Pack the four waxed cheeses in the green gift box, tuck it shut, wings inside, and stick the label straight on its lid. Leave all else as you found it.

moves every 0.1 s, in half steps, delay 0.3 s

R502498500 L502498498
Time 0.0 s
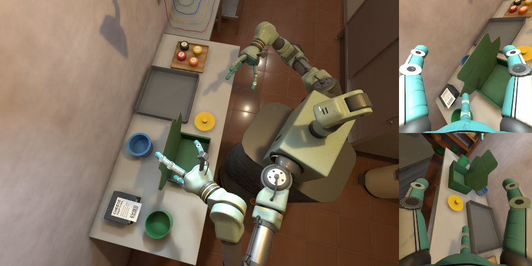C570 R539693385447529420415483550142t500418647i571541647m429541647e622723439 L479661286440545566575504566142t500582647i571459647m429459647e526669187

hold
R501500506500504498500
R499506516501510494500e519488508
R497510530502518490500e536476513
R496516544500526488500e554464516 L504496501
R497520560501534484500e568454519
R500526575501540482500e582442519
R504526588501548482500e593434515
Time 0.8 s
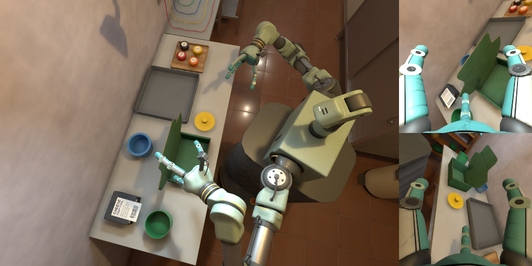C570 R539694388444531423417485554142t500418647i571541647m429541647e625721440 L479661286440545566575504566142t500582647i571459647m429459647e526669187

R512526602499552482500e600422510
R520524612499556482500e607416504
R531522620499560484500e607408495
R542516624499560486500e608408485
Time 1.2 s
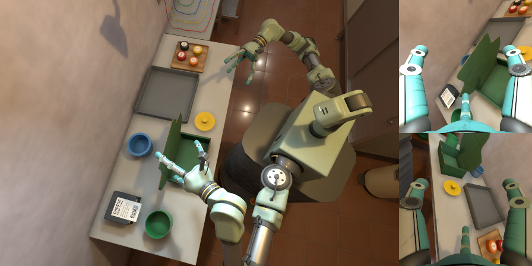C570 R538698400432538437430493571142t500418647i571541647m429541647e638712443 L479661286440545566575504566142t500582647i571459647m429459647e526669187

R552510624500560490500e604410477
R561504619499558492500e599410470
R567500612501554496500
R571494601500550498500
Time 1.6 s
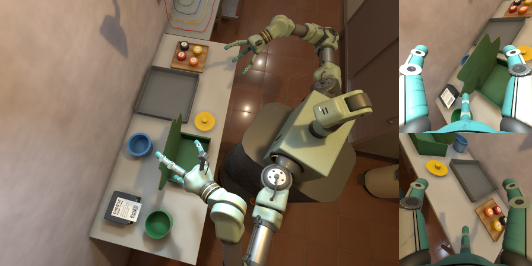C570 R541703420419545462457499590142t500418647i571541647m429541647e656697443 L479661286440545566575504566142t500582647i571459647m429459647e526669187

R569490588502544500500
R562488572502536500500e556442463
R553488557502528500500e545458468
R541488542502520502500e531472475
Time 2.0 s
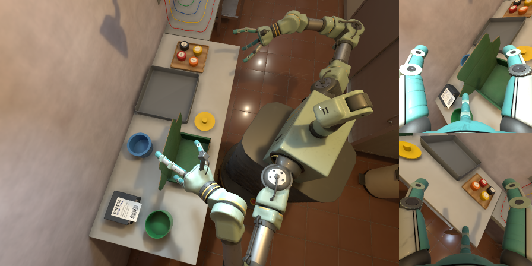C570 R552704441413548489488501599142t500418647i571541647m429541647e673682437 L479661286440545566575504566142t500582647i571459647m429459647e526669187

R528492525500514502500e519480483
Re510490492
hold
hold
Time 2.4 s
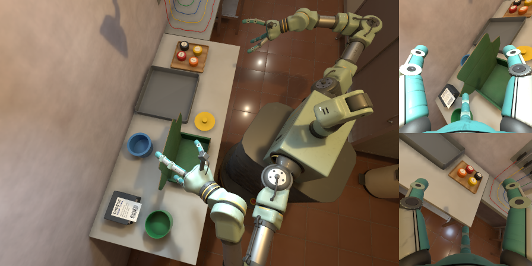C570 R561702452412547506507500600142t500418647i571541647m429541647e681673431 L479661286440545566575504566142t500582647i571459647m429459647e526669187

hold
hold
hold
R502496498
R502494498
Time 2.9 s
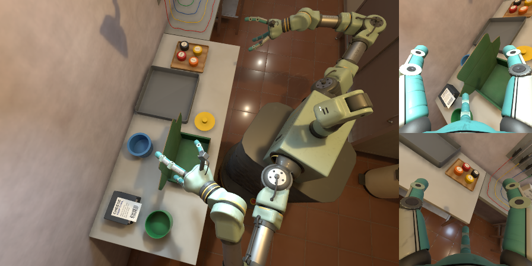C570 R563702453412547509510500600142t500418647i571541647m429541647e682672430 L479661286440545566575504566142t500582647i571459647m429459647e526669187

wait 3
R502498498 B500500501
B499499508
B498496519
B497493532
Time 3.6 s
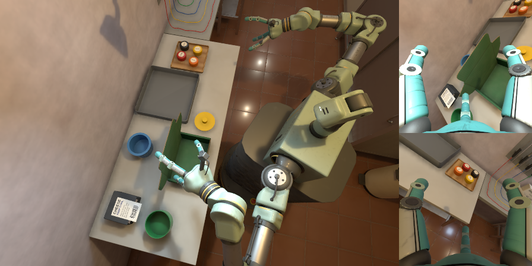C570 R563701453412547509510500600142t500418647i571541647m429541647e683672430 L479661286440545566575504566142t500582647i571459647m429459647e526669187

B496491544
B495489555
B494487564
B494486570
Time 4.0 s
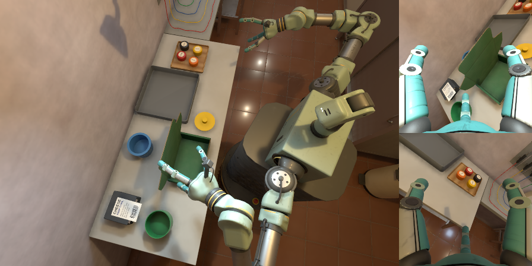C570 R555701451412547503503500600142t500418647i571541647m429541647e678672434 L483661278435545562570504571142t500582647i571459647m429459647e534669184

B494486574
B494485576
B493485576
B494485573
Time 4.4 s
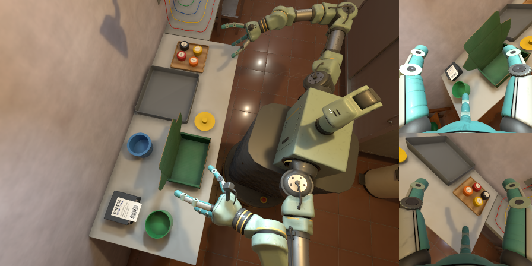C570 R533701442413547485483500599142t500418647i571541647m429541647e658672449 L496661259424545548555504583142t500582647i571459647m429459647e563669176

B494487567
B495488560
B495490551
B496492540
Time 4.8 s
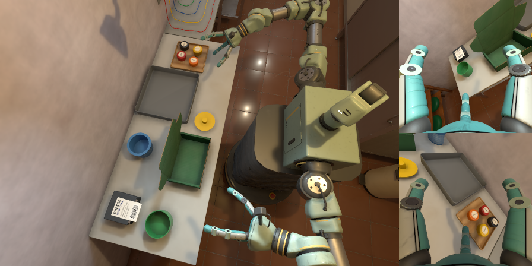C570 R511701427418547466462500592142t500418647i571541647m429541647e630672462 L516661240416545530535504594142t500582647i571459647m429459647e599669175

B497495528
B499497515
hold
hold
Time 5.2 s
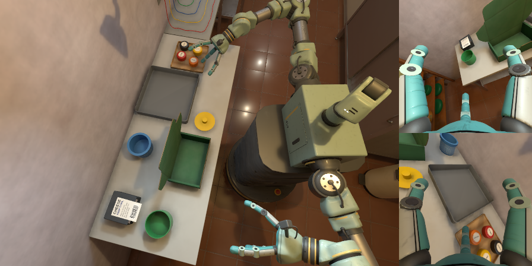C570 R498701415424547455449500586142t500418647i571541647m429541647e610672466 L530661231412545517521504598142t500582647i571459647m429459647e624669178

hold
hold
hold
R499500506497504495500t500508500i493496500m507496500 L504502503505498497500t500492500i493504500m507504500
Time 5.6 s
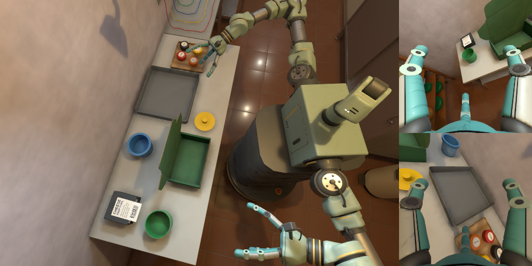C570 R497701414425547454448500585142t500418647i571541647m429541647e607672467 L531661230412545516520504598142t500582647i571459647m429459647e628669179

R494502511492510490500t500512500i490494500m510494500 L505508505512496492500t500488500i489506500m511506500
R488506520487518483500t500511500i490494500m510494500 L506516509519494483500t500489500i490506500m510506500
R485508526482526476500t500509499i491495499m509495499 L510522514527492476500t500491500i491505500m509505500
R481512535475534469500t500506500i491495500m509495500 L511528516534490468500t500494500i490506500m510506500
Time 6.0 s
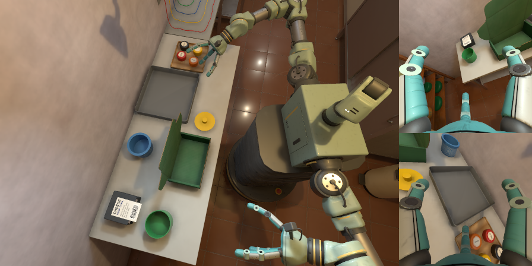C570 R497702414425547454449502586139t500422647i567539647m433539647e607672467 L532661230412546516519502598139t500578647i567461647m433461647e628669179

R478514543472542464500t500505500i490495500m509495500 L515534519539486463500t500495500i490506500m510506500
R475516546468546462500t500505500i490494500m510494500 L516538523543484457500t500495500i491506500m509505500
R473516546469546460500t500507500i490494500m510494500 L516540523541484453500t500493500i490506500m510506500
R474516544471546460500t500508500i490494500m510494500 L514540523537484452500t500492500i490506500m510506500e403538488
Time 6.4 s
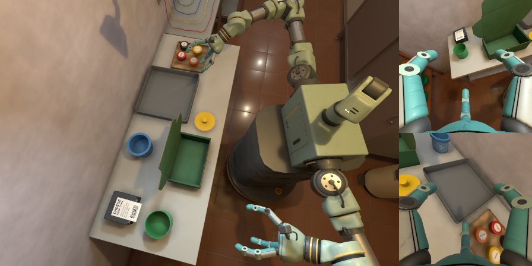C570 R494704419425553460464518591113t500434647i555532647m445532647e604673467 L533666232419555520513484598112t500566647i555468647m445468647e625669178

R474514542474546463500t500508500i491495500m509495500 L514540523535484452500t500492500i490505500m510506500
R474514542474546463500t500508500i496498500m504498500 L514542523532482449500t500492500i490506500m510506500
R474514544474550463500t500508500i497498500m504498500 L516544523528482446500t500492500i490506500m510506500
R476514544474552463500t500509500m502499500 L518544526523482443500t500491500i489506500m511506500
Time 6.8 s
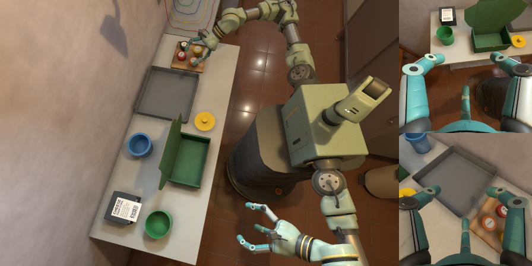C570 R489707427430564469496540592090t500442647i544525647m456525647e598678467 L536673237434570528496460592089t500558647i544475647m457475647e615671177

R476516544476554463500t500501500i494496499m506496499 L517544528519480442500t500491500i489506500m511506500
R476516544478556463500t500501500i499500500m501499500 L516540525514482448500t500488500i489506500m511506500
R474516544480556466500t500504499i496498499m504498499 L512536521509484453500t500488500i495503500m505503500
R474516544480558466500t500512499i489494498m511494498 L511528516505488464500t500487500i495503500m505503500
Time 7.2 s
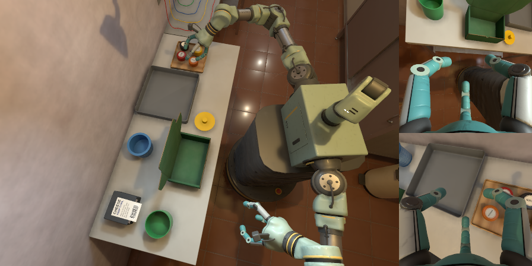C570 R485710435437575477531551580077t500452647i540523647m461523647e588686466 L538681241455582534473450582065t500548647i532482647m468482647e594681177

R474514544481560468500t500503500i502501500m498501500 L508520512503490474500t500487500i497502500m503502500
R474514542483562468500 L507510507503494484500t500496499i494504498m506504498
R474514542487562471500i507504501 Lt500499500i498501500m502501500
R474514542489564472500 Lt500496498i495502498m504503498
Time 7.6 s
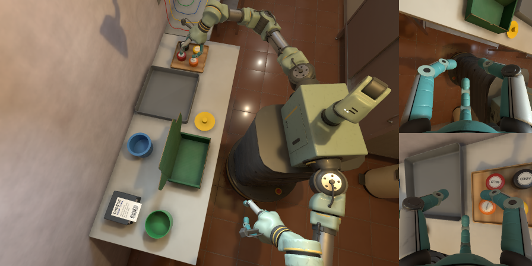C570 R480714443448584486565550558062t500458646i532519646m468519646e577690463 L541688245474590536453456577043t500533647i524486647m476486647e583683180

R476516542491564474500 Lt500487496i488506495m512507495
R476516540490564476500 Lt500496500i501499500m499499500
R476514540491564480500 Lt500498500i497502499m503502499
R477512536495560483500e445476467 Lt500504502i508496503m493496503
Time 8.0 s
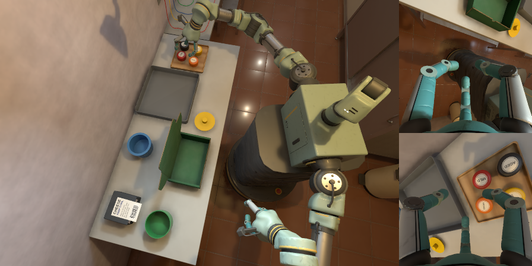C570 R476717451460592496588540525073t500455647i538522646m461522646e566690458 L541689245478591536449458575032t500528646i520489646m480489646e581683180

R482510531497552485500e453472471 Lt500502501m495497502
R485506524498540489500e462478475
R491504517499530492500e471484478 Li502499501
R496502509499518496500e480490486
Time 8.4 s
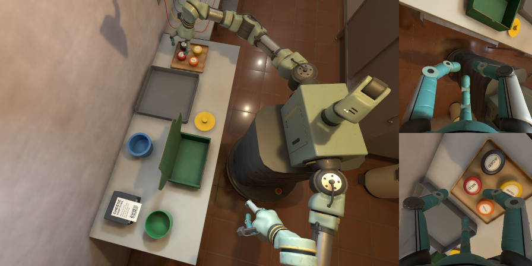C570 R472720458472596503595529489073t500455647i538522646m461522646e556687453 L541689245478591536449458575028t500524646i518489645m482490645e581683180

hold
R502498502
hold
hold
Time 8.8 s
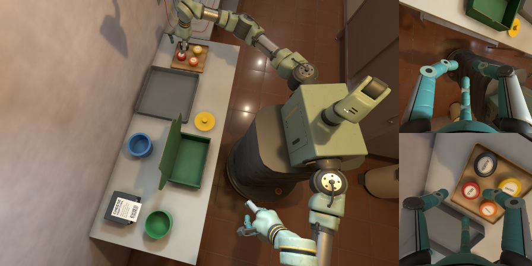C570 R470722461477597507593524473073t500455647i538522646m461522646e551684449 L541689245478591536449458575034t500525646i522487647m478488647e581683180

hold
hold
hold
L504498499
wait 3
R502516498
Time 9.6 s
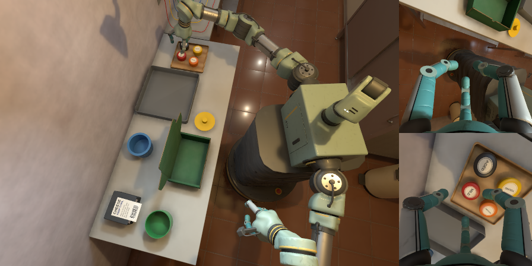C570 R470722461477597507593524472073t500455647i538522646m461522646e551684449 L541689245478591536449458575034t500525646i522487647m478488647e581683180

R502536498e506510503
R502562498
R502576498
R502580498
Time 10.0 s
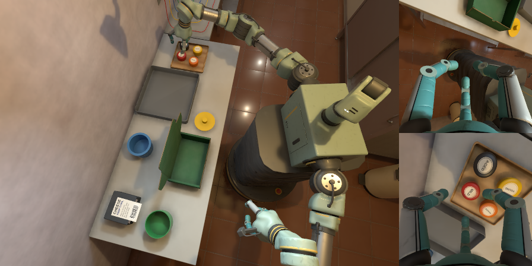C570 R470723461477597507593524472073t500455647i538522646m461522646e551684449 L541689245478591536449458575034t500525646i522487647m478488647e581683180

R502576498
R502562498
R502548498
R502528498
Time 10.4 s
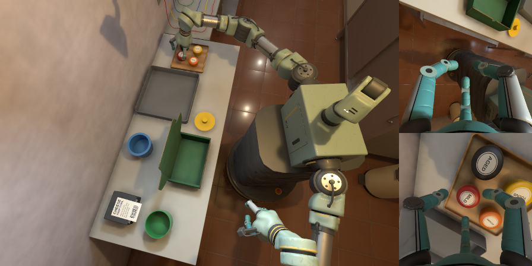C570 R470736461477597507593524472073t500455647i538522646m461522646e553689450 L541689245478591536449458575034t500525646i522487647m478488647e581683180

hold
hold
Rt500504500i497498500m504498500
Rt500512500i490494500m510494500
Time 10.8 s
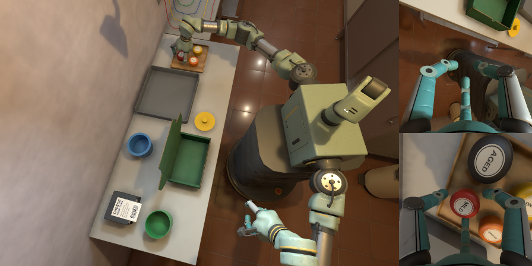C570 R470744460477597507593524472073t500455647i538522646m461522646e553693450 L541689245478591536449458575034t500525646i522487647m478488647e581683180

Rt500512500i490494500m510494500
Rt500508500i493496500m507496500
Rt500504499i495497499m505497499
Rt500506498i492495498m508496498
Rt500509497i489493496m511494496
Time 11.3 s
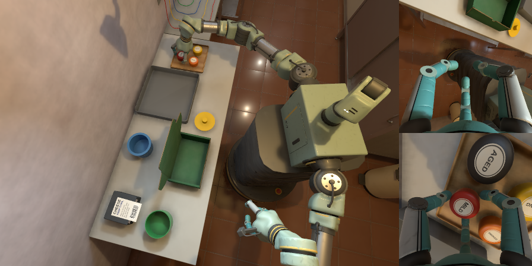C570 R470744460477597507593524472057t500464647i532518647m468518647e553694450 L541689245478591536449458575034t500525646i522487647m478488647e581683180

hold
hold
R502474500t500507498m509495497
R502446498
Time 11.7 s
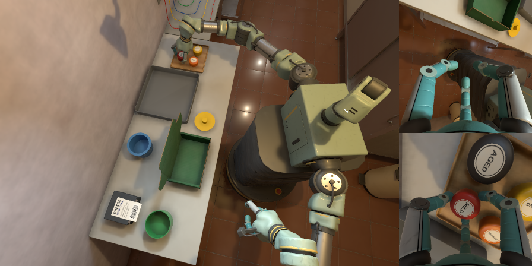C570 R470744460477597507593524472053t500466646i530518647m470517646e553694450 L541689245478591536449458575034t500525646i522487647m478488647e581683180

R502410498
R506386491502502502500
R512380470501504504500
R519390440502506509500
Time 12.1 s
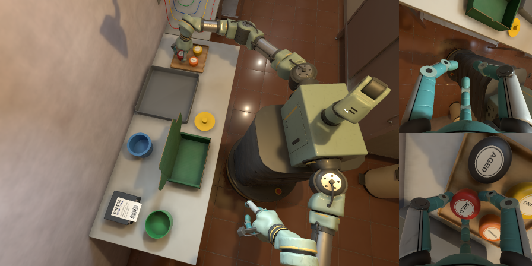C570 R470741461477597507593524472052t500466646i530517646m471517646e553692450 L541689245478591536449458575034t500525646i522487647m478488647e581683180

R527422407501510514500
R534456384503512519500
R538482371501514518500
R539494365501512518500
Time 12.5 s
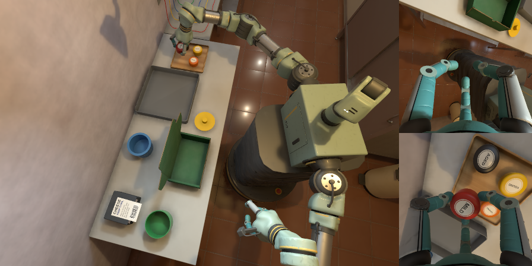C570 R471723456475596508592526471052t500466646i530517646m471517646e554684452 L541689245478591536449458575034t500525646i522487647m478488647e581683180

R537496365499512516500e489522492
R538498363497512514500e475512483
R538498363494514509500e466506477
R537498365493514507500e455490469
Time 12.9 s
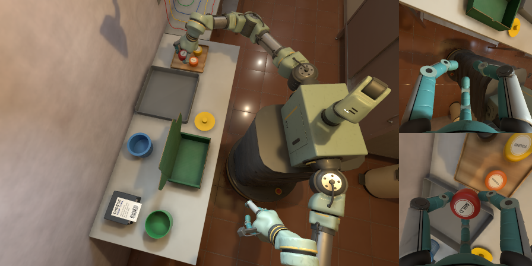C570 R476718436465593512586536465052t500466646i530517646m471517646e558685454 L541689245478591536449458575034t500525646i522487647m478488647e581683180

R537496365489512502500e446482462
R537496366488512500500e441472457
R537496366486512497500e436474448
R537496366486512497500e436474441
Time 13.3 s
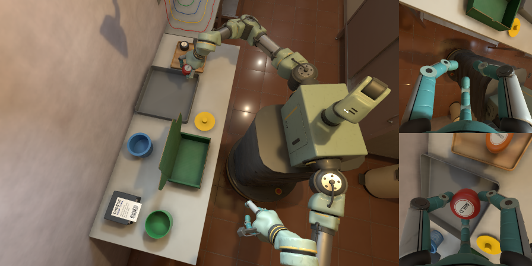C570 R482718413460591513580542457052t500466646i530517646m471517646e554686451 L541689245478591536449458575034t500525646i522487647m478488647e581683180

R537496366487512495500e431482434
R537498366487512495500e431476424
R537498368487512495500e431482420
R537496368485510495500e435482413
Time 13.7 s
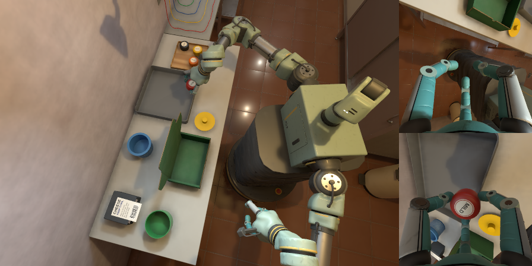C570 R487717390461592509577538449052t500466646i530517646m471517646e544682443 L541689245478591536449458575034t500525646i522487647m478488647e581683180

R537496368485510495500e436488405
R533498366487512495500e437492399
R521498366491514492500e439480381
R502496366496516489500e443472367
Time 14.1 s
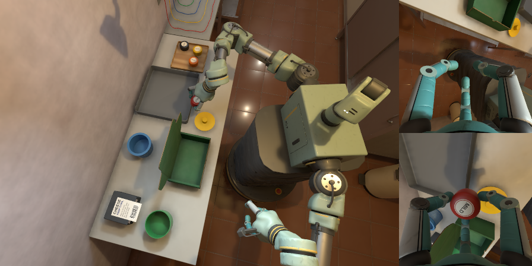C570 R493717367464593505574532441052t500466646i530517646m471517646e532678430 L541689245478591536449458575034t500525646i522487647m478488647e581683180

R473496369505520485500
R450496375512522482500
R434498386518522479500
R429500401518520479500
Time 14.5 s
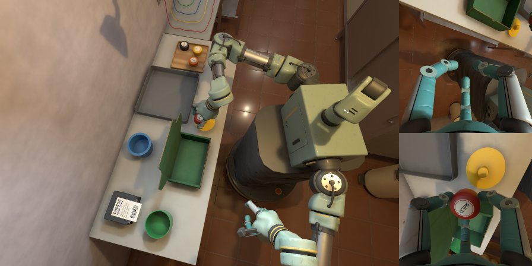C570 R497718344468595502570526434052t500466646i530517646m471517646e521675411 L541689245478591536449458575034t500525646i522487647m478488647e581683180

R446514431515516486500
R468528464507510493500
R488528488502504498500
hold
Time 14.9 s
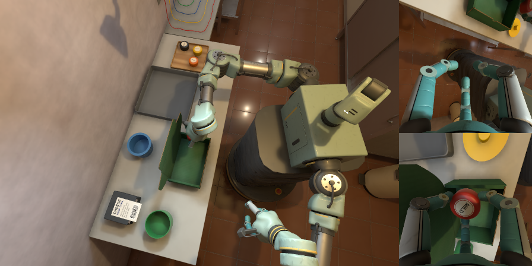C570 R487718324481597514565523427052t500466646i530517646m471517646e515669383 L541689245478591536449458575034t500525646i522487647m478488647e581683180

hold
hold
Ri490492496
hold
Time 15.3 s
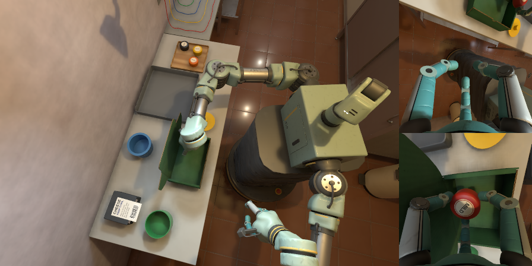C570 R483722319485597519562524425052t500466646i530517646m471517646e515670374 L541689245478591536449458575034t500525646i522487647m478488647e580683180

hold
hold
R501496506
hold
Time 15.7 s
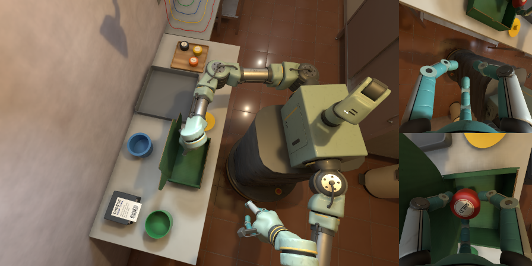C570 R483722318485597518562524425052t500466646i530517646m471517646e515670374 L541689245478591536449458575034t500525646i522487647m478488647e581683180

hold
hold
R502516502
R502536502
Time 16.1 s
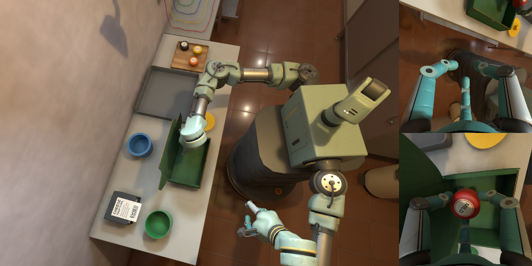C570 R482722319485597518562524425052t500466646i530517646m471517646e515670375 L541689245478591536449458575034t500525646i522487647m478488647e581683180

R504564503e496540499
R504578503e496546497
R504580501e497552495
R502574500
R502556500
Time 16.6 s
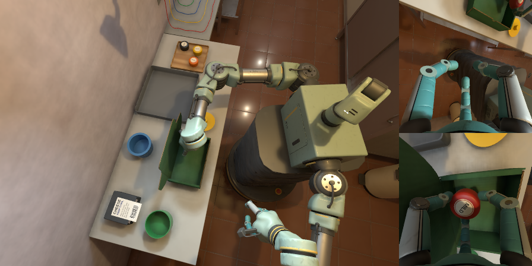C570 R482728319485597518562524425052t500466646i530517646m471517646e514674375 L541689245478591536449458575034t500525646i522487647m478488647e581683180

R502544502t500506499i492495498m506496499
R504524503t500502499i497498499m502499499
R502510502t500499500i501500500m499500500
Rt500498500i502501500m498501500
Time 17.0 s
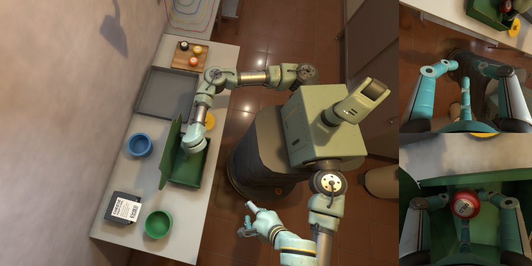C570 R482741319485597519562524425052t500466646i530517646m471517646e514682375 L541689245478591536449458575034t500525646i522487647m478488647e581683180

Rt500497500i503501500m497502500
Rt500496500i503502500m497502500
hold
Rm498502500
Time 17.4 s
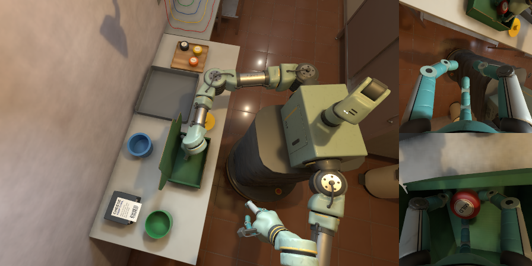C570 R482744319485597518562524425055t500464646i532518646m469517646e514684375 L541689245478591536449458575034t500525646i522487647m478488647e581683180

Rt500499500
Rt500499500
hold
Rm499500500
hold
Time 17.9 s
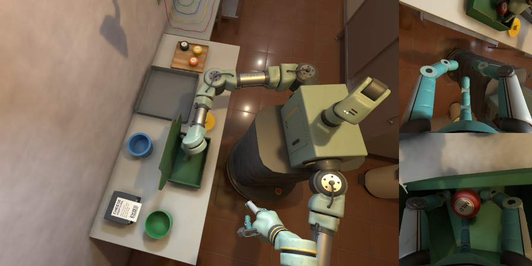C570 R482744319485597518562524425063t500460646i535519646m466520646e514684375 L541689245478591536449458575034t500525646i522487647m478488647e581683180

hold
R502474502
R502448502
R502412502
R505390505t500495500i504503500m496502500
R510380522495500503500m496503500
R518384548490502508500
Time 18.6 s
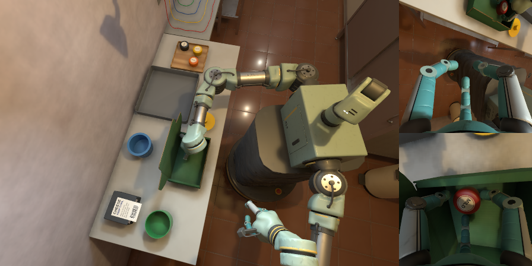C570 R482739319485597518562524425064t500460646i535519646m465520646e514682375 L541689245478591536449458575034t500525646i522487647m478488647e581683180

R527414582485502517500
R534448612480504523500
R539476629475506526500
R538490637475508524500e546542671
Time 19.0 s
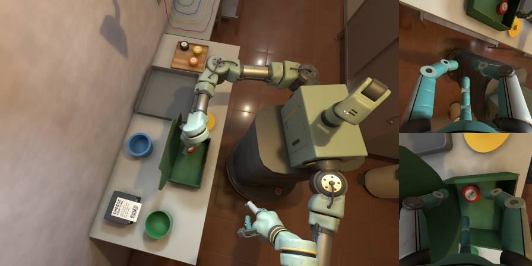C570 R484720323482597515561523424072t500455646i538522646m462522646e515669380 L541689245478591536449458575034t500525646i522487647m478488647e581683180

R531494638480508521500e556542657
R526496637487510518500
R515496637493512515500
R509496638498514512500
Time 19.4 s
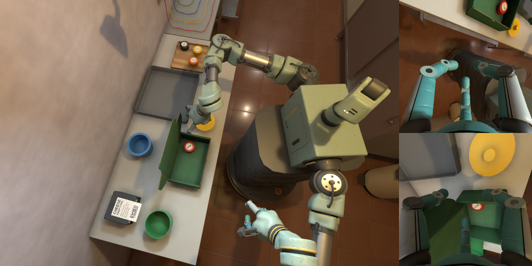C570 R489716344468595503555521419073t500455646i538522646m461523646e520671407 L541689245478591536449458575034t500525646i522487647m478488647e581683180

R503498639501516508500
R498498640503516505500
R497498638503516505500
R495496637506516503500
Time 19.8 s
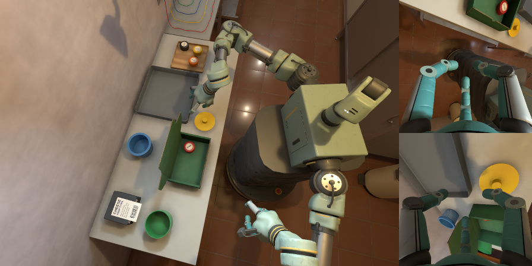C570 R492716367460592501547522415073t500455646i538522646m461523646e532675430 L541689245478591536449458575034t500525646i522487647m478488647e581683180

R495496637504516501500
R495496639502516498500
R495496637501516496500
R495496637497516493500
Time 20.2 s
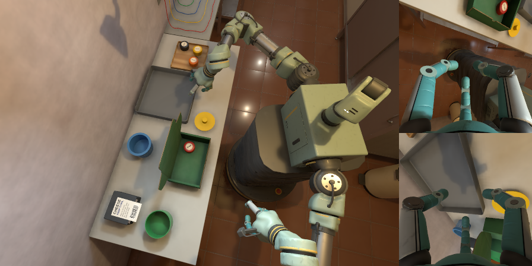C570 R491716391458590507539525411073t500455646i538522646m461523646e546677446 L541689245478591536449458575034t500525646i522487647m478488647e581683180

R493496637496516489500
R495496639494516487500
R493496639493516484500
R493498637491516484500
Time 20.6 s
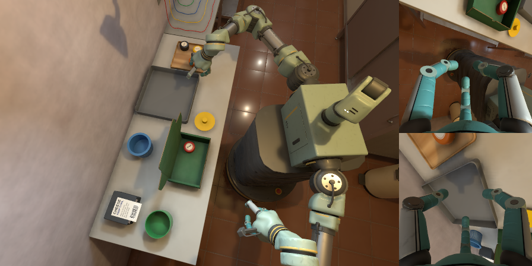C570 R490715414461592510531523408073t500455646i538522646m461523646e560678455 L541689245478591536449458575034t500525646i522487647m478488647e581683180

R494506629491514484500
R495518615493512484500
R498532577
R501540539
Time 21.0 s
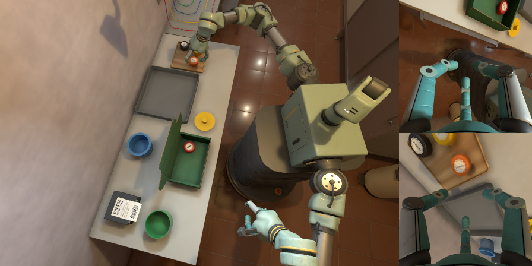C570 R488715438471595508524516404073t500455646i538522646m461523646e568678459 L541689245478591536449458575034t500525646i522487647m478488647e581683180

R502532513
hold
hold
hold
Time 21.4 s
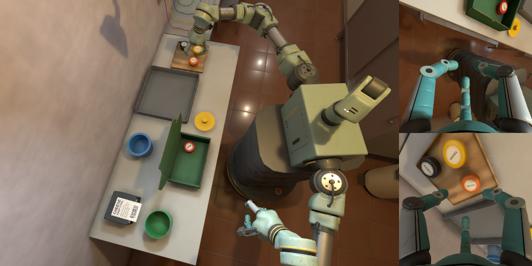C570 R488721450477597507521512403073t500455646i538522646m461523646e569679460 L541689245478591536449458575034t500525646i522487647m478488647e581683180

hold
hold
R502498498
R503498496
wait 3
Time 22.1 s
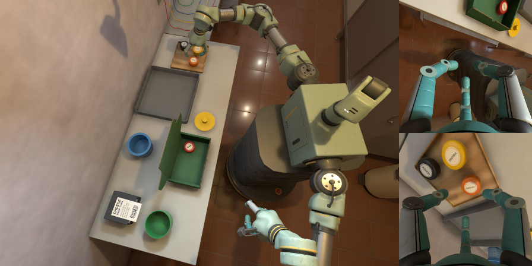C570 R488723450477597507521512403073t500455646i538522646m461523646e569680460 L541689245478591536449458575034t500525646i522487647m478488647e581683180

R500514498
R500532500
R500554500
R502566500
R502570500
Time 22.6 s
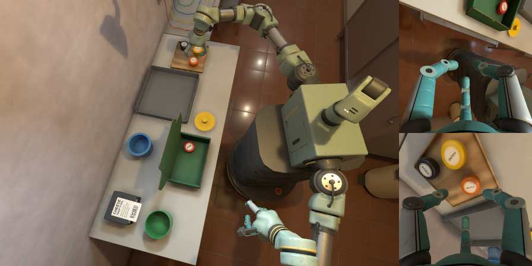C570 R488723450477597507521512403073t500455646i538522646m461523646e569680460 L541689245478591536449458575034t500525646i522487647m478488647e581683180

R502566500
R502554500
R502542498
R502524498
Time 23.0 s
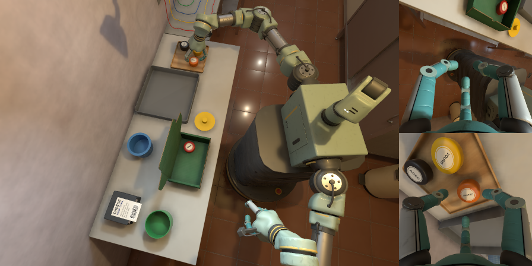C570 R488734450477597507521512403073t500455646i538522646m461523646e570684460 L541689245478591536449458575034t500525646i522487647m478488647e581683180

hold
hold
Rt500504500i497498500m503498500
Rt500512500i490494500m510494500
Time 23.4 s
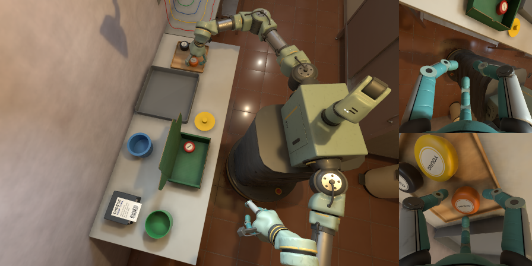C570 R488742450477597507521512403073t500455646i538522646m461523646e571686460 L541689245478591536449458575034t500525646i522487647m478488647e581683180

hold
Rt500510500i491495500m510494500
Rt500503499i496498499m504498499
Rt500505498i493496498m506496498
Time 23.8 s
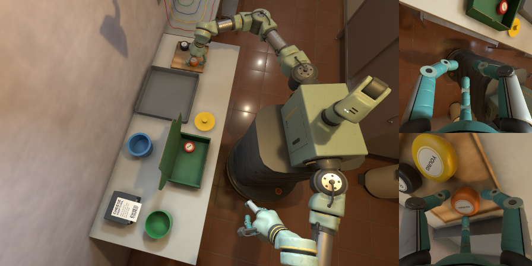C570 R488742450477597507521512403061t500462647i534519646m466520646e571687460 L541689245478591536449458575034t500525646i522487647m478488647e581683180

Rt500507497i490494496m510494496
Ri490494497m509494497
hold
hold
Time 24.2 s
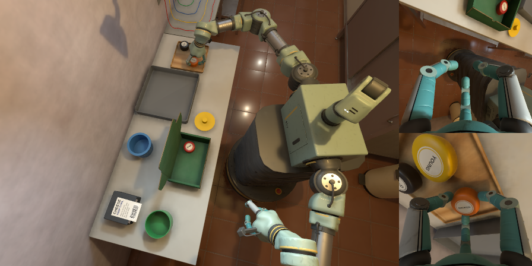C570 R488743450477597507521512403052t500466646i530517646m470517646e571686460 L541689245478591536449458575034t500525646i522487647m478488647e581683180

R502474498m509495498
R502450498
R502414498
R503392492
R506384469501500504500e491458494
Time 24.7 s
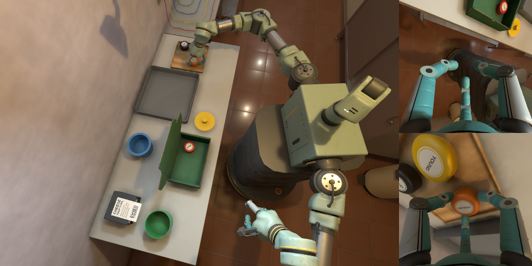C570 R488742450477597507521512403051t500467646i529517646m471517646e571686460 L541689245478591536449458575034t500525646i522487647m478488647e581683180

R509394439502500509500
R513426407504500513500
R517458385503500517500
R520482371503498519500
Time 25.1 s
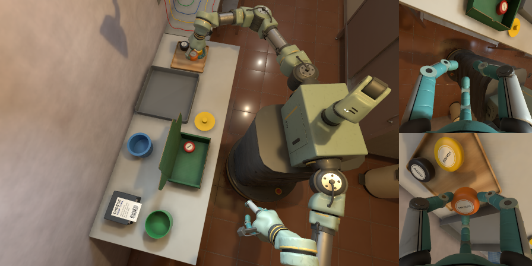C570 R488726449476597507521512403050t500467646i528516646m471517646e570681460 L541689245478591536449458575034t500525646i522487647m478488647e581683180

R519492365503498519500
R519496363501498516500
R519498363499498514500
R521498366496496511500
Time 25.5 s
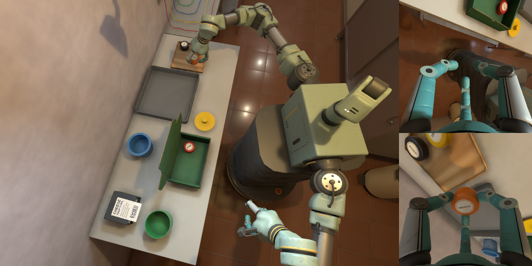C570 R490717431468594509520517403050t500467646i528516646m471517646e568679460 L541689245478591536449458575034t500525646i522487647m478488647e581683180

R519496365494496511500i493494497m508495497
R518496367491494506500e428498452
R518496367489494504500e421498441
R518496367486494501500e422500437
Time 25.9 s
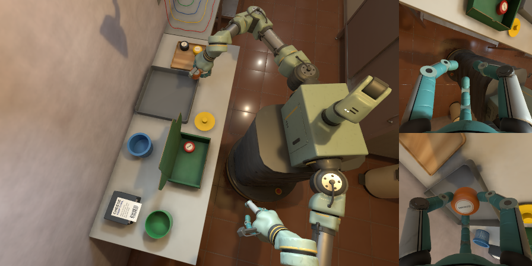C570 R492717408459591510520519404050t500467646i528516646m471517646e560679455 L541689245478591536449458575034t500525646i522487647m478488647e581683180

R518498367486494501500e421504431
R518496367484494501500
R518496367484492501500
R517496367486492499500
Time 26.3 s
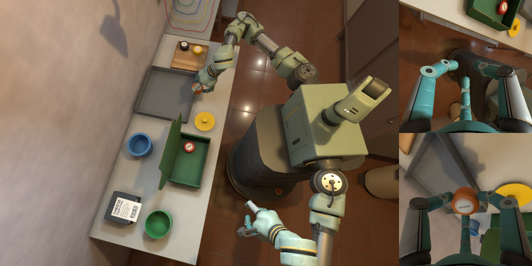C570 R495717385456590503522514403050t500466646i529516646m472516646e547679446 L541689245478591536449458575034t500525646i522487647m478488647e581683180

R510496368488494500500
R498496367491496496500i492496498m507494498
R490496368495498495500
R475496369499498492500
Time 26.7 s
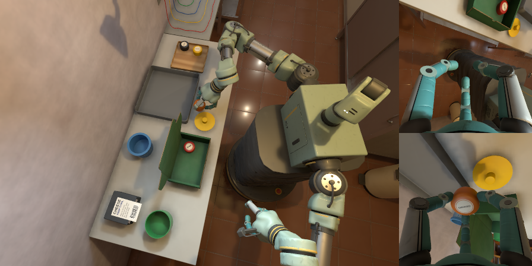C570 R497717362456589494526506404050t500466646i529515646m472516646e534680433 L541689245478591536449458575034t500525646i522487647m478488647e581683180

R465494369504500491500e447474368
R452496375508500487500e457462360
R443494378511502486500e467456358
R436494382513504484500e477464349
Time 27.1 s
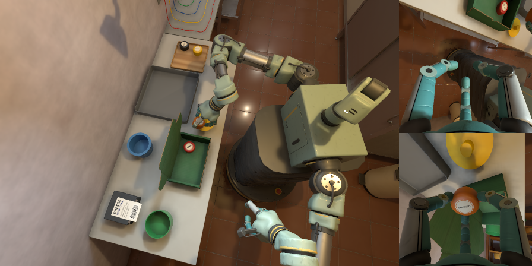C570 R496716339458590490527502404050t500466646i529516646m471516646e522680413 L541689245478591536449458575034t500525646i522487647m478488647e581683180

R434494386515504483500
R433496392515504483500
R437498399515504484500
R454512428510502490500
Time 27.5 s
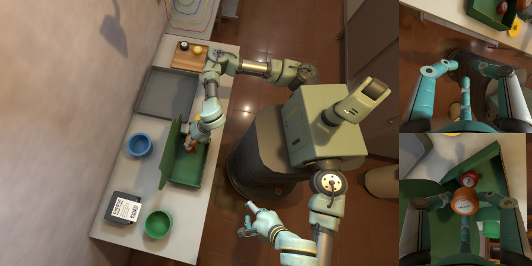C570 R486716318466594496527505404050t500466646i528516646m471516646e515673389 L541689245478591536449458575034t500525646i522487647m478488647e581683180

R477528461 L504496503
R492528488t500507499i493494498
hold
hold
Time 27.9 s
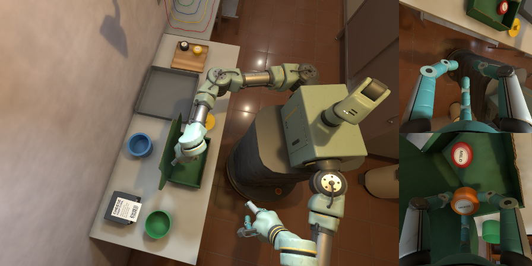C570 R476717300476597505525512404050t500466646i528516646m471516646e516668362 L541689245478591536449458575034t500525646i522487647m478488647e581683180

hold
hold
hold
hold
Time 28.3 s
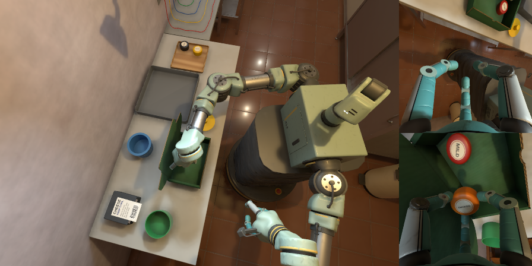C570 R474721299477597506526512404050t500466646i529515646m471516646e516671360 L541689245478591536449458575034t500525646i522487647m478488647e580683180

R501496504
R501496506
hold
hold
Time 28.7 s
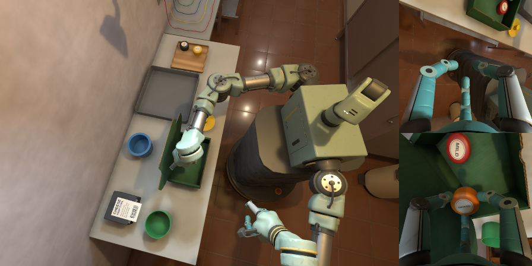C570 R474721298477597506526512404050t500466646i529515646m471516646e516671360 L541689245478591536449458575034t500525646i522487647m478488647e581683180

hold
R504516503
R504536503
R504564503
R504580503
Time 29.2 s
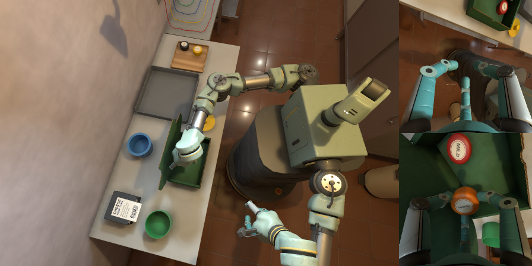C570 R474721299477597506526512404050t500466646i529515646m471516646e516671360 L541689245478591536449458575034t500525646i522487647m478488647e581683180

R504582501500500500500
R504574503
R504558503
R504544503t500506498i495496498m505495498e501520496
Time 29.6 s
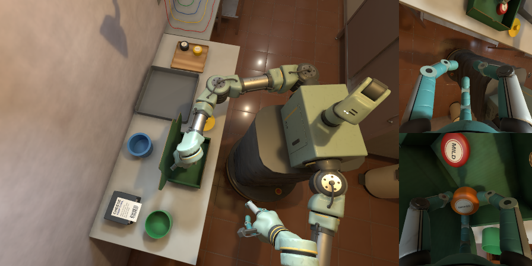C570 R474730299477597506526512404050t500466646i529515646m471516646e515677361 L541689245478591536449458575034t500525646i522487647m478488647e581683180

R502526502t500502499i498499499m502498499e501510494
R502510502t500499500i501500500m499500500
Rt500498500i502501500m498501500
Rt500497500i503502500m497502500
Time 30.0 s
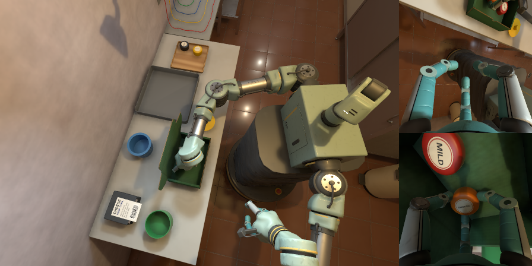C570 R475741299477597506525512404050t500466646i529515646m471516646e515684361 L541689245478591536449458575034t500525646i522487647m478488647e581683180

Rt500496500i504502500m497502500
Rt500496500i504503500m496503500
hold
hold
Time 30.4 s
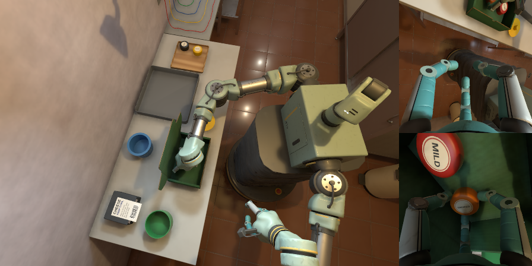C570 R474743299477597506525512404055t500463646i531516646m469517646e515685361 L541689245478591536449458575034t500525646i522487647m478488647e581683180

hold
hold
R502474502
R502448502
R502414502i501501500
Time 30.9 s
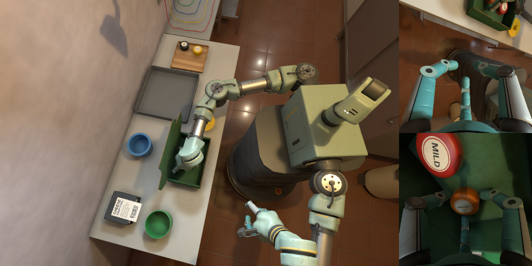C570 R474743299477597506525512404064t500459646i534519646m465520646e515685361 L541689245478591536449458575034t500525646i522487647m478488647e581683180

R505392505t500496500i505503500m496503500
R515380519499496504500
R527384540497492506500t500496500
R544416569494486511500
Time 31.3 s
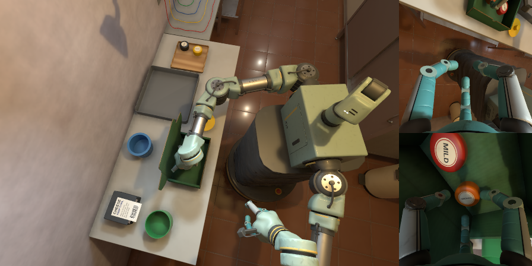C570 R474734299477597506525512404064t500459646i535520646m465520646e515680361 L541689245478591536449458575034t500525646i522487647m478488647e581683180

R558450592493480515500i500501501
R569478610493476517500
R574490617492474519500
R573496621493474517500
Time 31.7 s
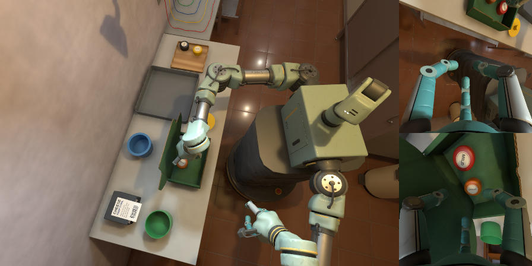C570 R479717306472596502530511405073t500455646i539522646m462522646e515668369 L541689245478591536449458575034t500525646i522487647m478488647e581683180

R568500625495474515500
R558498627499474514500
R547498631504474511500
R536498633509476508500
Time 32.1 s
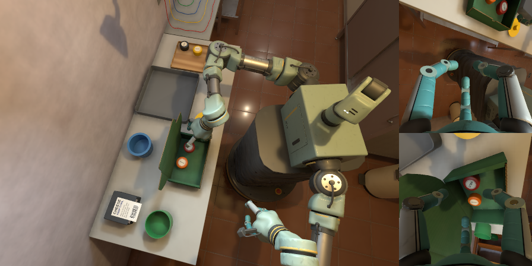C570 R490715325462592493543511410073t500455646i539523647m461522646e517668396 L541689245478591536449458575034t500525646i522487647m478488647e581683180

R526498635513478505500
R513498637518480501500
R505498637523482498500
R499498636525484498500
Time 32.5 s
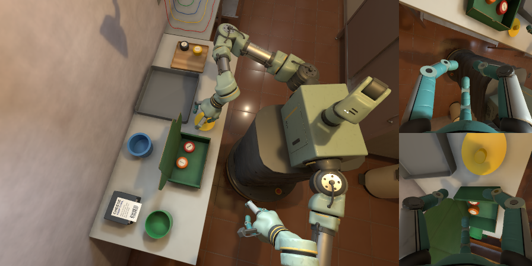C570 R498715347457590489555516418073t500455646i539523647m461522646e526670420 L541689245478591536449458575034t500525646i522487647m478488647e581683180

R497498636525484496500
R495498635525484496500
R495498635525484496500
R495498635525484498500
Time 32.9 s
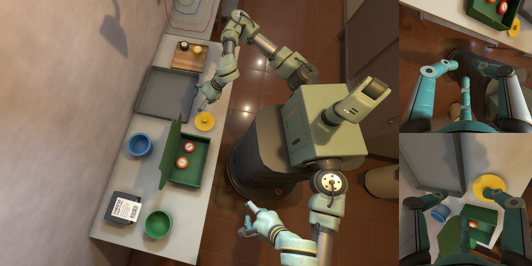C570 R499715370458591496563526427073t500455646i539523647m461522646e540669438 L541689245478591536449458575034t500525646i522487647m478488647e581683180

R495498637527484499500
R493496637527484497500
R493496635525484496500
R493498635523484494500
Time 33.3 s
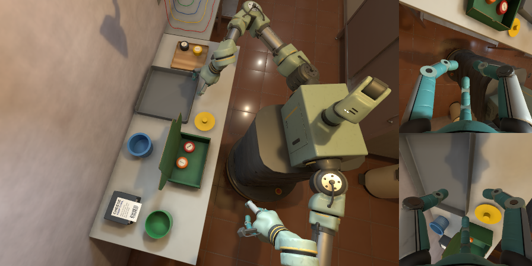C570 R498715393459591505570535438073t500455646i539523647m461522646e554669450 L541689245478591536449458575034t500525646i522487647m478488647e581683180

R495498635522484492500
R495498635519482487500
R493498635515482484500
R493496637512482480500
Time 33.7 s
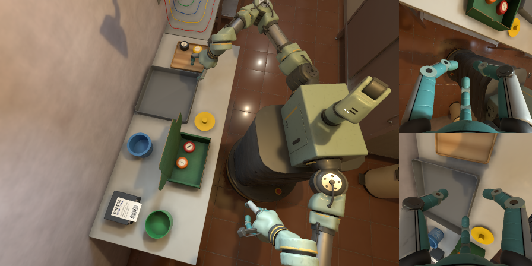C570 R496715417461591514577541450073t500455646i539523647m461522646e566670458 L541689245478591536449458575034t500525646i522487647m478488647e581683180

R493496637510482477500
R493496637509482475500e506490501
R493498635507482473500e489484494
R493506627507484473500
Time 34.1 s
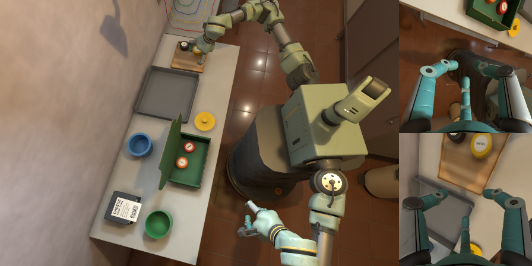C570 R495715440469593518585536462073t500455646i539523647m461522646e575672462 L541689245478591536449458575034t500525646i522487647m478488647e581683180

R493516613507484475500
R496530579
R501540541503494492500
R501534514
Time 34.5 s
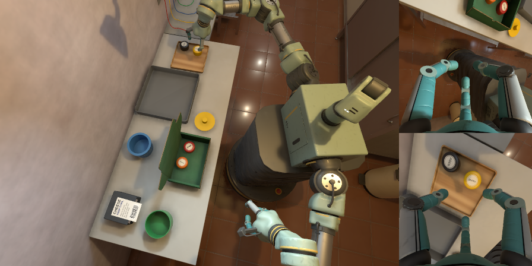C570 R494716463482597519593523472073t500455646i539523647m461522646e574670461 L541689245478591536449458575034t500525646i522487647m478488647e581683180

R504518503
hold
hold
hold
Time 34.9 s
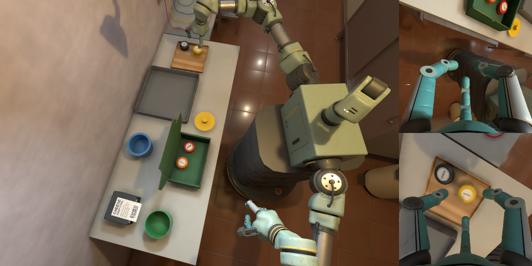C570 R494722471486597520595518476073t500455646i539523647m461522646e572671461 L541689245478591536449458575034t500525646i522487647m478488647e581683180

hold
hold
R501496496
hold
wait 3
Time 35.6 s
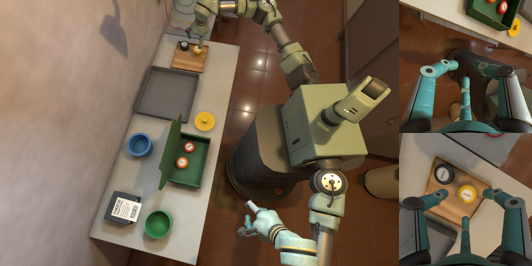C570 R494723470486597520595518476073t500455646i539523647m461522646e572672461 L541689245478591536449458575034t500525646i522487647m478488647e581683180

R502514500
R502532500
R502554500
R500566500
R500570500
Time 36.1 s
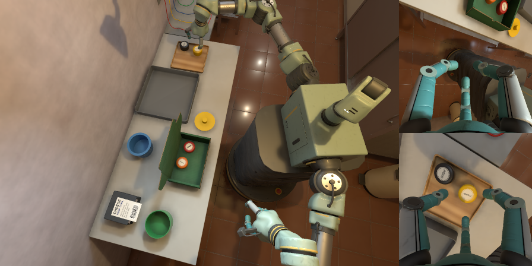C570 R494724470486597520595518476073t500455646i539523647m461522646e572672461 L541689245478591536449458575034t500525646i522487647m478488647e581683180

R500566500
R502556498
R502542498
R502524498
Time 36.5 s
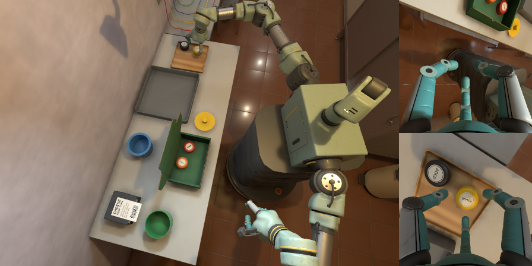C570 R493735470487597520595518476073t500455646i539523647m461522646e572675461 L541689245478591536449458575034t500525646i522487647m478488647e581683180

hold
hold
Rt500504501i496498500m503498501
Rt500512501i490494500m510494501
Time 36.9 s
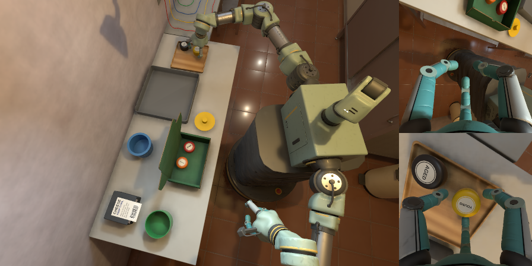C570 R493742470486597520595518476073t500455646i539523647m461522646e572678461 L541689245478591536449458575034t500525646i522487647m478488647e581683180

Rt500512500i490494500
Rt500508500i494496500m507496500
Rt500505498i494496498m506497498
Rt500507498i490494497m509495497
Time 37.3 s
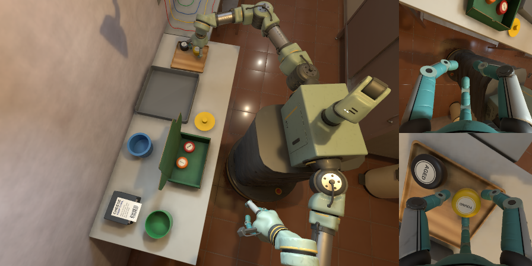C570 R493743470486597520595518476061t500462647i534520647m466519647e572678461 L541689245478591536449458575034t500525646i522487647m478488647e581683180

Rt500509497i487493496m512493496
hold
Ri489494496
hold
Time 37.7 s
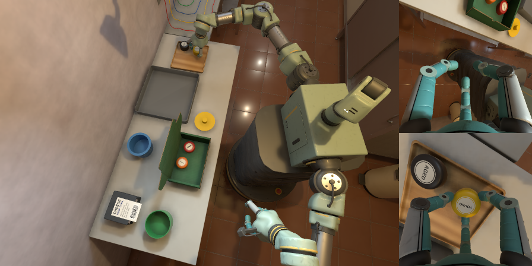C570 R493743470486597520595518476052t500467646i530517647m470517646e572678461 L541689245478591536449458575034t500525646i522487647m478488647e581683180

hold
R502474500
R502450500
R502414498
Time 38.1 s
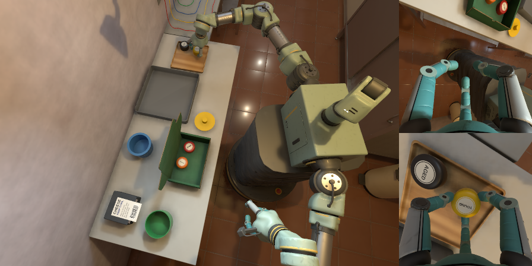C570 R493743470486597520595518476051t500467646i529517646m470517646e572678461 L541689245478591536449458575034t500525646i522487647m478488647e581683180

R503390492500498500500
R503382470504490503500
R505392442507480505500
R506424414508468510500e514476503
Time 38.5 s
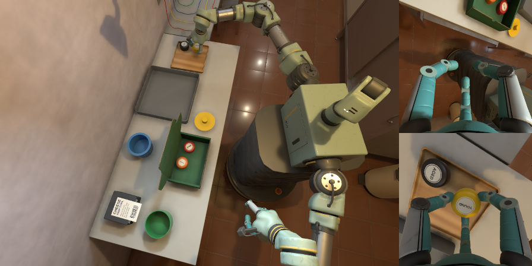C570 R493734470486597520595519476051t500467646i529517646m470517646e572676461 L541689245478591536449458575034t500525646i522487647m478488647e581683180

R509458396510462512500e515488505
R511484386512458512500e513496505
R510494382512458512500e502498500
R508498379510456512500
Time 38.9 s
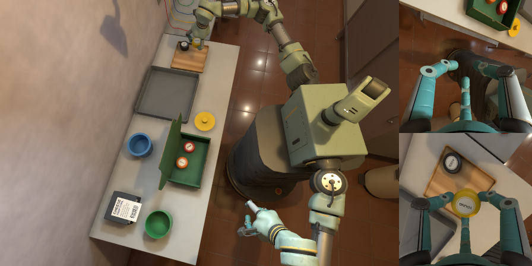C570 R493718460480596521597523489051t500467646i529517646m470517646e574671461 L541689245478591536449458575034t500525646i522487647m478488647e581683180

R508496377510456512500
R509496376508454510500
R509496376509454508500
R509498374507454507500
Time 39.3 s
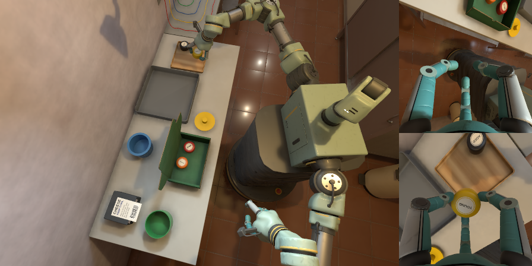C570 R494717440468592521594530515051t500467646i529517646m470517646e575671462 L541689245478591536449458575034t500525646i522487647m478488647e581683180

R510498372507454505500
R508498371508454503500
R508496369508454501500e434472461
R508496369506454501500
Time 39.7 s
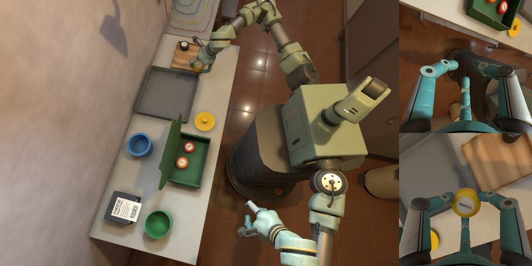C570 R495717419458589516585533541051t500467646i529517646m470517646e570669460 L541689245478591536449458575034t500525646i522487647m478488647e581683180

R508496369506454501500m512495497
R510498370506454499500
R508498369506452499500
R508496369506452501500
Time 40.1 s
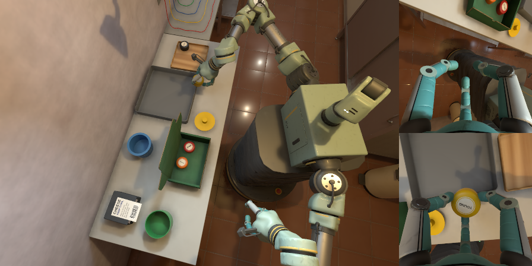C570 R495716396453588508571531564051t500467646i529517646m470517646e560665453 L541689245478591536449458575034t500525646i522487647m478488647e581683180

R508496371506452501500
R508496369506454501500
R508496369506454499500
R506496371506454499500e434480406
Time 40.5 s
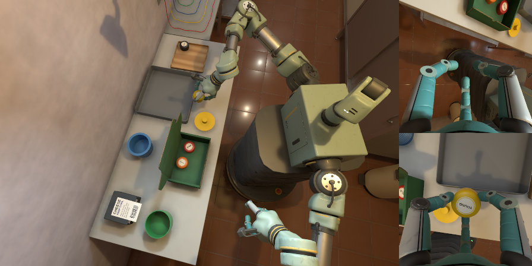C570 R496717374452588499550528582051t500467646i529517646m470517647e547662443 L541689245478591536449458575034t500525646i522487647m478488647e581683180

R503496372506454499500
R501496374506454499500
R496496377505454497500
R492496380505454493500
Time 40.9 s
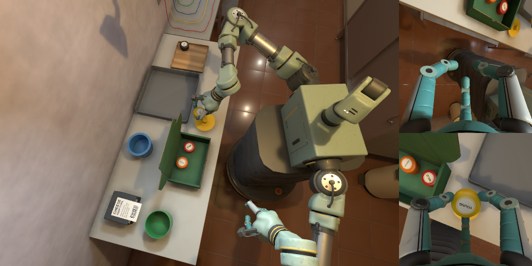C570 R497716351454588490527524593051t500467646i529517646m471517647e534659429 L541689245478591536449458575034t500525646i522487647m478488647e581683180

R487496384506454491500
R482496389506454489500
R477494392505454487500
R473494395505456485500
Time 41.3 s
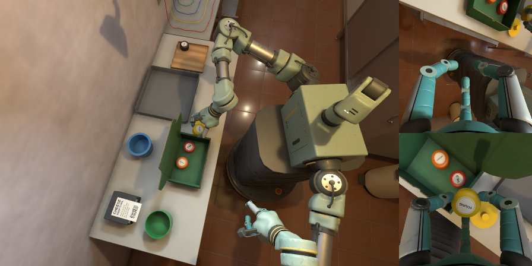C570 R496716330461590482501520598051t500467646i529517646m471517647e525657412 L541689245478591536449458575034t500525646i522487647m478488647e581683180

R470494399505456483500
R468496398505456483500
R468494400505458483500
R467496402505458485500
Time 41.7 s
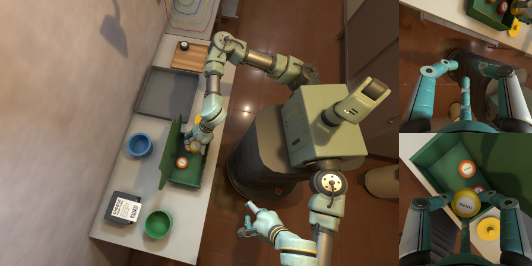C570 R492716311474594477477517596051t500467646i529517646m471517647e520657396 L541689245478591536449458575034t500525646i522487647m478488647e581683180

R470500409505462487500
R479516435502472490500
R490530466501484494500
R498528489
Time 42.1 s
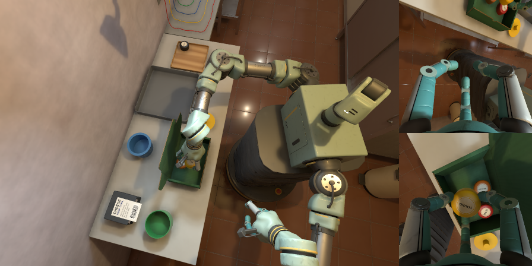C570 R486716294490597476456517588051t500467646i530517646m471517647e517658377 L541689245478591536449458575034t500525646i522487647m478488647e581683180

hold
R502502502
hold
hold
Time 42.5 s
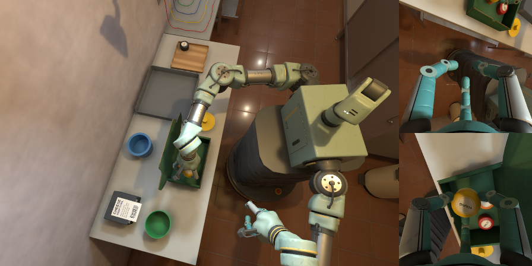C570 R484721287497597477448518583051t500467646i530517646m471517647e517662365 L541689245478591536449458575034t500525646i522487647m478488647e581683180

hold
hold
R501496506
hold
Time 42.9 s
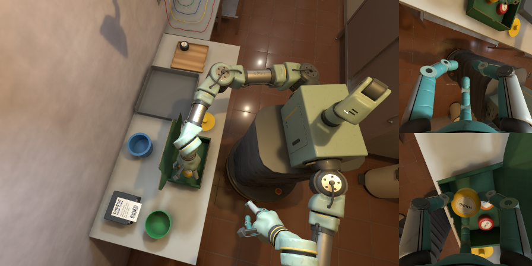C570 R484721287496597476448518583051t500467646i530517646m471517647e517662365 L541689245478591536449458575034t500525646i522487647m478488647e581683180

hold
hold
Ri488495497m511494496
hold
hold
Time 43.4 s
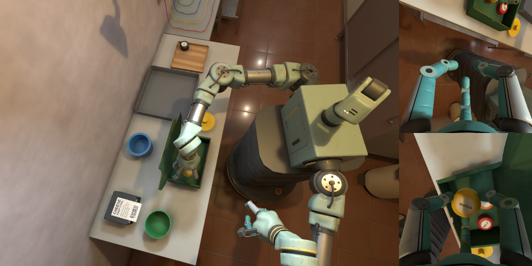C570 R484721287496597476448518583051t500467646i530517646m471517647e517662365 L541689245478591536449458575034t500525646i522487647m478488647e581683180

R504516503
R504536501
R504564501
R502580500
R504584503
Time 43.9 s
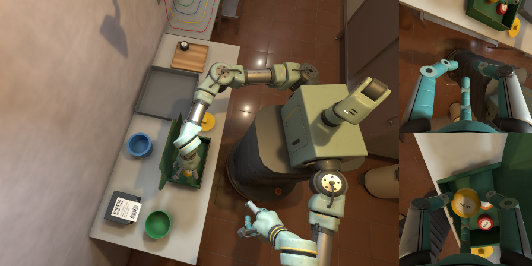C570 R484721287496597476448518583051t500467646i529518646m470517647e517663365 L541689245478591536449458575034t500525646i522487647m478488647e581683180

R504576503
R504558503
R504542503t500505499i492495498m509495498
R502524502t500502499i497498499m503498499
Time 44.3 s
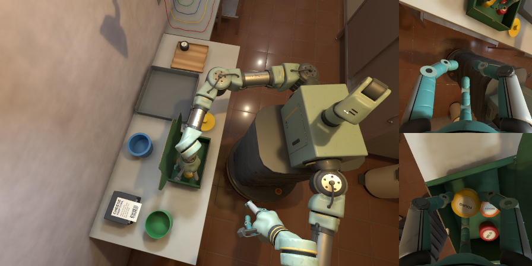C570 R484734287496597476448518583051t500467646i529518646m470517646e515670365 L541689245478591536449458575034t500525646i522487647m478488647e581683180

R502510502t500499500i501500500m499500500
Rt500498500i502501500m498501500
Rt500497500i503502500m497502500
Rt500496500i503502500m497502500
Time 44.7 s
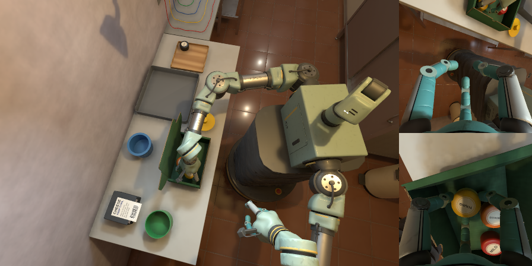C570 R484743287496597476448518583052t500467646i530517646m470517647e515676365 L541689245478591536449458575034t500525646i522487647m478488647e581683180

Rt500495500i503502500m497502500
hold
hold
Ri501500500m499501500
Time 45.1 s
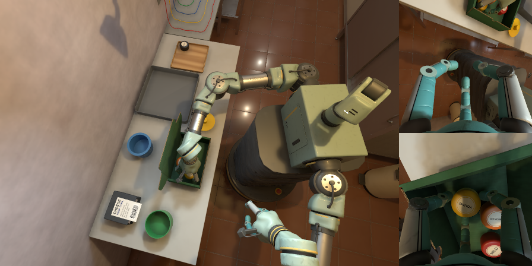C570 R484743287496597476448518583058t500464646i533519647m467518647e515676365 L541689245478591536449458575034t500525646i522487647m478488647e581683180

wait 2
R502474502
R502450502
R502414502
R505392505500500502500t500495500i504502500m497502500
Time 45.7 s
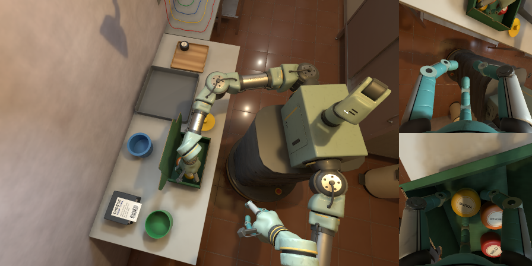C570 R484743287496597476448518583064t500460646i535520647m465520647e515676365 L541689245478591536449458575034t500525646i522487647m478488647e581683180

R513380519499506504500m496502500
R523384539499512508500i504502500
R539414572495522513500
R553448599494530519500m499501500e510460622
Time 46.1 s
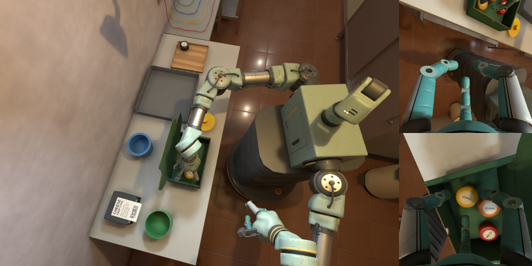C570 R484729287496597476448518583067t500458646i536521647m464521647e515669366 L541689245478591536449458575034t500525646i522487647m478488647e581683180

R562476617494534523500e514476633
R565490622493538525500
R560496625494538523500
R554498626494538519500
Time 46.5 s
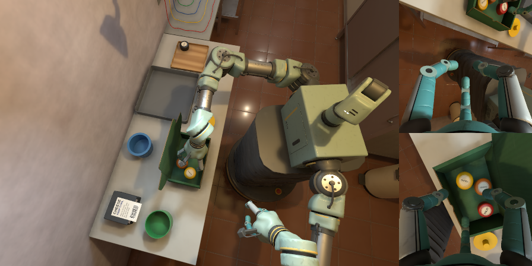C570 R490716299484596476458516589073t500455646i539522647m461522647e517658379 L541689245478591536449458575034t500525646i522487647m478488647e581683180

R543498630497538516500
R531498632497538514500
R516498635498538510500
R504498635499536508500
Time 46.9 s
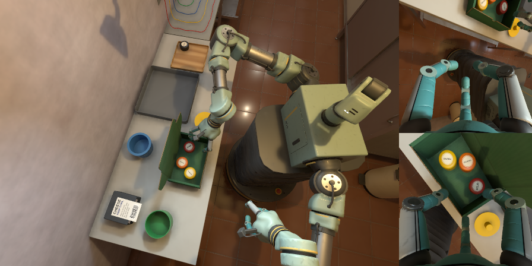C570 R499715320466591478477515596073t500455646i539522647m461522647e522654401 L541689245478591536449458575034t500525646i522487647m478488647e581683180

R491498635499536504500
R483498633500534502500
R477498634500534500500
R475498634500534500500
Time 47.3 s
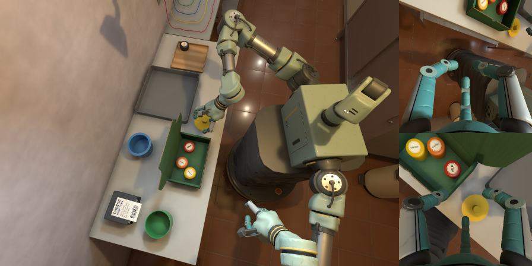C570 R501715343456589485497515599073t500455646i539522647m461522647e530654420 L541689245478591536449458575034t500525646i522487647m478488647e581683180

R475498634500534498500
R473496633500534500500
R474496631500532500500
R474498631500532500500
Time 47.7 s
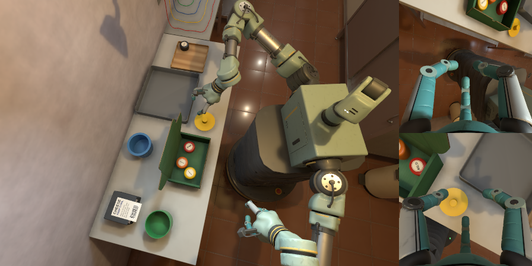C570 R497715366454588494517516597073t500455646i539522647m461522647e541657436 L541689245478591536449458575034t500525646i522487647m478488647e581683180

R474498631500534500500
R473498633500534498500
R474498631500534500500
R474496631500532500500e546512529
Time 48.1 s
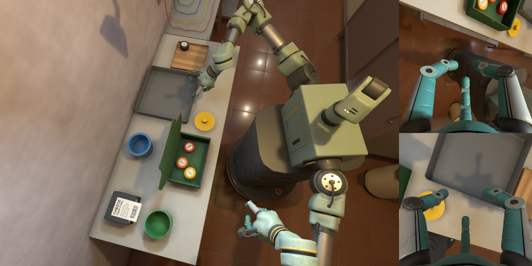C570 R492715389454589502535516592073t500455646i539522647m461522647e553660448 L541689245478591536449458575034t500525646i522487647m478488647e581683180

R474498631500534500500
R473496633498534498500
R473498633498534498500
R473498633497532495500
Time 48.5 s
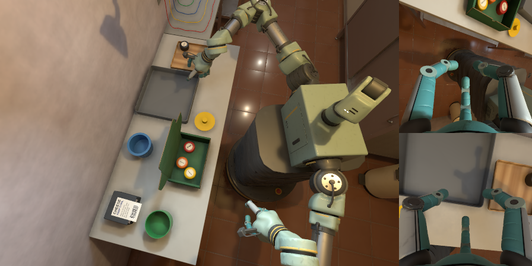C570 R488715411456589511552516584073t500455646i539522647m461522647e562664455 L541689245478591536449458575034t500525646i522487647m478488647e581683180

R474498631495532493500
R474496631493532493500
R474496631492532490500
R472496631490532490500
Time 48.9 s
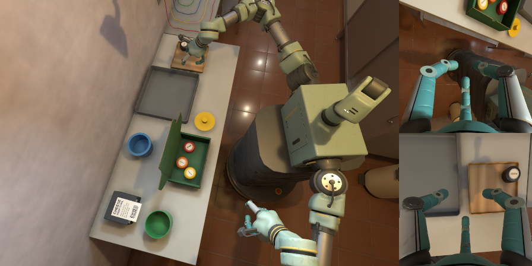C570 R483715434460590517568516571073t500455646i539522647m461522647e568666458 L541689245478591536449458575034t500525646i522487647m478488647e581683180

R471496633488532488500
R472496631488532488500
R476504618488528488500
R479512600490526490500
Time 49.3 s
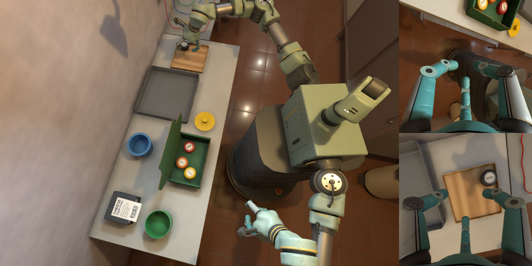C570 R478715457470593518581515556073t500455646i539522647m461522647e567667457 L541689245478591536449458575034t500525646i522487647m478488647e581683180

R486524575493518493500
R494536544497512495500
R498534520
R501522504
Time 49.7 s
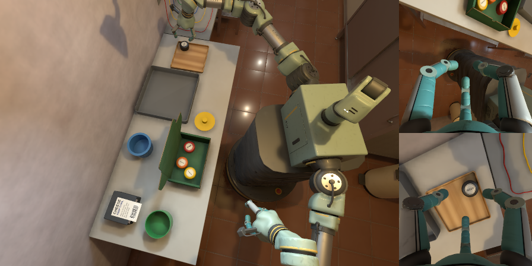C570 R474717476480597515590513541073t500455646i539522647m461522647e556666452 L541689245478591536449458575034t500525646i522487647m478488647e581683180

hold
R504500499
hold
hold
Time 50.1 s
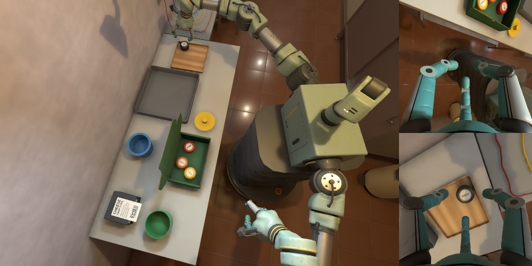C570 R473722480482597515592512538073t500455646i539522647m461522647e551668448 L541689245478591536449458575034t500525646i522487647m478488647e581683180

hold
hold
R502496498
R503496496
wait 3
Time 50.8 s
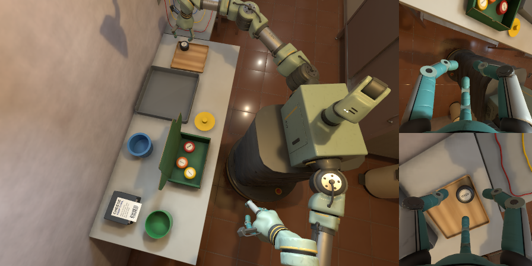C570 R474722480481597515592512538073t500455646i539522647m461522647e552669449 L541689245478591536449458575034t500525646i522487647m478488647e581683180

R502514498
R502532498
R504554499
R504566499
R505572497
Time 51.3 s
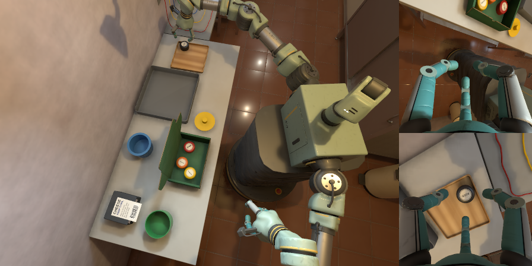C570 R474723480481597515592512538073t500455646i539522647m461522647e552669449 L541689245478591536449458575034t500525646i522487647m478488647e581683180

R502568498
R502556498
R502542498
R502522498
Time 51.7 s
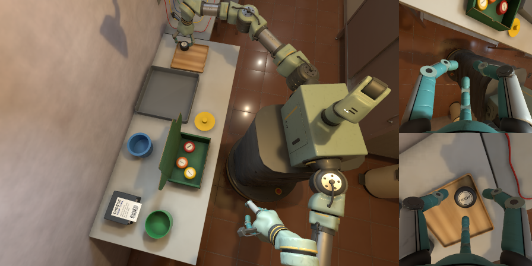C570 R474733479482597515592511538073t500455646i539522647m461522647e552674450 L541689245478591536449458575034t500525646i522487647m478488647e581683180

R504508499
hold
Rt500504500i496498500m504498500
Rt500512500i490494500m510494500
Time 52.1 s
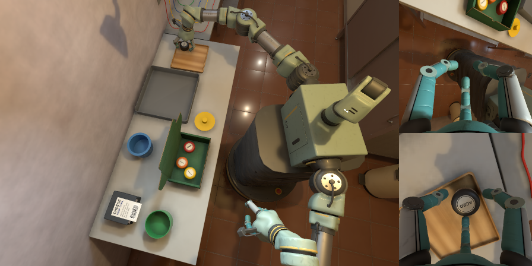C570 R474742479482597515592511538073t500455646i539522647m461522647e552678450 L541689245478591536449458575034t500525646i522487647m478488647e581683180

Ri490494500m510494500
Rt500505500i496498500m504498500
Rt500503499i495497498m505497498
Rt500506498i491495497m508495497
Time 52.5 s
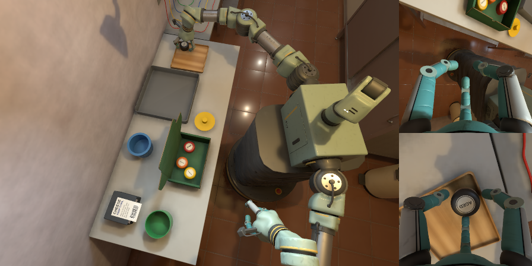C570 R474742479481597515592512538066t500459646i536520647m464521647e552678450 L541689245478591536449458575034t500525646i522487647m478488647e581683180

Rt500508498i489494497m511494497
hold
Rt500508498i490494497m510495497
hold
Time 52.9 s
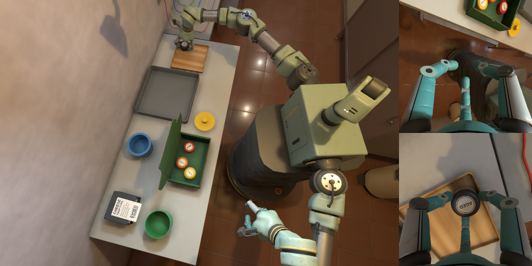C570 R474742479482597515592512538053t500466646i530517646m470517646e552678450 L541689245478591536449458575034t500525646i522487647m478488647e581683180

hold
R502474498
R502448498
R503410496
R504386489502498502500
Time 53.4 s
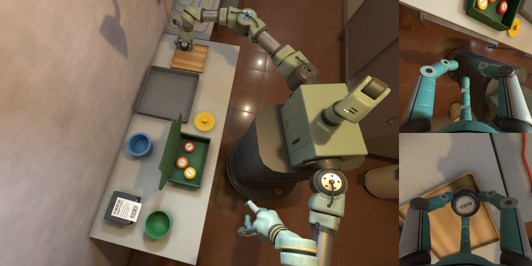C570 R474742479482597515592512538051t500466646i529517646m471516646e552678450 L541689245478591536449458575034t500525646i522487647m478488647e581683180

R509382463505492505500e523438508
R515396432507484507500
R520430402510478510500
R524462380512472512500
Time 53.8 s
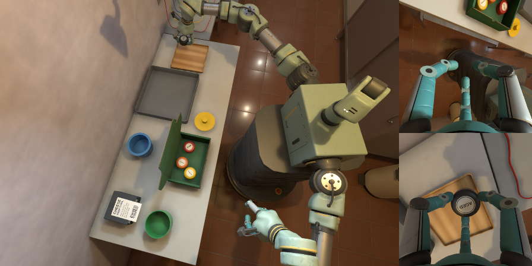C570 R474728479481597515591512539051t500466646i529517646m471516646e553673450 L541689245478591536449458575034t500525646i522487647m478488647e581683180

R526484369514470515500
R527494363512468514500
R528496361510468512500
R528496359508466510500
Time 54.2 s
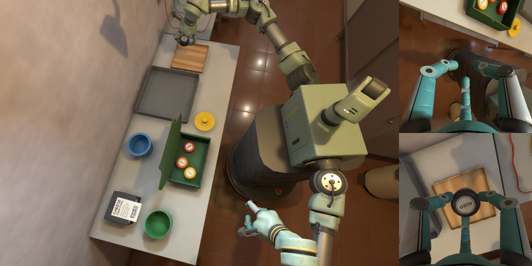C570 R476717462473594519585514551051t500466646i529517646m471516646e562666455 L541689245478591536449458575034t500525646i522487647m478488647e581683180

R528496359507466507500
R528496361505466505500
R526498360504466503500
R525496362500466500500
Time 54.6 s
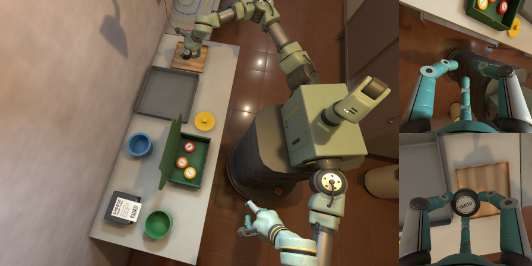C570 R480717439462591519572516567051t500466646i529517646m471516646e567667457 L541689245478591536449458575034t500525646i522487647m478488647e581683180

R525496362498466498500e453474467
R527496363499466496500e448474462
R525496362499466496500e441474455
R525498362499466496500
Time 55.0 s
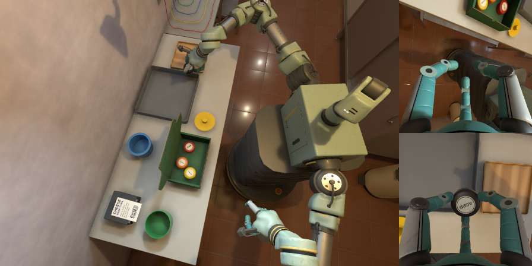C570 R484717415458590513557516580051t500466646i529517646m471516646e563665455 L541689245478591536449458575034t500525646i522487647m478488647e581683180

R525498364499466496500i490493497m510495497
R525496364501466496500
R527496365499466496500
R525496362499466496500
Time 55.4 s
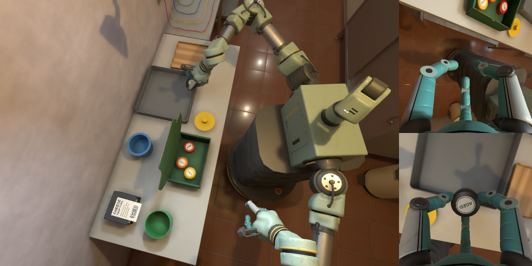C570 R488716391458591504541515590051t500466646i529517646m471516646e553661448 L541689245478591536449458575034t500525646i522487647m478488647e581683180

R525498362499466496500
R525496362498466498500
R525496364498466498500
R525496364499466496500
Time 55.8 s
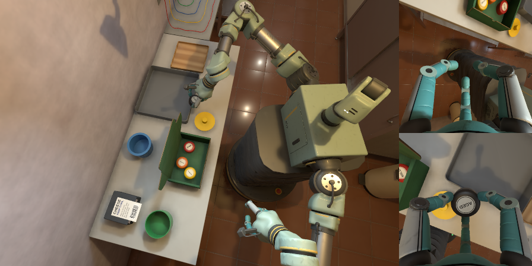C570 R492716368461592496522514596051t500466646i529517646m471517646e542658437 L541689245478591536449458575034t500525646i522487647m478488647e581683180

R519496365501464494500
R511496364501464494500
R499496364502464490500
R485494363503466486500
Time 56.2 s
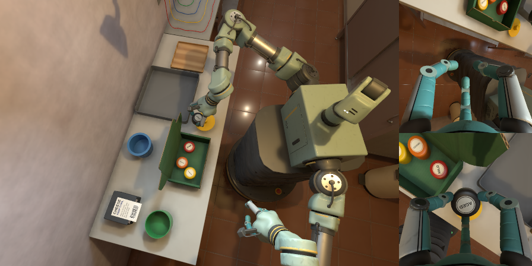C570 R495716344464593488503514599051t500466646i529517646m471517646e531656422 L541689245478591536449458575034t500525646i522487647m478488647e581683180

R473494369503466482500
R468498376505468483500
R476512410503474486500
R485528448
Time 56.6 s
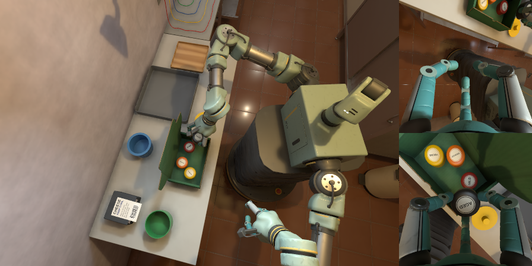C570 R494716320473595484483512598051t500466646i529517646m471517646e522655402 L541689245478591536449458575034t500525646i522487647m478488647e581683180

R495528483
hold
hold
hold
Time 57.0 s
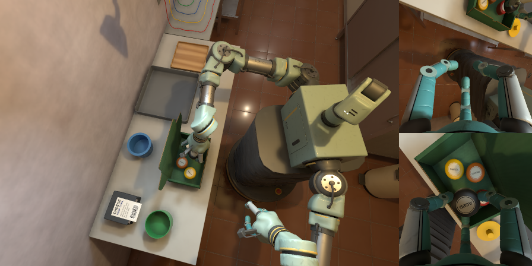C570 R490719305483597483471512595051t500466646i529517646m471517646e518657385 L541689244478591536449458575034t500525646i522487647m478488647e581683180

hold
hold
hold
hold
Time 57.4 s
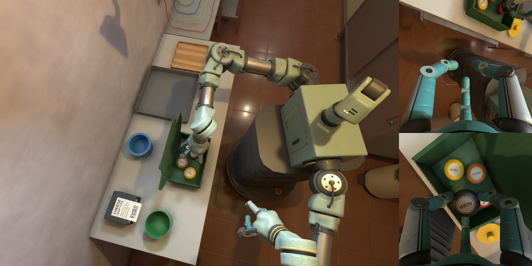C570 R490721305483597482471512595051t500466646i529517646m471517646e517658384 L541689245478591536449458575034t500525646i522487647m478488647e581683180

R501498504
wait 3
R504514503
R504536503
R503564505
R501580504
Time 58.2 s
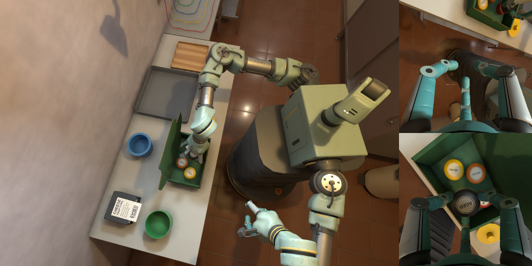C570 R490721306483597482471512595051t500466646i529517646m471517646e517659384 L541689245478591536449458575034t500525646i522487647m478488647e581683180

R502582502
R502574502
R504560501
R504544501t500506499i493495498m507496498
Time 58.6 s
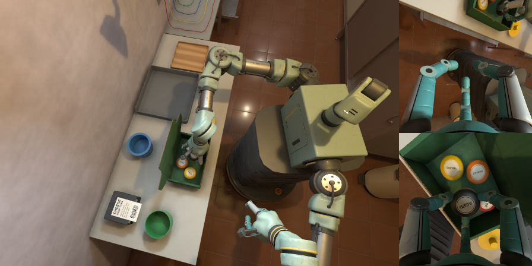C570 R490730306483597482471512595051t500466646i529517646m471517646e516664385 L541689245478591536449458575034t500525646i522487647m478488647e581683180

R502524500t500502499i498498499m502499499
R502510502t500499500i501500500m499500500
Rt500498500i502501500m498501500
Rt500497500i503502500m497502500
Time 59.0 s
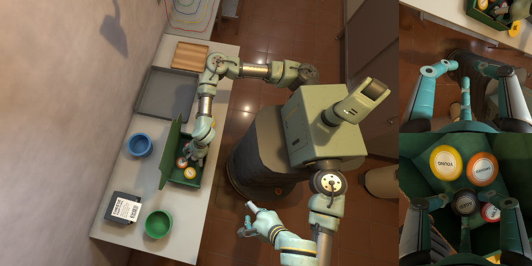C570 R490741306483597482471512595051t500466646i530517646m471517646e515672384 L541689245478591536449458575034t500525646i522487647m478488647e581683180

Rt500496500i503502500m497502500
Rm497502500
Rm497502500
Rt500499500i501501500
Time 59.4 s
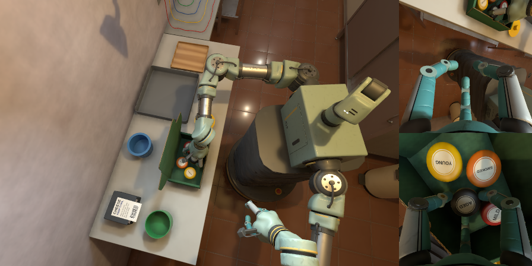C570 R490743306483597482471512595056t500464646i532518646m469517646e515673384 L541689245478591536449458575034t500525646i522487647m478488647e581683180

Rt500499500
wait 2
R502476502 L484494507500502500500
R502452502 L465490512500504500500
R502418502 L442486518500506500500
R502394502t500503500i497498500m503498500 L425484523498506500500
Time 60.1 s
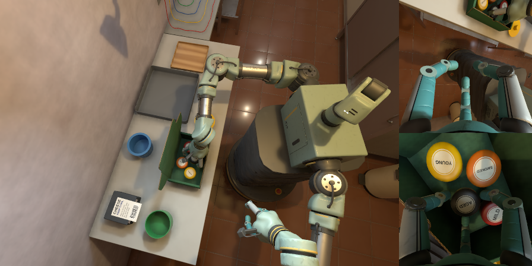C570 R490743306483597482471512595063t500460646i534520646m465520646e515673384 L541689245478591536449458575034t500525646i522487647m478488647e581683180

R503376507500504500500t500511500i490494500m510494500 L412480526498508500500
R503370515496510499500 L403478529498510500500
R505372529492522497500t500511500i490495500m510494500 L399478528500510502500
R506376546487534495500t500502500i497499500m503499500 L397478530500510502500
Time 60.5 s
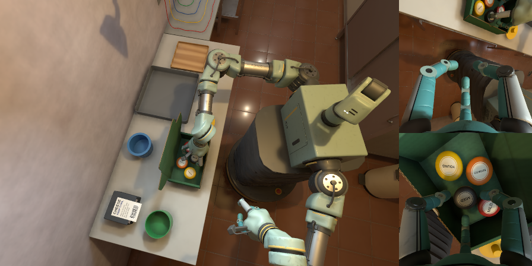C570 R490732306483597482471512595063t500460646i534519646m466520646e516666385 L533687247479591537451458577034t500525646i522488647m478488647e572682184

R508380558485546493500t500505499i493496498m507496498 L397478530500510502500
R508384569481552492500t500499500i500499500m501500500 L397476530500510502500
R509386571481556492500t500503499i496498499m504498499 L397478530500510502500
R507386572479558492500t500501501i500500501m500500501 L397478530500510502500
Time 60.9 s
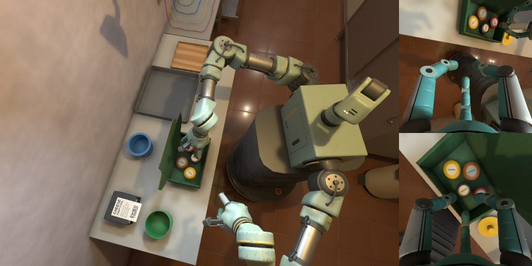C570 R490711310482596481481516597039t500473646i524514646m476514646e520653389 L516684251482591538456458579034t500525646i522488647m478488647e559678191

R507386574479558492500t500501500i498499500m502499500 L395478527500508502500e433466565
R500392575479558492500t500505499i494497498m506496498 L397476528500508502500e436464570
R479414582479558492500t500501500i499500500m501499500 L397476528500508502500e437460576
R453444587479558492500t500504499i496498499m504498499 L401480528500510502500
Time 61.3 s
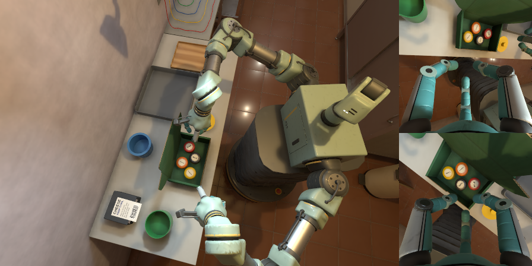C570 R491692321479595476513527595033t500474646i521512646m479512646e526645401 L498681256485591539461458582034t500525646i522488647m478488647e548672199

R429478585479552492500t500498501i504502502m496502502 L405480527500510502500
R416504578483544493500 L414482525500508502500
R426516561487532494500 L429484519500506502500
R445514545491522496500 L446486515500504502500
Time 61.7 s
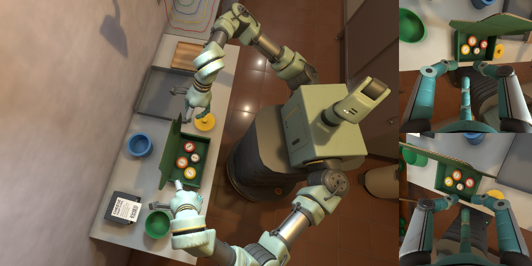C570 R488676334475593472546537581028t500477646i518511645m482511645e532640412 L480677261487591540466458584034t500525646i522488647m478488647e538666211

R471508525494512499500 L470490509
R488502510498506500500
hold
hold
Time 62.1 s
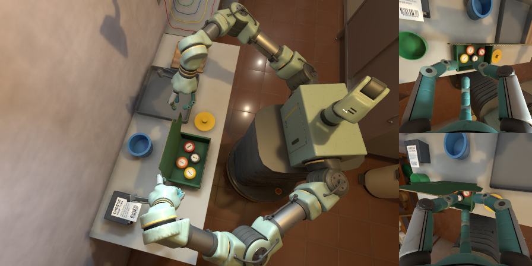C570 R475678345472591469563541566033t500475646i521512647m479512647e532645417 L467675265489591540470458586034t500525646i522488647m478488647e532658224

hold
hold
hold
hold
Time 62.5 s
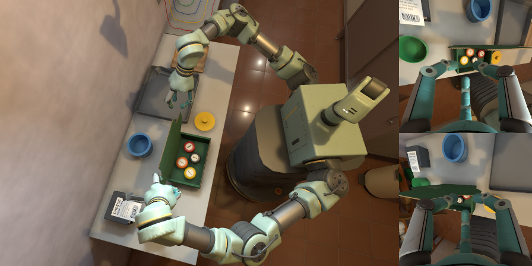C570 R473678347472591469565542563033t500475646i521512647m479512647e532646417 L465674265488591540470458586034t500525646i522488647m478488647e531657226

R504496499 L504496503
hold
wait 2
L504500501
R502508500e497514495 L504508501e494512509
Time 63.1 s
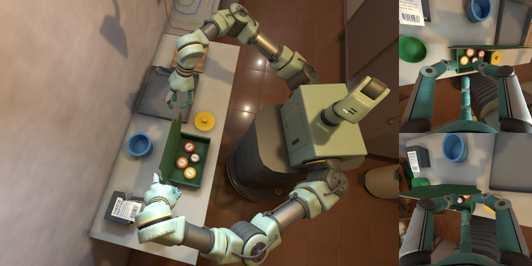C570 R473678346472591469565542564033t500475646i521512647m479512647e532646417 L465674265488591540470458586034t500525646i522488647m478488647e531657226

R502524500e497530495 L504524501e494528509
R502544500e496548497 L504542501e494544509
R502556500e496558497 L504556503e495556505
R502558500e496562499 L504560503e497558506
R504552501e496558497 L504554501e497554508
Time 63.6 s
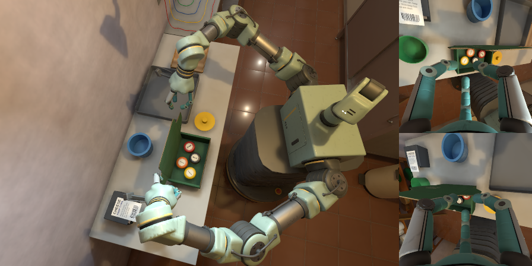C570 R473681346472591469565542564033t500475646i521512647m479512647e532647417 L465677265488591540470458586034t500525646i522488647m478488647e531659226

R504538501e499546496 L504538501e496540511
Re499528496
hold
hold
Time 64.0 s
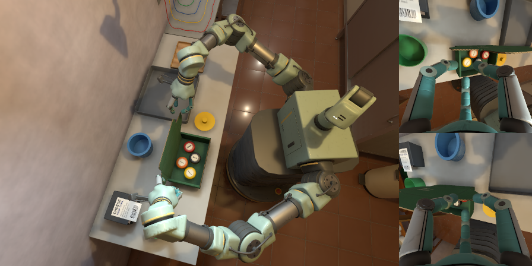C570 R473691346472591469565542564033t500475646i521512647m479512647e532657417 L465687265488591540470458586034t500525646i522488647m478488647e531669226

hold
hold
hold
R502498502
B500501500
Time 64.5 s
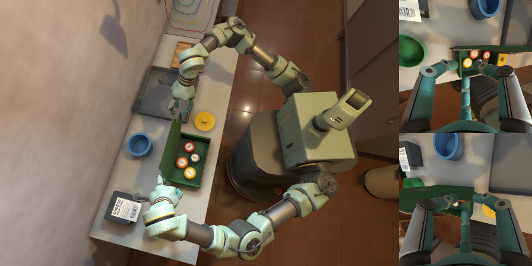C570 R473692346472591469565542564033t500475646i521512647m479512647e532660417 L465688265488591540470458586034t500525646i522488647m478488647e531671226

R501498504 L504498503 B500502499
L504498503 B500503498
R499498504 L503498505 B499504498
R499498506500498500500 L505498507 B499505498
R501496506 L505498507500498500500 B499506497
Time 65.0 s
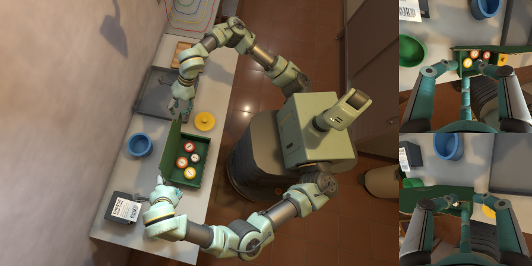C570 R473692346472591469565542563033t500475646i521512647m479512647e532660417 L465688265488591540470458586034t500525646i522488647m478488647e530671226

R501496508 L505498507 B500506497
R499498508500498500500 L503498507 B500507497
R496498509 L504498509500498500500 B499508496
R496498509500498500500 L504498511500498500500 B499509495
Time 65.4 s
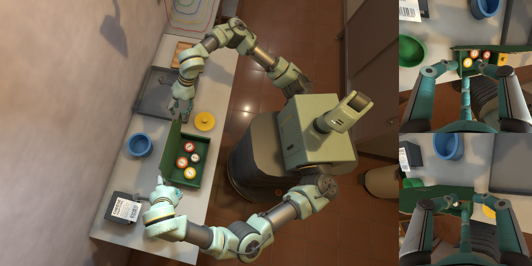C570 R474692346472591469565542563033t500475646i521512647m479512647e533660416 L465688265488591540471458586034t500525646i522488647m478488647e530671224

R498496512 L506498511 B499510495
R497498514500498500500 L506498511500496500500 B499510495
R495498513500496500500 L506500513 B498511494
R495498513 L505498515500496500500 B499512494
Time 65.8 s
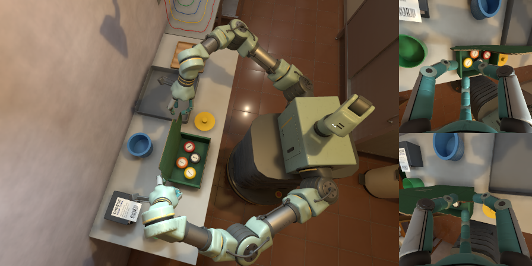C570 R473692346472591469565542563033t500475646i521512647m479512647e535660414 L465688265488591540471458586034t500525646i522488647m478488647e529672222

R495498515500496500500 L505496515 B499513494
R495498513 L504496513500496500500 B499513494
R495500515500496500500 L505498515 B498513493
R495498517 L507498518500496500500 B498514493
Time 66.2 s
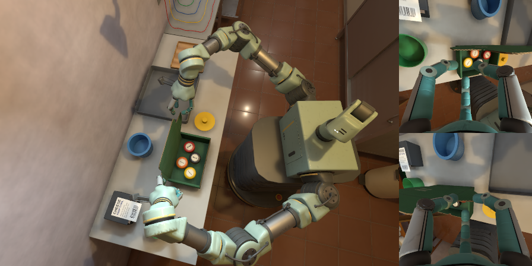C570 R473692346472591469565542563033t500475646i521512647m479512647e538660411 L465689265488591540470458586034t500525646i522488647m478488647e528672219

R494498519500496502500 L507498520 B498515492
R492496519 L505498517500496500500 B499515492
R493498517500496500500 L505498517500496500500 B499516492
R492498519500496500500 L505498517500496500500 B498516492
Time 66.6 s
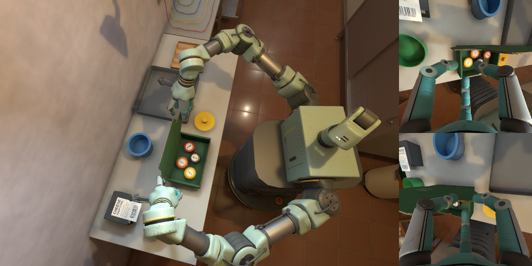C570 R474692346472591469565542563033t500475646i521512647m479512647e541661408 L465688265488591540470458586034t500525646i522488647m478488647e526673216

R492498519500496500500 L505498517502496500500 B498516492
R494496519500496500500 L507496518502496500500 B498516492
R492498521500496500500 L507498520500496500500 B498517492
R492498521500494500500 L505500519500494500500 B498517491
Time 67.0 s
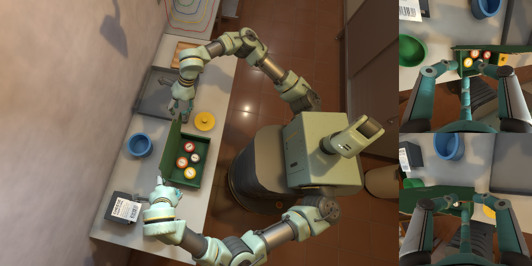C570 R473693346472591469565542563033t500475646i521512647m479512647e544661404 L465689265489591540470458586034t500525646i522488647m478488647e524673213

R492498521 L505498519 B499518491
R492498521500496500500 L507498520500494500500 B499518491
R492498519500496500500 L507496520 B498517491
R492498519500496500500 L507498520500496502500 B498517491
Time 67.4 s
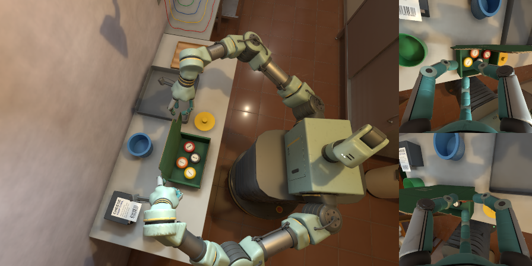C570 R474692346472591469565542563033t500475646i521512647m479512647e547662399 L465688265489591540470458586034t500525646i522488647m478488647e521674209

R494496521500494500500 L508496522500496502500 B498517492
R492496521 L507496520500496500500 B498517492
R490498519502494500500 L505498519500494500500 B498517491
R492498519 L505498519 B498517491
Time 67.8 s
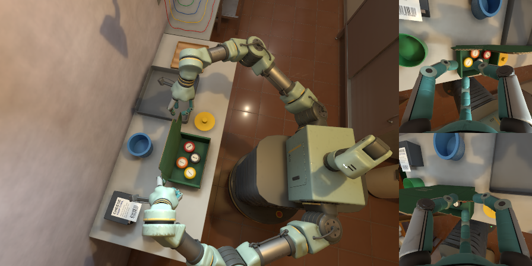C570 R473692346472591469565542563033t500475646i521512647m479512647e550662393 L465689265488591540470458586034t500525646i522488647m478488647e518674206

R492498519500496502500 L505498519500496500500 B498517492
R494496519500496502500 L505498517500496500500 B498517492
R492498521500496500500 L505498517500496500500 B499516492
R492498519500496500500 L505498517500496500500 B499515492
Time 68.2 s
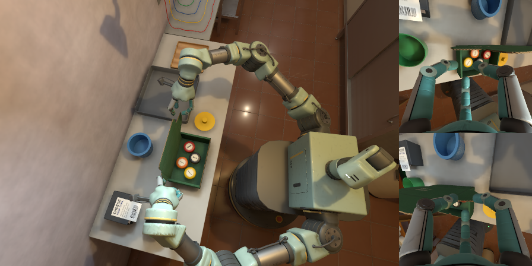C570 R473692346472591469565541564033t500475646i521512647m479512647e553662387 L465688265488591540470458586034t500525646i522488647m478488647e516675203

R492498519500496500500 L505498517500496500500e494510519 B498515492
R495498517500496500500 L505498517500496500500 B498515492
R497496516 L507496516502496500500 B499514493
R495498515500496500500 L506498513500496500500 B499514494
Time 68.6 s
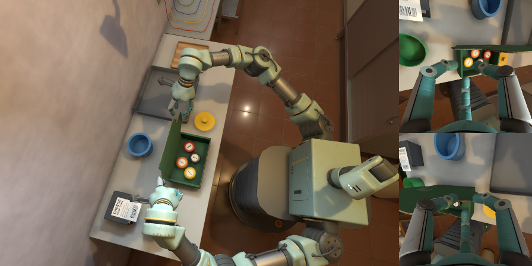C570 R473692345472591469565542563033t500475646i521512647m479512647e554662381 L465688264488591540470458586034t500525646i522488647m478488647e513675200

R493500515 L503498515500496500500 B498513494
R494498513500496500500 L504498513500496500500 B498513493
R498496512 L506496513 B499512494
R497496514 L506496513 B499511494
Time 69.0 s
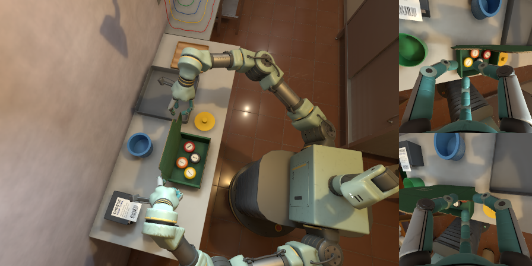C570 R473692346472591469565542563033t500475646i521512647m479512647e556662376 L465688264488591540470458586034t500525646i522488647m478488647e511676199

R496498511500496500500 L504498513500498500500 B499510495
R496498511 L504498511500496500500 B499510495
R498498510 L504496509 B499509495
R499498508502498500500 L505498507 B499508496
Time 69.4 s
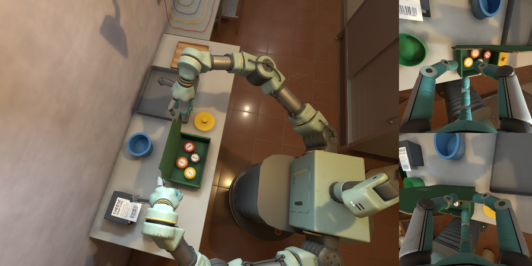C570 R473692345472591469565542563033t500475646i521512647m479512647e557662371 L465688264488591540470458586034t500525646i522488647m478488647e509676197

R499498508 L505498507 B499507497
R499496506 L505498507500498500500 B499507497
R499496506500498500500 L503498507 B500506497
R499496504 L503498505 B500505497
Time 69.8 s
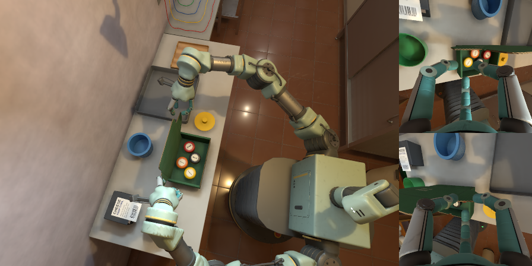C570 R473692346472591469565542563033t500475646i521512647m479512647e557662366 L465688264488591540470458586034t500525646i522488647m478488647e508676196

R499498504 L503498505 B500504498
hold
R504498501 B500502499
R504498501 L504496501
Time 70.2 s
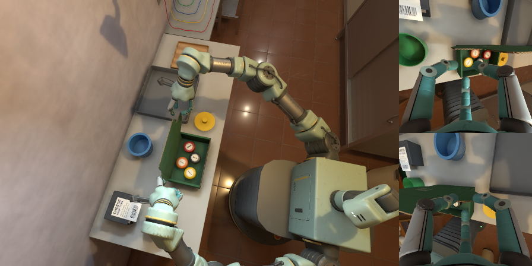C570 R473692345472591469565541564033t500475646i521512647m479512647e556661363 L465689264488591540470458586034t500525646i522488647m478488647e507676195

hold
hold
hold
hold
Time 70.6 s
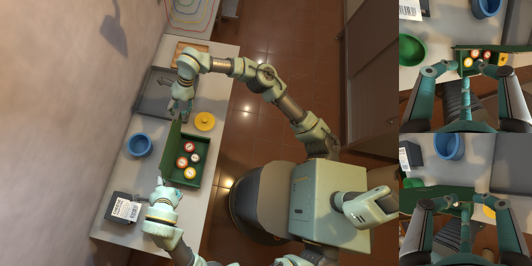C570 R473692346472591469565542564033t500475646i521512647m479512647e556662362 L465689265488591540470458586034t500525646i522488647m478488647e507676195

Re489514494
Re485522495
Re483528495
Re483528495
hold
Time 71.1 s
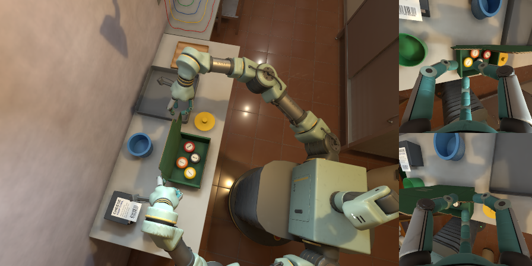C570 R473692346472591469565542564033t500475646i521512647m479512647e556662362 L465688265488591540470458586034t500525646i522488647m478488647e507676195

Re485518493
hold
hold
hold
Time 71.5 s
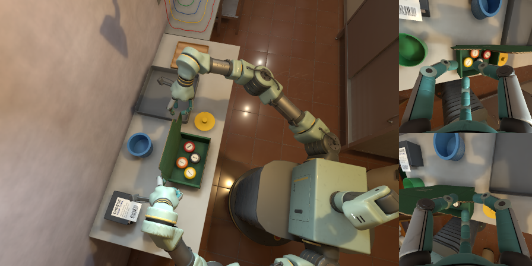C570 R473692346472591469565542564033t500475646i521512647m479512647e555666363 L465688265489591540470458586034t500525646i522488647m478488647e507676195

hold
R504508499 L486504501
R504520499t500504500i496498500m504498500 L466512506
R506534499 L449528513
R506540499t500504500 L443542514t500496500i496502500m504502500
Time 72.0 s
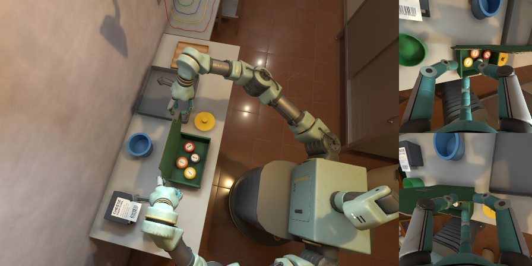C570 R473692346472591469565542564033t500475646i521512647m479512647e554667363 L465688265488591540470458586034t500525646i522488647m478488647e507676195

R506542499t500503499i495497498m505497498 L457558510
R506538499500502502500t500501500i499499500m501499500 L479566504502500502500t500495500i496502500m504502500
R507534497t500502499i496498498m504498498 L496560499t500497499i495503498m505503498
R507526495t500505498i493496497m507496497 L505548497t500499500i499501500m501501500
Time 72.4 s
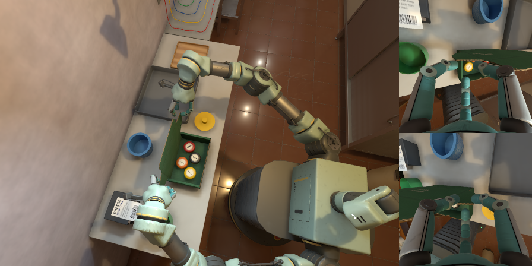C570 R473697346472591469565541564026t500479646i518511647m482511647e555671365 L458693266489591540470458586033t500525646i521488647m479488647e506676200

Rt500500501i501501501m499501501 L505528497
R505506497 L505514497500500500500
Rm495503502
Rt500503501i498499501m502499501 Lt500496500i496502500m504502500
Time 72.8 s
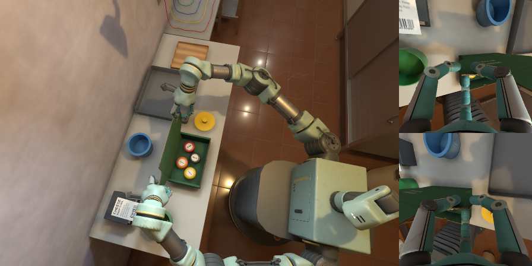C570 R474704346471591469565542563018t500481645i514508645m486508645e557676369 L455703267488591541470458586022t500520646i516491646m484491646e505684199

Rt500505500i496497500m504497500 Li495503500
Rt500506500i495497500 Lt500496500m505502500
Rt500506500i495497500m505497500 Lt500496500i495503500m505503500
Rt500506500i495497500m505498500 Lt500496500i495503500m505503500
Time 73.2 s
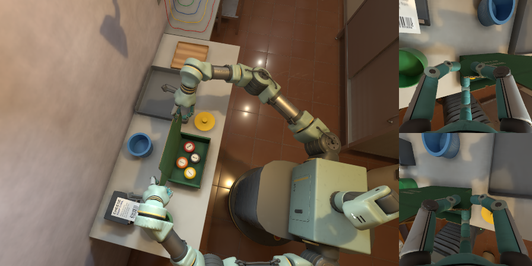C570 R474705346471591469565542563022t500481647i516510647m483510647e557677369 L455705267488591541470458586023t500520646i517490647m483490647e505685198

Rt500506500i495497500m505498500 Lt500496500i495503500m505503500
Rt500506499i495497499m505497499 Lt500496500i495503499m505503499
Rt500507499i494497499m501499499 Lt500496500i494503499m501500499
R502498498t500504498i496498498m504497498 Lt500495500m500500499
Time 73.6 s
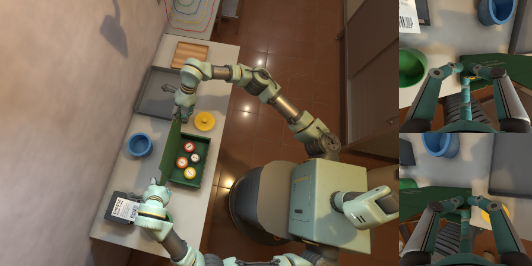C570 R474705346471591469565542563009t500488647i511506647m489506647e557677369 L455705267488591541470458586010t500514646i511494647m489493647e505685198

Rt500506496i493496495m509495495 Lt500499499i496502498m505503498
Rt500508495i490494493m513492493 Lt500496497i493503495m510506495
Ri491495494m512493493 Lt500495496i490505493m513507493
Rt500506497i493497496m509494495 Lm511506494
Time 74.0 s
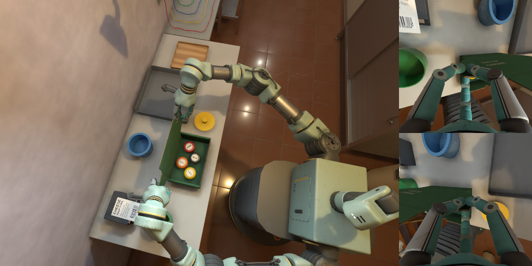C570 R474705346471591469565542563003t500492648i507504647m489506648e557677369 L455705267488591541470458586004t500510647i507496647m489494647e505685198

R507496497500506500500m509495495 L507496497500494500500m511506494
R511496494500514500500 L511496496500488500500i491504495
R520496493500526500500 L517496495500478500500t500496498i492503496m509505495
R524496490500536500500 L521496496500470500500
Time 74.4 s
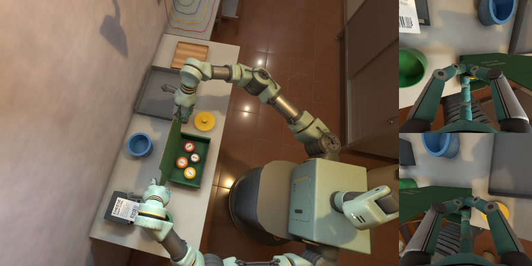C570 R474705346471591469565542563001t500492647i507503646m491506647e557677369 L455705267488591541470458586001t500509645i506498646m491495647e505685198

R528496489500542498500 L527496497500464500500i492502496
R529498485498544498500 L527496497500460498500
R528498483498546498500 L529498499500458498500m509506495e499498492
R528500481498546500500i491497495m508493495 L528498501500458498500i490502495m509507495e502494490
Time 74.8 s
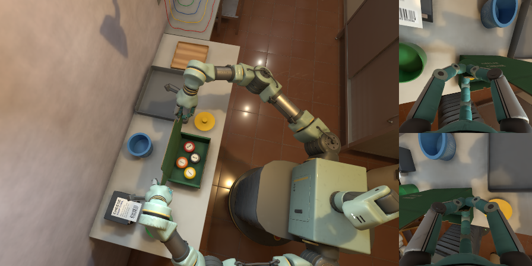C570 R476705345468591473573542554001t500492646i507503646m491506647e560678372 L457705267484591539461458582002t500509645i507498646m491495647e505687196

R526500478496546499500t500506496i489496494m509492494 L530498503502458498500t500495498i489503494m510508494e501492492
R525500476494546499500t500507496i487496493m509491494 L530498503503460496500t500494497i487504493m510509494e500492498
R523500476494546499500m510490494 L529498505505460497500i487503493e500490500
R521500473494546501500 L529498509505460497500e502486500
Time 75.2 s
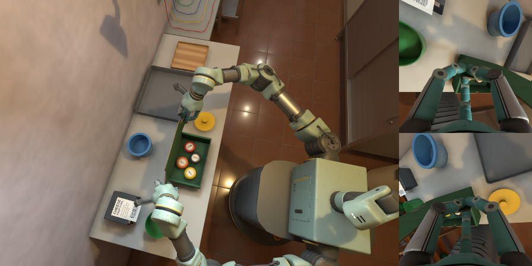C570 R480705344463591482585541533001t500493646i508503646m492507647e563679376 L461705266476591534442459570002t500509645i508498647m492494647e505687193

R521502473491546502500 L529500509504460499500e501486504
R521502473489544504500m510491493 L528500511507460497500m510510493e500490510
R521502473487544504500 L528500511507460497500e500490510
R521504473487544506500 L528500513509460498500e500488510
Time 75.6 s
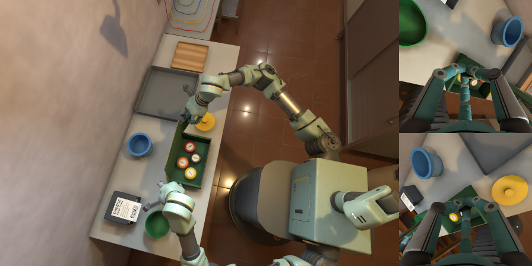C570 R484706341459591490591542507001t500493646i507503646m492506647e565680377 L465705267470591529427458554001t500508645i508498646m493494647e505685192

R520504471486544508500 L526502513510460500500e501486506
R518506471486542510500t500508496i490495494m512493493 L526502513510460500500e503480507
R518506471484542511500 L526504513512460500500e502482509
R515508472484542511500 L526502515513460498500e502486511
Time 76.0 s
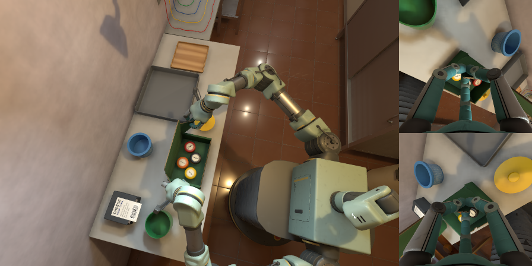C570 R487706337455589495588544481001t500493646i507503646m491505647e565683378 L469706268465590525415458533001t500508645i507498646m492495647e505683192

R511506472484542511500 L523502517514460499500e500494512
R509508471483540513500 L521502516514460499500e499494514
R511510472481538515500 L519504516516462501500e501488518
R513512474482532519500 L519504516516462501500t501493496i488502494m510509493e501488514
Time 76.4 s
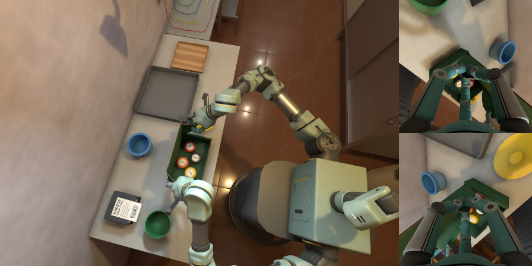C570 R489707333448586500577546456001t500492646i506503646m491505647e565686378 L473707270460589522410457510001t500508645i507498646m492495647e506680193

R516516481483516527500 L517504517516462501500e502490513
R519520487486500534500 L517504517518464501500e502488513
R521524494487488538500 L520510512524476502500e499506492
R523526494489482539500 L526516503529490505500t501495498i490501496m508509495
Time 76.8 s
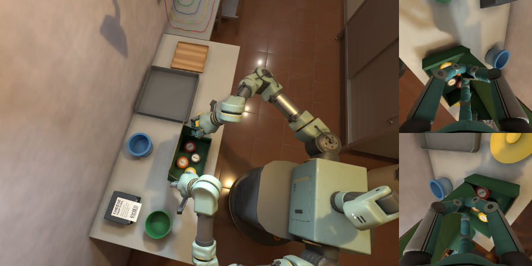C570 R491708329441581504560547435000t500492646i506502645m491505647e564689378 L476708273455587520411457485001t500508645i507498646m492495647e506678195

R523528496491478539500 L528524493535506507500t501496499i491500497m507508496
R521530494493476539500 L527528489535514509500t501496498
R519530495493476539500 L525532486535520510500t501495498i491500496m509508494
R517530497495474540500 L525534486532524512500i490504494m511508492
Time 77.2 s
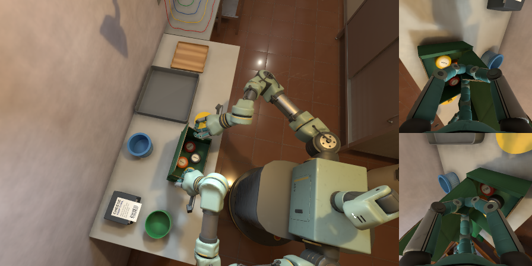C570 R493711328425566496551553432001t500492646i506502645m490504647e572701383 L479710275451584523415459466001t500508645i507498646m491495647e506679194

R516528499499474540500 L523536486528526513500t500495497m513507492
R516528499501472539500 L519536485522526514500t500494497i489504494m514507492
R516526499503472537500 L517532487514522513500i489503494
R514524501506474536500 L514524490510516512500
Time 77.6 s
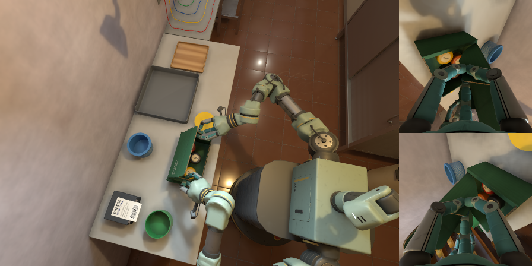C570 R496715327414547483546561436002t500492646i507501645m489505648e586715388 L483715274449574544414461466001t500509646i507499646m490496648e506693182

R512520500505478529500 L509516494505510507500
R508514499504482523500
R505508497503488515500
R503504496
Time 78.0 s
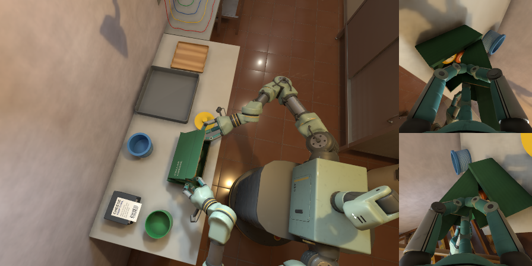C570 R498720327409529470541572444002t500492646i506502645m488506648e601723391 L485720273450564558414458473002t500509646i507500646m489496648e509705173

hold
hold
hold
hold
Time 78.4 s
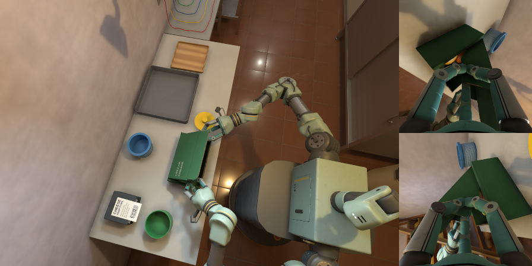C570 R499721328409519464537577448003t500492646i506501645m487505649e607726391 L486721272450563559414457474002t500509646i506499646m489495648e510707171

hold
hold
hold
hold
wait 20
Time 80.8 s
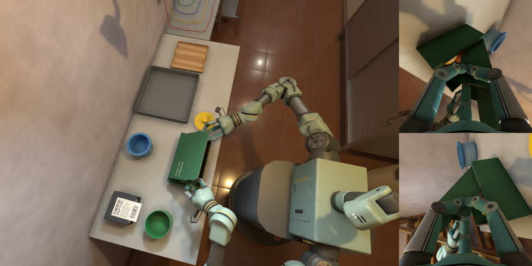C570 R500722327409519463537577448003t500492646i507501645m487505649e607726391 L486721272450563559414457474002t500509646i506499646m489495648e510707171

hold
hold
hold
hold
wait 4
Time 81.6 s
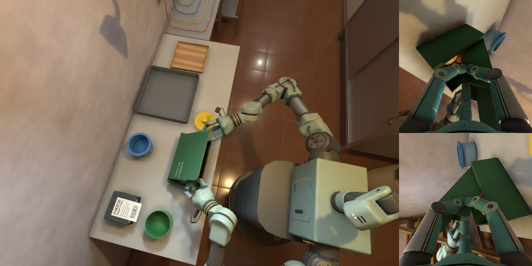C570 R499722327409519463537577448003t500492646i507501645m487505649e607726391 L486721272450563559414457474002t500509646i506499646m489495648e510707171

hold
hold
hold
hold
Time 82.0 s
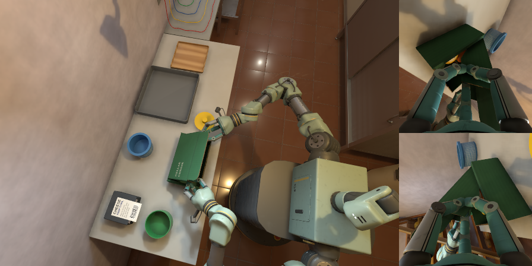C570 R499722327409519463537577448003t500492646i507501645m487505649e607726391 L486721272450563559414457474002t500509646i506499646m489495648e510707171

hold
hold
hold
hold
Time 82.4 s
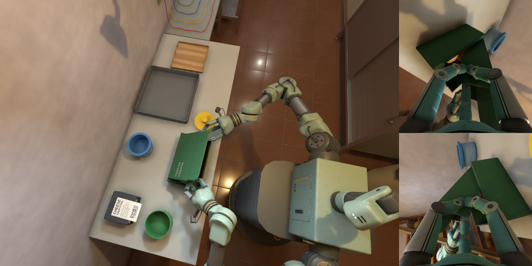C570 R499722327409519463537577448003t500492646i507501645m487505649e607726391 L486721272450563559414457474002t500509646i506499646m489495648e510707171

hold
hold
Lt500495497i491503495m514507492
Lt500501499i499498498m506502495
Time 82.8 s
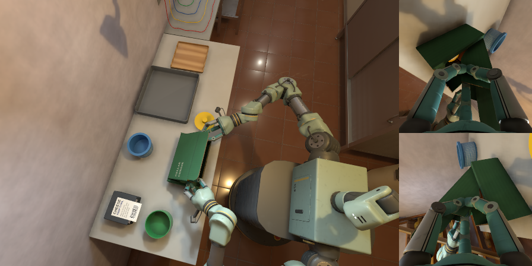C570 R499722327409519464537577448003t500492646i507501645m487505649e607726391 L486721272450563559414457474002t500509646i506499646m489495648e510707171

Lt500509500i508493500m497497497
Lt500512501i512491501m493495498
Lt500512502i512491502m492494499
Li509493501
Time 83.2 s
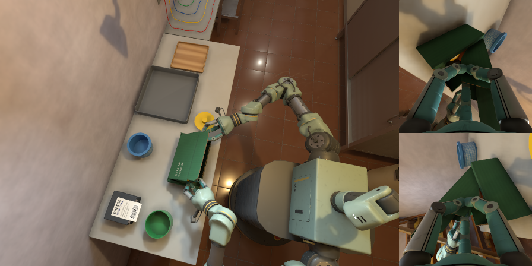C570 R499722327409519464537577448003t500492646i507501645m487505649e607726391 L486721272450563559414457474003t500510645i507499645m489495648e510707171

Lt500504501i503497500m497498500
hold
L505498495t500505500i502499500m498499500
L514496488t500505500
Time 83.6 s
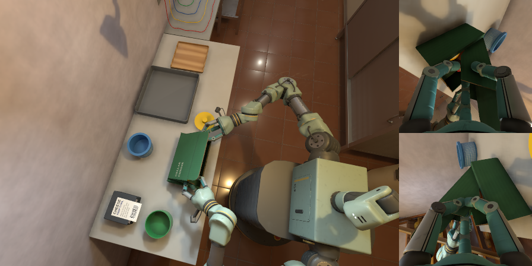C570 R499722327409519464537577448003t500492646i507501645m487505649e607726391 L486721272451563560414457474027t500522646i519489647m481489646e510707171

L528494479
L538492470t500499500
L540488461
L529482444
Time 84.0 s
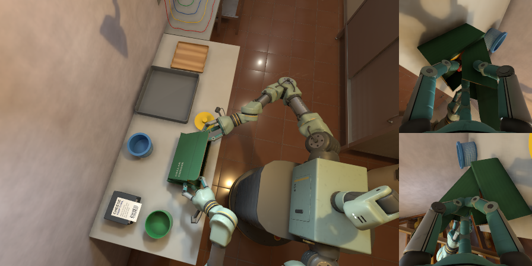C570 R499722327409519463537577448003t500492646i507501645m487505649e607726391 L487721271451563560414457474033t500526647i520488646m480488646e510707171

L514466437497496495500t500495500i496502500m504502500
L498444443492490486500t500495500
L489418461486480475500t500495500i496502500
L480398486480472464500t500495500i496502500m504502500
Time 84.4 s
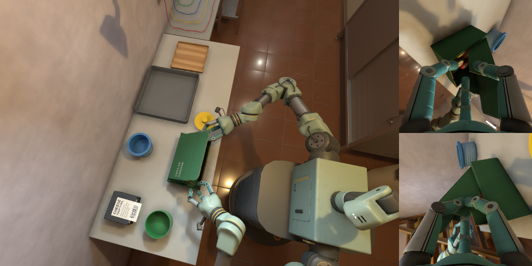C570 R499722327409519463537577448003t500492646i507501645m487505649e607726391 L493719264451563559414457474032t500525647i521488646m479488646e512706165

L476382508475464457500t500495500i496502500m504502500
L472376517470462454500t500495500i496502500m504502500
L473376524470460452500t500495500i496503500m504503500
L478384532470460452500t500495500i496503500m504503500
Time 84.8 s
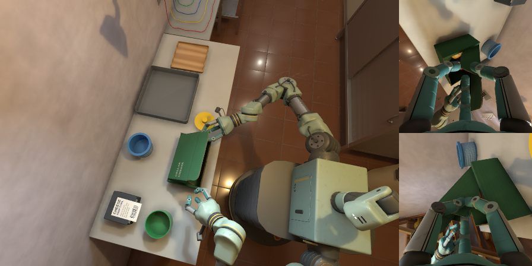C570 R499722327409519464537577448003t500492646i507501645m487505649e607726391 L490706258455575548411468467021t500518647i516490647m484490646e511693165

L488406553473462456500t500495500i496503500m504503500
L504438580478466463500t500499500i499500500m501500500
L518472603481472468500t500496498i494503497m505503497
L525494617485476473500t500499500i498501500m502501500
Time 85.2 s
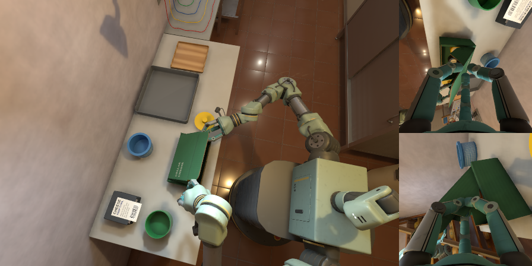C570 R499722327409519463537577448003t500492646i507501645m487505649e607726391 L486687262470592524414485451010t500512647i512493647m488493646e511667183

L529504619486478475500t500497499i496502499m503502499
L529508619486478477500t500496498i494503497m505503497
L527508609488480479500t500501501i500500501m500500501
L524508592489484484500
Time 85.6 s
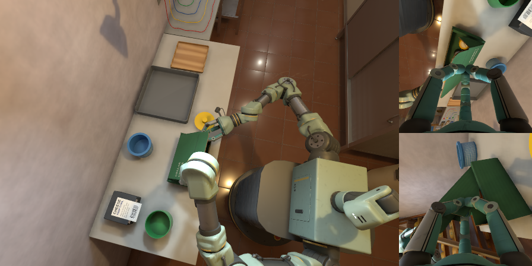C570 R499722327409519463537577448003t500492646i507501645m487505649e607726391 L489682279487599509421495439003t500509646i508495646m492495645e515653209

L517508564494488489500t500502501i502499501
L510516534497494493500
L504522511
L502530498
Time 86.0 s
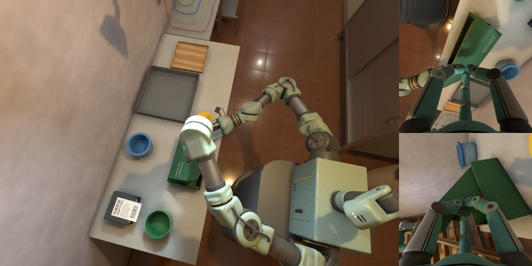C570 R499722327409519463537577448003t500492646i507501645m487505649e607726391 L494684298498600500428499431003t500510647i508495647m492495646e525650236

L505530495
L516528493502500502500
L522524490501500506500
L528522489504500513500
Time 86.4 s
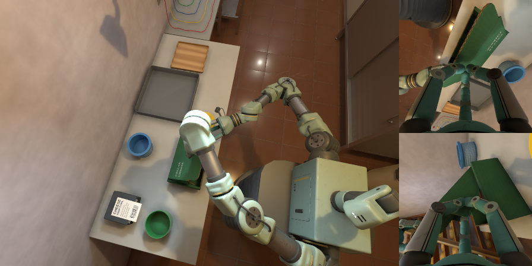C570 R499722327409519463537577449003t500492646i507501645m487505649e607726391 L494688301500600499429500429004t500510646i509495646m492495647e527653243

Rt500506497i493498497m513495493 L528524489505500519500
Ri493498497 L528524491507500526500
L524526490509500530500i502499502
L522526492510500534500i503499502
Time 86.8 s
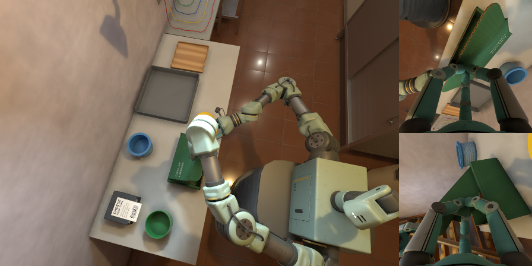C570 R499722327409520463537577448003t500493646i507502645m487506649e607726391 L498693300496600500429497429003t500510646i507496646m492495647e522655237

Rm511491493 L520528493511500539500
L517528495511500541500i504498502e478532476
L515530495511500541500i505498503
L511530496511500541500i506497503
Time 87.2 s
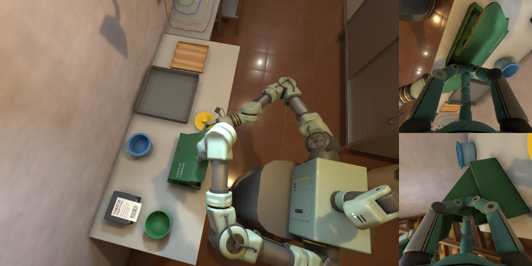C570 R499722327409520463538577449003t500493646i507502646m490510649e607726391 L501697299478597505431488429002t500510646i506496645m491495647e517659229

L509532496511500541500i507496504e492510486
L505532497510500536500e498500489
L501532496508500532500i508496504e502490490
L498530498507500530500i508495504e505488497
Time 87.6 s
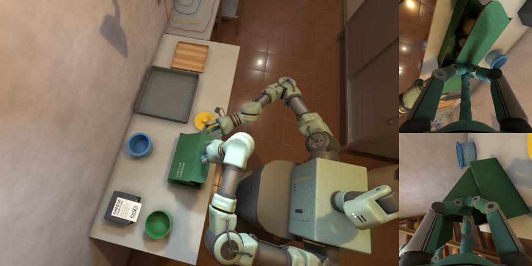C570 R499722327409520463537577449003t500493646i507502646m490510649e607726391 L502701298455589512435477428002t500510647i506497645m491495647e514663225

L494530499507500528500i508495504e506488501
L490528500506500523500i509495504e505494507
Rt500504497i493498496m509491493 L488524500503500519500e503498507
Rt500498499i499502498m503494495 Li509494504
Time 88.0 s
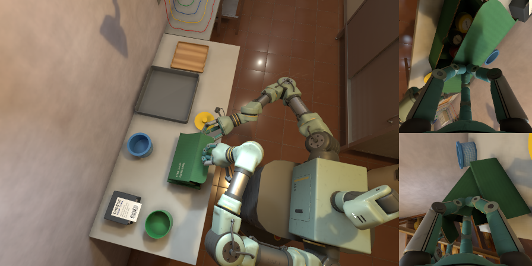C570 R499722327409520463537577449003t500493646i508502646m490510649e607726391 L502706299439578516440469426002t500510647i507497646m491495647e514661223

Rt500490500i507506500m495499497
Rt500487501i510508501m492501498
Rt500489501i510508501m492501499
Ri507505501m493501500
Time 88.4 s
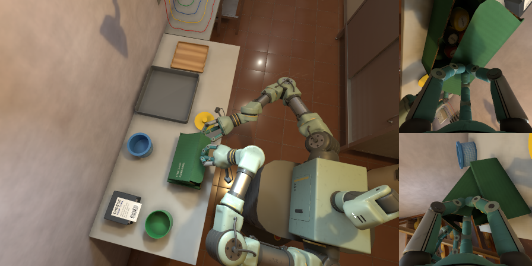C570 R499722327409519463537577449005t500492645i508503645m489510648e607726391 L501709299432571518443464426004t500510646i509495646m492495647e515659223

Ri503502500
Li505497503
R507498497t500496500i503501500m493502501
R518496499 L496502497
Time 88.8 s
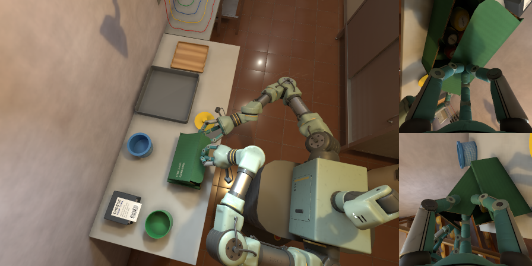C570 R499722327409519463537577449025t500480646i518511646m482511646e607726391 L501709299432571518443464426005t500510646i510494647m492495647e515659223

R534492502 Li504497503
R546490502m496501500e541490508
R552488514m497500500e555488508
R551484530m500499500e567474512
R545478545m503499500e572450517
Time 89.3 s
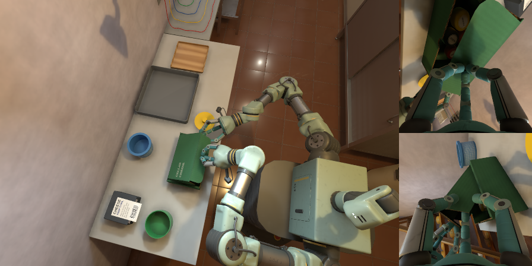C570 R502722328409519463537577449033t500476646i521512646m477513647e609725392 L501709299432571518443464426004t500510646i510495647m492495647e515659223

R538476548 Li503497502
R528480538m503500500
Li502498501
R507494507
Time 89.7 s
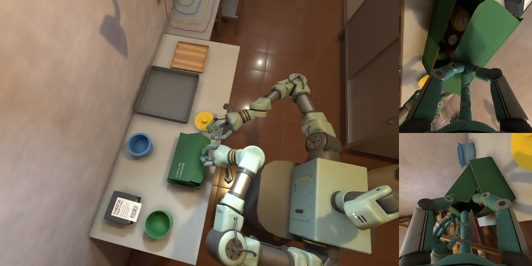C570 R510719332409519463537577449035t500476646i521512646m476513647e620721394 L501709299432571518443464426005t500510646i510494648m492495647e515660223

R502496500
Li502498501
Li502498501
hold
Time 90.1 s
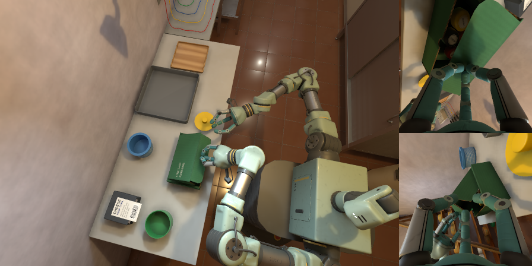C570 R514717337409519463537577449033t500476646i521512646m478512647e626713395 L501709299432571518443464426005t500510646i510494648m492495647e515660223

Li501499501
hold
R501498496
Li501499501
hold
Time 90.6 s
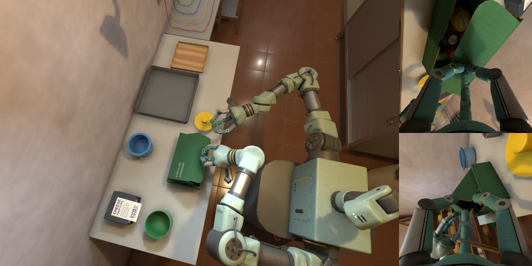C570 R514717337409519463537577449033t500476646i521512646m478512647e626713395 L501709299432571518443464426004t500510646i509494647m492495647e515660223

Li502499501
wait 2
R492494501503502492500t500505500i496498500m504497500
R481492503507502485500
R464486506513502474500i496498500m504497500
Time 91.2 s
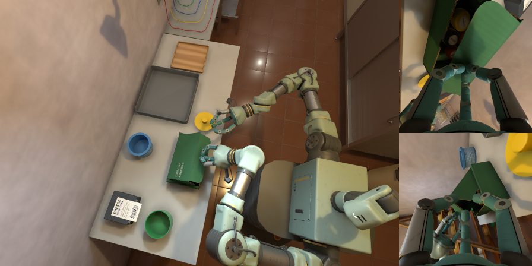C570 R513717337409519463537577449033t500476646i521512646m478512647e626713395 L500709299432571518444464426004t500510646i509495647m492495647e515660223

R452486505519500465500t500505500i496498500m505498500
R440482505522500455500t500505500i496498500m505498500 Li502499501
R434480506526498450500i496498500m505498500
R428476507529498444500t500505500i496498500m505497500
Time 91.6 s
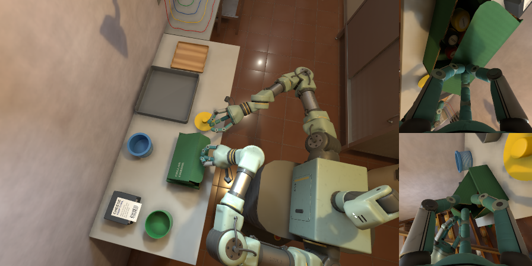C570 R509716338411530466544575451024t500480646i518510646m482510647e621713396 L500709299432571517444464426004t500510646i508495647m492495647e515660223

R419474507531500441500t500505500i496498500m505497500
R413474500532500437500i496498500m504497500 Li503499501
R405480485532502439500t500503500i496497500
R401488463531502445500t500503499i496498498m504497498 L500498498502500500500
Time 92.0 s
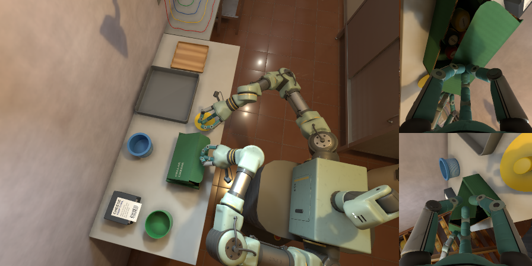C570 R498715340424559471565565462013t500486647i513508647m488507647e599711393 L500709299432571517444464426003t500510646i508495646m492495647e515660224

R397498440527502452500t500501500i499499500m501500500
R398508422524502460500i499500500
R400516412521502463500i500500501
R409524412518502469500
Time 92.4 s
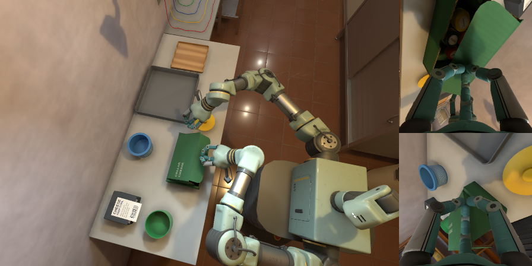C570 R482714338450585484585544472003t500490646i509505646m492504646e569695382 L500709299432571518444464426004t500510646i508495646m492495647e515660224

R425534413515502476500
R446544417509502485500
R466554422
R482558432
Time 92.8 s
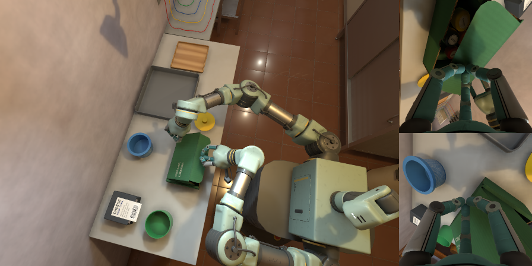C570 R465718324470595494593528476004t500490646i509505647m492505647e546683358 L500709299432571518444464425004t500510646i508495646m492495647e515660224

R500554447 Li503500502
R510542465 L500504500
R515524483 L502514500500496500500e501504508
R514510492500500500500 L504522503i504499502e501504514
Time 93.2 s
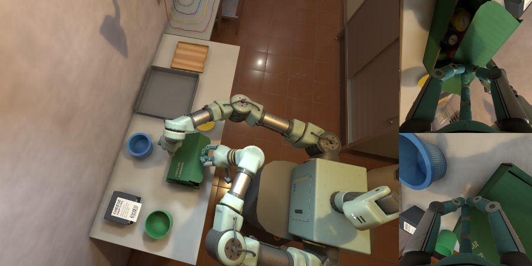C570 R459727312475597497594524476004t500490647i509505647m492505647e537685343 L500709299432571518444464425003t500510646i508495646m492495647e515659224

R511504496 L497522504500496500500e502502513
R509504496i500504501 L493518503m499500500e499506506
Ri500505501 L487516504499500496500e496512501
R511496496498500498500i500506501 L485514503i498500499
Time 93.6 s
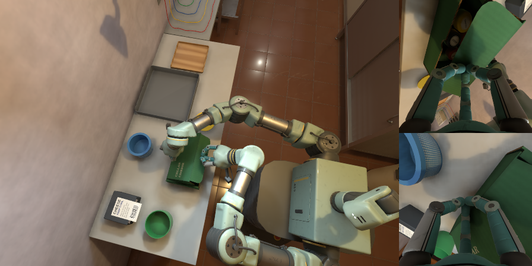C570 R461731309474597498594525476003t500490647i509501646m492505647e537688343 L501711299431571517445464424003t500510646i509496647m492495646e516659225

R520478493493500495500 L485510503499500496500
R530464491491500494500i500508502 L489506502499500496500m498499501
R540456491i500508502m499503500 Lt500502502
R545456490i500508502 L496504501499500496500
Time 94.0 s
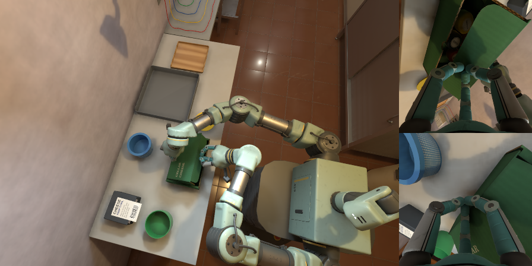C570 R462731309475597497594524476003t500489647i509500646m492503646e537688343 L499713300432572516445465424004t500509646i511494648m492495646e516659225

R549458491498500498500i500508501m500501500 L498508502499500494500
R549462489m500499500 L498514500499500492500t500503502
R551466489496500497500 L502518500500502490500t500504502
R549472487494500497500m500499500 L504522499498500489500m498499501
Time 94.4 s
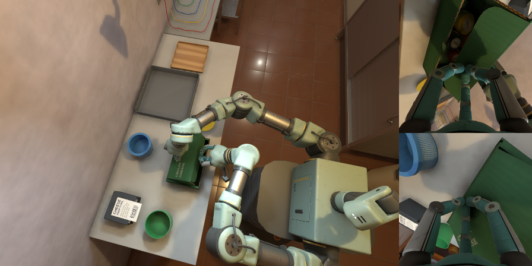C570 R468724307476597494594522475004t500490647i508505646m491506646e539685346 L498714300434573515445465424003t500508646i510495647m492495646e515660225

R547482488487500495500i503507502 L507524497498500489500
R542490492481498492500i503507503 L509524498498500489500t500505502
R535498496477498492500e511534527 L509524496498500489500
R527502497477496492500i503507503 L509522498498500491500
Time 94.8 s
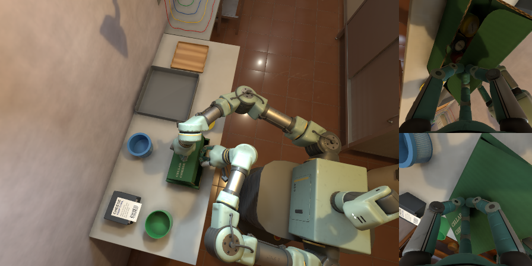C570 R476718305477597492595520475003t500490647i507505645m491505647e542682351 L499717300438577514443468425003t500508646i510495647m491495646e514662225

Ri504507503 L505514497t500505502
Lm498500501
Ri505506503 Lt500505502
hold
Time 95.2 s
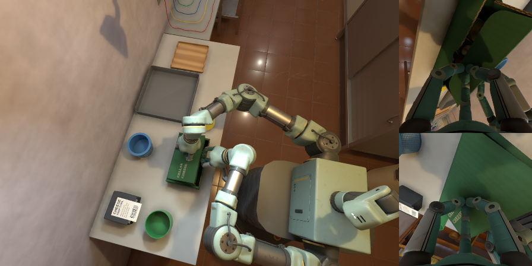C570 R481718304481596480596513474003t500490647i507505646m491505647e544686356 L501722300442581513441470425004t500509646i510495647m491495647e513665226

Lt500505502
Ri505506503 L498498498t500505502
R507504495498504500500 L500502498
R513506494496508501500 L501506496
R518510493493508503500i505507503 L503512494502502500500
R517512495491508504500 L505514495m499501501
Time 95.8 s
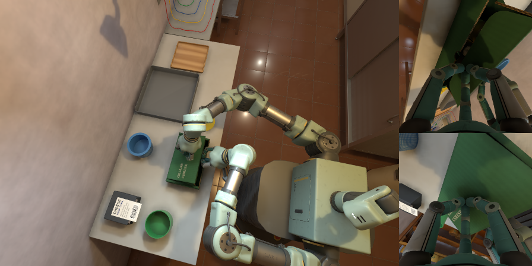C570 R482718304482596478596512475003t500490647i507505646m491505647e544687357 L501722299443581513441470425005t500510647i510495647m491495647e513666226

R513514496491508502500i505509504 L507516495
R511516496491508502500 L507516495m499501500
R509514496494508501500i506510504 L514508492500502500500
R509512496496508501500i506511504 L522498492
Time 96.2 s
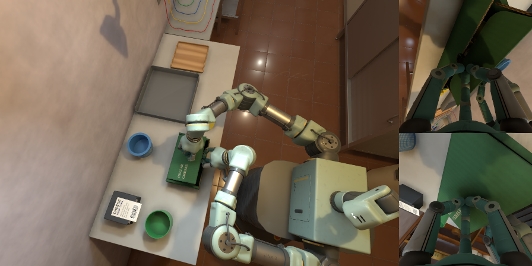C570 R483719304480595475595513470003t500490647i508503646m491505647e546690359 L502724299443581514440470426005t500510647i510495647m491494647e513667225

R509514496496510501500 L535486488m500501500
R509516496495512503500 L545476486t500506502i501499500m499499500
R509520496493516503500 L540474483498506502500t500510499i509495499m492494499
R509520496493518505500 L522476480495512503500i510494500m490493500
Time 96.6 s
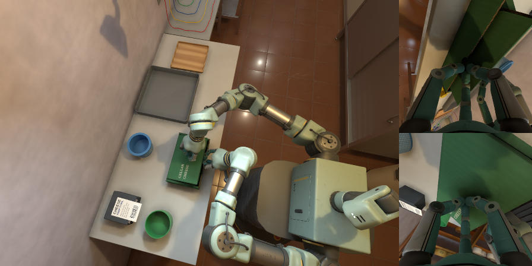C570 R485721304477593472593513465003t500490647i508504646m491505647e547694361 L504727298443581514439471426005t500511647i510495647m490495647e512669225

R509524496491520502500i504505502 L503476470489524504500i509495500m491494500
R507526497491522502500i504504502 L491472460485536505500
R505526497493518503500i504503502 L485464446480550507500
R503522496495514503500i504502502 L481456438476560510500
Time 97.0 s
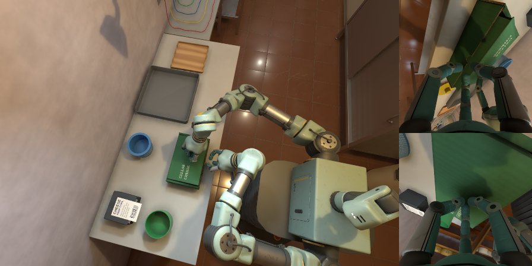C570 R486724303473592471590513457006t500490647i509508648m491505647e549698363 L510723296443581515438469428020t500521647i515491646m485492646e513665225

R503518496i503502501 L479450429473570511500
Ri503502501 L476446422471574515500
R498492498500502500500i503502502 L468452421472578517500
R498468500 L457462423472578521500
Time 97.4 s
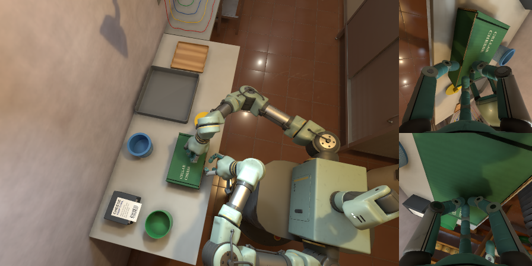C570 R487728303469590471584512448006t500490647i510508648m491505647e551704365 L508718289444580521423460450029t500523647i520489647m480489647e512661213

R494444519496506499500i504502502 L440480426473578525500
R491428549490510498500i500498499 L425496431474576530500
R489432583483518495500i498497498 L414508435474576532500
R484444609477522494500i497497498 L408516436474576532500
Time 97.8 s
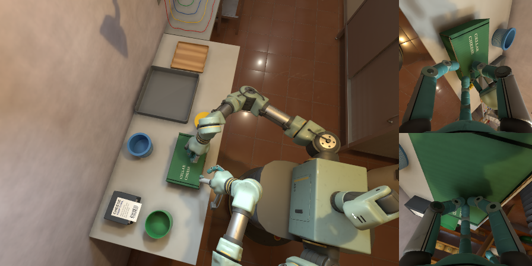C570 R487727303468590471583512446006t500490647i511508648m491505647e551703365 L502710276449580532415447495029t500523647i520489647m480488647e513657190

R482456619477524494500 L404518437476576532500e519546406
R482462619477524494500 L402518437476576532500
R488468599481520494500 L402516437477576536500
R492474578485514495500 L402516435477576538500
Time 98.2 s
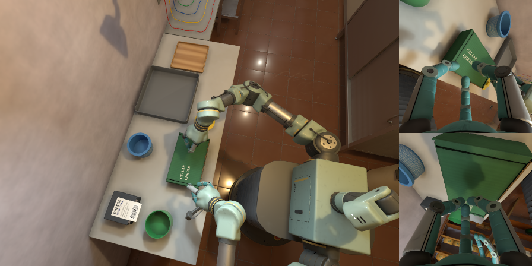C570 R485716314468588466579505438005t500490647i510506647m491505647e554698369 L488711265452577542433436538029t500523647i520489647m480488647e515664170

R496482546491508496500 L404516435480574541500
R498490522 L406516438482570543500
L409516441485568546500
L413516443485564546500
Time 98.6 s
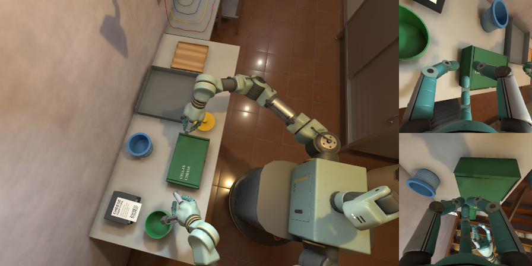C570 R482711332466585459571494429004t500490647i509506647m491505647e560696375 L472714255458574552470435570029t500523647i520489647m480488647e519671158

L416516446488562545500
L420514447488560543500
L426514452488558541500
L433512457489552537500
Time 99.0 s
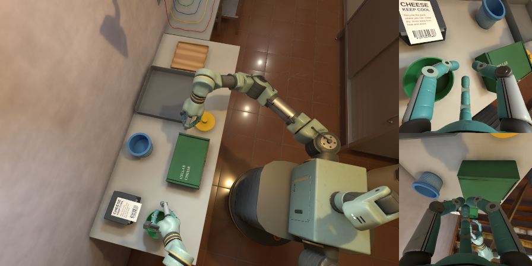C570 R482710335466584458569492428004t500490647i509506647m491505647e560695375 L456717246463570561516440578029t500523647i520489647m480488647e520679152

L445510465490542531500
L460506474494532523500
L477502483495522515500
hold
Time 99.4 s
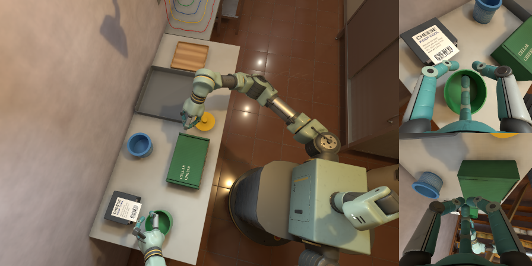C570 R482710335466584458569492428004t500490647i509506647m491505647e561695375 L442720237469566568554453570029t500523647i520489647m480488647e517686155

hold
hold
L502498500500500502500
hold
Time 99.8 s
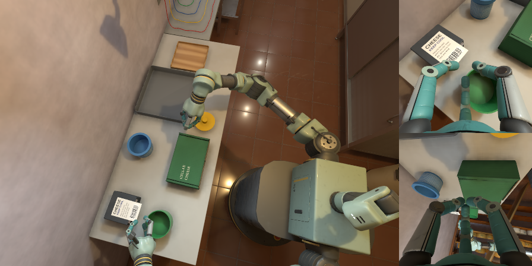C570 R482710335466584458569492428004t500490647i509506647m491505647e561695375 L437721234473565571568461562029t500523647i520489647m480488647e515688158

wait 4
R504498501
hold
hold
L491500504
L480504510
L470514517
L470522521
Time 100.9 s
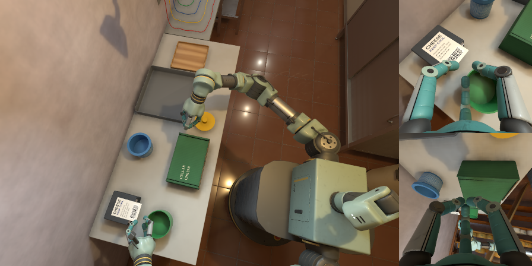C570 R482710335466584458569492428004t500490647i509506647m491505647e561695375 L436721234473565571569462562029t500523647i520489647m480488647e515688158

L476530520
R502496500 L482534519t500498499i499501499m501501499
L486530520t500495498i495503498m506503498
L486520522t500499500i499500500m501500500
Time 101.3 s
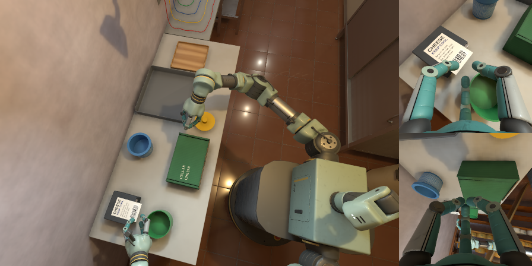C570 R482710335466584458569492428004t500490647i509506647m491505647e561696375 L432724236473565571569462562029t500523647i520489647m480488647e512690164

L488510522t500497499i496502499m504502499
L488504522t500501501i501499501m498499501
hold
hold
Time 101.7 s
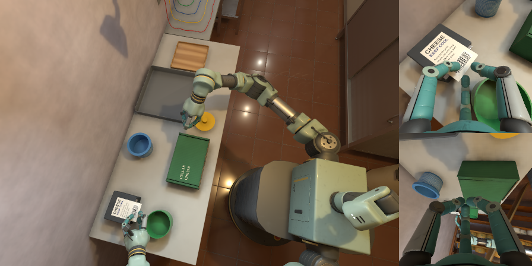C570 R482710335466584458569492428004t500490647i509506647m491505647e561695375 L429729239473565571569462562023t500520646i517490646m483490646e510693169

hold
Lt500496500i497502500m503502500
Lt500495500i496502500m504503500
Lt500495500m504503500
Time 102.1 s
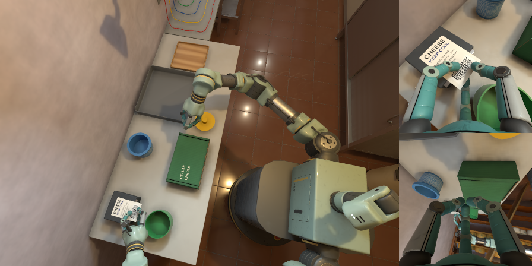C570 R482710335466584458569492428004t500490647i509506647m491505647e561695375 L427730242473565571569462562025t500521647i518490646m482489647e508693173

Lt500495500i496503500m504503500
Lt500495500i496503500m505502500
Lt500495500i496503500m505502500
Lt500495500i496502500m505503500
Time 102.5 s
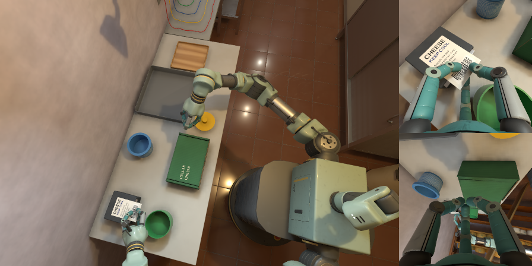C570 R482710335466584458569492428004t500490647i509506647m491505647e561695375 L427730242473565571569462562017t500516647i514491646m485492647e508693173

Lt500495500i495502500m501501499
Lt500494500i495502500
Lt500494499i495503499
Li494503499
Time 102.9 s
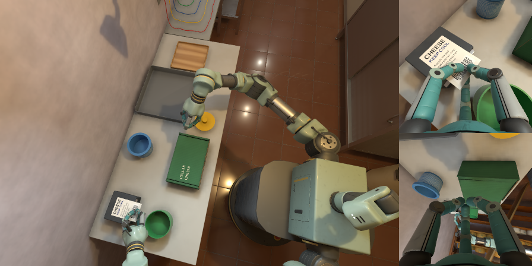C570 R482710335466584458569492428004t500490647i509506647m491505647e561695375 L427730242473565571569462562008t500511647i511494647m488493648e508693173

Lt500496498i495502497m508504497
Lt500494496i491504494m512507494
Lt500491495i488506492m515509492
hold
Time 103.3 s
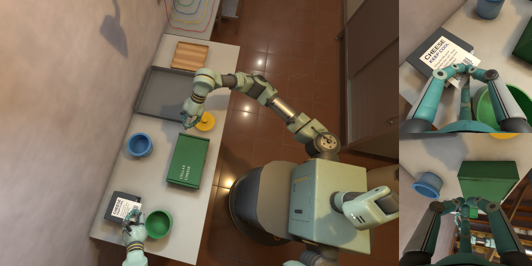C570 R482710335466584458569492428004t500490647i509506647m491505647e561695375 L426730242473565571569462562005t500507647i508496648m486492648e508693173

Lt500491495
Lm514508492
hold
hold
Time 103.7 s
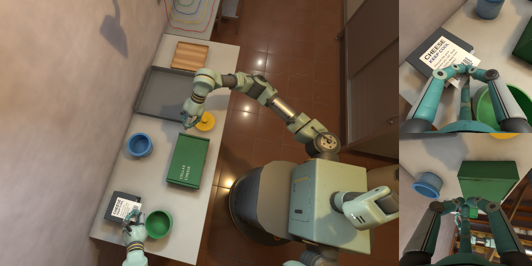C570 R482710335466584458569492428004t500490647i509506647m491505647e561695375 L427730242473565571569462561003t500506647i507497646m487493648e508693173

L506478499
L513456498
L517432495
L523418494
L527412499t500495498i493505496m506504497
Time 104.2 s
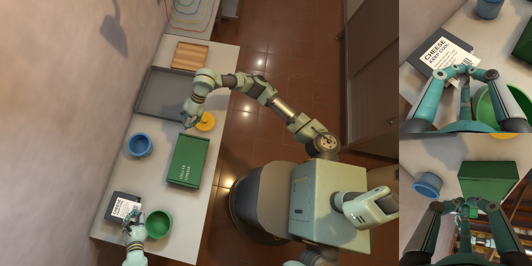C570 R482710335466584458569492428004t500490647i509506647m491505647e561695375 L427728242473565571569462562002t500506646i506496646m488492647e508693173

L533418510502500498500
L547432531507498497500
L564450552513494496500
L580470574519494495500e512498468
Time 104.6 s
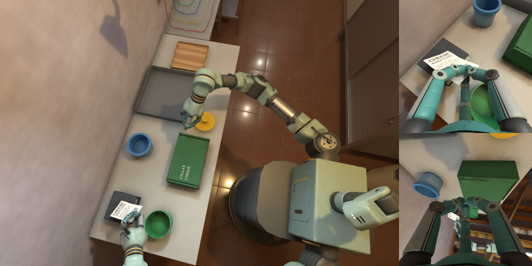C570 R482710335466584458569492428004t500490647i509506647m491505647e561695375 L430716242473565571569462562000t500506646i506496646m492495646e510686170

L591486588524492492500e512506470
L596496597526492493500
L597500601526492491500
L597502601526492491500
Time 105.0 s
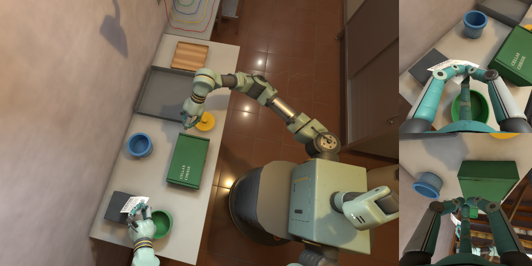C570 R482710335466584458569492428004t500490647i509506647m491505647e561695375 L440708251472561574566456561000t500506646i506496646m492495646e512683165

L597502601526492491500
L597502601526494491500
L599502602526494491500
L598502599526496491500
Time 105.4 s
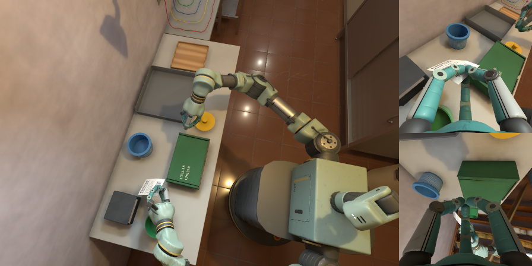C570 R482710335466584458569492428004t500490647i509506647m491505647e561695375 L456708268470551581561444557000t500506646i506496646m492495646e513684162

L598502599524496490500
L596502597525496488500
L590500594524494490500
L573498577522494492500
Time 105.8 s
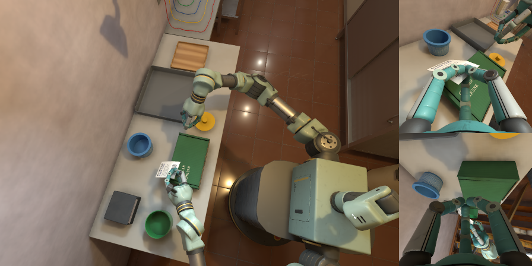C570 R482710335466584458569492428004t500490647i509506647m491505647e561695375 L472708285470540587556434550000t500506646i506496646m492495646e512683166

L555496557517496495500
L533494532513498498500
hold
hold
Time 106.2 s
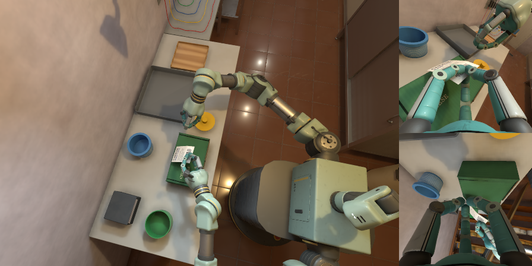C570 R482710335466584458569492428004t500490647i509506647m491505647e561695375 L486709301470531590551425542000t500506646i506496646m492495646e507696176

L502498498
hold
hold
hold
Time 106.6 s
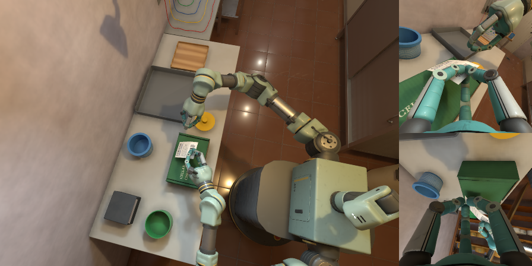C570 R482710335466584458569492428004t500490647i509506647m491505647e561695375 L489708304469527591550423540000t500506646i506496646m492495646e507701180

hold
L501498496
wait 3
R497504481e486514487 L505520495500496498500e500500500
R491510460 L507544493499494496500e503536496
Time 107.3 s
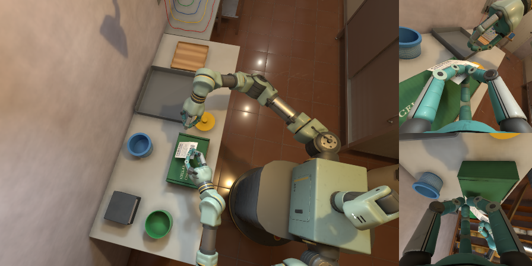C570 R482710335466584458569492428004t500490647i509506647m491505647e561695375 L489709304469527591550423540000t500506646i506496646m492495646e507701180

R482520432 L512560492499494492500e506556501
R476524412 L514562490498496489500e508560501
R472530397 L516550493498496487500e506538501
R473534395 L518540493497498485500
R478534410 L515522497
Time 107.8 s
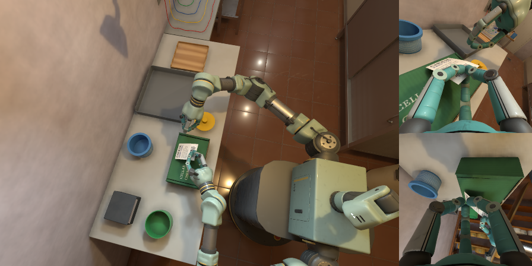C570 R480712330467584458569492428004t500490647i509506647m491505647e558698373 L490715303468528590547422541000t500506646i506496646m492495646e507706180

R484538434 L509510498
R491542460500500502500 L504502499498500498500
R495544481
R499544494
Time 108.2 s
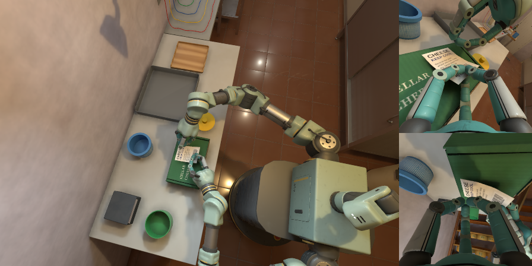C570 R475718313467585458569492428004t500490647i509506647m491505647e551702365 L492722302469532589541419543000t500506646i506496646m492495646e508711179

R500538498 Lt500496498i495503497m505503498
R500526500 Lt500499499i498501499m502501499
Lt500501500i501500500m499500500
Lt500502500i502499500m498499500
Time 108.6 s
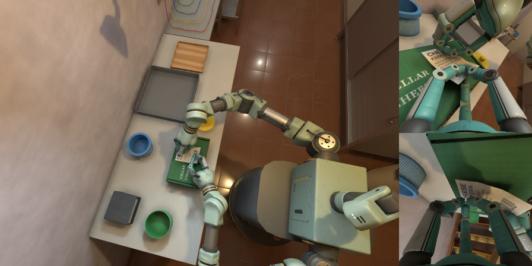C570 R474726308466584458569493428004t500490647i509506647m491505647e549707363 L492723302469533589540419544000t500506646i506496646m492495646e508710179

Lt500503500i503498500m497499500
Rt500499501i503499502 Lt500504500i504498500m496498500
Lt500510500i507496500m491495500
Rt500498501 Lm490495500
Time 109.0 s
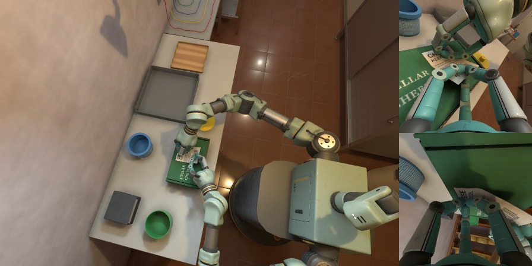C570 R473728309465584458569493428003t500491646i507505645m491505647e550709363 L492723302469533589540419544002t500507647i508495647m491494646e508710179

Ri504499502 Lm490496500
Lm493498500
Ri505500502 L504498499500500498500m494499500
Rt500497501i506500502 L504500499497500485500
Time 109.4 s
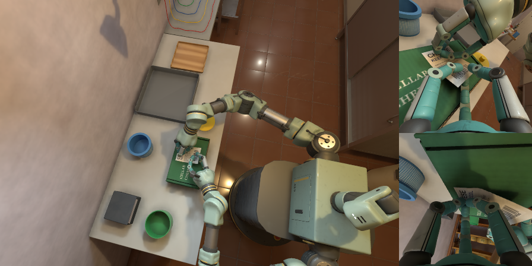C570 R473728309465584458569493428002t500491646i507505646m491505647e550709363 L492723302469533589540419544017t500516647i513492646m484489646e508710179

L504502499493500470500m495500501
L506500499492500458500m495501501
Ri507500503 L509498498490500453500m496502501
Rt500497502 L513494496488500453500m497503501
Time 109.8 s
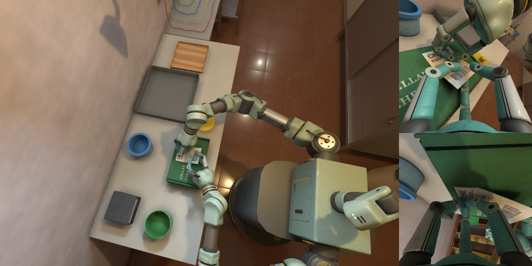C570 R473728308466584458569493428002t500491646i506505646m491505647e550709363 L492723302470534589538419544023t500518647i515491647m481487646e508710180

Ri508500503 L517494495488502455500m497504500
L517492495491500462500m504502500
Rt500497502i508500503 L521492496494500468500m507502500e497472504
Ri509501503 L523490496494500477500e500480502
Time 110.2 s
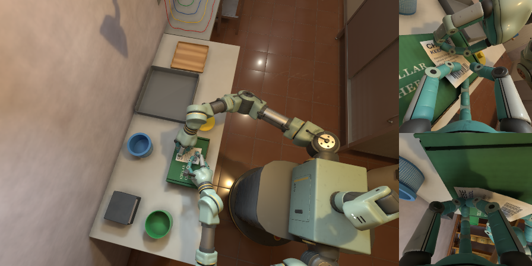C570 R473728308466584458570493428002t500491646i507505646m491505647e550709363 L493724302479545587518414549024t500518647i515491647m478488647e507703181

Re498500498 L523490494495500483500e500484500
L517488495
Rt500497501i508501504
hold
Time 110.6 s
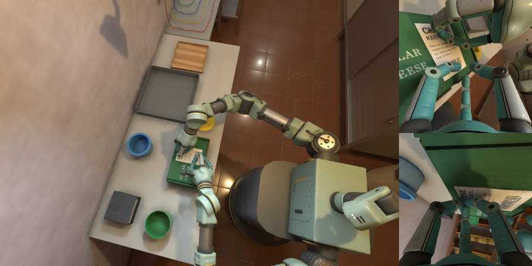C570 R473728308465584458570493428003t500491647i507504646m491505647e550709363 L496723301489553584500415553021t500518647i515491647m482490647e506698181

Ri509501504
Rt500498500
hold
hold
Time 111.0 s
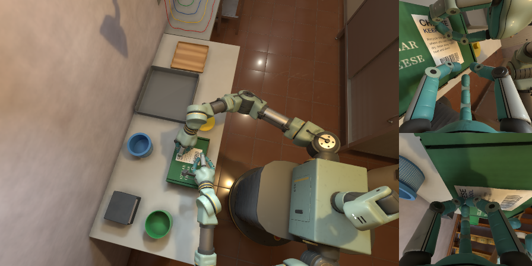C570 R473728308465584458570493429004t500489647i508504646m491505647e550709363 L499722300492554584497416554020t500518647i515491647m484491647e506696181

Rt500499500i510502504
L502498502
Rt500501500
Ri511502504
hold
Rt500501500
hold
Ri512502504
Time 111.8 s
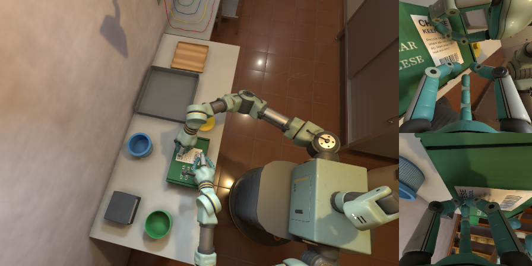C570 R473728308465584458570493428004t500490647i507505646m491505647e550709363 L498722300491554584497416554020t500518647i515491647m484491647e506696181

R502506498 L509500483504500499500
R500504498 L520502457509500498500
R496502497 L534504425515500497500
R490502500502502500500i512502505 L547504399521500496500
R484504501i512502504e489506484 L547516391521500494500
R479506504 L538532395519500495500
R489508502i510500503 L517548418515502497500
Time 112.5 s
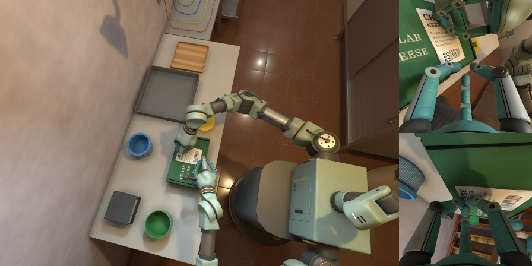C570 R473728308466584458569493428004t500490647i508505646m491505647e550708363 L501722295492551586496414550020t500518647i515491647m484491647e508699174

R513508496500500498500 L497558449
R536508492i509499504 L488550475
R553508489499498496500i509500504 L491530492500500500500
R563506487
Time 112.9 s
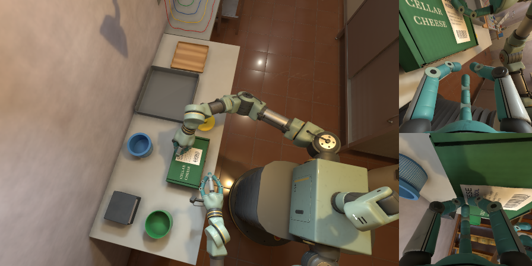C570 R471727309465584459569493428006t500490647i510507647m491505647e548708361 L507726277493541591494409540020t500518647i515491647m484491647e518709154

R568504486499498494500i511504505
R568504484499498494500i511505505
R566506484499498494500i511506505
R564506483499496494500
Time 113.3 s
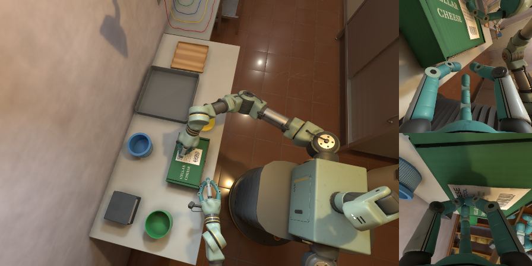C570 R477728307466584458569493428003t500490647i508502646m491505647e551710364 L505733274494539592494408539020t500518647i515491647m484491647e520712151

R560506485i511507505
R549504489499498496500i511507505
Ri511507505
Ri511507505
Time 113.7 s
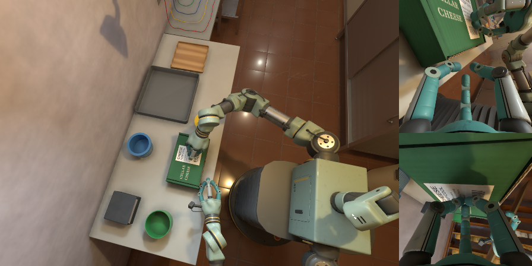C570 R488728304468585458570491429003t500490647i508502646m491505647e555712367 L505733274494539592493408539020t500518647i515491647m484491647e520712151

hold
Ri512507505
hold
hold
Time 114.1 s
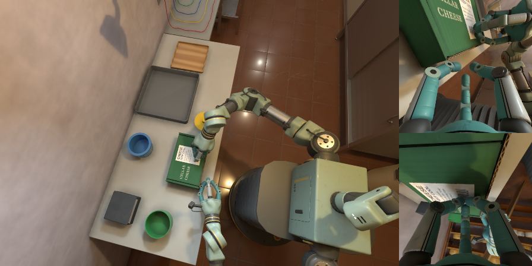C570 R493728303470585457570490430004t500490647i508504646m491505647e556713369 L505733274494539592493408539020t500518647i515491647m484491647e520712151

hold
hold
L504498501
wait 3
R506482499 L508484499
R509462506t500496499i516509504m497502500 L513466496t500504500i504498500m497498500e498480498
R521442530t500488500i523512502m490506500 L515444486t500505500m496498500e503466486
R533434561t500488500i511506498m489506500 L513432472i504498500e509452475
R547436588i500500497 L505430450e524454456
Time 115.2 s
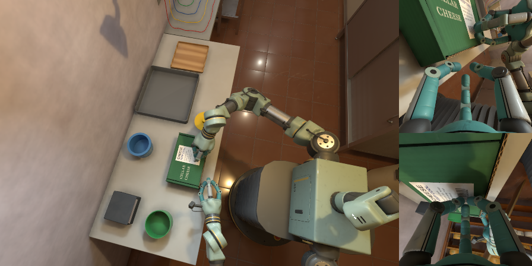C570 R493727303470585457570489430008t500490647i513508649m491505647e556713369 L506732274494539592493408539020t500518647i515491647m484491647e520712151

R554442602i493497497 L497434430e540460440
R557444608i493497498 L487438416e548468438
R557448608i496498499 L484444412e552476438
R556448606 L485448416
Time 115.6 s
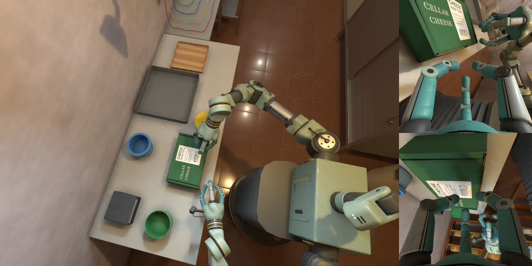C570 R499717313470585457570489430033t500478647i526514648m481511646e561706374 L507722268493540592493408539029t500523647i519489647m480489647e522705147

R553450599 L487450426
R544460581 L491460441
R533472561 L494470456
R520482536 L496482475
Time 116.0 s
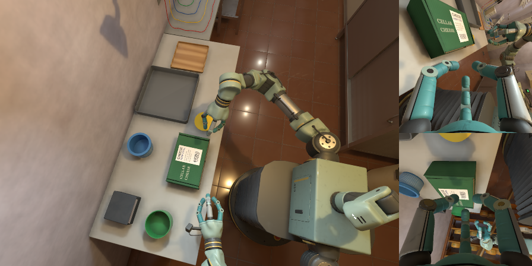C570 R508709332470585457570489430030t500477647i520512647m480511647e574701384 L504713254493539592493408539029t500523647i520489647m480489647e531700136

L498492487
hold
hold
hold
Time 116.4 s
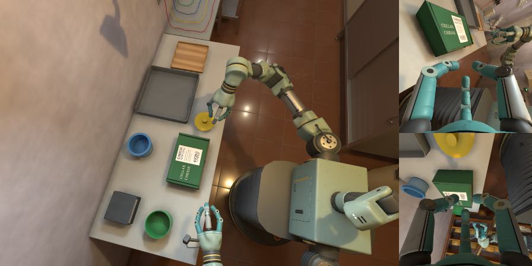C570 R513704342470585457570489430030t500477647i520512647m480511647e582697389 L503708247493539592493408539029t500523647i520489647m480489647e536699131

hold
hold
hold
hold
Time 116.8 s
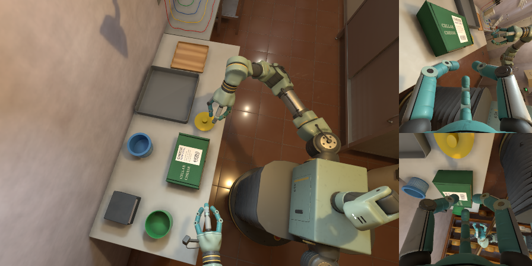C570 R514704342470585457570489430030t500477647i520512647m480511647e583696389 L502708247494539592493408539029t500523647i520489647m480489647e536699130

hold
hold
hold
hold
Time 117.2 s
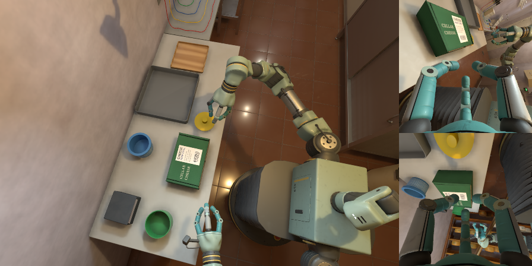C570 R514704342470585457570489430030t500477647i520512647m480511647e583696389 L502708247494539592493408539029t500523647i520489647m480489647e536699130

done
